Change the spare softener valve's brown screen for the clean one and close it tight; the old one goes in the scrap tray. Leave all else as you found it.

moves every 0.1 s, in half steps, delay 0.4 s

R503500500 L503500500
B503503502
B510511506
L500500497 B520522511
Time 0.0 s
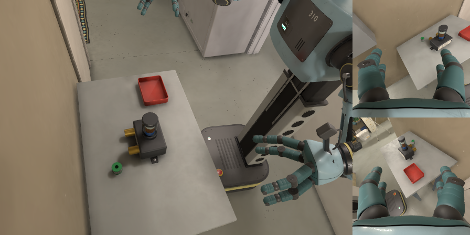C556 R500616443488551415406522526112t519434631i519566631m481566631r481434631e572624506 L560607292413549504520527594112t519566631i519434631m481434631r481566631e649641312

B529532515
R494500486 B536539519
B540543521
B541544522
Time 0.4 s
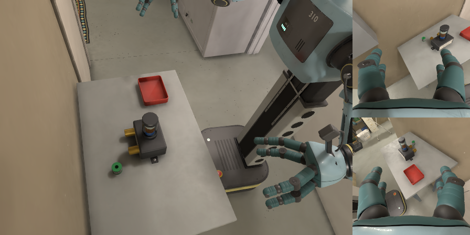C556 R497616437490550414405522524112t519434631i519566631m481566631r481434631e567625500 L560606288413549502518528594112t519566631i519434631m481434631r481566631e647641307

B538541520
B533536518
B525528514
B516518509
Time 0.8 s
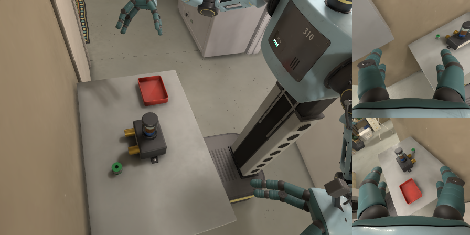C556 R482617405495551414404522519112t519434631i519566631m481566631r481434631e549624474 L553607260413549497512527596112t519566631i519434631m481434631r481566631e640641287

B507507504
hold
hold
hold
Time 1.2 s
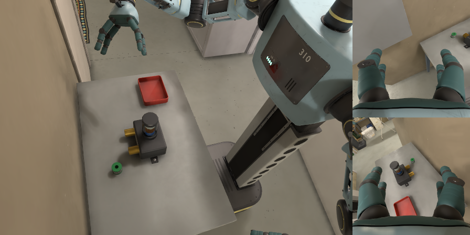C556 R473616383499552414403522514112t519434631i519566631m481566631r481434631e537625456 L551607241413549494508527596112t519566631i519434631m481434631r481566631e637641273

hold
hold
hold
hold
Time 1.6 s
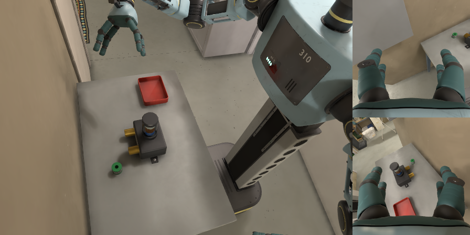C556 R474616385499551414403522514112t519434631i519566631m481566631r481434631e537624456 L551606243413549493508527596112t519566631i519434631m481434631r481566631e636641273

hold
hold
hold
hold
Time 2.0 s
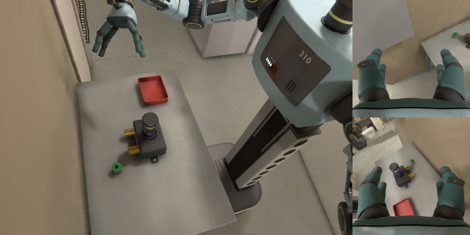C556 R473616384499551414403522514112t519434631i519566631m481566631r481434631e537624456 L551607242413549493508527596112t519566631i519434631m481434631r481566631e636641273

R507502490503508483500t500512500i500488500m500488500r500512500 L483488520516506510500t500488500i500512500m500512500r500488500
R511506480506516463500 L461476543533512518500
R515512467510524442500t500511500i500489500m500489500r500511500 L442460567554518525500t500489500i500511500m500511500r500489500
R517514458513532428500t500510499i500490499m500490499r500510499 L435450582571522528500t500489499i500511499m500511499r500489499
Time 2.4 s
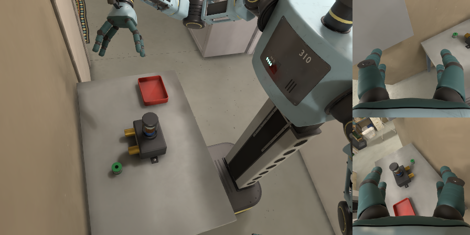C556 R473616384499551414403522514112t519434631i519566631m481566631r481434631e537624456 L551607242413549493508527596112t519566631i519434631m481434631r481566631e636641273

R521516453515536422500t500511500i500490500m500490500r500510500 L439440595585526528500t500489500i500511500m500511500r500489500
R524514453518540419500t500510500i500489500m500489500r500511500 L448434601595530524500t500498500i500503500m500503500r500497500
R525514455522542421500t500503500i500495500m500495500r500505500 L462426601606534518500t500490500i500516500m500516500r500484500
R525512455524544422500t500511499i500483499m500483499r500517499e477494469 L472422599615538510500t500497500i500504500m500504500r500496500e429520526
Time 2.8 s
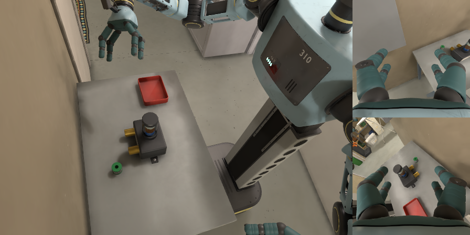C556 R475618379504555417416547527087t519449631i519552632m481552632r481448632e535623454 L542601252408537512514502599088t519551631i519448631m481448631r481552631e630642272

R524512456527546425500t500502500i500497500m500497500r500503500 L482420589619540500500t500489499i500515499m500515499r500485499
R525510458528548426500t500510499i500485498m500485498r500515498 L489420576620542493500t500502500i500497500m500497500r500503500
R525510458532552428500t500497500i500505500m500505500r500495500 L496422561620544484500r500504500
R527510459535552431500t500496500 L500428548617546478500
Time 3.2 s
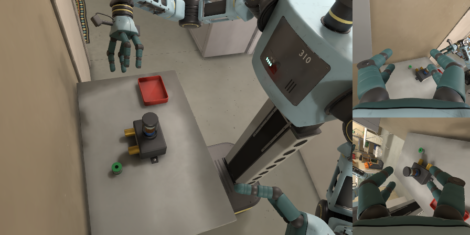C556 R479621371512561422455573551066t519459631i519541631m481541631r481459631e531622450 L534589269410509543533450580066t519541631i519460632m481460632r481540632e619645274

R528510460537556435500 L502434535616548471500
R527510462537558438500 L500440523614548467500
R527508465539560440500 L496448510613548463500
R525506466539562443500e480490458 L492456500612548459500e489510528
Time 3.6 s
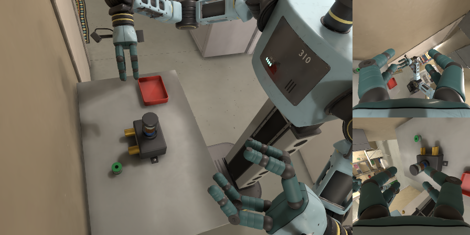C556 R483623364518569430506570571060t519461631i519537631m481537631r481463631e527620445 L532575281423478560540410518068t519543631i519458632m481458632r481542631e611648279

R527506467542564446500 L483466492609548456500
R524506467541566450500 L477474486607550454500
R524506470542568455500 L472486480609548453500
R524506473544570459500e480472472 L466496477609548450500
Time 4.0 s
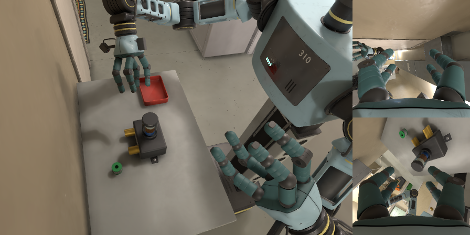C556 R488625358522577440553542574066t519459631i519541631m481541631r481459631e523618439 L531565284432453556515416448070t519543631i519457632m481457632r481543631e608649283

R524504473544572462500e479466476 L462510476607546449500
R523504477545576466500e476454482 L456520476607546449500
R521504479544578470500 L452534477607544449500
R520504480542578474500e482462476 L450544479606540447500
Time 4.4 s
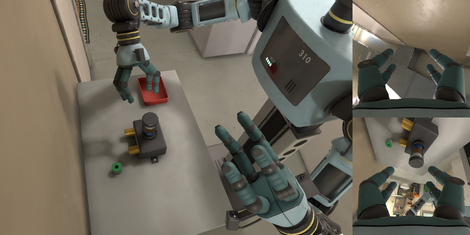C556 R491627352523584451586506551066t519459631i519541631m481541631r481459631e520616433 L526562280431440541476466409070t519543631i519457632m481457632r481543631e610650285

R517502483537572480500e484464479 L453550485597536453500
R514502486532566484500e487468479 L460552489588530457500e584360339
R514500489531564489500e487464482 L463558494585526457500e560342351
R513500490531570491500e487464479 L458576497593524452500e529348380
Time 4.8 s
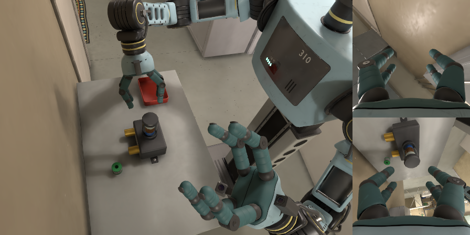C556 R495628349521591465598481507066t519459631i519541631m481541631r481459631e517609429 L517567275421443522452535419070t519543631i519457632m481457632r481543631e619647276

R513500490534578494500e487454479 L453594499602522446500e500382421
R511500491534584497500e489456475 L453608504607518440500
R511498491533586501500e490450476 L462614510609514439500
R510498493530588504500e491452472 L472622520607510437500
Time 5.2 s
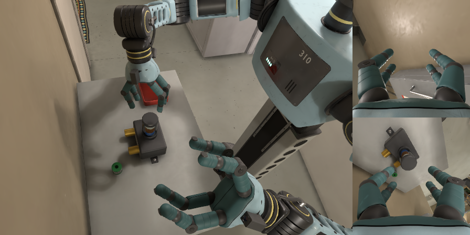C556 R497629346516596476590476464066t519459631i519541631m481541631r481459631e515603426 L510577274411456510456581460070t519543631i519457632m481457632r481543631e630624253

R508496494525584508500e494458475 L482626527606506439500
R507496496521574510500e496458476 L492626537603500439500
R506496500516558510500e497466480 L500624542599494438500
R503496503510536507500 L510622549595488436500
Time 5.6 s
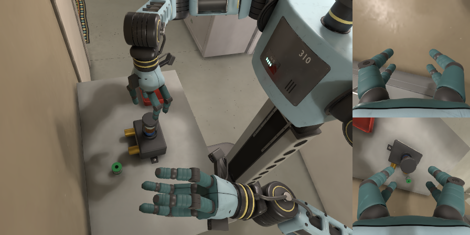C556 R499629345508599490560488421066t519459631i519541631m481541631r481459631e513595422 L502597274401486500487596523070t519543631i519457632m481457632r481543631e627612245

R503498503 L521618555590484435500
L530614561586480433500
L537606562579478435500
L540590556566478442500
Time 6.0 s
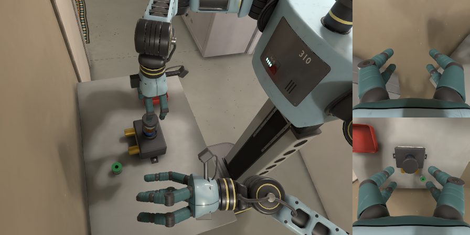C556 R499628344500600500528500404066t519459631i519541631m481541631r481459631e512589419 L501620280403522500515565575070t519543631i519457632m481457632r481543631e622615246

L535568547552480453500
L524540530530488470500
hold
hold
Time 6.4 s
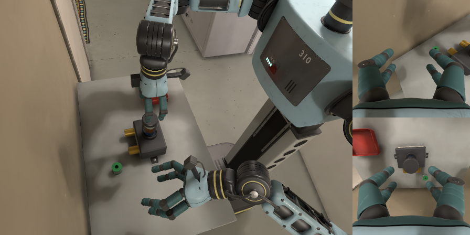C556 R499628344499600500525500403066t519459631i519541631m481541631r481459631e512588418 L506639290417555507519515597070t519543631i519457632m481457632r481543631e618622249

hold
hold
hold
L503498503
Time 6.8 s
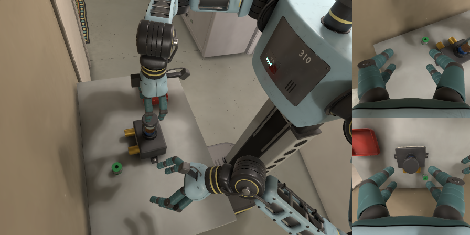C556 R499628344500600500526500403066t519459631i519541631m481541631r481459631e512588418 L509645294424564511514500599070t519543631i519457632m481457632r481543631e617625251

R503498506
L503498503500498500500
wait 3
R501522501t500505500i500495500m500495500r500505500
R501548501
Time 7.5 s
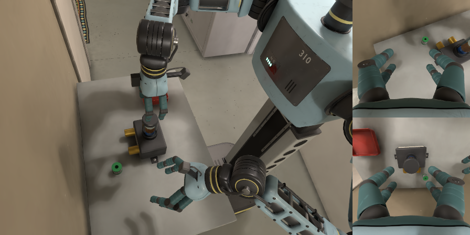C556 R499628345500600500526500403066t519459631i519541631m481541631r481459631e512588419 L510645294424564511514500599070t519543631i519457632m481457632r481543631e616625251

R501572501t500505500
R500580503t500505500i500495500m500495500r500505500 L501498501
R500574503t500503500
R501558501t500508499i500487498m500487498r500513498
R501536501t500503499i500496499m500496499r500504499
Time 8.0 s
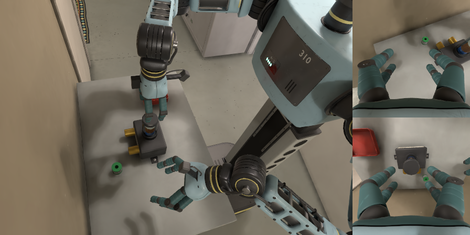C556 R499633344500600500526500403058t519463631i519538631m481538631r481462631e512591419 L510645294424564511514500599070t519543631i519457632m481457632r481543631e616625251

Rt500499500i500501500m500501500r500499500
hold
hold
hold
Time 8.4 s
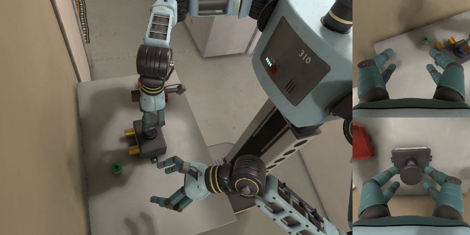C556 R499645344500600500526500403044t519470631i519530631m481530631r481470631e513596420 L509644294424564510514500599070t519543631i519457632m481457632r481543631e616625251

hold
Rt500512500i500488500m500488500r500512500
hold
Rt500505500i500495500m500495500r500505500
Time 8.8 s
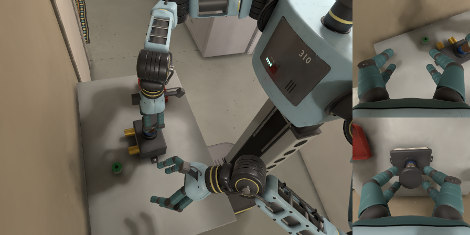C556 R499646344500600500526500403049t519467631i519533631m481533631r481467631e513596420 L510644294424564510514500599070t519543631i519457632m481457632r481543631e616625251

Rt500505498i500491497m500491497r500510497
Rt500513495i500479492m500478492r500522492
Rt500521491i500468485m500467485r500533485
R503498503500476500500t500520493
R503496503500432500500i500470487r500531486
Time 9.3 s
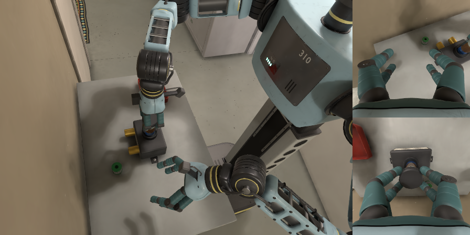C556 R499646344500600500526500403033t519475631i519525631m481525631r481475631e513596420 L510644294424564510514500599070t519543631i519457632m481457632r481543631e616625251

R503496503500394500500
R503496503500372500500i500470486
R503496503500364500500
R503496503501362499500 L503498503
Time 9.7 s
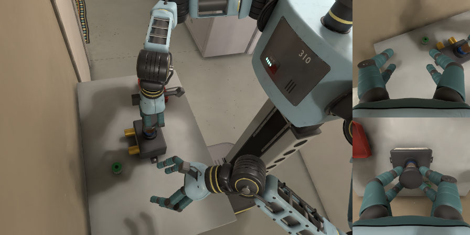C556 R499647344500600500539500408029t519478630i519523630m481523630r481477630e513596420 L509644294424564511514500599070t519543631i519457632m481457632r481543631e616625251

R503496503501362499500
R503496503500362500500
R503496503500362500500
R503496503500364500500
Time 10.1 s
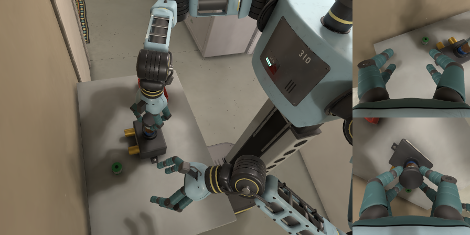C556 R499647344500600500592500461029t519478630i519523630m481523630r481477630e513595420 L509644294424564510514500599070t519543631i519457632m481457632r481543631e616625251

R503496503500364500500
R503496503500364500500
R503496503500364500500
R504496501500362500500
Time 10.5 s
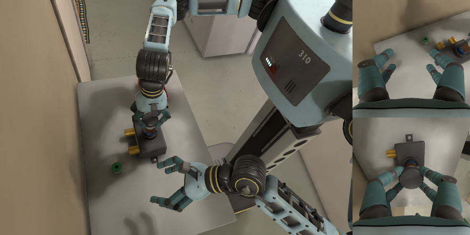C556 R499646344500600500592500540029t519477630i519523630m481523630r481477630e513594420 L509644294424564511514500599070t519543631i519457632m481457632r481543631e616625251

R504496501500362500500
R503496503500362500500
R503496503500364500500
R503496503500364500500
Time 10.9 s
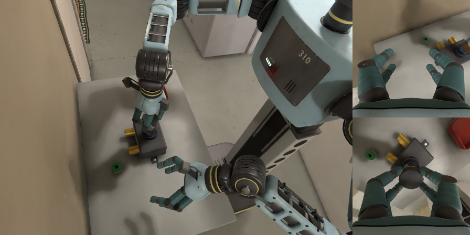C556 R499646344500600500534500594029t519477630i519523630m481523630r481477630e512592420 L509644294424564511514500599070t519543631i519457632m481457632r481543631e616625251

R503496503500364500500
R503496503499364501500
R503496503499364501500
R503496503500362500500
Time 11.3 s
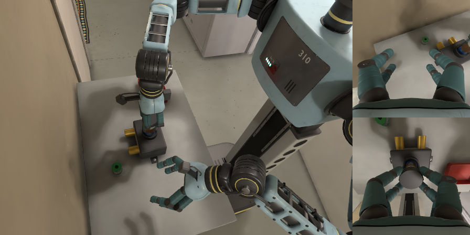C556 R499646344500600500455500589029t519478630i519523630m481523630r481477630e512592420 L509644294424564511514500599070t519543631i519457632m481457632r481543631e616625251

R503496503500362500500
R503496503500362500500
R503496503500364500500
R503496503500364500500
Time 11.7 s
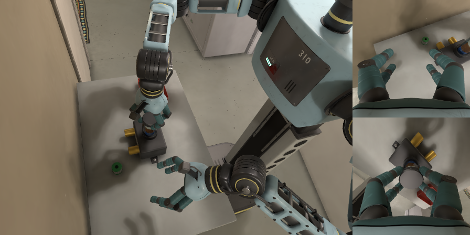C556 R499646344500600500404500529029t519478630i519523630m481523630r481477630e512591420 L510644294424564511514500599070t519543631i519457632m481457632r481543631e616625251

R503496503500364500500
R503496503500364500500
R503496503500388500500
R503496503500430500500
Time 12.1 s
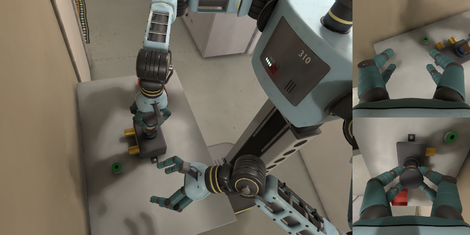C556 R499646344500600500413500450029t519478630i519523630m481523630r481477630e512590420 L509644294424564511514500599070t519543631i519457632m481457632r481543631e616625251

hold
hold
Ri501470487m501469486r501531486
Ri501470487m501469486r501531486
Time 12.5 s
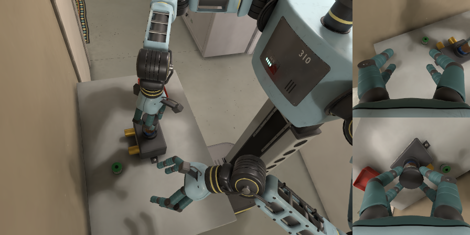C556 R499646344500600500463500407029t519478630i519523630m481523630r481477630e512589420 L509644294424564511514500599070t519543631i519457632m481457632r481543631e616625251

Rt499514495i501477491m501476490r501524490
Rt500505499i500492498m500492498r500508498
R503498503500502500500t500499500i500501500m500501500r500499500
Rt500497500i500503500m500503500r500497500
R503498503500504500500t500495500i500504500m500504500r500495500
R501498501500510500500t500493500i500507500m500507500r500493500
R501498501500522500500t499494501m500507500r500494500
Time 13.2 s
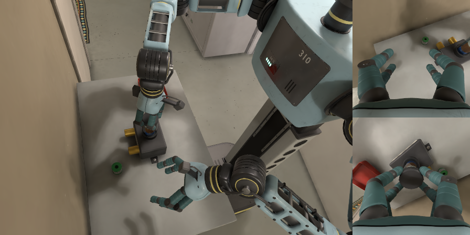C556 R499646344500600500466500406032t520477630i519524631m481525631r481476631e512589420 L510644294424564511514500599070t519543631i519457632m481457632r481543631e616625251

R501498501500556500500m500504500
R501500501500590500500m500501500
R501500501500616500500
R503500503499626501500
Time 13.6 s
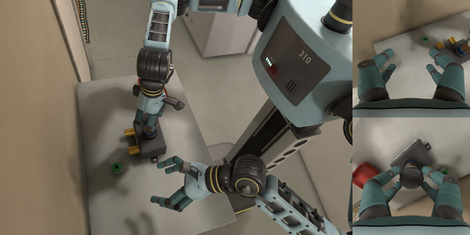C556 R499646344500600500461500408045t519470630i519530631m481531631r481470631e512589420 L510644294424564510514500599070t519543631i519457632m481457632r481543631e616625251

R503498503499630501500
R501498504499630501500
R500498503500630500500
R501500501500628500500
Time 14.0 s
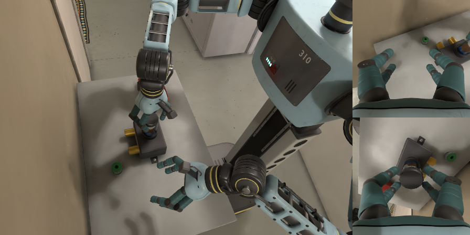C556 R499646344500600501416500446048t519468631i519532631m481532631r481468631e512590420 L510644294424564510514500599070t519543631i519457632m481457632r481543631e616625251

R501500501500628500500
R501500501499628501500
R503498503499630501500e500498503
R503498503500630500500
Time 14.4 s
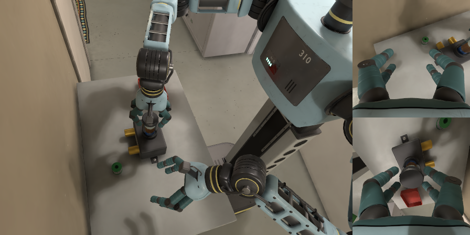C556 R499646344500600500402500520048t519468631i519532631m481532631r481468631e512591420 L510644294424564510514500599070t519543631i519457632m481457632r481543631e616625251

R503498503500630500500
R501500501500630500500
R501500501500630500500
R501500501500628500500
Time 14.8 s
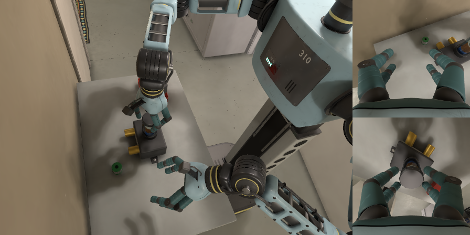C556 R499646344500600500444500583048t519468631i519532631m481532631r481468631e512591420 L510644294424564511514500599070t519543631i519457632m481457632r481543631e616625251

R501498501500628500500
R501498501500630500500
R503498503500630500500
R503500503500630500500
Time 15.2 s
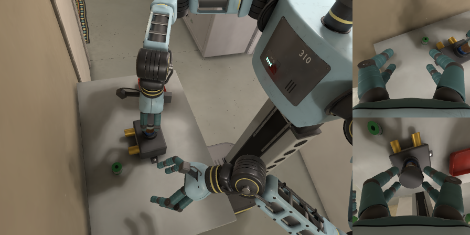C556 R499646344500600500517500599048t519468631i519532631m481532631r481468631e512592420 L510644294424564510514500599070t519543631i519457632m481457632r481543631e616625251

R501500504501628501500
R500500503500628500500
R501498501500630500500
R501498501500622500500
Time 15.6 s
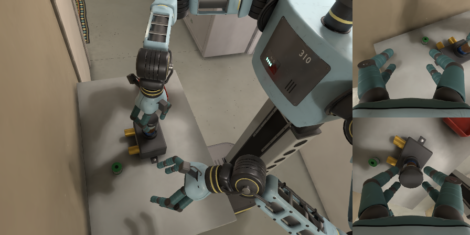C556 R499646344500600500581500559048t519468631i519532631m481532631r481468631e512593420 L510644294424564511514500599070t519543631i519457632m481457632r481543631e616625251

R501498501500586500500
R501500501500546500500
hold
hold
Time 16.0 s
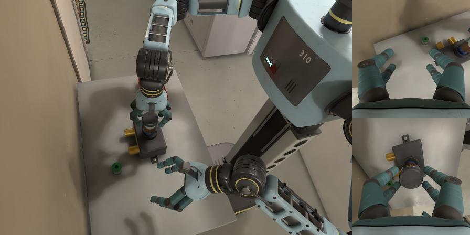C556 R499646344500600500599500487048t519468631i519532631m481532631r481468631e513594420 L510644294424564510514500599070t519543631i519457632m481457632r481543631e616625251

hold
hold
Rt500512500i500489500m500488500r500512500
hold
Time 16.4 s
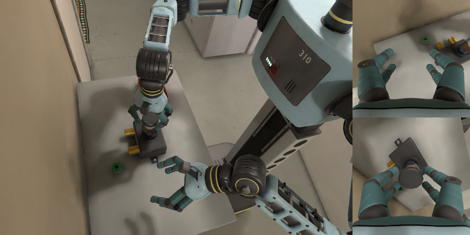C556 R499646344500600500594500467048t519468631i519532631m481532631r481468631e513595420 L510644294424564510514500599070t519543631i519457632m481457632r481543631e616625251

Rt500502500i500498500m500499500r500501500
R503498503t500505498i500492498m500492498r500508498
Rt500513495i500480493m500480493r500520493
Rt500514495i500479493m500478492r500522492
R503498503500476500500
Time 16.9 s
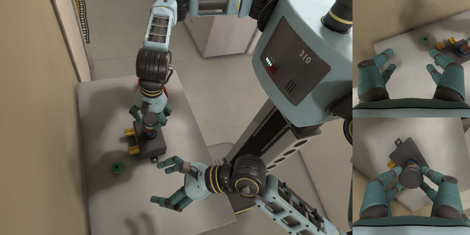C556 R499646344500600500595500467036t519474631i519526631m481526631r481474631e513594420 L509644294424564510514500599070t519543631i519457632m481457632r481543631e616625251

R503496503500434500500r500520493
R503496503500398500500
R503496503500378500500t500513496i500479493m500479492r500522492
R503496503500370500500t500516494i500476490m500476490r500525490
R503496503499368501500t500518493i500473488m500473488r500528488
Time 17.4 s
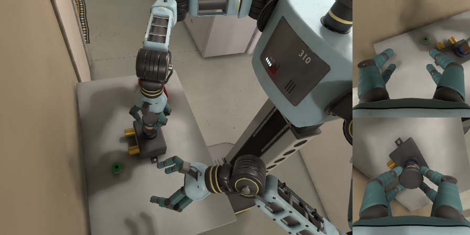C556 R499646344500600500598500481031t519477630i519523630m481523630r481476630e513594420 L509644294424564511514500599070t519543631i519457632m481457632r481543631e616625251

R503496503499368501500t499519493i500472487m500472487r500529487
R503496503499368501500i500472488
R503496503500368500500
R503496503500368500500
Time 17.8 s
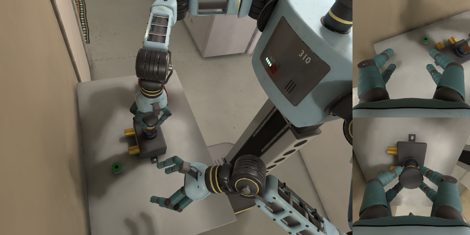C556 R499646344500600500585500552030t519477630i519523630m481523630r481477630e513593420 L509644294424564511514500599070t519543631i519457632m481457632r481543631e616625251

R503496503500368500500
R503496503500368500500
R503496503500368500500
R504496501500368500500
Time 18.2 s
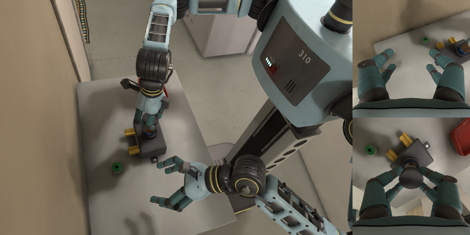C556 R499646344500600500523500597030t519477630i519523630m481523630r481477630e512592420 L509644294424564510514500599070t519543631i519457632m481457632r481543631e616625251

R504496501500368500500
R503496503500368500500
R503496503499368499500
R503496503499368499500
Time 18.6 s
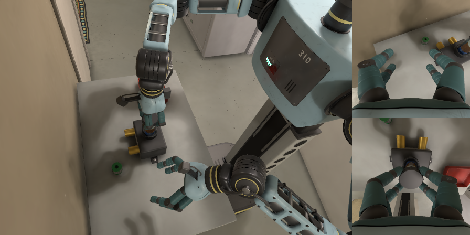C556 R499646344500600501448500585030t519477630i519523630m481523630r481477630e512591420 L509644294424564511514500599070t519543631i519457632m481457632r481543631e616625251

R503496503499368499500
R504496501500368500500
R504496501500368500500
R504496501500368500500
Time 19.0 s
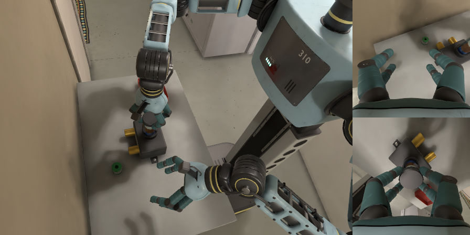C556 R499646344500600500403500524030t519477630i519523630m481523630r481477630e512591420 L509644294424564511514500599070t519543631i519457632m481457632r481543631e616625251

R503496503500368500500
R503496503500368500500
R503496503500390500500
R503496503500432500500
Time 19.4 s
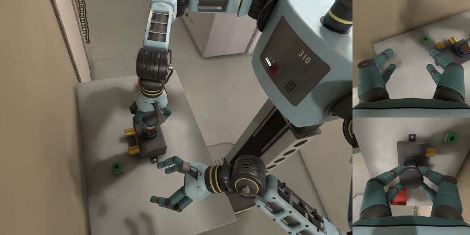C556 R499646344500600500414500448030t519477630i519523630m481523630r481477630e512590420 L509644294424564510514500599070t519543631i519457632m481457632r481543631e616625251

hold
Rt499515495i501475490m501475490r501526489
Rt499511497i501481493m501481493r501520493
Ri501481493m501481493r501520493
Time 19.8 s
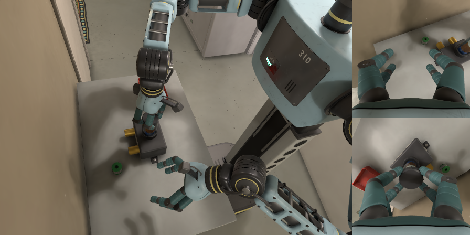C556 R499645344500600500463500407030t519477630i519523630m481523630r481477630e512589420 L510644294424564511514500599070t519543631i519457632m481457632r481543631e617625251

Rt500510498i501484495m501484495r501516495
Rt500503499i500494499m500494499r500506499
R503496503500502500500t500499500i500501500m500501500r500499500
Rt500497500i500503500m500503500r500497500
R503498503500504500500t500496500i500504500m500504500r500495500
R503498503500510500500t500494500i500506500m500506500r500494500
R501500501500522500500i500506500m500507500r500495500
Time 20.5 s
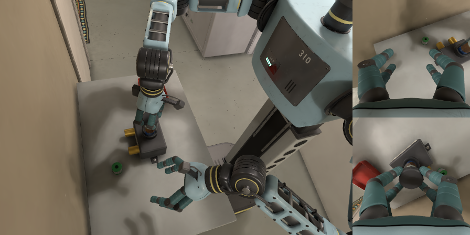C556 R499645344500600500467500406032t519476630i519524630m481524631r481476631e512589420 L509644294424564511514500599070t519543631i519457632m481457632r481543631e616625251

R501500501500558500500i500504500m500504500
R501500501500598500500t500498501i500502501
R501498501500624500500
R501498501500636500500
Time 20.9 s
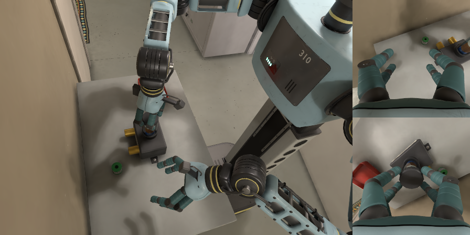C556 R499645344500600500463500407042t519471630i519529630m481529631r481471631e512589420 L510644294424564510514500599070t519543631i519457632m481457632r481543631e616625251

R501498501500638500500
R501500501499638501500
R501500504499638501500
R501500504499640501500e500498503
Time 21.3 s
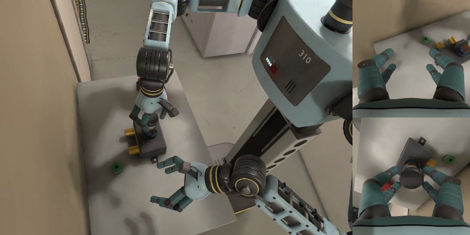C556 R499645344500600500419500441048t519468631i519532631m481532631r481469630e512590420 L510644294424564510514500599070t519543631i519457632m481457632r481543631e616625251

R503498503500640500500
R501498501500638500500
R501498501500638500500
R501500501500638500500
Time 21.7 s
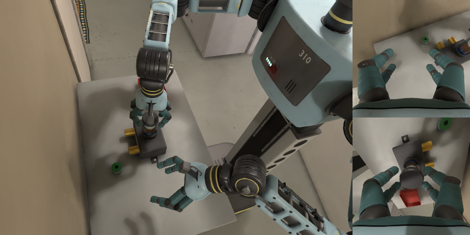C556 R499645344500600500402500519048t519468631i519532631m481532631r481469630e512591420 L510644294424564511514500599070t519543631i519457632m481457632r481543631e616625251

R503500503500640500500
R503500503500640500500
R503498503500638500500
R501498501500638500500
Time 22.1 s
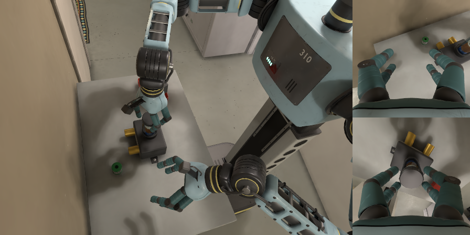C556 R499645344500600500447500585048t519468631i519532631m481532631r481469630e512591420 L510644294424564511514500599070t519543631i519457632m481457632r481543631e617624251

R501498501500638500500
R501500501501640501500
R501500501501640501500
R501498501500638500500
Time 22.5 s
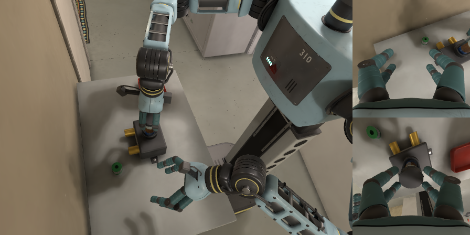C556 R499645344500600500527500596048t519468631i519532631m481532631r481469630e512592420 L510644294424564511514500599070t519543631i519457632m481457632r481543631e617624251

R503498503500638500500
R501498504500630500500
R501500504500594500500
hold
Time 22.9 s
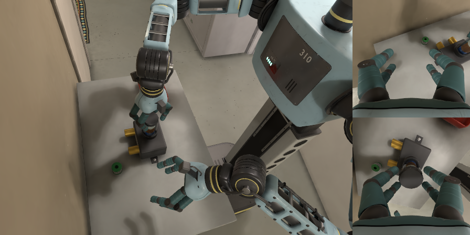C556 R499645344500600500589500545048t519468631i519532631m481532631r481469630e513593420 L510644294424564510514500599070t519543631i519457632m481457632r481543631e617624251

R501500501
hold
hold
hold
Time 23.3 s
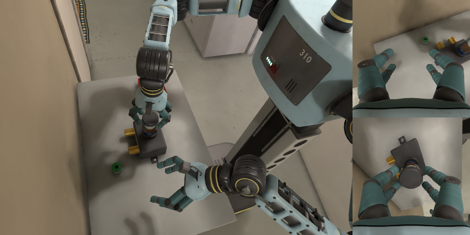C556 R499645345500600500598500479048t519468631i519532631m481532631r481469630e513594420 L510644294424564510514500599070t519543631i519457632m481457632r481543631e617624251

Rt500512500i500488500m500489501r500511501
hold
Rt500503499i500495499m500496500r500504500
Rt500508497i500486496m500486496r500514496
Rt500516494i500474490m500475490r500526490
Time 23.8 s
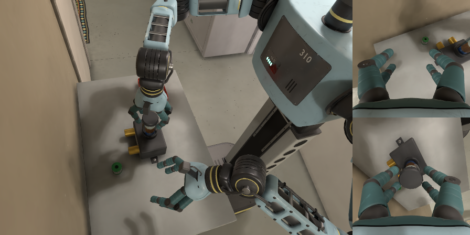C556 R499645344500600500597500475047t519468631i519532631m481532631r481469631e513594420 L510644294424564511514500599070t519543631i519457632m481457632r481543631e617624251

Rt500518494i500473489m500474489r500528489
R501498501500478500500t499513496i500479492m500480493r500523492
R501496501500436500500m500480493
R501496501500400500500
R501496501500380500500t500513496i500478491m500479492r500524491
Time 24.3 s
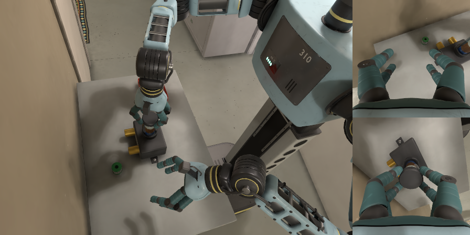C556 R499645344500600500597500476030t519477630i519523631m481523631r481476631e513594420 L510644294424564511514500599070t519543631i519457632m481457632r481543631e617624251

R501496501499372501500t500515495i500475490m500476490r500527489
R503496503499370501500t500517494i500472488m500473488r500529487
R503496503500370500500t499518493i500471486m500472487r500531486
R503496500500370500500i500471487m500472488
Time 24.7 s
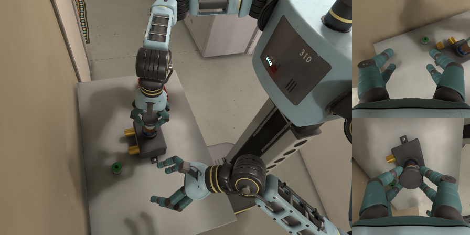C556 R499645344500600500599500514030t519477630i519523631m481523631r481476631e513593420 L510644294424564510514500599070t519543631i519457632m481457632r481543631e617624251

R503496500500370500500
R504496501500370500500
R504496501500370500500
R504496501500370500500
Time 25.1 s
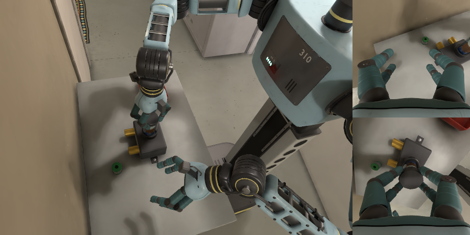C556 R499645344500600500562500579029t519478630i519523631m481523630r481476631e512592420 L509644294424564510514500599070t519543631i519457632m481457632r481543631e617624251

R504496501500370500500
R504496501500372500500
R504496501499372499500
R504496501499370499500
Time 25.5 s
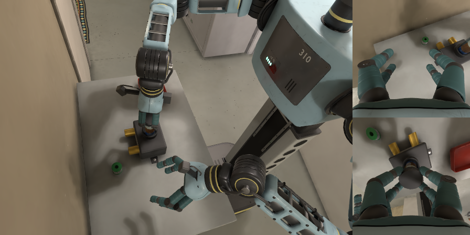C556 R499645344500600501489499599029t519478630i519523631m481523630r481476631e512591420 L509644294424564510514500599070t519543631i519457632m481457632r481543631e617624251

R503496503499370499500
R503496503500370500500
R503496503500370500500
R503496503500370500500
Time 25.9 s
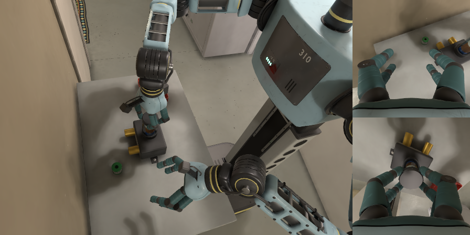C556 R499645344500600500424500565029t519478630i519523631m481523631r481476631e512590420 L509644294424564510514500599070t519543631i519457632m481457632r481543631e617624251

R503496503500370500500
R503496503500370500500
R503496503500370500500
R503496503500370500500
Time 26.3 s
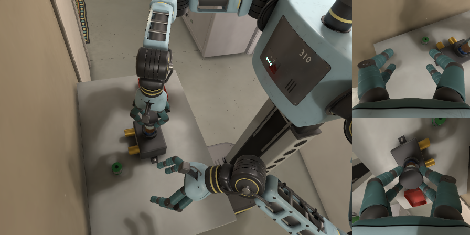C556 R499645344500600500400500493029t519478630i519523631m481523631r481476631e512590420 L510644294424564511514500599070t519543631i519457632m481457632r481543631e617624251

R503496503500394500500
R503496503501434499500
hold
Rt499517494i500470486m500471487
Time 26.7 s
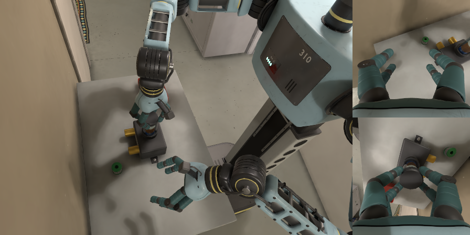C556 R499645344500600500434500425029t519478630i519523631m481523631r481476631e512589420 L510644294424564511514500599070t519543631i519457632m481457632r481543631e617624251

hold
Rt499512497i500478492m500479492r500523491
Rt499513496i500476490m500477491r500525489
Rt499512497i500478492m500479492r500524491
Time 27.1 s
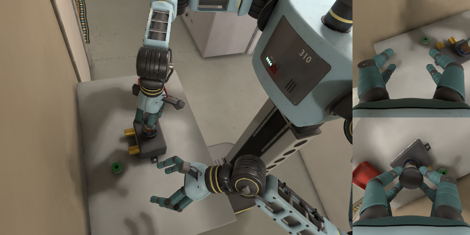C556 R499645344500600500467500406029t519478630i519523631m481523631r481476631e512589420 L509644294424564511514500599070t519543631i519457632m481457632r481543631e617624251

Rt500506498i500488496m500489496r500513496
R503496503500502500500t500501500i500500501m500499500r500501500
Rt500498500i500502500m500502500r500498500
R503496503500504500500t500496500i500504500m500503500r500496500
R503498503500508500500t500493500i500507499m500507500r500493500
R501498501500514500500t500493500i500507499m500507500r500493500
R501500501499538501500i500504500r500496500
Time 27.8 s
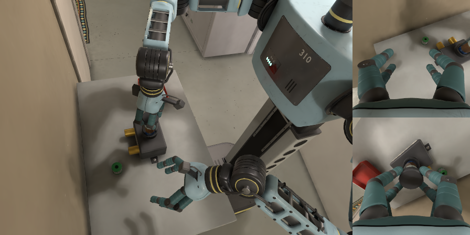C556 R499645344500600500466500406032t519476630i519525631m481525631r481475631e512589420 L509644294424564511514500599070t519543631i519457632m481457632r481543631e617624251

R501500501499576501500m500502500
R503500503500608500500
R501498504500626500500t499500501
R501498501500632500500
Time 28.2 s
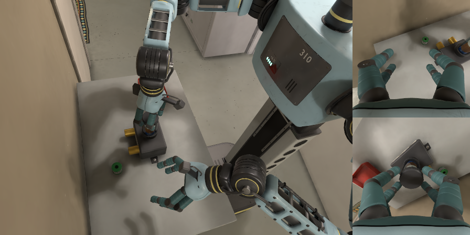C556 R499644344500600500460500408046t519469630i519531631m481531631r481468631e512589420 L510644294424564510514500599070t519543631i519457632m481457632r481543631e617624251

R501498501499634501500
R501500501499634501500
R500500503500634500500
R501500504500634500500
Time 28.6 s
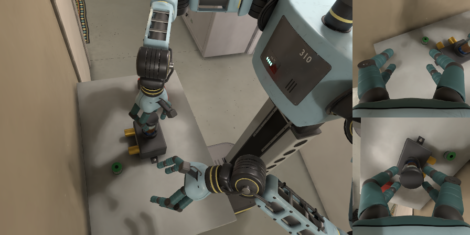C556 R499644344500600500414500448048t519468631i519532631m481532631r481468631e512590420 L510644294424564510514500599070t519543631i519457632m481457632r481543631e617624251

R503498503500632500500
R503498503500632500500e500500500
R501498501500634500500
R501498501500634500500
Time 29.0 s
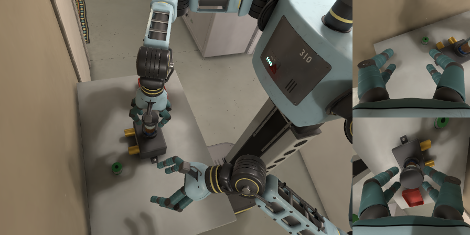C556 R499645344500600500403500525048t518468631i519532631m481532631r481468631e512591420 L510644294424564510514500599070t519543631i519457632m481457632r481543631e617624251

R501500501500634500500
R503500503500634500500
R503500503500634500500
R501498501501634501500
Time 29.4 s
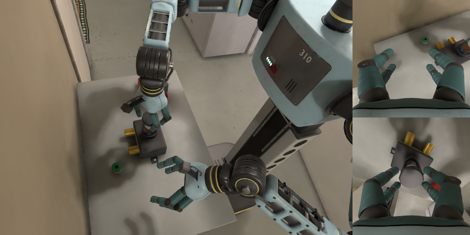C556 R499644344500600500450500587048t518468631i519532631m481532631r481468631e512591420 L510644294424564511514500599070t519543631i519457632m481457632r481543631e617624251

R501498501501634501500
R501498501500634500500
R501500501500634500500
R503500503500634500500
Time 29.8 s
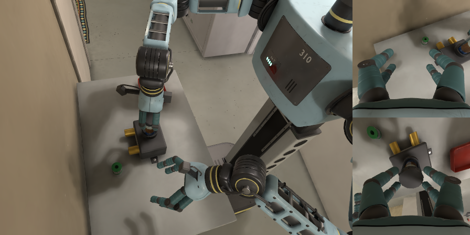C556 R499645344500600500527500596048t518468631i519532631m481532631r481468631e512592420 L510644294424564510514500599070t519543631i519457632m481457632r481543631e617624251

R503500503500632500500
R503498503500610500500
R501498501500568500500
hold
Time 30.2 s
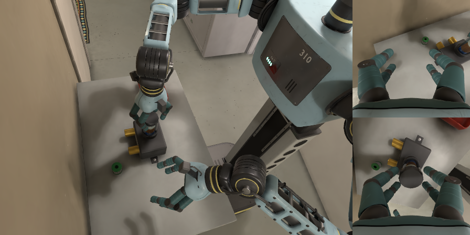C556 R499645344500600500588500548048t518468631i519532631m481532631r481468631e513593420 L510644294424564511514500599070t519543631i519457632m481457632r481543631e617624251

hold
hold
hold
Rt500506500i500494500m500494500r500506500
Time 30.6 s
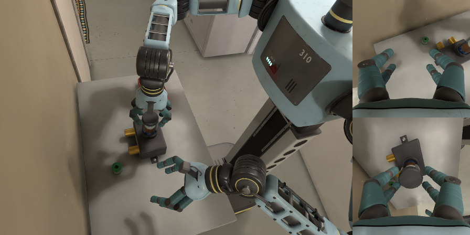C556 R499644344500600500600500492048t518468631i519532631m481532631r481468631e513594420 L510644294424564510514500599070t519543631i519457632m481457632r481543631e617624251

Rt500512500i500488500m500488500r500512500
Rt500503500i500498500m500497500r500502500
Rt500506498i500491498m500491498r500509498
R503500503t500514495i500480493m500480493r500520493
Rt500516495i500477492m500478492r500523492
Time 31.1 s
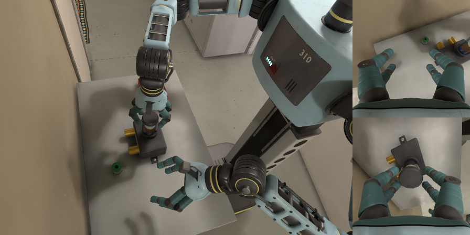C556 R499644344500600500600500491042t518471631i519529631m481530631r481470631e513594420 L510644294424564510514500599070t519543631i519457632m481457632r481543631e617624251

R503498503500492500500
R503498503500456500500t500515495i500478492m500479492r500522492
R503498503500412500500t500514496i500480493m500480493r500520493
R503498503500380500500
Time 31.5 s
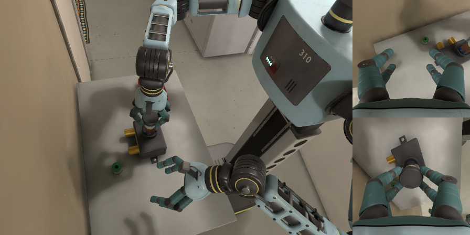C556 R499645344500600500600500491032t518476630i519523630m481523630r481476630e513594420 L509644294424564510514500599070t519543631i519457632m481457632r481543631e617624251

R503498503500368500500t500516495i500477491m500477492r500524491
R503496503499364501500t500518494i500473489m500474490r500527489
R503496503499364501500t500520493i500470487m500471488r500530487
R501498501500364500500
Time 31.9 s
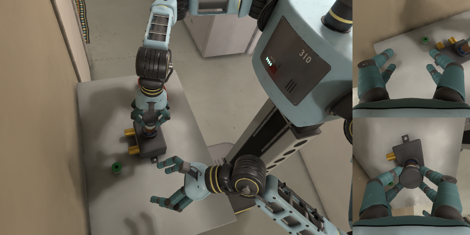C556 R499645344500600500598500522031t519476630i519523630m481523630r481476630e513593420 L510644294424564511514500599070t519543631i519457632m481457632r481543631e617624251

R501498501500364500500i500471487
R501498501500362500500
R501496501500362500500
R501496501500362500500
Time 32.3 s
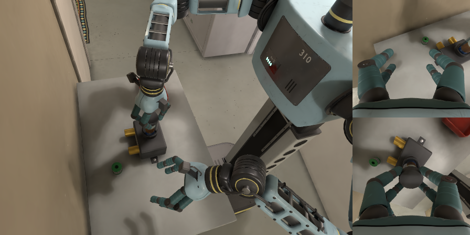C556 R499645344500600500552500585030t519476630i519523630m481522630r481477630e512592420 L509644294424564510514500599070t519543631i519457632m481457632r481543631e617624251

R501498501500364500500
R501498501499364499500
R504498501499364499500
R504498501500364500500
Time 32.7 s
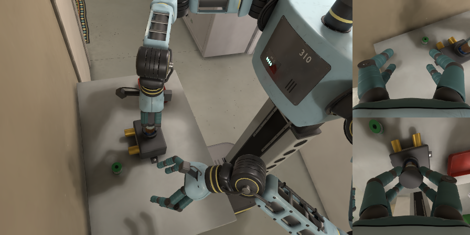C556 R499644344500600501474499596030t519477630i519523630m481522630r481477630e512591420 L510644294424564510514500599070t519543631i519457632m481457632r481543631e617624251

R504496501500362500500
R504496501500362500500
R504496501499362499500
R504494501499364499500
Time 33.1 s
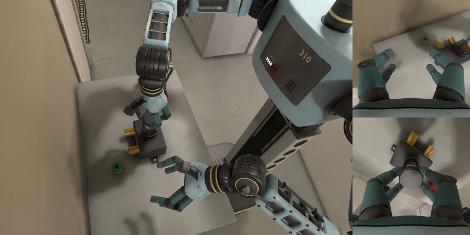C556 R499644344500600500412500548030t519477630i519523630m481523630r481477630e512590420 L509644294424564510514500599070t519543631i519457632m481457632r481543631e617624251

R504494501500364500500
R504494501500364500500t499519493i501470487m501471487r501529487
R504492501500370500500
R503496503500408500500
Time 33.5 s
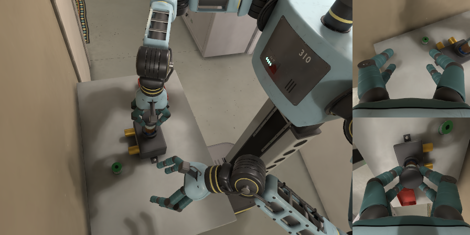C556 R499644344500600500405500469030t519477630i519523630m481523630r481477630e512589420 L509644294424564510514500599070t519543631i519457632m481457632r481543631e617624251

R500498503500452500500
hold
Rt499516494i501474489m501475489r501526489
Rt499512497i501480493m501481493r501520493
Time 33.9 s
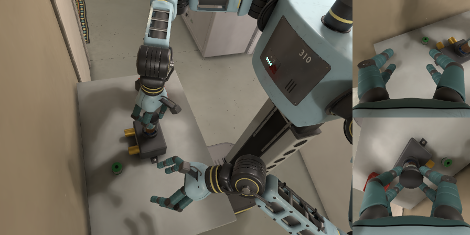C556 R499643344500600500455500411030t519477630i519523630m481523630r481477630e512589420 L510644294424564510514500599070t519543631i519457632m481457632r481543631e617624251

R504498501500500500500i501480493m501480493r501520493
R503488503i501480493m501480493r501520493
R501470501500504500500t500513496i501480493m501480493r501520493
R501450501500508500500i501480493m501480493r501520493
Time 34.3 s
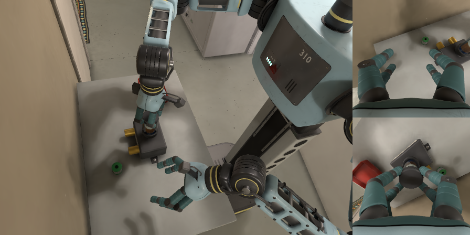C556 R499643344500600500467500406030t519476630i519523630m481523630r481477630e512589420 L509644294424564511514500599070t519543631i519457632m481457632r481543631e617624251

R501436501500510500500i501480493m501480493r501520493
R503432503500512500500t499513496i501480493m501480493r501520493
R503430503500512500500t499515495i501476491m501477491r501524491
R496432510500512500500t499517494i501473489m501474489r501527489
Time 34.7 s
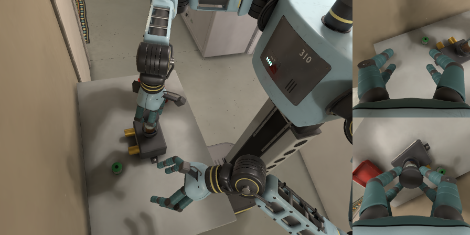C556 R499639344500600500465500406031t519476630i519523630m481523630r481477630e512587420 L510644294424564510514500599070t519543631i519457632m481457632r481543631e617624251

R487436524500516500500t500519493i501470487m501471487r501530487
R472450548500520500500i501470487m501471487r501530487
R455470574500524500500i501470486m501471486r501529486
R441488596500526500500i501470486m501471486r501529486
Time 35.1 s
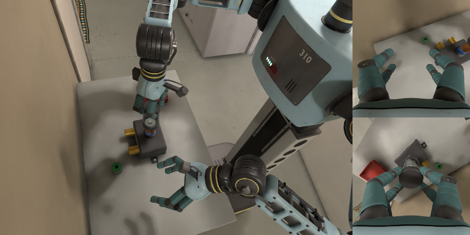C556 R499628345500600500459500409030t519476630i519523630m481523630r481477630e512582420 L510644294424564511514500599070t519543631i519457632m481457632r481543631e617624251

R435496608500528500500i502470486m502471486r502529486
R434500612500528500500i502470486m502471487r502529487 L501496513
R434500609500528500500i502470486m502471487r502529487 L501492533
R434500609503528500500t499516494i502474488m502475489r502526489 L500486559500502500500e462530521
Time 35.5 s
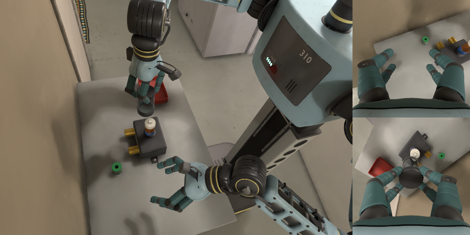C556 R492621355500600500447500415030t519477630i519523630m481523630r481477630e513580428 L510644294424564511514500599070t519543631i519457632m481457632r481543631e617624251

R434498609503528500500t499513496i502478491m502479492r502521492e517496554 L500482585e444542534
R434498609501528501500t499512497i502480493m502480493r502520493 L500478605
R435498605501528501500t499514496i502476491m502477491r502523491 L500474616500502500500
R442498595501524501500t499517495i502473489m502474489r502526489 L499474620
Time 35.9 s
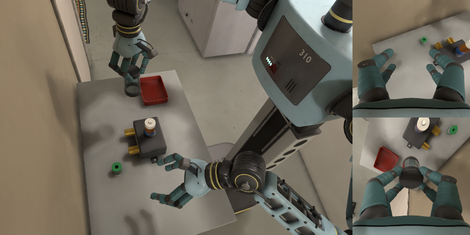C556 R480622373500600499434500425030t519477630i519523630m481523630r481477630e515581441 L509643298424564511514500599070t519543631i519457632m481457632r481543631e614627253

R455498576501520501500t499519493i502470486m502471486r502530486 L499472623
R470498552i502470486m502471486r502529486 L499474620501502501500e414528581
R486498525500506500500i502471487m502471487r502529487 L496476617501504501500
R497498508t500513496i502478492m502479492r502521492 L483482602
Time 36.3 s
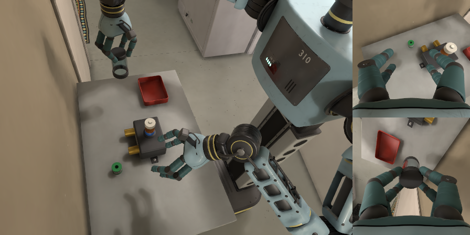C556 R468622391500600500422500437031t519476630i519523630m481523630r481477630e518580448 L509640317424565511515500599070t519543631i519457632m481457632r481543631e601636263

R503498500501502501500t500512497i502480493m502480493r502520493 L463492582
Ri502480493m502480493r502520493 L451502555
Ri502480493m502480493r502520493 L448510533
R503498497500500500500i502480492m502480492r502520492 L458510514
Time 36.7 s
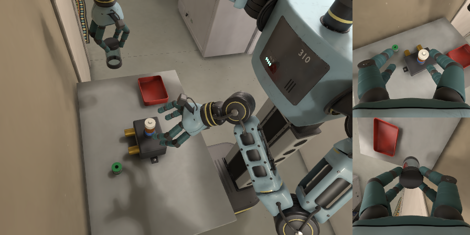C556 R464622398501600500419500441030t518476630i519523630m481523630r481477630e519580450 L507636337424564512516500599070t519543631i519457632m481457632r481543631e587640277

Ri502480492m502480492r502520492
Ri502480493m502480493r502520493
Ri502480493m502481493r502521493 L500500497
Ri502480493m502481493r502521493
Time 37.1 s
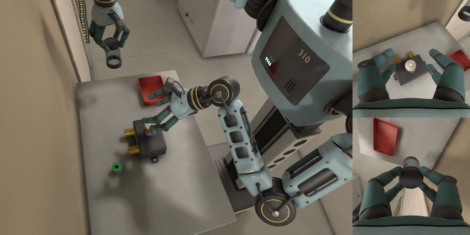C556 R464622398500600500419500442031t519476630i519523630m481523630r481477630e519580450 L499637345425564512516500599070t519543631i519457632m481457632r481543631e580640285

Ri502480493m502481493r502521493
Ri502480493m502481493r502521493
Ri502480493m502481493r502521493
R503498497i502480493m502481493r502521493
R504498496i502480493m502481493r502521493 L504500496
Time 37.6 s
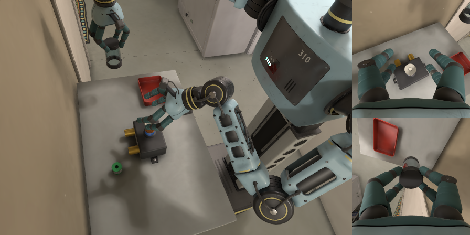C556 R464622398500600500419500442031t519476630i519523630m481523630r481476630e519580450 L497637345424564513516500599070t519543631i519457632m481457632r481543631e579640285

Ri502480493m502481493r502521493
R504498496i502480493m502481493r502521493
Ri503480493m503481493r503521493 L503498497
Ri503480493m503481493r503521493
Ri503480493m503481493r503521493
Ri503480493m503481493r503521493 L503502500t500496500i500504500m500504500r500496500
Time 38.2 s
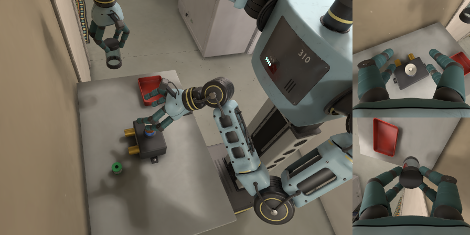C556 R464622398500600500419500442031t519476630i519523630m481523630r481476630e519580450 L497638345424564513516500599070t519543631i519457632m481457632r481543631e580640285

Ri503480493m503481493r503521493 L501518499t500488500i500511500m500511500r500489500e504500493
Ri503480493m503481493r503521493 L499538499r500489500e513504490
Ri503480493m503481493r503521493 L500552497t500488500i500511500m500511500r500488500
Ri503480493m503481493r503521493 L501554499t500488500i500512500m500512500r500488500
Rt499513496i503480492m503481492r503521492 L504540499t500488500i500512500m500512500r500487500
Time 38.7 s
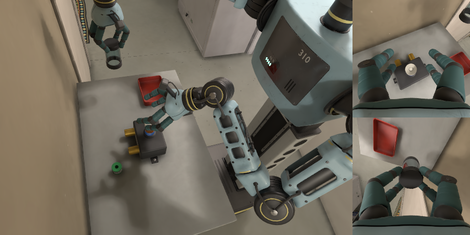C556 R464622398500600500419500442031t519476630i519523630m481523630r481476630e519580450 L497638345424564513516500599062t519538631i519461632m481461632r481539631e580640285

Ri503480492m503481492r503521492 Lt500494499i500511499m500511499r500492499
Ri503480493m503481493r503521493 Lt500495499r500494499
Ri503480492m503480493r503521492 L501500499i500503499m500504499
Ri503480492m503480493r503521492 Lt500495499i500506498m500509498r500491498
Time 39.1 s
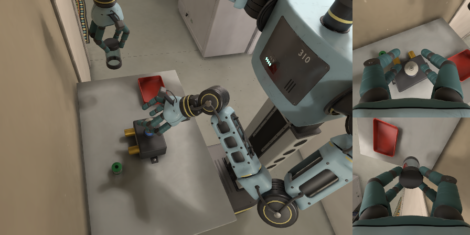C556 R464622398500600500419500442031t519476630i519523630m481523630r481476630e519580450 L497647345424564513516500599032t519523631i519474632m481474632r481525632e584641283

Ri503480492m503480493r503521492 Lt500492498i500511496m500514495r500485495
Ri503480492m503480493r503521492 Lt500492497i500513495m500517494r500483494
Ri503480493m503480493r503521493 Lt500495498i500508497m500515495r500484495
Ri503480493m503480493r503521493 Lt500506502i500493503m500503500r500497500
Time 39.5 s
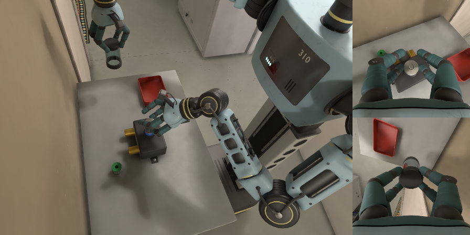C556 R464622398500600500419500442031t518476630i519523630m481523630r481476630e519580450 L497648345424564513517500599020t519518630i519481630m481478631r481522631e584642283

Ri503480493m503480493r503521493 Lm500504500r500496500
Ri503480492m503480493r503521492 Lm500505500r500495500
Ri503480492m503480493r503521492 Lm500506499r500494499
Ri503480492m503480493r503521492 Lm500507499r500493499
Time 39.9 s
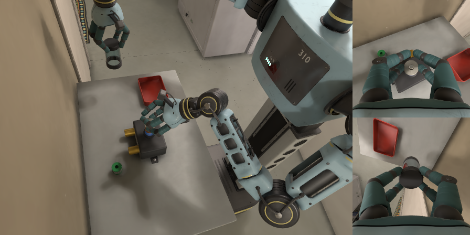C556 R464622398500600500419500442031t518476630i519523630m481523630r481477630e519580450 L497648345424564513516500599005t519512629i519491627m481478631r481522631e584642283

Ri503480493m503480493r503521493 Lm500508498r500492498
Ri503480493m503480493r503521493 L501492499
Ri503480493m503480493r503521493 L501474499m500509498r500491498
Ri503480492m503480493r503521492 L511458497500502500500m500510497r500490497
Ri503480492m503480493r503521492 L531454491500504500500m500510497
Ri503480492m503480493r503521492 L555474484500508500500m500511496r500489497e521496467
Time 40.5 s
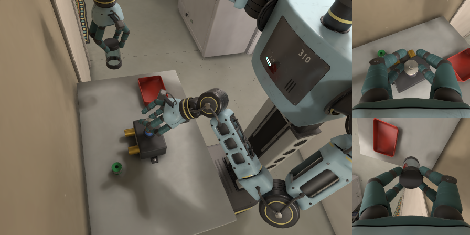C556 R464622398500600500419500442031t518476630i519523630m481523630r481477630e519580450 L497648345424564513516500599019t519518631i519483631m481478632r481522632e584642283

Ri503480493m503480493r503521493 L581510476500510500500r500488497e558504448
Ri503480493m503480493r503521493 L593546471500512500500m500512496e588506435
Ri503480492m503480493r503521492 L596576471500514500500r500487496e606504433
Ri503480492m503480493r503521492 L592594476500514500500m500513496r500486496e612496436
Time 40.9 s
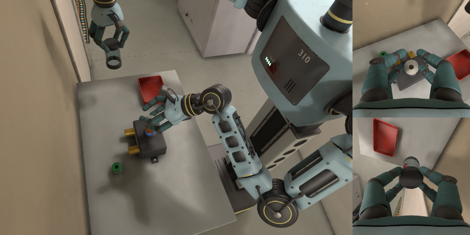C556 R464622398500600500419500442031t518476630i519523630m481523630r481477630e519580450 L499642344425564514518500598019t519518631i519483631m481479632r481522632e584641282

Ri503480492m503480493r503521492 L586604479500512500500m500514496e610488443
Ri503480492m503480493r503521492 L576606480500510500500r500485495e597482453
Rt499512497i503480493m503480493r503521493 L564602484499508499500m500515496r500484495e579482466
Ri503480493m503480493r503521493 L547592487499506499500m500515495
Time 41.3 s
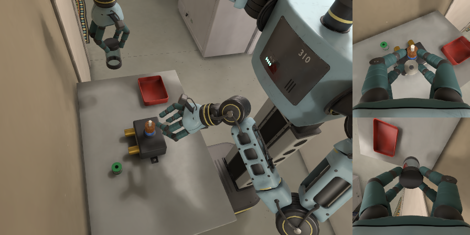C556 R464622398500600500419500442031t518476630i519523630m481523630r481477630e519580450 L514650340426564519525500597019t519518631i519482631m481479632r481522632e600642271

Ri503480492m503480493r503521492 L527572493m500516495r500483495
Ri503480492m503480493r503521492 L514548497m500517494r500483494
Ri503480492m503480493r503521492 L506524500
Ri503480492m503481493r503521492 Lm500518494r500482493
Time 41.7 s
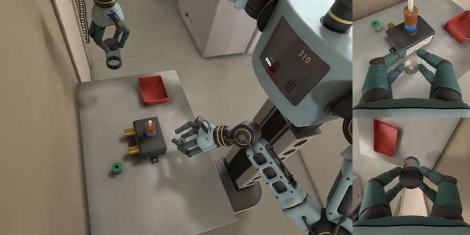C556 R464622398500600500419500442031t518476630i519523630m481523630r481477630e519580450 L526667337427564523530500595019t519518631i519482631m481479632r481521632e615639264

Ri503480493m503481493r503521492 Lr500481493
Ri503480493m503481493r503521492 Lm500519493
Ri503480493m503480493r503521492 Lm500520493r500481493
Ri503480492m503480493r503521492 Lr500480493
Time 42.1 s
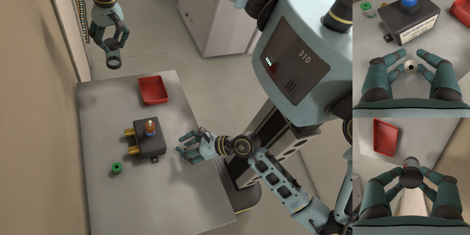C556 R464622398500600500419500442031t518476631i519523630m481523630r481476630e519580450 L529675336427564524531500595019t519518631i519482631m481479632r481521632e618639264

Ri503480492m503481493r503521492 Lm500521492r500480492
Ri503480492m503481493r503521492 L500500500r500479492
Ri503480493m503481493r503521492 Lm500522492
Ri503480493m503480493r503521492 Lr500478491
Ri503480493m503480493r503521492 Lm500523491
Ri503480492m503481493r503521492
Ri503480492m503481493r503521492 Lm500524490r500477490
Ri503480492m503481493r503521492
Ri503480493m503481493r503521492 Lt500506500i500494500m500519491r500482491
Ri503480493m503481493r503521492 Lt500518501i500482501m500507495r500495495
Ri503480493m503481493r503521492 L501500501501498501500t500524500i500476500m500496497r500505497
Ri503480492m503481493r503521492 Lt500518500m500492499r500509499
Ri503480492m503481493r503521492 L503498500500496500500m500488500r500512500
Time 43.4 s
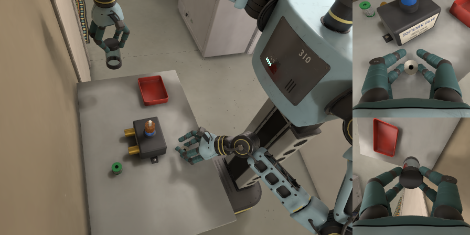C556 R464622398500600500419500442031t518476631i519523630m481523630r481476630e519580450 L528675336427564524531500595020t519518631i519482631m481479632r481521632e618639265

Ri503480492m503481493r503521492 Lm500485502r500515502
Ri503480493m503481493r503521492 L503496500500496500500m500486502r500513502
Ri503480493m503481493r503521492 L503482500500500500500m500489501r500510501
Ri503480493m503481493r503521492 L499460501500502500500
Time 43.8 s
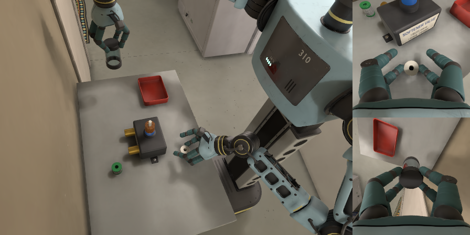C556 R464622398500600500419500442031t518476631i519523630m481523630r481476630e519580450 L528676336427564524531500595065t519541631i519460631m481474629r481527629e618639265

Ri503480492m503481493r503521492 L484432504r500503500
Ri503480492m503481493r503521492 L465414510500500500500e443504506
Ri503480493m503481493r503521492 L448404516500496500500e421510523
Ri503480493m503481493r503521492 L435400520500492500500e407514537
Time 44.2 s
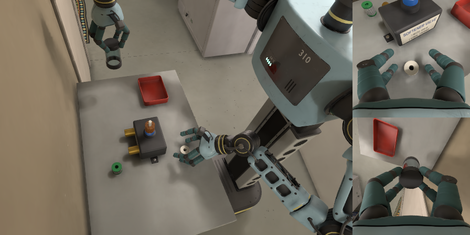C556 R464622398500600500419500442031t518476631i519523630m481523630r481476630e519580450 L528674336427564522529500596069t519543631i519458631m481459631r481541631e618640265

Ri503480493m503481493r503521492 L428402521500490500500e398514551
Ri503480492m503481493r503521492 L424404523501488501500e393508557
Ri503480492m503481493r503521492 L419420524501488501500e396498560
Ri503480493m503481493r503521492 L414436524501488501500
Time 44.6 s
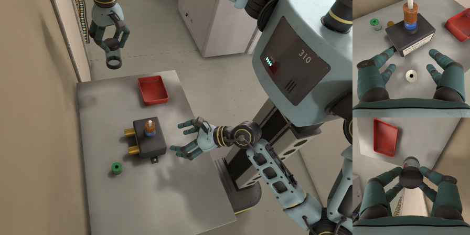C556 R464622397500600500419500442031t518476631i519523630m481523630r481476630e519580450 L522660338427565522529500596069t519543631i519458631m481457631r481543631e606641268

Ri503480493m503481493r503521492 L421462523500488500500
Ri503480493m503481493r503521492 L435482520499490501500
Ri503480492m503481493r503521492 L460496511
Ri503480492m503481493r503521492 L482500504
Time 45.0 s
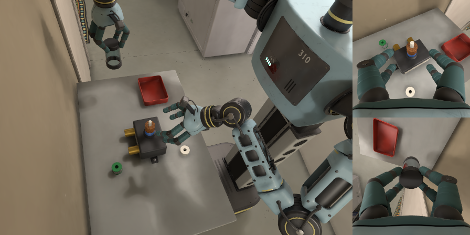C556 R464622398500600500419500442031t518476631i519523630m481523630r481476630e519580450 L508645342425564517522500598069t519543631i519458631m481457631r481543631e588641278

Ri503480493m503481493r503521492
Ri503480493m503481493r503521492
Ri503480493m503481493r503521492
Ri503480493m503481493r503521492
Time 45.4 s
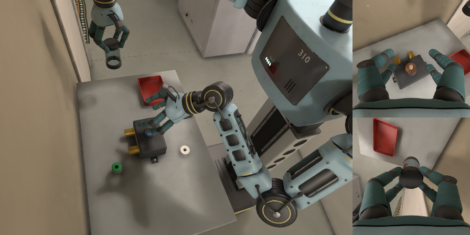C556 R464622398500600500419500442031t518476631i519523630m481523630r481476630e519580450 L497641345425565513517500599069t519543631i519458631m481457631r481543631e581640284

Ri503480493m503481493r503521492 L503510497t500489500i500511500m500511500r500489500
Ri503480492m503481493r503521492 L503532497t500488500i500512500m500512500r500488500
Ri503480492m503481493r503521492 L504550496t500488500i500512500m500512500r500488500
Ri503480493m503481493r503521492 L504558496t500488500i500512500m500512500r500488500
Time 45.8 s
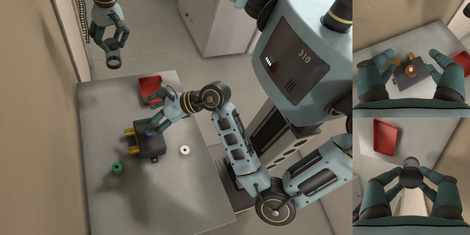C556 R464622398500600500419500442031t518476631i519523630m481523630r481476630e519580450 L497641345424564513517500599069t519543631i519458631m481457631r481543631e581640284

Ri503480493m503481493r503521492 L503548497t500488500i500512500m500512500r500488500e518508493
Ri503480493m503481493r503521492 L501530499t500489500i500512500m500512500r500488500e508502494
Ri503480493m503481493r503521492 Lt500494500i500505500m500505500r500495500
Ri503480493m503481493r503521492 Lt500497500i500505500m500505500r500495500
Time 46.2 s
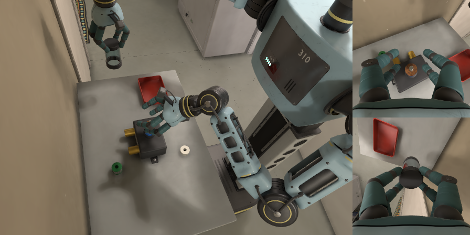C556 R464622398500600500419500442031t518476631i519523630m481523630r481476630e519580450 L497648345424564513517500599041t519528631i519471631m481470631r481530631e584642284

Ri503480493m503481493r503521492 L504500499t500498499i500503499m500504499r500496499
Ri503480493m503481493r503521492 Lt500495498i500508497m500509497r500491497
Ri503480493m503481493r503521492 Lt500494498i500509497m500512496r500488496
Ri503480493m503481493r503521492 Lm500511496r500489496
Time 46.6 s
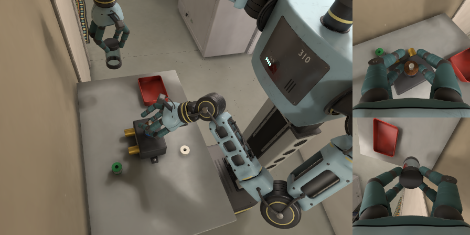C556 R464622398500600500419500442031t518476631i519523630m481523630r481476630e519580450 L496652345424564513517500599021t519518631i519481631m481479631r481521631e586642283

Ri503480493m503481493r503521492 Lt500498499i500503499m500510497r500490497
Ri503480493m503481493r503521492 Lt500505502i500494503m500503500r500497500
Ri503480493m503481493r503521492 Lr500496500
Ri503480493m503481493r503521492 Lm500504500
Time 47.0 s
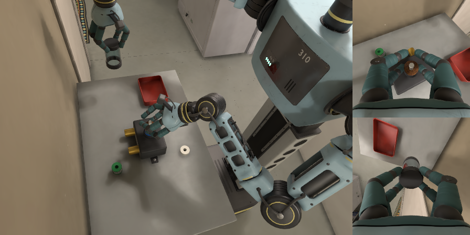C556 R464622398500600500419500442031t518476631i519523630m481523630r481476630e519580450 L497652345424564513517500599007t519512629i519489628m481481631r481520631e586642283

Ri503480493m503481493r503521492 Lr500494500
Ri503480493m503481493r503521492 Lm500505499r500494499
Ri503480493m503481493r503521492 Lm500506499r500493499
Ri503480493m503481493r503521492 Lm500507499r500493498e484486484
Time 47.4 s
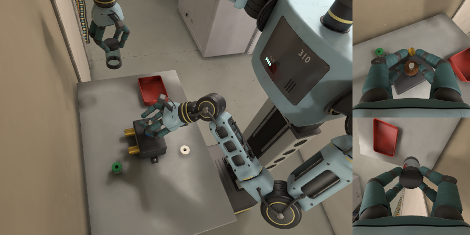C556 R464622398500600500419500442031t518476631i519523630m481523630r481476630e519580450 L497652345424564513517500599017t519517631i519484631m481480632r481520632e586642283

Ri503480493m503481493r503521492 Lm500507498e472468466
Ri503480493m503481493r503521492 L501498499m500508498r500492498e462454456
Ri503480493m503481493r503521492 L501494499r500492497e460448458
Ri503480493m503481493r503521492 L501478499m500509497e466458472
Ri503480493m503481493r503521492 L503458497r500491497e472470486
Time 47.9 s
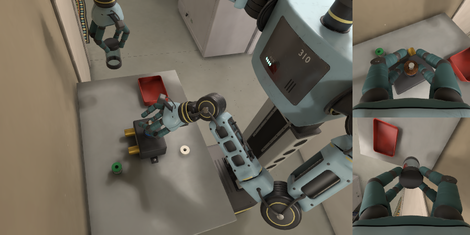C556 R464622398500600500419500442031t518476631i519523630m481523630r481476630e519580450 L497652345424564513517500599018t519517631i519483631m481480632r481520632e584640281

Ri503480493m503481493r503521492 L504440499m500510497e475478497
Ri503480493m504481493r503521492 L503434503m500510497r500490497e473480504
Ri503480493m504481493r503521492 L503436517m500510496r500489496e468482516
Ri503480493m504481493r503521492 L502446538500502500500m500511496e462486530
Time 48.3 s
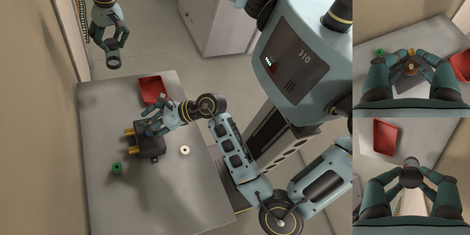C556 R464622398500600500419500442031t518476631i519523630m481523630r481476630e519580450 L497649345424564513517500599018t519517631i519483631m481480632r481520632e578633275

Ri503480493m504481493r503521492 L503468574500506500500r500489496e458494554
Ri504480493m504481493r503521492 L503490602500508500500m500512496e459500572
Ri504480493m504481493r503521492 L505514617500510500500m500513496r500488496e465504581
Ri504480493m504481493r503521492 L506534619501510501500e475508582
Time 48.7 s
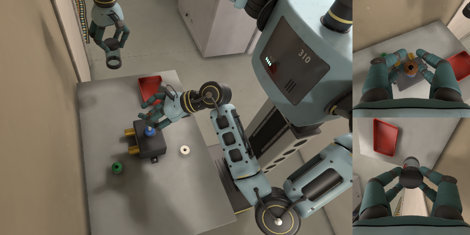C556 R464622397500600500419500442031t518476631i519523630m481523630r481476630e519580450 L497639347424564513517500599018t519517631i519483631m481480632r481519632e573630277

Ri504480493m504481493r503521492 L505550615501510501500m500514495e485510578
Ri504480493m504481493r503521492 L506560610501510501500r500487496e492512576
Ri504480493m504481493r504521492 L506566607500512500500e497510576
Ri504480493m504481493r504521492 L506570605500510500500m500515495e500510576
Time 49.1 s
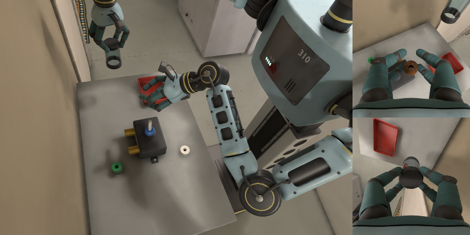C556 R464622398500600500419500442031t518476631i519523630m481523630r481476630e519580450 L496640366425564516522501598018t519517631i519483631m481480632r481519631e566630290

Ri504480493m504481493r504521492 L506572602501510499500r500486495e503506576
Ri504480493m504481493r504521492 L506568596503510500500m500516495e506504574
Ri504480493m504481493r504521492 L506556579m500516494e506500562
Ri504480493m504481493r504521492 L506542559501506501500r500485495
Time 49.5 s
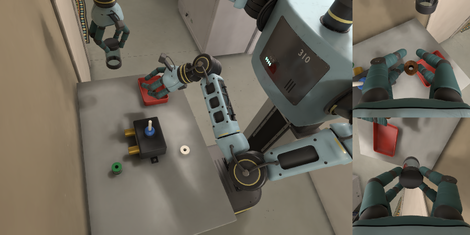C556 R464622398500600500419500442031t518476631i519523630m481523630r481476630e519580450 L497651384426564520527501596018t519517631i519483631m481481632r481519632e565632304

Ri504480493m504481493r504521492 L506524534m500517494
Ri504480493m504481493r504521492 L503512514r500484494
Ri504480493m504481493r504521492
Ri504480493m504481493r504521492
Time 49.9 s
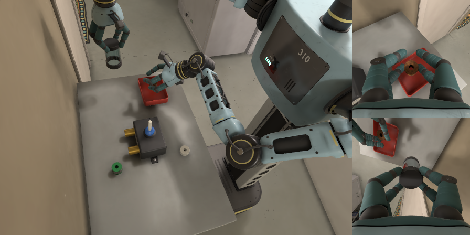C556 R464622398500600500419500442031t518476631i519523630m481523630r481476630e519580450 L497661399427564524531500595018t519517631i519483631m481481632r481519632e566632315

Ri504480493m504481493r504521492 Lm500518493r500483494
Ri504480493m504481493r504521492
Ri504480493m504481493r504521492 L504512499m500519493e496498499
Ri504480493m504481493r504521492 L506534500r500482493e499500499
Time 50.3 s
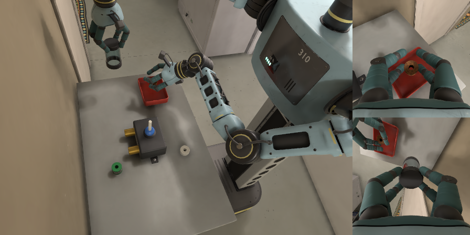C556 R464622398500600500419500442031t518476631i519523630m481523630r481476630e519580450 L497663401427564524532500595018t519517631i519483631m481481631r481519632e566632317

Ri504480493m504481493r504521492 L504548499e503502500
Ri504480493m504481493r504521492 L504550499m500520493r500481493e501500501
Ri504480493m504481493r504521492 L503536500e499498501
Ri504480493m504481494r504521492 L503520500m500520492
Ri504480493m504481494r504521492 Lr500480492
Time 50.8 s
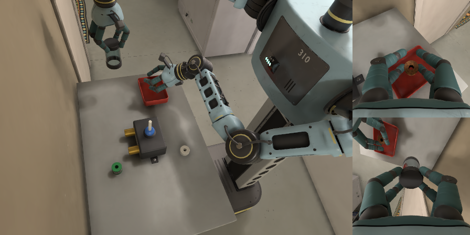C556 R464622398500600500419500442031t518476631i519523630m481523630r481476630e519580450 L497667401427564524532500595018t519517631i519483631m481481631r481519632e566633317

Ri504480493m504481493r504521492 Lm500521492
Ri504480493m504480493r504521492
Ri504480493m504480493r504521492 Lm500521491r500479492
Ri504480493m504480493r504521492 Lt500507500i500493500m500515493r500486493
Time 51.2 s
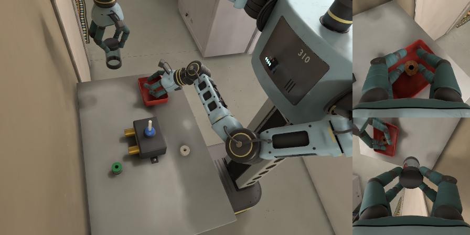C556 R464622398500600500419500442031t518476631i519523630m481523630r481477630e519580450 L497672401427564524532500595018t519517631i519483631m481481632r481519632e566632317

Ri504480493m504481493r504521492 L503498497500502500500t500519500i500481500m500501496r500499496
Ri504480493m504481493r504521492 L503498497500504500500t500519500i500480500m500496497r500505497
Ri504480493m504480493r504521492 Lm500492497r500508498
Ri504480493m504480493r504521492 L501498499500504500500m500490499r500510499
Ri504480493m504480493r504521492 Lm500487502r500512502
Ri504480493m504481493r504521492 L503494500t500501500m500488503r500511503
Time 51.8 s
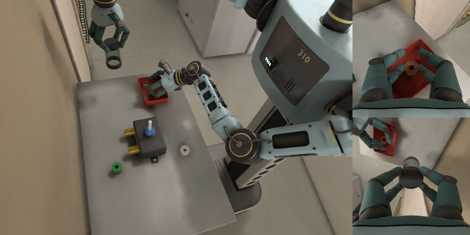C556 R464622398500600500419500442031t518476631i519523630m481523630r481477630e519580450 L497672401428564525533500595040t519529632i519473632m481480630r481520630e566633317

Ri504480493m504481493r504521492 L504474499r500508502
Ri504480493m504480493r504521492 L500452492m500495501
Ri504480493m504480493r504521492 L487438468500502500500
Ri504480493m504480493r504521492 L470440439500506500500e477480441
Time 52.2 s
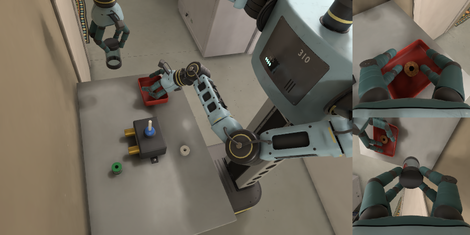C556 R464622398500600500419500442031t518476631i519523630m481523630r481477630e519580450 L497672401428564526535500594059t519537631i519463631m481469630r481532630e566632316

Ri504480493m504480493r504521492 L450454414500514500500e477474415
Ri504480493m504480493r504521492 L435468398501520501500e480470404
Ri504480493m504480493r504521492 L425478391501522501500e486466404
Ri504480493m504480493r504521492 L422484388500522500500e488462410
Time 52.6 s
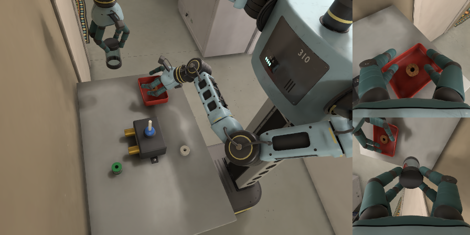C556 R464622398500600500419500442031t518476631i519523630m481523630r481477630e519580450 L496664399428564527535500594059t519538631i519462631m481462631r481537631e564631311

Ri504480493m504480493r504521492 L423486387500522500500e491458418
Ri504480493m504480493r504521492 L428488386500524500500e494456424
Ri504480493m504480493r504521492 L435492381501524501500e497456429
Ri504480493m504480493r504521492 L442498377501524501500e501456434
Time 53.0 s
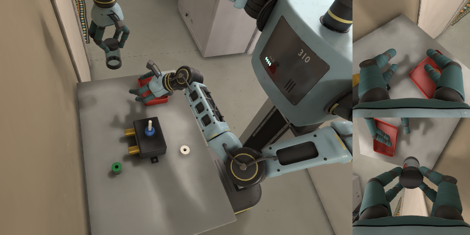C556 R464622398500600500419500442031t518476631i519523630m481523630r481477630e519580450 L485659382432564535545500589060t519538631i519462631m481462631r481538631e561625295

Ri504480493m504480493r504521492 L453504371501524501500
Ri504480493m504480493r504521492 L466510367501522501500
Ri504480493m504480493r504521492 L484516366500522500500
Ri504480493m504480493r504521492 L501520368500522500500
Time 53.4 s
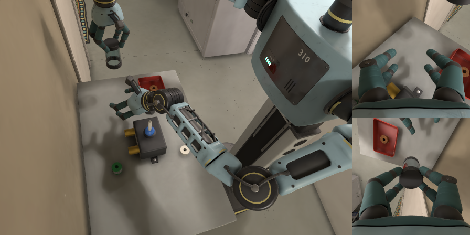C556 R464622398500600500419500442031t518476631i519523630m481523630r481477630e519580450 L472658363438565544558500582060t519538631i519462631m481462631r481538631e560618282

Ri504480493m504480493r504521492 L521526374500522500500
Ri504480493m504480493r504521492 L532528383501520501500
Ri504480493m504480493r504521492 L538526402501516501500
Ri504480493m504480493r504521492 L534520426500512500500
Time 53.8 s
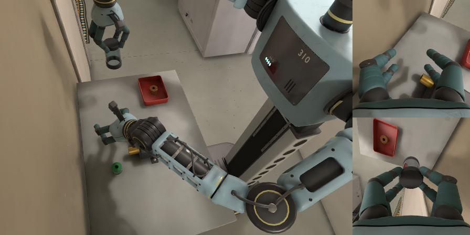C556 R464622398500600500419500442031t518476631i519523630m481523630r481477630e519580450 L467660340444564552568500573060t519538631i519462631m481462631r481538631e564615272

Ri504480493m504480493r504521492 L524512459
Ri504480493m504480493r504521492
Ri504480493m504480493r504521492 L506500497500502500500
Ri504480493m504480493r504521492
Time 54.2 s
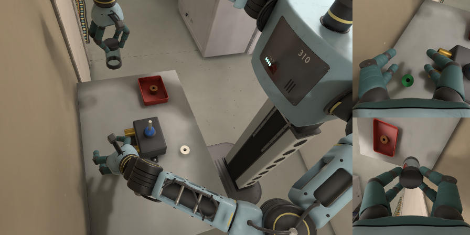C556 R464622398500600500419500442031t518476631i519523630m481523630r481477630e519580450 L472665321450564558576500566060t519538631i519462631m481462631r481538631e572618265

Ri504480493m504480493r504521492
Ri504480493m504480493r504521492 Lt500499500i500501500m500501500r500499500
Ri504480493m504480493r504521492 L501508501t500488500i500512500m500512500r500488500
Ri504480493m504480493r504521492 L501524504
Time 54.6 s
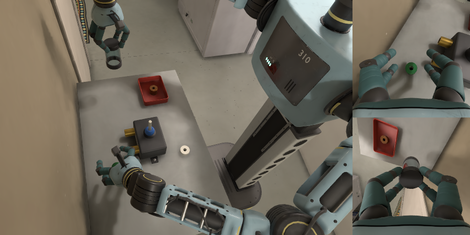C556 R464622398500600500419500442031t518476631i519523630m481523630r481477630e519580450 L473666317451564559577500564060t519538631i519462631m481462631r481538631e573618264

Ri504480493m504480493r504521492 L500536506t500488500i500512500m500512500r500488500
Ri504480493m504480493r504521492 L500540503t500488500i500513500m500512500r500488500
Ri504480493m504480493r504521492 L501532501t500497499i500505499m500504499r500496499
Ri504480493m504480493r504521492 Lt500493498i500510497m500510498r500490498
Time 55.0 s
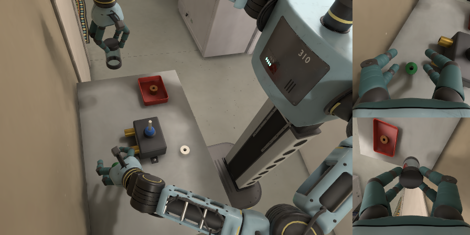C556 R464622398500600500419500442031t518476631i519523630m481523630r481477630e519580450 L473668318452564560577500563043t519529632i519470632m481470631r481530631e573619264

Ri504480493m504480493r504521492 Lt500498499i500503499m500502499r500498499
Ri504480493m504480493r504521492 Lt500494499i500508498m500508498r500493498
Ri504480493m504480493r504521492 Lt500492498i500511497m500513496r500487496
Ri504480493m504480493r504521492 Lt500491497i500513495m500516495r500484495
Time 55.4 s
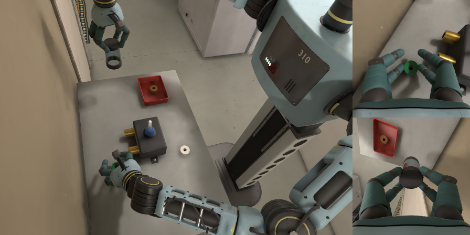C556 R464622398500600500419500442031t518476631i519523630m481523630r481477630e519580450 L473674318452564560577499563024t519520631i519480631m481479631r481521630e573621267

Ri504480493m504480493r504521492 Lr500485495
Ri504480493m504480493r504521492 Lt500498499i500504498m500514495r500486495
Ri504480493m504480493r504521492 Lt500501501i500499501m500512496r500489496
Ri504480493m504480493r504521492 Lt500508504i500488505m500503501r500498501
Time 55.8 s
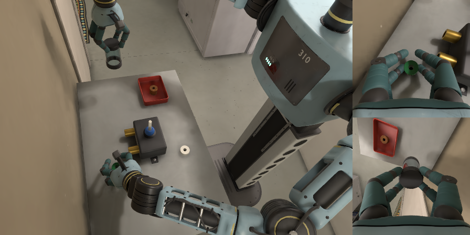C556 R464622398500600500419500442031t518476631i519523630m481523630r481477630e519580450 L473674318451564559577500563004t519511628i519491628m481481630r481519630e573621267

Ri504480493m504480493r504521492 Lr500497501
Ri504480493m504480493r504521492 Lm500504501r500496501
Ri504480493m504480493r504521492 Lr500495500
Ri504480493m504480493r504521492 Lm500506499r500494500
Ri504480493m504480493r504521492 Lr500494499
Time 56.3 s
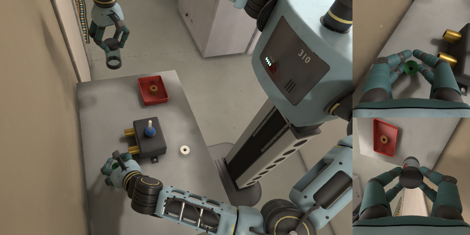C556 R464622398500600500419500442031t518476631i519523630m481523630r481477630e519580450 L473674318451564559577500563009t519514630i519489629m481480631r481520631e573621267

Ri504480493m504480493r504521492 Lm500507498r500493498
Ri504480493m504480493r504521492 L503490500e496490496
Ri504480493m504480493r504521492 L503472500m500508498r500492498
Ri504480493m504480493r504521492 L506444503499498501500m500508497r500492497
Ri504480493m504480493r504521492 L513418510500494500500m500509497
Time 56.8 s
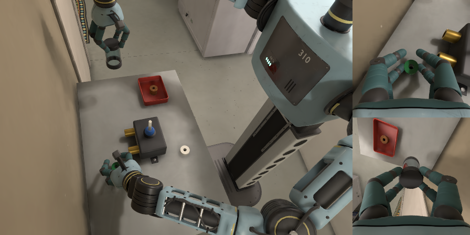C556 R464622398500600500419500442031t518476631i519523630m481523630r481477630e519580450 L473673318452564559577500563018t519517631i519483631m481480632r481520633e573621267

Ri504480493m504480493r504521492 L518396516500490500500r500491497
Ri504480493m504480493r504521492 L523386523500486500500m500510497r500491497
Ri504480493m504480493r504521492 L530386530500484500500m500510496r500490496
Ri504480493m504480493r504521492 L535390538500478500500
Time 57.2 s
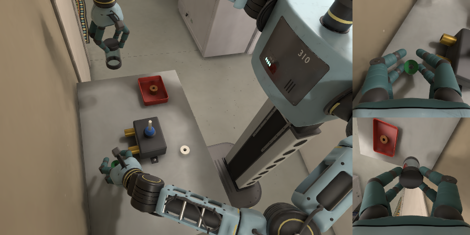C556 R464622398500600500419500442031t518476631i519523630m481523630r481477630e519580450 L474666318451564558576500565018t519517631i519483631m481480632r481520632e573617263

Ri504480493m504480493r504521492 L545402548501472499500m500511496r500489496
Ri504480493m504480493r504521492 L555424561501466499500m500511496
Ri504480493m504480493r504521492 L562450568501462499500m500512496
Ri504480493m504480493r504521492 L565472573501458501500r500488496e486508514
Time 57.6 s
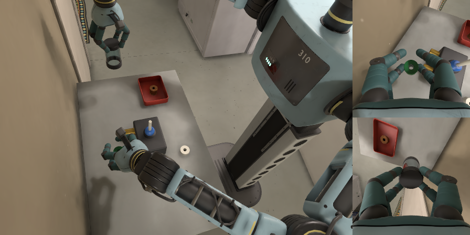C556 R464622398500600500419500442031t518476631i519523630m481523630r481477630e519580450 L478647323445565553570501572018t519517631i519483631m481481632r481520632e575609257

Ri504480493m504480493r504521492 L564488572501458501500
Ri504480493m504480493r504521492 L561496569501458501500m500513496r500487496
Ri504480493m504480493r504521492 L551504559501464501500m500513495
Ri504480493m504480493r504521492 L537514542501474501500m500514495r500486495
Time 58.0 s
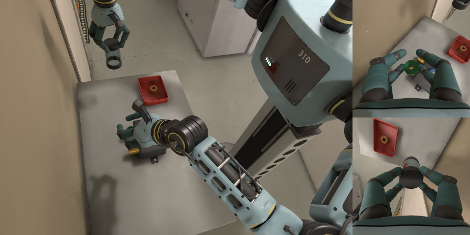C556 R464622398500600500419500442031t518476631i519523630m481523630r481477630e519580450 L487637334436565540553500585018t519517631i519483631m481481632r481519632e575607256

Ri504480493m504480493r504521492 L523518523501484501500
Ri504480493m504480493r504521492 L513514510m500514495
Ri504480493m504480493r504521492 Lm500515495r500485495
Ri504480493m504480493r504521492
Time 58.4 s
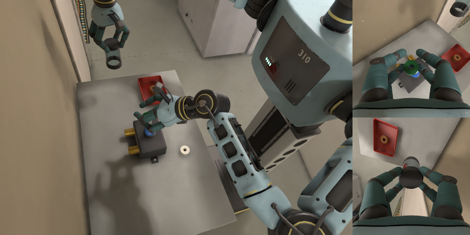C556 R464622398500600500419500442031t518476631i519523630m481523630r481477630e519580450 L496637344428564525533500594018t519517631i519483631m481481631r481519632e571612263

Ri504480493m504480493r504521492 Lr500484495
Ri504480493m504480493r504521492 Lm500516494r500484494
Ri504480493m504480493r504521492 L501500499
Ri504480493m504480493r504521492 Lr500483494
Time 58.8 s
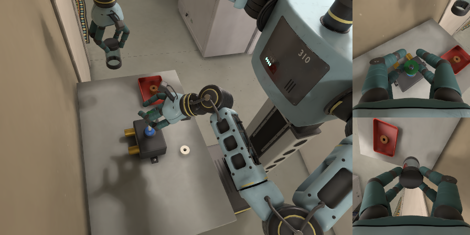C556 R464622398500600500419500442031t518476631i519523630m481523630r481477630e519580450 L497639345427564523530500595018t519517631i519483631m481481631r481519632e570614264

Ri504480493m504480493r504521492 L500502497m500517494
Ri504480493m504480493r504521492 L500506497r500482494
Ri504480493m504480493r504521492 L500508497
Ri504480493m504480493r504521492 L501510499m500518494
Ri504480493m504480493r504521492 L503510500r500481493
Ri504480493m504480493r504521492 L504508499
Ri504480493m504480493r504521492 Lm500519493
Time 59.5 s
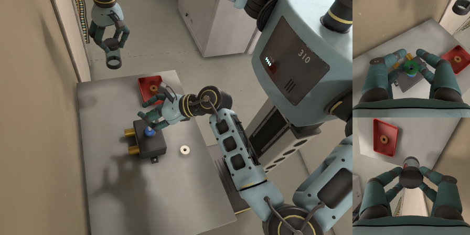C556 R464622398500600500419500442031t518476631i519523630m481523630r481477630e519580450 L497640345427564523530500595018t519517631i519483631m481481631r481519632e571615264

Ri504480493m504480493r504521492
Ri504480493m504480493r504521492 Lr500480492
Ri504480493m504480493r504521492 Lm500520492
Ri504480493m504480493r504521492
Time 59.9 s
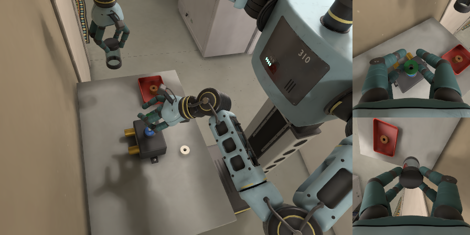C556 R464622398500600500419500442031t518476631i519523630m481523630r481477630e519580450 L497642345427564523530500595018t519517631i519483631m481481632r481519632e571615264

Ri504480493m504480493r504521492 Lm500521492r500479492
Ri504480493m504480493r504521492
Ri504480493m504480493r504521492 Lr500478491
Ri504480493m504480493r504521492 Lm500521491
Ri504480493m504480493r504521492 Lm500522491
Ri504480493m504480493r504521492
Ri504480493m504480493r504521492 Lr500477491
Ri504480493m504480493r504521492 Lr500477490
Ri504480493m504480493r504521492 Lm500523491
Ri504480493m504480493r504521492 L504506499r500476490
Ri504480493m504480493r504521492 L504520499m500523490
Ri504480493m504480493r504521492 L503534497m500524490e506508500
Ri504480493m504480493r504521492 L501542499r500475489
Ri504480493m504480493r504521492 L501544499
Ri504480493m504480493r504521492 L504540499
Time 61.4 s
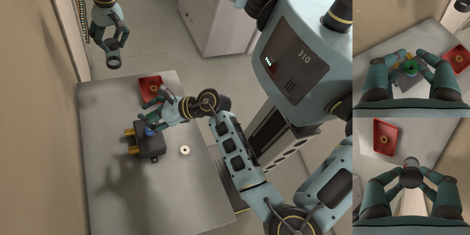C556 R464622398500600500419500442031t518476631i519523630m481523630r481477630e519580450 L497643345427564523530500595018t519517631i519483631m481481632r481519632e572616264

Ri504480493m504480493r504521492 L504532499m500525489
Ri504480493m504480493r504521492 L504518499r500474489
Ri504480493m504480493r504521492 Lr500474488
Ri504480493m504480493r504521492
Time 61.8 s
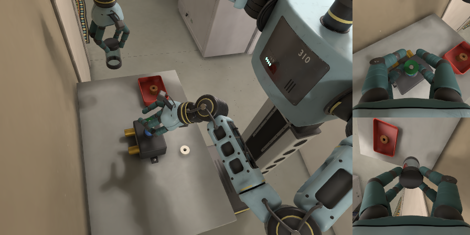C556 R464622398500600500419500442031t518476631i519523630m481523630r481477630e519580450 L497650345427564523530500595018t519517631i519483631m481481632r481519632e573618264

Ri504480493m504480493r504521492 Lr500473488
Ri504480493m504480493r504521492 Lm500526488
Ri504480493m504480493r504521492 Lt500505499i500495500m500522489r500477488
Ri504480493m504480493r504521492 L501500499500502500500t500517499i500484500m500509493r500490492
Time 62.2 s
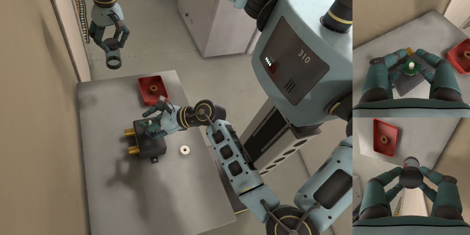C556 R464622398500600500419500442031t518476631i519523630m481523630r481477630e519580450 L497653345427564523530500595018t519517631i519483631m481481632r481519632e574620265

Ri504480493m504480493r504521492 Lt500525500i500475500m500497496r500502496
Ri504480493m504480493r504521492 L503500497500504500500m500492498r500506498
Ri504480493m504480493r504521492 Li500487500m500489500r500510500
Ri504480493m504480493r504521492 L504498499500504500500m500484502r500514502
Ri504480493m504480493r504521492 L503496500m500484502r500517502
Ri504480493m504480493r504521492 L501476499m500487502r500514502
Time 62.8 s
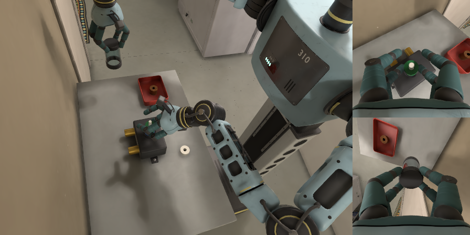C556 R464622398500600500419500442031t518476631i519523630m481523630r481477630e519580450 L496653345427564524531500595055t519537631i519466631m481479629r481521629e574619264

Ri504480493m504480493r504521492 L504452499500498500500e489478494
Ri504480493m504480493r504521492 L520430494500496500500e491472489
Ri504480493m504480493r504521492 L540426489500496500500m500498500r500502500e499470482
Ri504480493m504480493r504521492 L566464481e525488469
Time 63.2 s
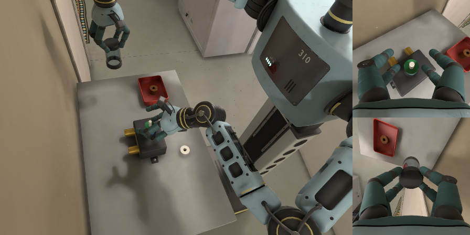C556 R464622398500600500419500442031t518476631i519523630m481523630r481477630e519580450 L497653345428564525533500594070t519543631i519457631m481463630r481536630e574619264

Ri504480493m504480493r504521492 L590512474r500501500e552508462
Ri504480493m504480493r504521492 L599562471e572524462
Ri504480493m504480493r504521492 L596588471e579530466
Ri504480493m504480493r504521492 L589602476
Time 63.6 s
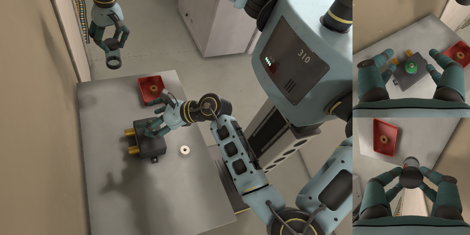C556 R464622398500600500419500442031t518476631i519523630m481523630r481477630e519580450 L501642344427564524531500595070t519543631i519457631m481458631r481542631e574614261

Ri504480493m504480493r504521492 L582604480
Ri504480493m504480493r504521492 L569590484500502500500
Ri504480493m504480493r504521492 L555572487e564526493
Ri504480493m504480493r504521492 L534544491e544520498
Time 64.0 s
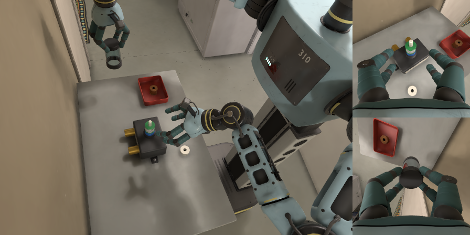C556 R464622398500600500419500442031t518476631i519523630m481523630r481477630e519580450 L516652339427564524531500595070t519543631i519457631m481457631r481543631e587619255

Ri504480493m504480493r504521492 L518522496
Ri504480493m504480493r504521492
Ri504480493m504480493r504521492
Ri504480493m504480493r504521492
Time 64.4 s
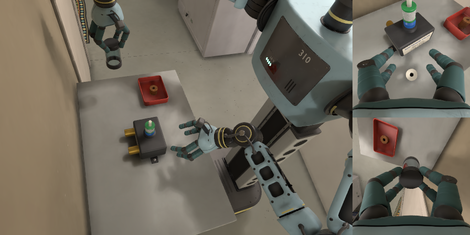C556 R464622398500600500419500442031t518476631i519523630m481523630r481477630e519580450 L527667336427564524532500595070t519543631i519457631m481457631r481543631e598624253

Ri504480493m504480493r504521492
Ri504480493m504480493r504521492
Ri504480493m504480493r504521492 L503500500t500496500i500505500m500505500r500495500
Ri504480493m504480493r504521492 L501512501t500488500i500512500m500512500r500488500
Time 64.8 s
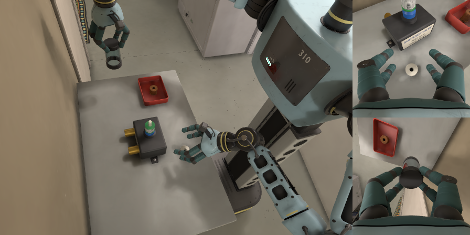C556 R464622398500600500419500442031t518476631i519523630m481523630r481477630e519580450 L528668336427564524532500595070t519543631i519457631m481457631r481543631e599625253

Ri504480493m504480493r504521492 L501526501i500512500m500512500r500488500
Ri504480493m504480493r504521492 L501536501t500488500i500512500m500512500r500488500
Ri504480493m504480493r504521492 L503538500t500488500i500512500m500512500r500488500e518522513
Ri504480493m504480493r504521492 L503528500t500488500i500512500m500512500r500488500e518520510
Ri504480493m504480493r504521492 Lt500497499i500504499m500504499r500496499
Ri504480493m504480493r504521492 Lt500494498i500510497m500510497r500490497
Ri504480493m504480493r504521492 Lt500491497i500514495m500515495r500485495
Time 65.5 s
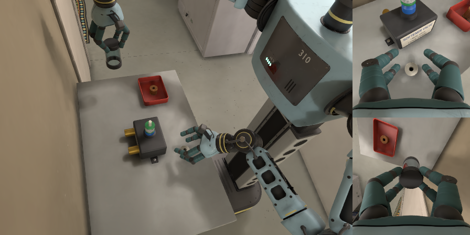C556 R464622398500600500419500442031t518476631i519523630m481523630r481477630e519580450 L528673336427564524532500595043t519529631i519470631m481470631r481530631e601627255

Ri504480493m504480493r504521492 Lt500489497i500516495m500517495r500483495
Ri504480493m504480493r504521492 Lt500493498
Ri504480493m504480493r504521492 Li500505499m500516495r500484495
Ri504480493m504480493r504521492 Lt500501500i500500501m500515495r500485495
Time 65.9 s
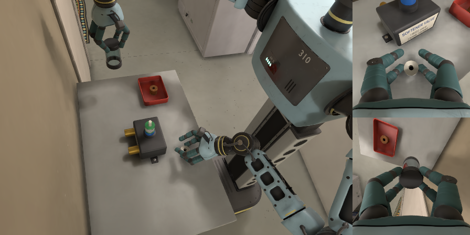C556 R464622398500600500419500442031t518476631i519523630m481523630r481477630e519580450 L528676336427564524532500595022t519519630i519481630m481478631r481522631e602628255

Ri504480493m504480493r504521492 Lt500503501i500497501m500513496r500487496
Ri504480493m504480493r504521492 Li500495502m500511497r500489497
Ri504480493m504480493r504521492 Lt500503501m500510497r500490497
Ri504480493m504480493r504521492 Lm500511497
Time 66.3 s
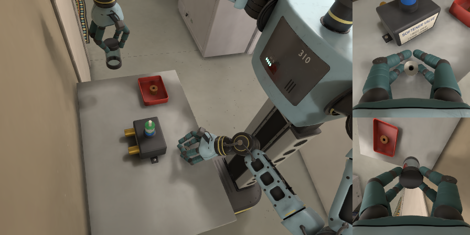C556 R464622398500600500419500442031t518476631i519523630m481523630r481477630e519580450 L528676336427564524532500595003t519512628i519493627m481479631r481521631e602628255

Ri504480493m504480493r504521492 Lt500501500i500499500m500512497r500488497
Ri504480493m504480493r504521492 Lt500498500i500502499m500513496r500487496
Ri504480493m504480493r504521492 Lt500497499i500503498m500515495r500486495
Ri504480493m504480493r504521492 Lr500485495
Ri504480493m504480493r504521492 L501500501t500499500i500501500m500514496r500486496
Ri504480493m504480493r504521492 Lt500501500i500499501m500513496r500487496
Ri504480493m504480493r504521492 Lm500512496r500488496
Ri504480493m504480493r504521492 Lt500502501i500498501m500511497r500489497
Ri504480493m504480493r504521492
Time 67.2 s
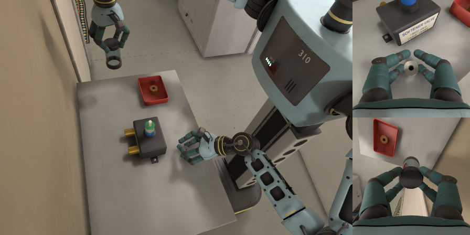C556 R464622398500600500419500442031t518476631i519523630m481523630r481477630e519580450 L528676336427564524532500595006t519513628i519491627m481479631r481521631e602628255

Ri504480493m504480493r504521492 Li500499500m500512496r500488496
Ri504480493m504480493r504521492
Ri504480493m504480493r504521492 L501490499m500511497r500489497
Ri504480493m504480493r504521492 L500466500i500499500
Ri504480493m504480493r504521492 L489438503
Ri504480493m504480493r504521492 L467412510
Ri504480493m504480493r504521492 L448398516e435480509
Ri504480493m504480493r504521492 L436390519500498500500e419476516
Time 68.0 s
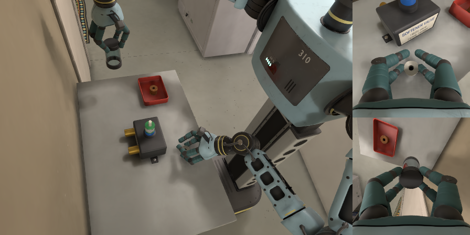C556 R464622398500600500419500442031t518476631i519523630m481523630r481477630e519580450 L528674336427564524532500595009t519514629i519489628m481478631r481521631e602628255

Ri504480493m504480493r504521492 L429388523e414474521
Ri504480493m504480493r504521492 L425390524e412472529
Ri504480493m504480493r504521492 L418402526e414472536
Ri504480493m504480493r504521492 L408426527e418474543
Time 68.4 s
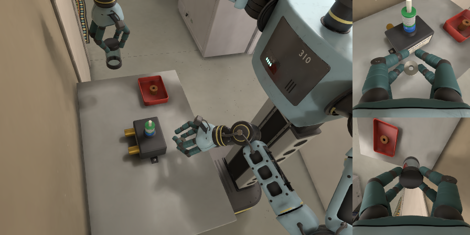C556 R464622398500600500419500442031t518476631i519523630m481523630r481477630e519580450 L520658338427564524531500595010t519514629i519489628m481478631r481521631e593625256

Ri504480493m504480493r504521492 L412458526e434484541
Ri504480493m504480493r504521492 L431492519e458494534
Ri504480493m504480493r504521492 L459512510
Ri504480493m504480493r504521492 L483514503
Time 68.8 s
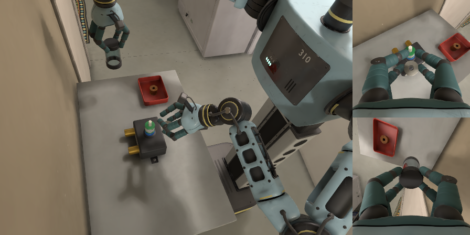C556 R464622398500600500419500442031t518476631i519523630m481523630r481477630e519580450 L506641343427565524531500595010t519514629i519489628m481478631r481521631e578621262

Ri504480493m504480493r504521492
Ri504480493m504480493r504521492
Ri504480493m504480493r504521492
Ri504480493m504480493r504521492
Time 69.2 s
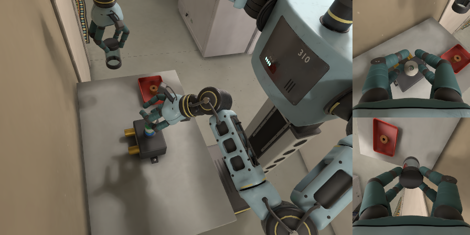C556 R464622398500600500419500442031t518476631i519523630m481523630r481477630e519580450 L496641345427565524531500595010t519514629i519489628m481478631r481521631e573620266

Ri504480493m504480493r504521492
Ri504480493m504480493r504521492
Ri504480493m504480493r504521492 L504502499
Ri504480493m504480493r504521492 L504506499
Ri504480493m504480493r504521492 L501508499
Ri504480493m504480493r504521492 L501510499
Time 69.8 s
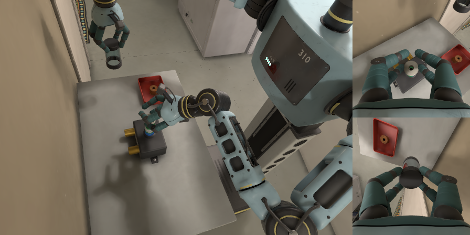C556 R464622398500600500419500442031t518476631i519523630m481523630r481477630e519580450 L496642345427564524531500595010t519514629i519489628m481478631r481521631e573620266

Ri504480493m504480493r504521492 L501510499
Ri504480493m504480493r504521492 L503508500
Ri504480493m504480493r504521492
Ri504480493m504480493r504521492
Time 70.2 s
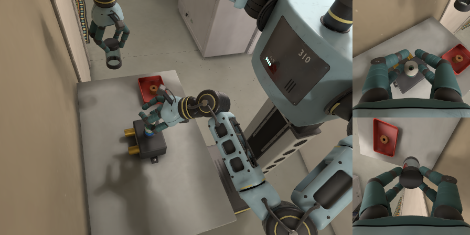C556 R464622398500600500419500442031t518476631i519523630m481523630r481477630e519580450 L496643345427564524531500595010t519514629i519489628m481478631r481521631e573621266

Ri504480493m504480493r504521492
Ri504480493m504480493r504521492
Ri504480493m504480493r504521492
Ri504480493m504480493r504521492 L504504499
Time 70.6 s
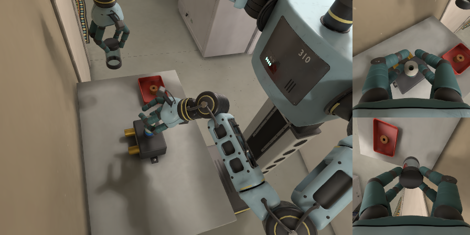C556 R464622398500600500419500442031t518476631i519523630m481523630r481477630e519580450 L496644345427564524531500595010t519514629i519489628m481478631r481521631e574621266

Ri504480493m504480493r504521492 L504512499
Ri504480493m504480493r504521492 L504520499
Ri504480493m504480493r504521492 L501522499
Ri504480493m504480493r504521492 L501518499
Ri504480493m504480493r504521492
Ri504480493m504480493r504521492 L503502500
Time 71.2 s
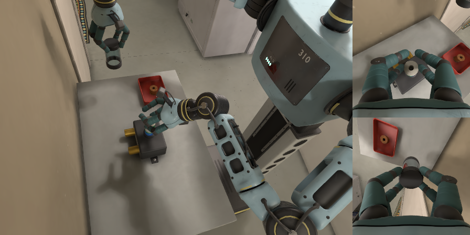C556 R464622398500600500419500442031t518476631i519523630m481523630r481477630e519580450 L496646345427564524531500595010t519514629i519489628m481478631r481521631e574622266

Ri504480493m504480493r504521492
Ri504480493m504480493r504521492
Ri504480493m504480493r504521492
Ri504480493m504480493r504521492 Lr500490497
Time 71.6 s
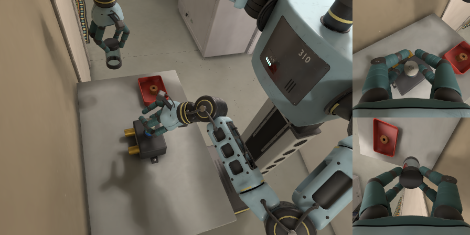C556 R464622398500600500419500442031t518476631i519523630m481523630r481477630e519580450 L496648345427564524531500595010t519514629i519489628m481478631r481521631e575623267

Ri504480493m504480493r504521492 L503500500500498500500t500506501i500493502m500504499r500496499
Ri504480493m504480493r504521492 L501500499500496500500t500518502i500480503m500491500r500510500
Ri504480493m504480493r504521492 Lt500526502i500471503m500480500r500520500
Ri504480493m504480493r504521492 L501500499500496500500t500522501i500475502m500479500r500521500
Ri504480493m504480493r504521492 L503500500500496500500m500486500r500514500
Ri504480493m504480493r504521492 L504496499
Ri504480493m504480493r504521492 L504478496500500500500
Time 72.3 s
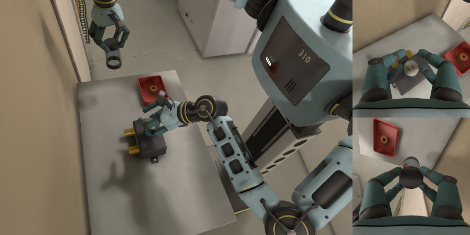C556 R464622398500600500419500442031t518476631i519523630m481523630r481477630e519580450 L496648345427564523530500596042t519531631i519473631m481471631r481529631e575623267

Ri504480493m504480493r504521492 L506456489500502500500e493476484
Ri504480493m504480493r504521492 L513456456e514470460
Ri504480493m504480493r504521492 L522470418501496501500e545468435
Ri504480493m504480493r504521492 L529488385501492501500
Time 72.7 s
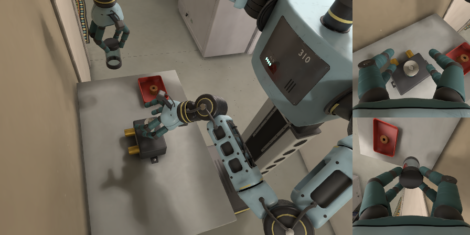C556 R464622398500600500419500442031t518476631i519523630m481523630r481477630e519580450 L496647345427564521528500596069t519543631i519458632m481458631r481542631e574623267

R504496496i504480493m504480493r504521492 L534500370500488500500
R514498483500494500500i504480493m504480493r504521492 L535506366500488500500
R527498465500488500500i504480493m504480493r504521492 L535510366500486500500
R542500438500480500500i504480493m504480493r504521492 L534510367500486500500e603448442
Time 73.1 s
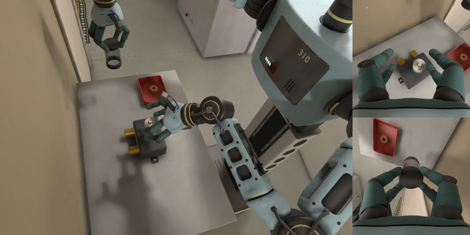C556 R464622398500600500419500442031t518476631i519523630m481523630r481477630e519580450 L499642334426564521527500596070t519543631i519457631m481457631r481543631e580618258

R555500416500474500500i504480493m504480493r504521492 L532510371499486499500e596442452
R565502404500468500500i504480493m504480493r504521492 L528506390499490499500e581444464
R569502397500466500500i504480493m504480493r504521492 L524506414500492500500e564458479
R570502395500464500500i504480493m504480493r504521492 L515504448e538470487
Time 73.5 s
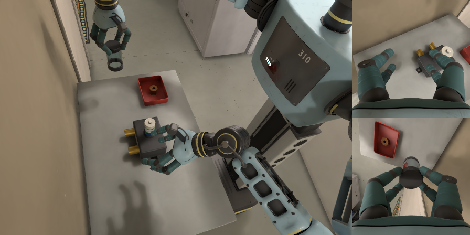C556 R468622393500600500422500437031t518476631i519523630m481523630r481477630e518580449 L505643311425564516520499598070t519543631i519457631m481457631r481543631e598612246

R570502395499464499500t500515496i504477491m504477491r504525490 Le516486496
R570504395499466499500t500517495i504474489m504474489r504528488
R570504395499466499500t499516495i504475490m504475490r504527489
R570502398497466500500t499516495i504474489m504474489r504527488 L501498501
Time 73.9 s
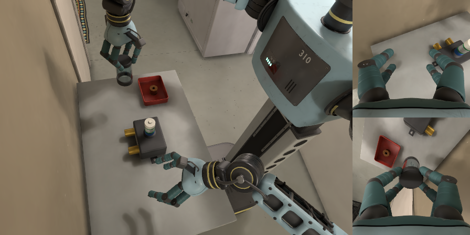C556 R479622375500600501436500423031t518476631i519523630m481523630r481477630e515580441 L509644294424564512515499599070t519543631i519457631m481457631r481543631e611603241

R568502404497466500500i504475490m504475490r504526489
R556500418497472500500i504474489m504474489r504527488
R545500438500478500500i504475490m504475490r504526489
R528500463i504474489m504474489r504527488
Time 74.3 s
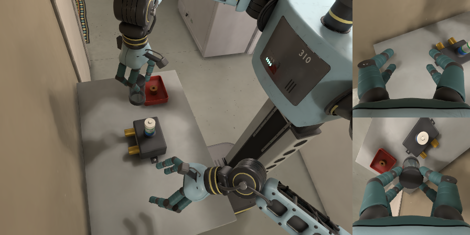C556 R491623357500600501453501412030t518476630i519523630m481523630r481477630e513580429 L509644293424564511514499599070t519543631i519457631m481457631r481543631e611603241

Rt499512497i504480493m504480493r504521492
Ri504480493m504480493r504521492
Ri504480493m504480493r504521492
Ri504480493m504480493r504521492
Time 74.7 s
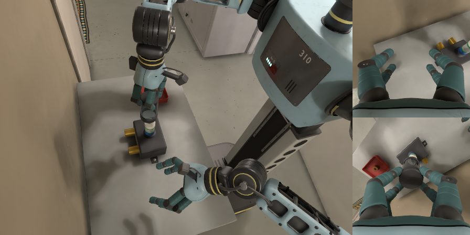C556 R499623344500600501466501406030t518476630i519523630m481523630r481477630e512580419 L509644293424564511514499599070t519543631i519457631m481457631r481543631e611603241

Ri504480493m504480493r504521492
R501498501i504480493m504480493r504521492
Ri504480493m504480493r504521492
Ri504480493m504480493r504521492
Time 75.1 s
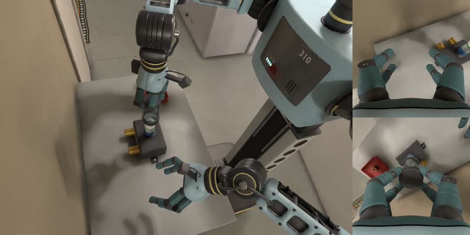C556 R499623344500600500466500406031t518476631i519523630m481523630r481477630e512580418 L509644293424564511514499599070t519543631i519457631m481457631r481543631e611603241

Ri504480493m504480493r504521492
Ri504480493m504480493r504521492
Ri504480493m504480493r504521492
Ri504480493m504480493r504521492
Ri504480493m504480493r504521492
Ri504480493m504480493r504521492
R501504504i504480493m504480493r504521492
R500516506i504480493m504480493r504521492
R499530507i504480493m504480493r504521492
R499548507i504480493m504480493r504521492
R500558506i504480493m504480493r504521492
R503566503i504480493m504480493r504521492
R501566501t500513496i504478492m504478492r504523491
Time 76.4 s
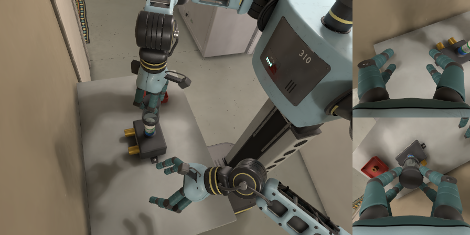C556 R499625344500600500466500406031t518476631i519523630m481523630r481477630e512581419 L509644293424564511514499599070t519543631i519457631m481457631r481543631e611603241

R503562503t500516495i504475490m504475490r504526489
R500550503t500518494i504472488m504472488r504529487
R501538504t499519494i504471487m504471487r504530486
R503526503t499513496i504478491m504478491r504523490
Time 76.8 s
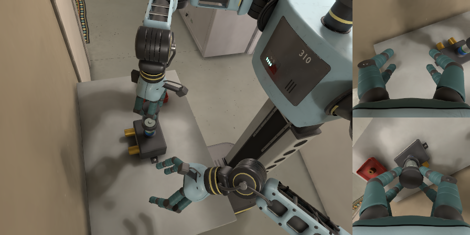C556 R499635344500600501466501406031t518476631i519523630m481523630r481477630e512586420 L509644293424564511514499599070t519543631i519457631m481457631r481543631e611603241

Rt499512497i504480493m504480493r504521492
Ri504480493m504480493r504521492
Rt499514496i504476491m504477491r504524490 L501500504
Rt499516495i504473489m504473489r504527488
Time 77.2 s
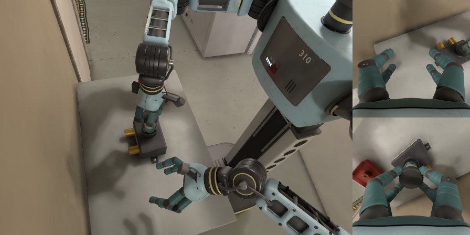C556 R499644345500600501466500406030t519476630i519523630m481523630r481477630e512589420 L509644293424564511514499599070t519543631i519457631m481457631r481543631e611603241

Rt499518494i504470487m504470487r504530486
R501504504500504500500i504470487m504470487r504530486
R501504504500540500500i504470487m504471487r504530486
R501504504500584500500i504471487m504470487r504530486
R501504504500618500500i504470487m504470487r504530486e500498500
R501504504500634500500i504470487m504470487r504530486
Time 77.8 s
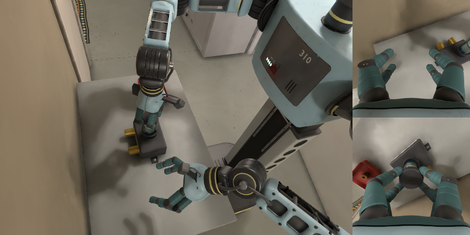C556 R499644344500600500466500406030t518476630i519523630m481523630r481477630e512589420 L509644293424564511514499599070t519543631i519457631m481457631r481543631e611603241

R501504504500638500500i504470487m504470487r504530486
R503504503500640500500i504471487m504471487r504530486
R503504503500640500500i504471487m504471487r504530486
R503504503500640500500i504470487m504470487r504530486
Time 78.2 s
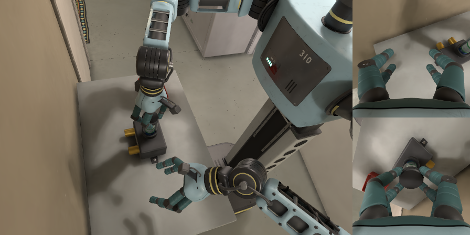C556 R499644344500600500427500432030t518476630i519523630m481523630r481477630e512589420 L509644293424564511514499599070t519543631i519457631m481457631r481543631e611603241

R501504504500640500500i504470487m504470487r504529486
R501504504500640500500i504470487m504470487r504530486
R501504504500638500500i504471487m504471487r504530486
R500504503500638500500i504471487m504471487r504530486
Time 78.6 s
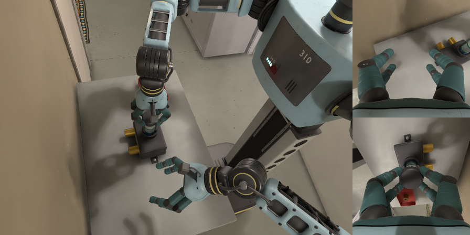C556 R499644344500600500400500507030t518476630i519523630m481523630r481477630e512590420 L509644294424564511514499599070t519543631i519457631m481457631r481543631e611603241

R500504503500640500500i504471487m504471487r504530486
R500504503500640500500i504471487m504471487r504530486
R500504503500640500500i504471487m504471487r504530486
R500504503500640500500i504471487m504471487r504530486
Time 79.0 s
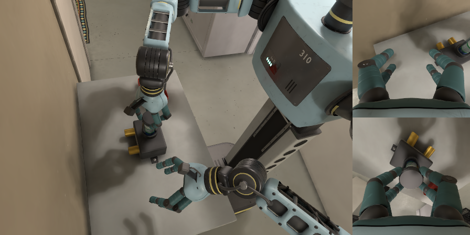C556 R499645344500600500437500578030t518476630i519523630m481523630r481477630e512591420 L509644293424564511514499599070t519543631i519457631m481457631r481543631e611603241

R500504503500640500500i504471487m504471487r504530486
R501504504500640500500i504471487m504470487r504530486
R501504504500640500500i504471487m504470487r504529486
R501504504500640500500i504471487m504471487r504530486
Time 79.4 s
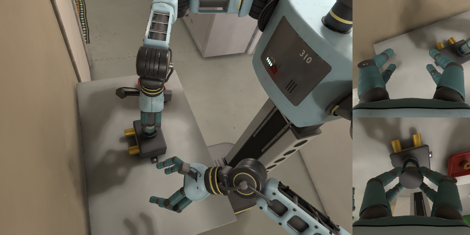C556 R499645344500600500514500599030t518476630i519523630m481523630r481477630e512592420 L509644293424564511514499599070t519543631i519457631m481457631r481543631e611603241

R500504503500638500500i504471487m504471487r504530486
R501504504500638500500i504471487m504471487r504530486
R501504504500640500500i504471486m504470486r504529486
R501504504500640500500i504471486m504470486r504529486
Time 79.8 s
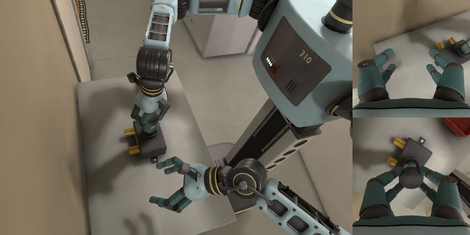C556 R499645344500600500582500557030t518476630i519523630m481523630r481477630e513593420 L509644293424564511514499599070t519543631i519457631m481457631r481543631e611603241

R501504504500640500500i504471487m504471487r504530486
R501504504500640500500i504471487m504471487r504530486e500502497
R501504504500640500500i504471487m504471487r504530486
R501504504500634500500i504471487m504471487r504530486
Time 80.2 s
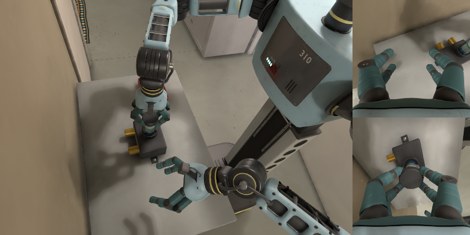C556 R499645344500600500598500479030t518476630i519523630m481523630r481477630e513595420 L509644293424564511514499599070t519543631i519457631m481457631r481543631e611603241

R501504504500598500500i504471487m504471487r504530486
R501504504500554500500i504471487m504471487r504530486
Ri504471487m504471487r504530486
Ri504471487m504471487r504529486
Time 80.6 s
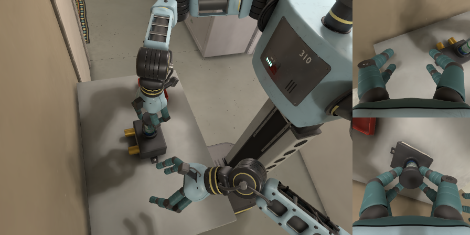C556 R499645344500600500551500414030t518476630i519523630m481523630r481477630e513595420 L509644293424564511514499599070t519543631i519457631m481457631r481543631e611603241

Ri504471487m504471487r504529486
Ri504471487m504471487r504530486
Rt500510497i502483494m502483494r502517494
Rt500501500i500498500m500498500r500502500
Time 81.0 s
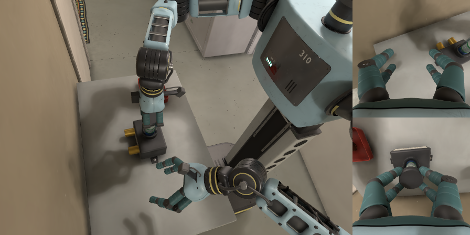C556 R499645344500600500521500402030t518476630i519523630m481523630r481477630e513596420 L509644293424564511514499599070t519543631i519457631m481457631r481543631e611603241

R501504504500498500500t500498500i500502500m500502500r500498500
R501504504500496500500t500496500i500504500m500504500r500496500
R501504504500494500500t500494500i500506500m500506500r500494500
R503500503500488500500t500494500i500507500m500507500r500493500
R503498503500466500500i500505501m500505501r500495501
R501498501500430500500
R501498501500396500500i500501501m500501501
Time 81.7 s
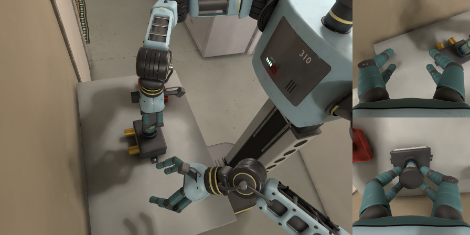C556 R499646344500600500522500402037t518473631i519527630m481527630r481474630e513596420 L509644294424564511514499599070t519543631i519457631m481457631r481543631e611603241

R501498501500378500500
R501498501500372500500
R501498501500370500500
R503498503500370500500
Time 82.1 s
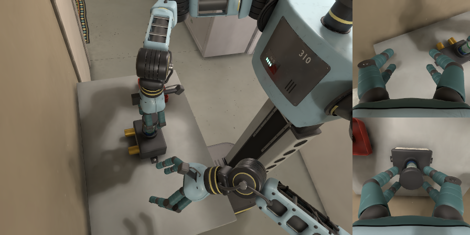C556 R499646345500600500546500411048t518468631i519532631m481532631r481468631e513595420 L509644294424564511514499599070t519543631i519457631m481457631r481543631e611603241

R503498503500370500500
R501498504500370500500
R500498503500370500500
R500498503500370500500
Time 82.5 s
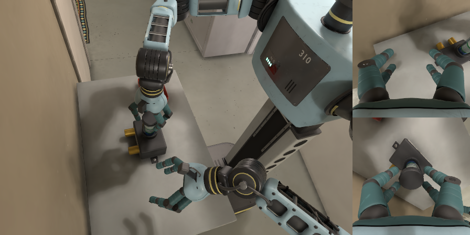C556 R499645344500600500595500467048t518468631i519532631m481532631r481468631e513594420 L509644294424564511514499599070t519543631i519457631m481457631r481543631e611603241

R501498501500370500500
R503500503500370500500
R503500503500370500500
R501498501500370500500
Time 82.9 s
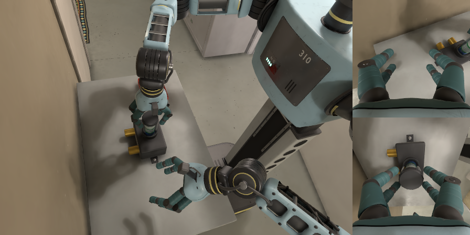C556 R499645345500600500590500543048t518468631i519532631m481532631r481468631e512593420 L509644294424564511514499599070t519543631i519457631m481457631r481543631e611603241

R501498501500370500500
R501498501499370499500
R503498503499370499500
R501498504500370500500
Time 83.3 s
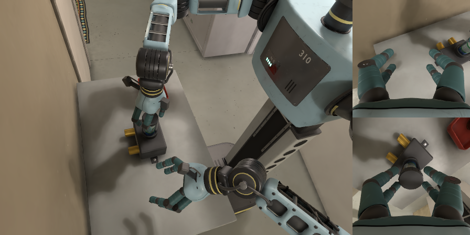C556 R499645345500600501535499594048t518468631i519532631m481532631r481468631e512592420 L509644294424564511514499599070t519543631i519457631m481457631r481543631e611603241

R501498504500370500500
R500498503500370500500
R501498501500370500500
R501498501500370500500
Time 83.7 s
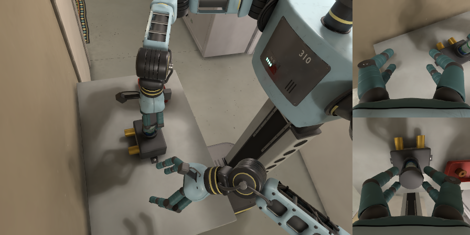C556 R499645344500600500459500591048t518468631i519532631m481532631r481468631e512591420 L509644294424564511514499599070t519543631i519457631m481457631r481543631e611603241

R501498501500370500500
R501498501499390499500
R501500501499430499500
hold
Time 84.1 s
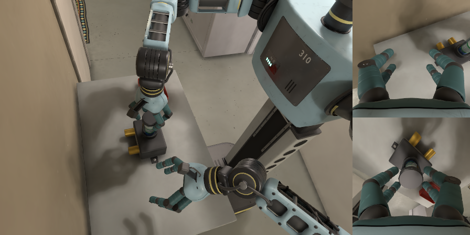C556 R499645345500600500407500537048t518468631i519532631m481532631r481468631e512590420 L509644294424564511514499599070t519543631i519457631m481457631r481543631e611603241

hold
hold
R501498504
Rt500504501i500495500m500495500r500505500
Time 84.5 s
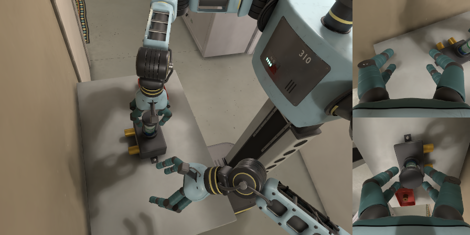C556 R499645344500600500402500480048t518468631i519532631m481532631r481468631e512590420 L509644294424564511514499599070t519543631i519457631m481457631r481543631e611603241

Rt500512501i500488500m500488500r500512500
Rt500506500i500494500m500494500r500505500
Rt500506499i500489498m500489498r500510498
Rt500512495i500479493m500481493r500519493
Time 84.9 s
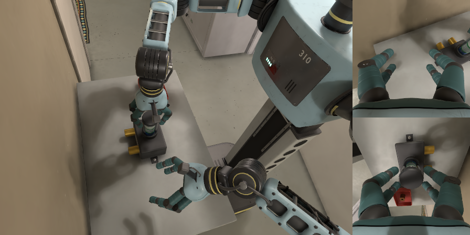C556 R499645345500600500402500478047t518469631i519531631m481532631r481469631e512590420 L509644294424564511514499599070t519543631i519457631m481457631r481543631e611603241

Rt500515495i500476491m500477492r500523492
R501498501500504500500m500479492r500521492
R501498501500540500500
R501498501500582500500
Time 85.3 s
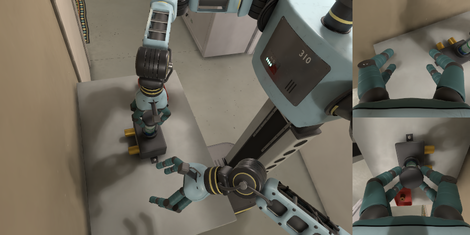C556 R499645345500600500402500478033t519475631i519524631m481523631r481477631e512590420 L509644293424564511514499599070t519543631i519457631m481457631r481543631e611603241

R501498501499614501500
R501498501499628501500t500516495i500475490m500476491r500524491 L501498501
R501498501500632500500t500519494i500472488m500473489r500527489
R501498501500634500500t500521492i500469485m500471486r500530486
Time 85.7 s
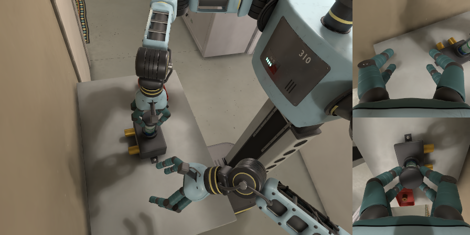C556 R499645345500600500400500498032t519476630i519524631m481523630r481477630e512590420 L509644294424564511514499599070t519543631i519457631m481457631r481543631e611603241

R501498501500634500500
R501498501501634501500i500469486
R501498501500634500500
R500498503500634500500
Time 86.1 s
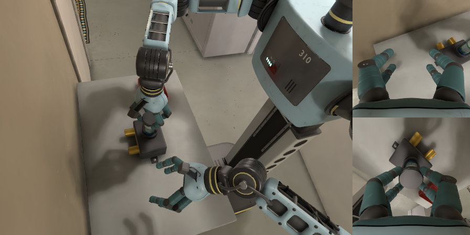C556 R499645345500600500427500568031t519476630i519523631m481522630r481477630e512591420 L509644294424564511514499599070t519543631i519457631m481457631r481543631e611603241

R500498503500632500500
R500498503501632501500
R500498503501634501500
R500498503500634500500
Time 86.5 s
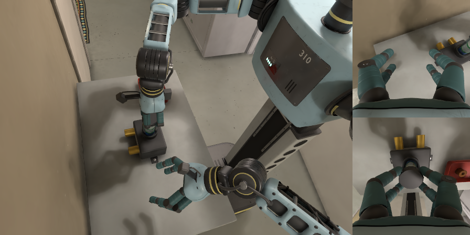C556 R499645344500600500497500600031t519476630i519523631m481522630r481477630e512592420 L509644293424564511514499599070t519543631i519457631m481457631r481543631e611603241

R500498503500634500500
R499498504500634500500
R500498506501634501500e500498500
R500498506501634501500
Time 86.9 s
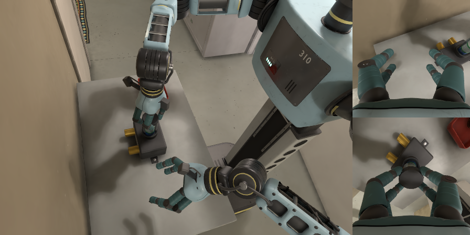C556 R499646344500600500569500572031t519476630i519523631m481522630r481478630e512593420 L509644293424564511514499599070t519543631i519457631m481457631r481543631e611603241

R501498504500632500500
R501498504500632500500
R501498504500632500500
R501498504500634500500
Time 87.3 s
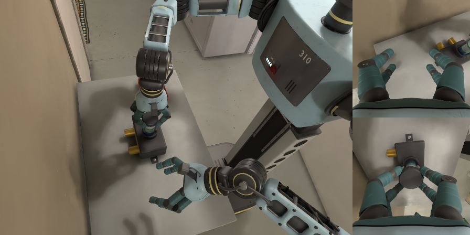C556 R499646344500600500600500502031t519476630i519523631m481522630r481478630e513594420 L509644293424564511514499599070t519543631i519457631m481457631r481543631e611603241

R503498506500634500500
R503498506500628500500
R503498506500594500500
hold
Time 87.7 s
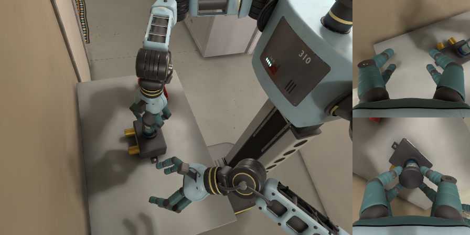C556 R499646344500600500572500430031t519476630i519523631m481522630r481478630e513595420 L509644293424564511514499599070t519543631i519457631m481457631r481543631e611603241

R504498504500518500500
hold
hold
hold
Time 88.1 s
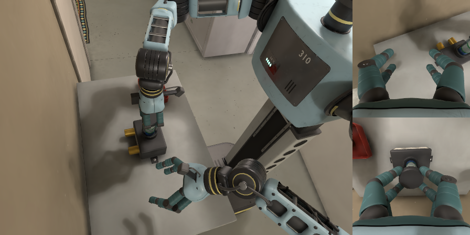C556 R499646344500600500520500402031t519477630i519523631m481522630r481478630e513596420 L509644293424564511514499599070t519543631i519457631m481457631r481543631e611603241

Rt499511497i501482494m501483494r501517494
R503498503500498500500t500501500i500498500m500498500r500502500
R503498503500496500500t500498500i500502500m500502500r500498500
R503498503500494500500t500496500i500503500m500503500r500496500
R503498503500488500500t500494500i500506500m500507500r500493500
R503498503500476500500t500493500i500507500m500508500r500492500
R501498504500440500500t500496500i500505500m500506500r500494500
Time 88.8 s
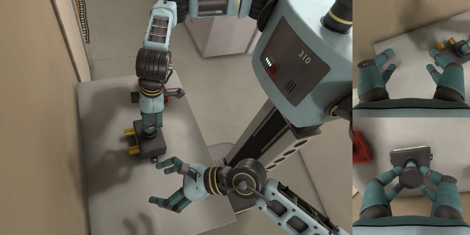C556 R499646344500600500518500402034t519475630i519525631m481524631r481476631e513596420 L509644293424564511514499599070t519543631i519457631m481457631r481543631e611603241

R501500504500402500500i500502500m500503500r500497500
R501500501500376500500
R501500501500364500500
R501498501500360500500
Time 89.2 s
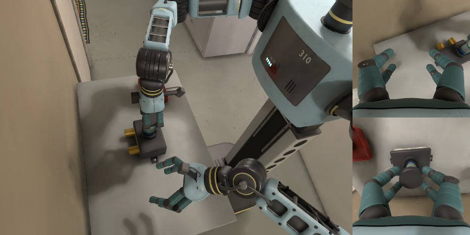C556 R499645344500600500528500404046t519469630i519531631m481531631r481469631e513596420 L509644294424564511514499599070t519543631i519457631m481457631r481543631e611603241

R501498501500360500500
R503498503500360500500t499500501
R503500503500360500500
R501498504500360500500
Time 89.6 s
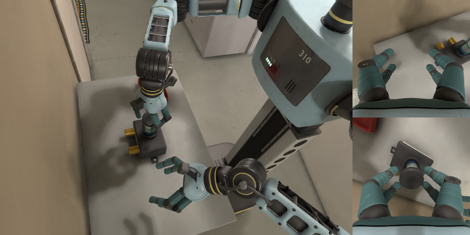C556 R499646344500600500584500446048t519468630i519532631m481532631r481468630e513595420 L509644293424564511514499599070t519543631i519457631m481457631r481543631e611603241

R500498503500360500500
R501498501499360501500
R501500501499360501500
R503500503500360500500
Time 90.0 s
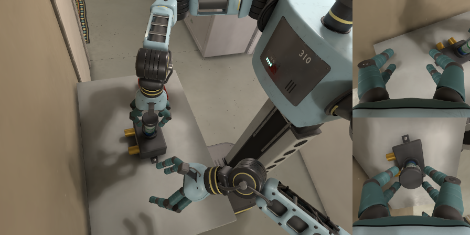C556 R499646344500600500597500526048t518468631i519532631m481532631r481468630e513593420 L509644293424564511514499599070t519543631i519457631m481457631r481543631e611603241

R503500503500360500500
R501498501500360500500
R501498501500360500500
R500498503500360500500
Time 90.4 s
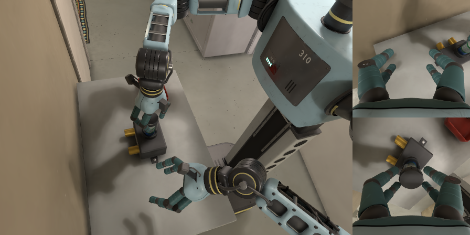C556 R499646344500600500546500589048t518468631i519532631m481532631r481468630e512592420 L509644293424564511514499599070t519543631i519457631m481457631r481543631e611603241

R501498504500360500500
R501500504500360500500
R503500503500360500500
R501500501499358499500
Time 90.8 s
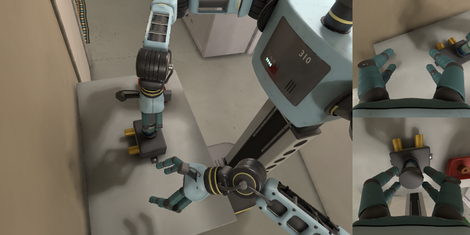C556 R499646344500600500465500594048t518468631i519532631m481532631r481468630e512591420 L509644293424564511514499599070t519543631i519457631m481457631r481543631e611603241

R501498501499366499500
R501498501500406500500
R501498501500450500500
hold
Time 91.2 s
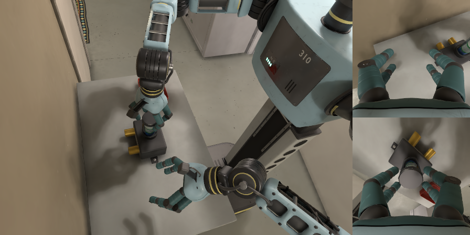C556 R499646345500600500407500537048t518468631i519532631m481532631r481468630e512590420 L509644294424564511514499599070t519543631i519457631m481457631r481543631e611603241

hold
hold
hold
hold
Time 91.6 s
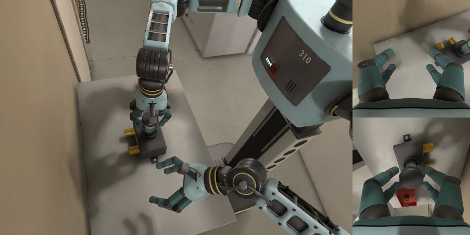C556 R499646344500600500401500486048t518468631i519532631m481532631r481468630e512590420 L509644293424564511514499599070t519543631i519457631m481457631r481543631e611603241

R501500504
R501500507
hold
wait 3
Rt500511500i500489500m500490500r500510501
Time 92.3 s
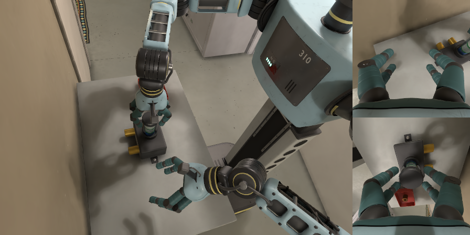C556 R499646345500600500401500485048t518468631i519532631m481532631r481468630e512590421 L509644293424564511514499599070t519543631i519457631m481457631r481543631e611603241

Rt500512500i500488500m500488500r500512501
Rt500503500i500497500m500497500r500503500
Rt500506497i500489496m500491497r500509497
Rt500513495i500480493m500483494r500516494
Rt500515495i500477492m500480493r500520493
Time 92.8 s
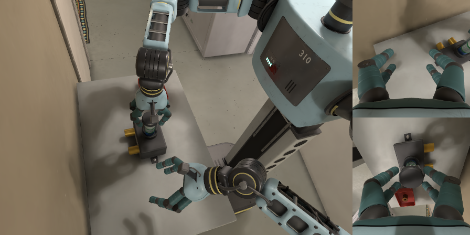C556 R499646345500600500401500485038t518473632i519528631m481528631r481472631e512590421 L509644293424564511514499599070t519543631i519457631m481457631r481543631e611603241

R500498503500520500500i500478492
R500498503500560500500i500478492
R500498503500600500500m500483494
R500498503499622501500t500516495i500476492m500482494r500519493
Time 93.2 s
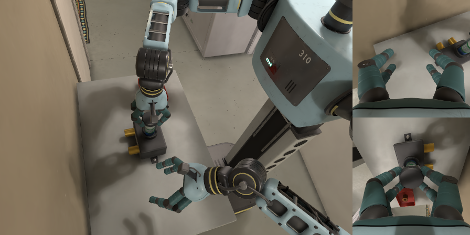C556 R499646345500600500401500485034t518475631i519525631m481522630r481478630e512590421 L509644293424564511514499599070t519543631i519457631m481457631r481543631e611603241

R500498503499630501500t500518494i500473490m500478492r500522491
R500498503499630501500t500520493i500470488m500475490r500525489
R500498503500632500500t500521492i500469487m500474489r500527488
R499498504500632500500m500475489
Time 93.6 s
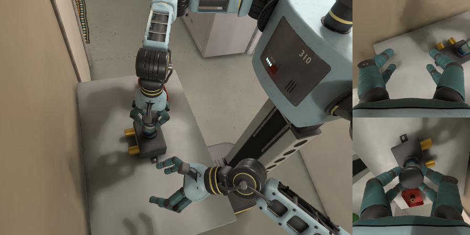C556 R499646345500600500403500523034t519475630i519525630m481522630r481478630e512591420 L509644293424564511514499599070t519543631i519457631m481457631r481543631e611603241

R497498503500632500500
R496498504501632501500
R497498506501632501500
R497498506501632501500
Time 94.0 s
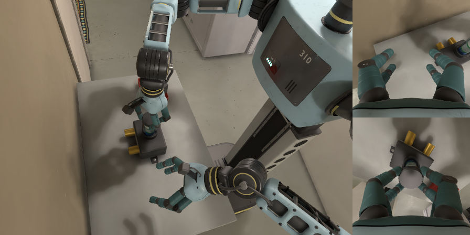C556 R499646345500600500446500584033t519475630i519524630m481521630r481478630e512592421 L509644293424564511514499599070t519543631i519457631m481457631r481543631e611603241

R496498507499632501500e499496499
R496498507499632501500e500498503
R497498508500632500500
R497498508500632500500
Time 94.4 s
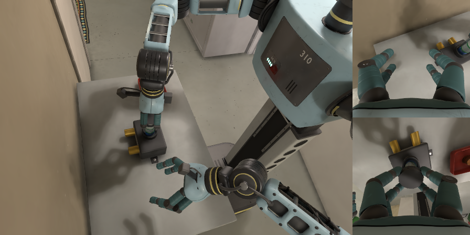C556 R499646344500600500521500598033t519475630i519524630m481521630r481478630e512593420 L509644293424564511514499599070t519543631i519457631m481457631r481543631e611603241

R497498508501632501500
R499498510501632501500
R499498510500632500500
R500498511500632500500
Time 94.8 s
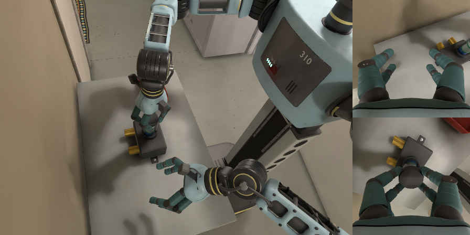C556 R499646344500600499583500555032t519475630i519524630m481521630r481478630e512593420 L509644293424564511514499599070t519543631i519457631m481457631r481543631e611603241

R500498511500632500500
R501498510501632499500
R503498511501632499500
R504498510501632499500
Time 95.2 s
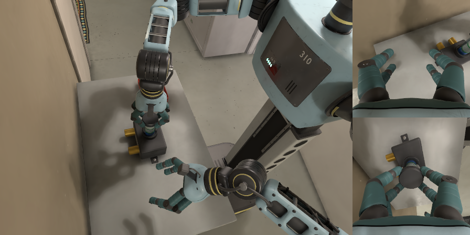C556 R499646344500600499598500481032t519476630i519524630m481521630r481479630e513595420 L509644293424564511514499599070t519543631i519457631m481457631r481543631e611603241

R504498510501612501500i501468485m501474488r501526488
R506498508501572501500
hold
R504496507
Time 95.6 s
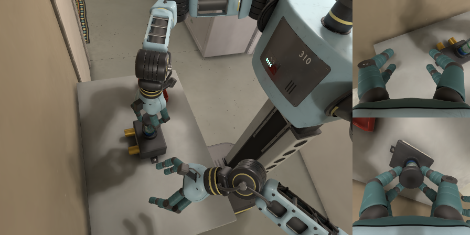C556 R498646344500600500556499417033t519476630i519525631m481522630r481479630e513596420 L509644293424564511514499599070t519543631i519457631m481457631r481543631e611603241

hold
hold
R504496507501498499500t500511497i501481494m501485495r501515495
R504496507501496499500t500501500i500498500m500499500r500501500
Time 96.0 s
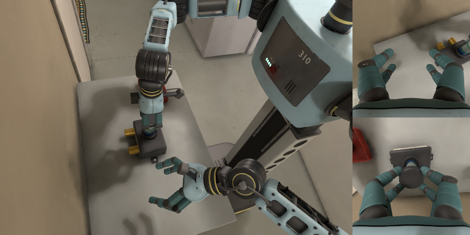C556 R498647344500600500518500402033t519476630i519525631m481522630r481479630e513597420 L509644293424564511514499599070t519543631i519457631m481457631r481543631e611603241

Rt500498500i500502500m500502500r500498500
R504498507500494500500t500496500i500503500m500503500r500496500
R506498506500490500500t500494500i500504500m500506500r500492500
R504500504500476500500i500504499m500507500r500491500
R503500503500442500500t500496501i500503500m500506501r500493501
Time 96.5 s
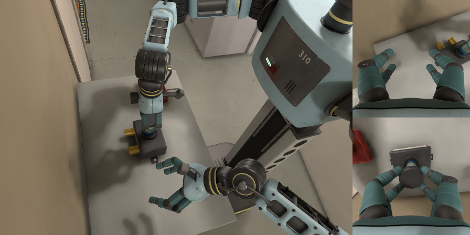C556 R498646345500600500518500402035t519475630i519527631m481524630r481478630e513597420 L509644293424564511514499599070t519543631i519457631m481457631r481543631e611603241

R500500503500404500500i500501500
R500500503500378500500m500501500
R501498501500368500500t499500500
R503498503500366500500m500499500
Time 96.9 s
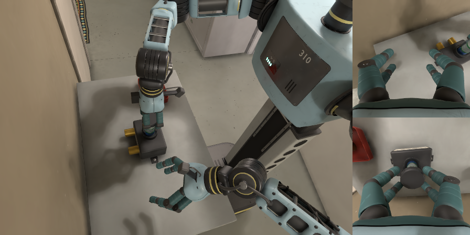C556 R499646345500600500527500404046t519470630i519531631m481531631r481471630e513596420 L509644294424564511514499599070t519543631i519457631m481457631r481543631e611603241

R503498503500366500500
R501498501500366500500
R501500501500364500500
R501500501500364500500
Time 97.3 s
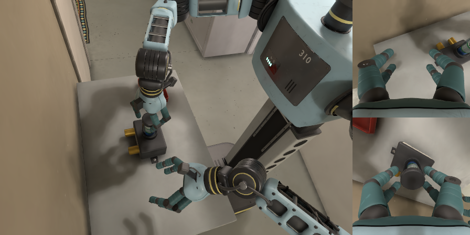C556 R499646345500600500583500444048t519468631i519532631m481532631r481468631e513595420 L509644293424564511514499599070t519543631i519457631m481457631r481543631e611603241

R503498503500364500500
R503498503499366501500
R501498504499366501500
R500500503500366500500
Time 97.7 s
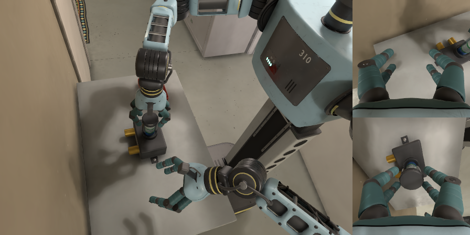C556 R499646345500600500598500521048t518468631i519532631m481532631r481468631e513594420 L509644293424564511514499599070t519543631i519457631m481457631r481543631e611603241

R501498501500364500500
R501498501500364500500
R501498501500364500500
R503500503500366500500
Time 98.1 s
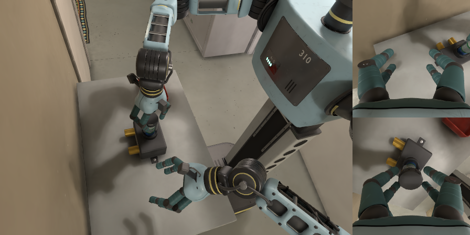C556 R499646345500600500553500585048t518468631i519532631m481532631r481468631e512593421 L509644293424564511514499599070t519543631i519457631m481457631r481543631e611603241

R503500503500366500500
R503498503500366500500
R500498503500364500500
R501498501500364500500
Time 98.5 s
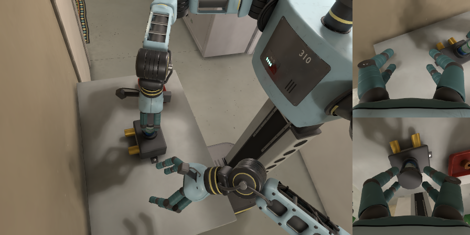C556 R499646345500600500476500597048t518468631i519532631m481532631r481468631e512592420 L509644293424564511514499599070t519543631i519457631m481457631r481543631e611603241

R501500501499372499500
R501500501499410499500
R500500503500452500500
hold
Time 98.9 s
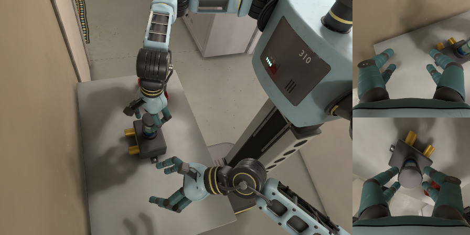C556 R499646345500600500414499550048t518468631i519532631m481532631r481468631e512591420 L509644293424564511514499599070t519543631i519457631m481457631r481543631e611603241

R503498503
R503498503
hold
Rt500512500i500488500m500488500r500512500
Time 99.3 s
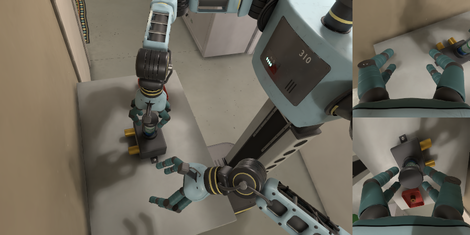C556 R499646345500600500400500503048t518468631i519532631m481532631r481468631e512591421 L509644293424564511514499599070t519543631i519457631m481457631r481543631e611603241

Rt500505499i500492499m500491499r500509499
Rt501500500i500497500m500496500r500504500
Rt500498500m500495500r500505500
Rt500509498i500488497m500488497r500511497
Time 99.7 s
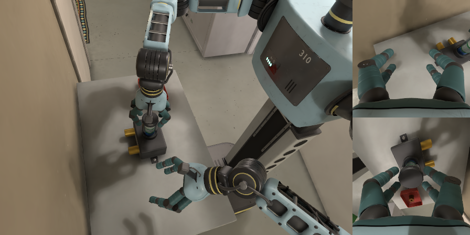C556 R499646345500600500400500502043t518471631i519530631m481530631r481470631e512590421 L509644293424564511514499599070t519543631i519457631m481457631r481543631e611603241

Rt500517496i500477493m500479493r500522493
R501500501500524500500
R501498501500564500500t500516495i500476491m500479491r500522491
R501498501500602500500
R500498503499622501500
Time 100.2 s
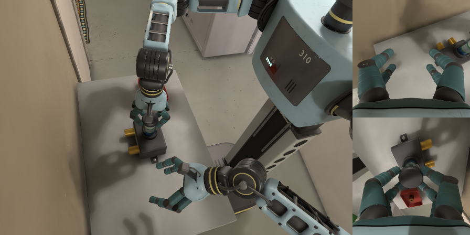C556 R499646345500600500400500502036t519473631i519525631m481521631r481477631e512591421 L509644293424564511514499599070t519543631i519457631m481457631r481543631e611603241

R500498503499628501500t499518495i500473490m500476490r500525490
R499498501499630501500t499520493i500470487m500473487r500528487
R499498501500632500500t499522492i500467485m500471485r500531485
R497498503500632500500
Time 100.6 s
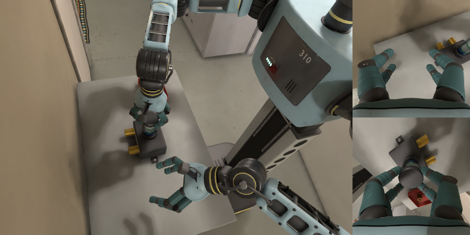C556 R499646345500600500408500540034t519474630i519525631m481520630r481479631e512591420 L509644294424564511514499599070t519543631i519457631m481457631r481543631e611603241

R497498503500632500500m500471486
R496498504500632500500e500500500
R496498504500632500500
R496498507501630501500
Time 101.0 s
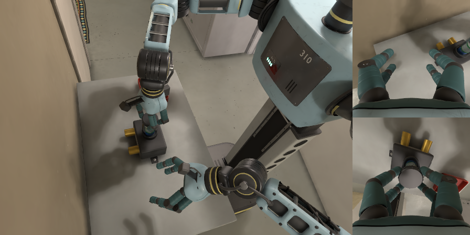C556 R499647345500600500462500593033t519474630i519524631m481520630r481479630e512592420 L509644293424564511514499599070t519543631i519457631m481457631r481543631e611603241

R496498507501630501500
R496498507501632501500
R496498510500632500500
R496498510500632500500
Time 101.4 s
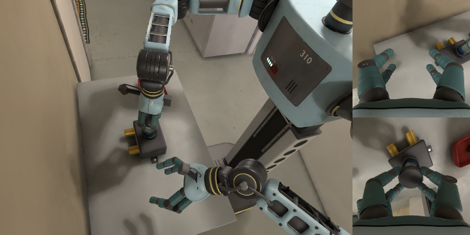C556 R499647344501600500538500592033t519475630i519524631m481520630r481479630e512593420 L509644293424564511514499599070t519543631i519457631m481457631r481543631e611603241

R497498511500632500500
R497498511501632501500
R499498510501630501500
R500498511501630501500
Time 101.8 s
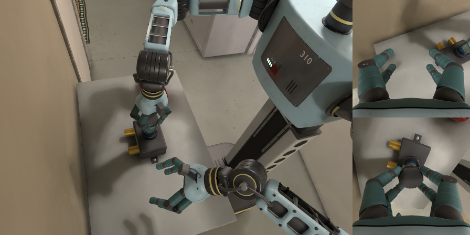C556 R499647344500600500592500540033t519475630i519524631m481520630r481479630e513594420 L509644293424564511514499599070t519543631i519457631m481457631r481543631e611603241

R500498511500608500500
R501498513500568500500
R503498511
Rm500469485r500528486
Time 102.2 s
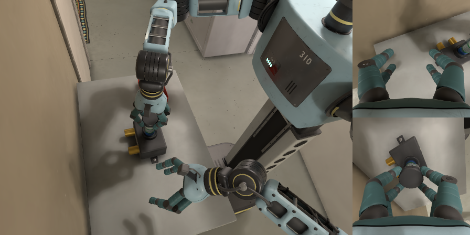C556 R499647344500600500593500464033t519475630i519524631m481520630r481479630e513595420 L509644293424564511514499599070t519543631i519457631m481457631r481543631e611603241

hold
hold
Rt500516495i500475490m500477490r500521491
R504498513500506500500t500506499i500491498m500492498r500508498
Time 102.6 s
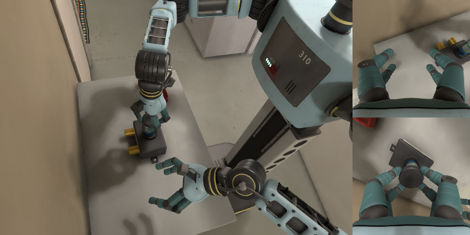C556 R498647344500600500575500433033t518475630i519524631m481521630r481481630e513596420 L509645293424564511514499599070t519543631i519457631m481457631r481543631e611603241

R504498513500504500500t500499500i500501500m500501500r500499500
Rt500497500i500503500m500503500r500497500
R506498511503502500500t500495500i500504500m500504500r500495500
R504496507t500483501i500516500m500518500r500479500
R501476504t500486501m500521499r500475499
R501450504500502500500t500490500i500511500m500518499r500481499
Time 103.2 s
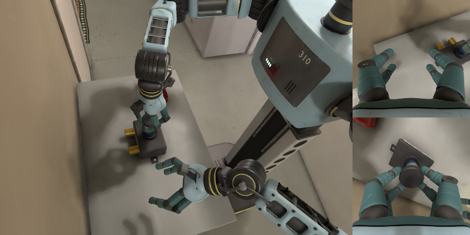C556 R498647344500600499575499434037t518474630i519527631m481524631r481479631e513596421 L509645293424564511514499599070t519543631i519457631m481457631r481543631e611603241

R506422511500504500500m500506500r500493500
R514404525500504500500m500499500r500500501
R527402547500504500500e499452544
R537410568e502442561 Le496502501
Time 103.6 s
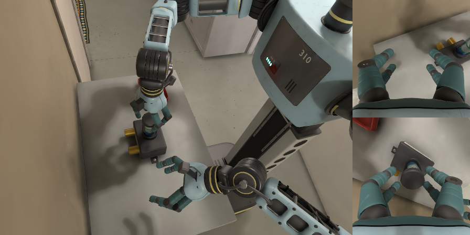C556 R499645345500600500574500433065t518459631i519540631m481542631r481459631e513594420 L509644294424564511514499599070t519543631i519457631m481457631r481543631e611603241

R538430569r500501500e506450562
R533448561
R521470538
hold
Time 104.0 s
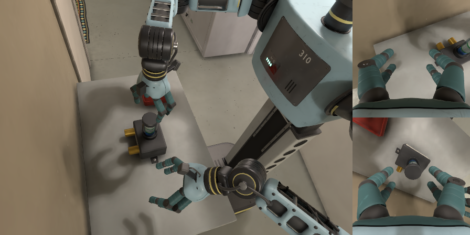C556 R501629350500600500573500431069t518457631i519543631m481544631r481456631e512586426 L509644293424564512514499599070t519543631i519457631m481457631r481543631e611603241

hold
hold
hold
hold
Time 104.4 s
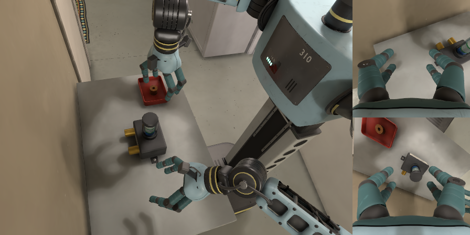C556 R506621359499600500572500431069t518457631i519543631m481543631r481457631e513582433 L509644294424564511514499599070t519543631i519457631m481457631r481543631e611602241

hold
hold
hold
hold
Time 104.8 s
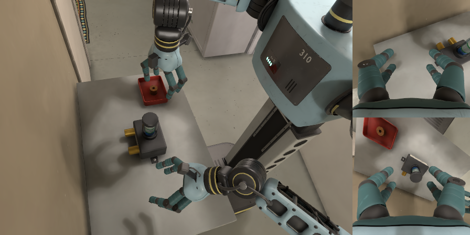C556 R506621359500600500572500431069t518457631i519543631m481543631r481457631e513582433 L509644294424564511514499599070t519543631i519457631m481457631r481543631e611602241

hold
hold
hold
hold
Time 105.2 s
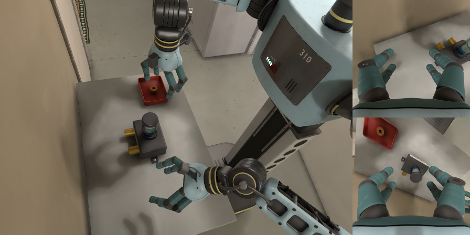C556 R506621359500600500572500431069t518457631i519543631m481543631r481457631e513582433 L509644294424564511514499599070t519543631i519457631m481457631r481543631e611602241

hold
hold
hold
hold
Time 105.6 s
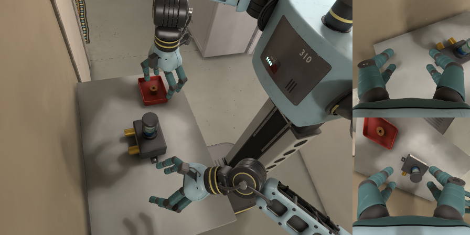C556 R506621359500600500572500431069t518457631i519543631m481543631r481457631e513582433 L509644294424564511514499599070t519543631i519457631m481457631r481543631e611602241

done
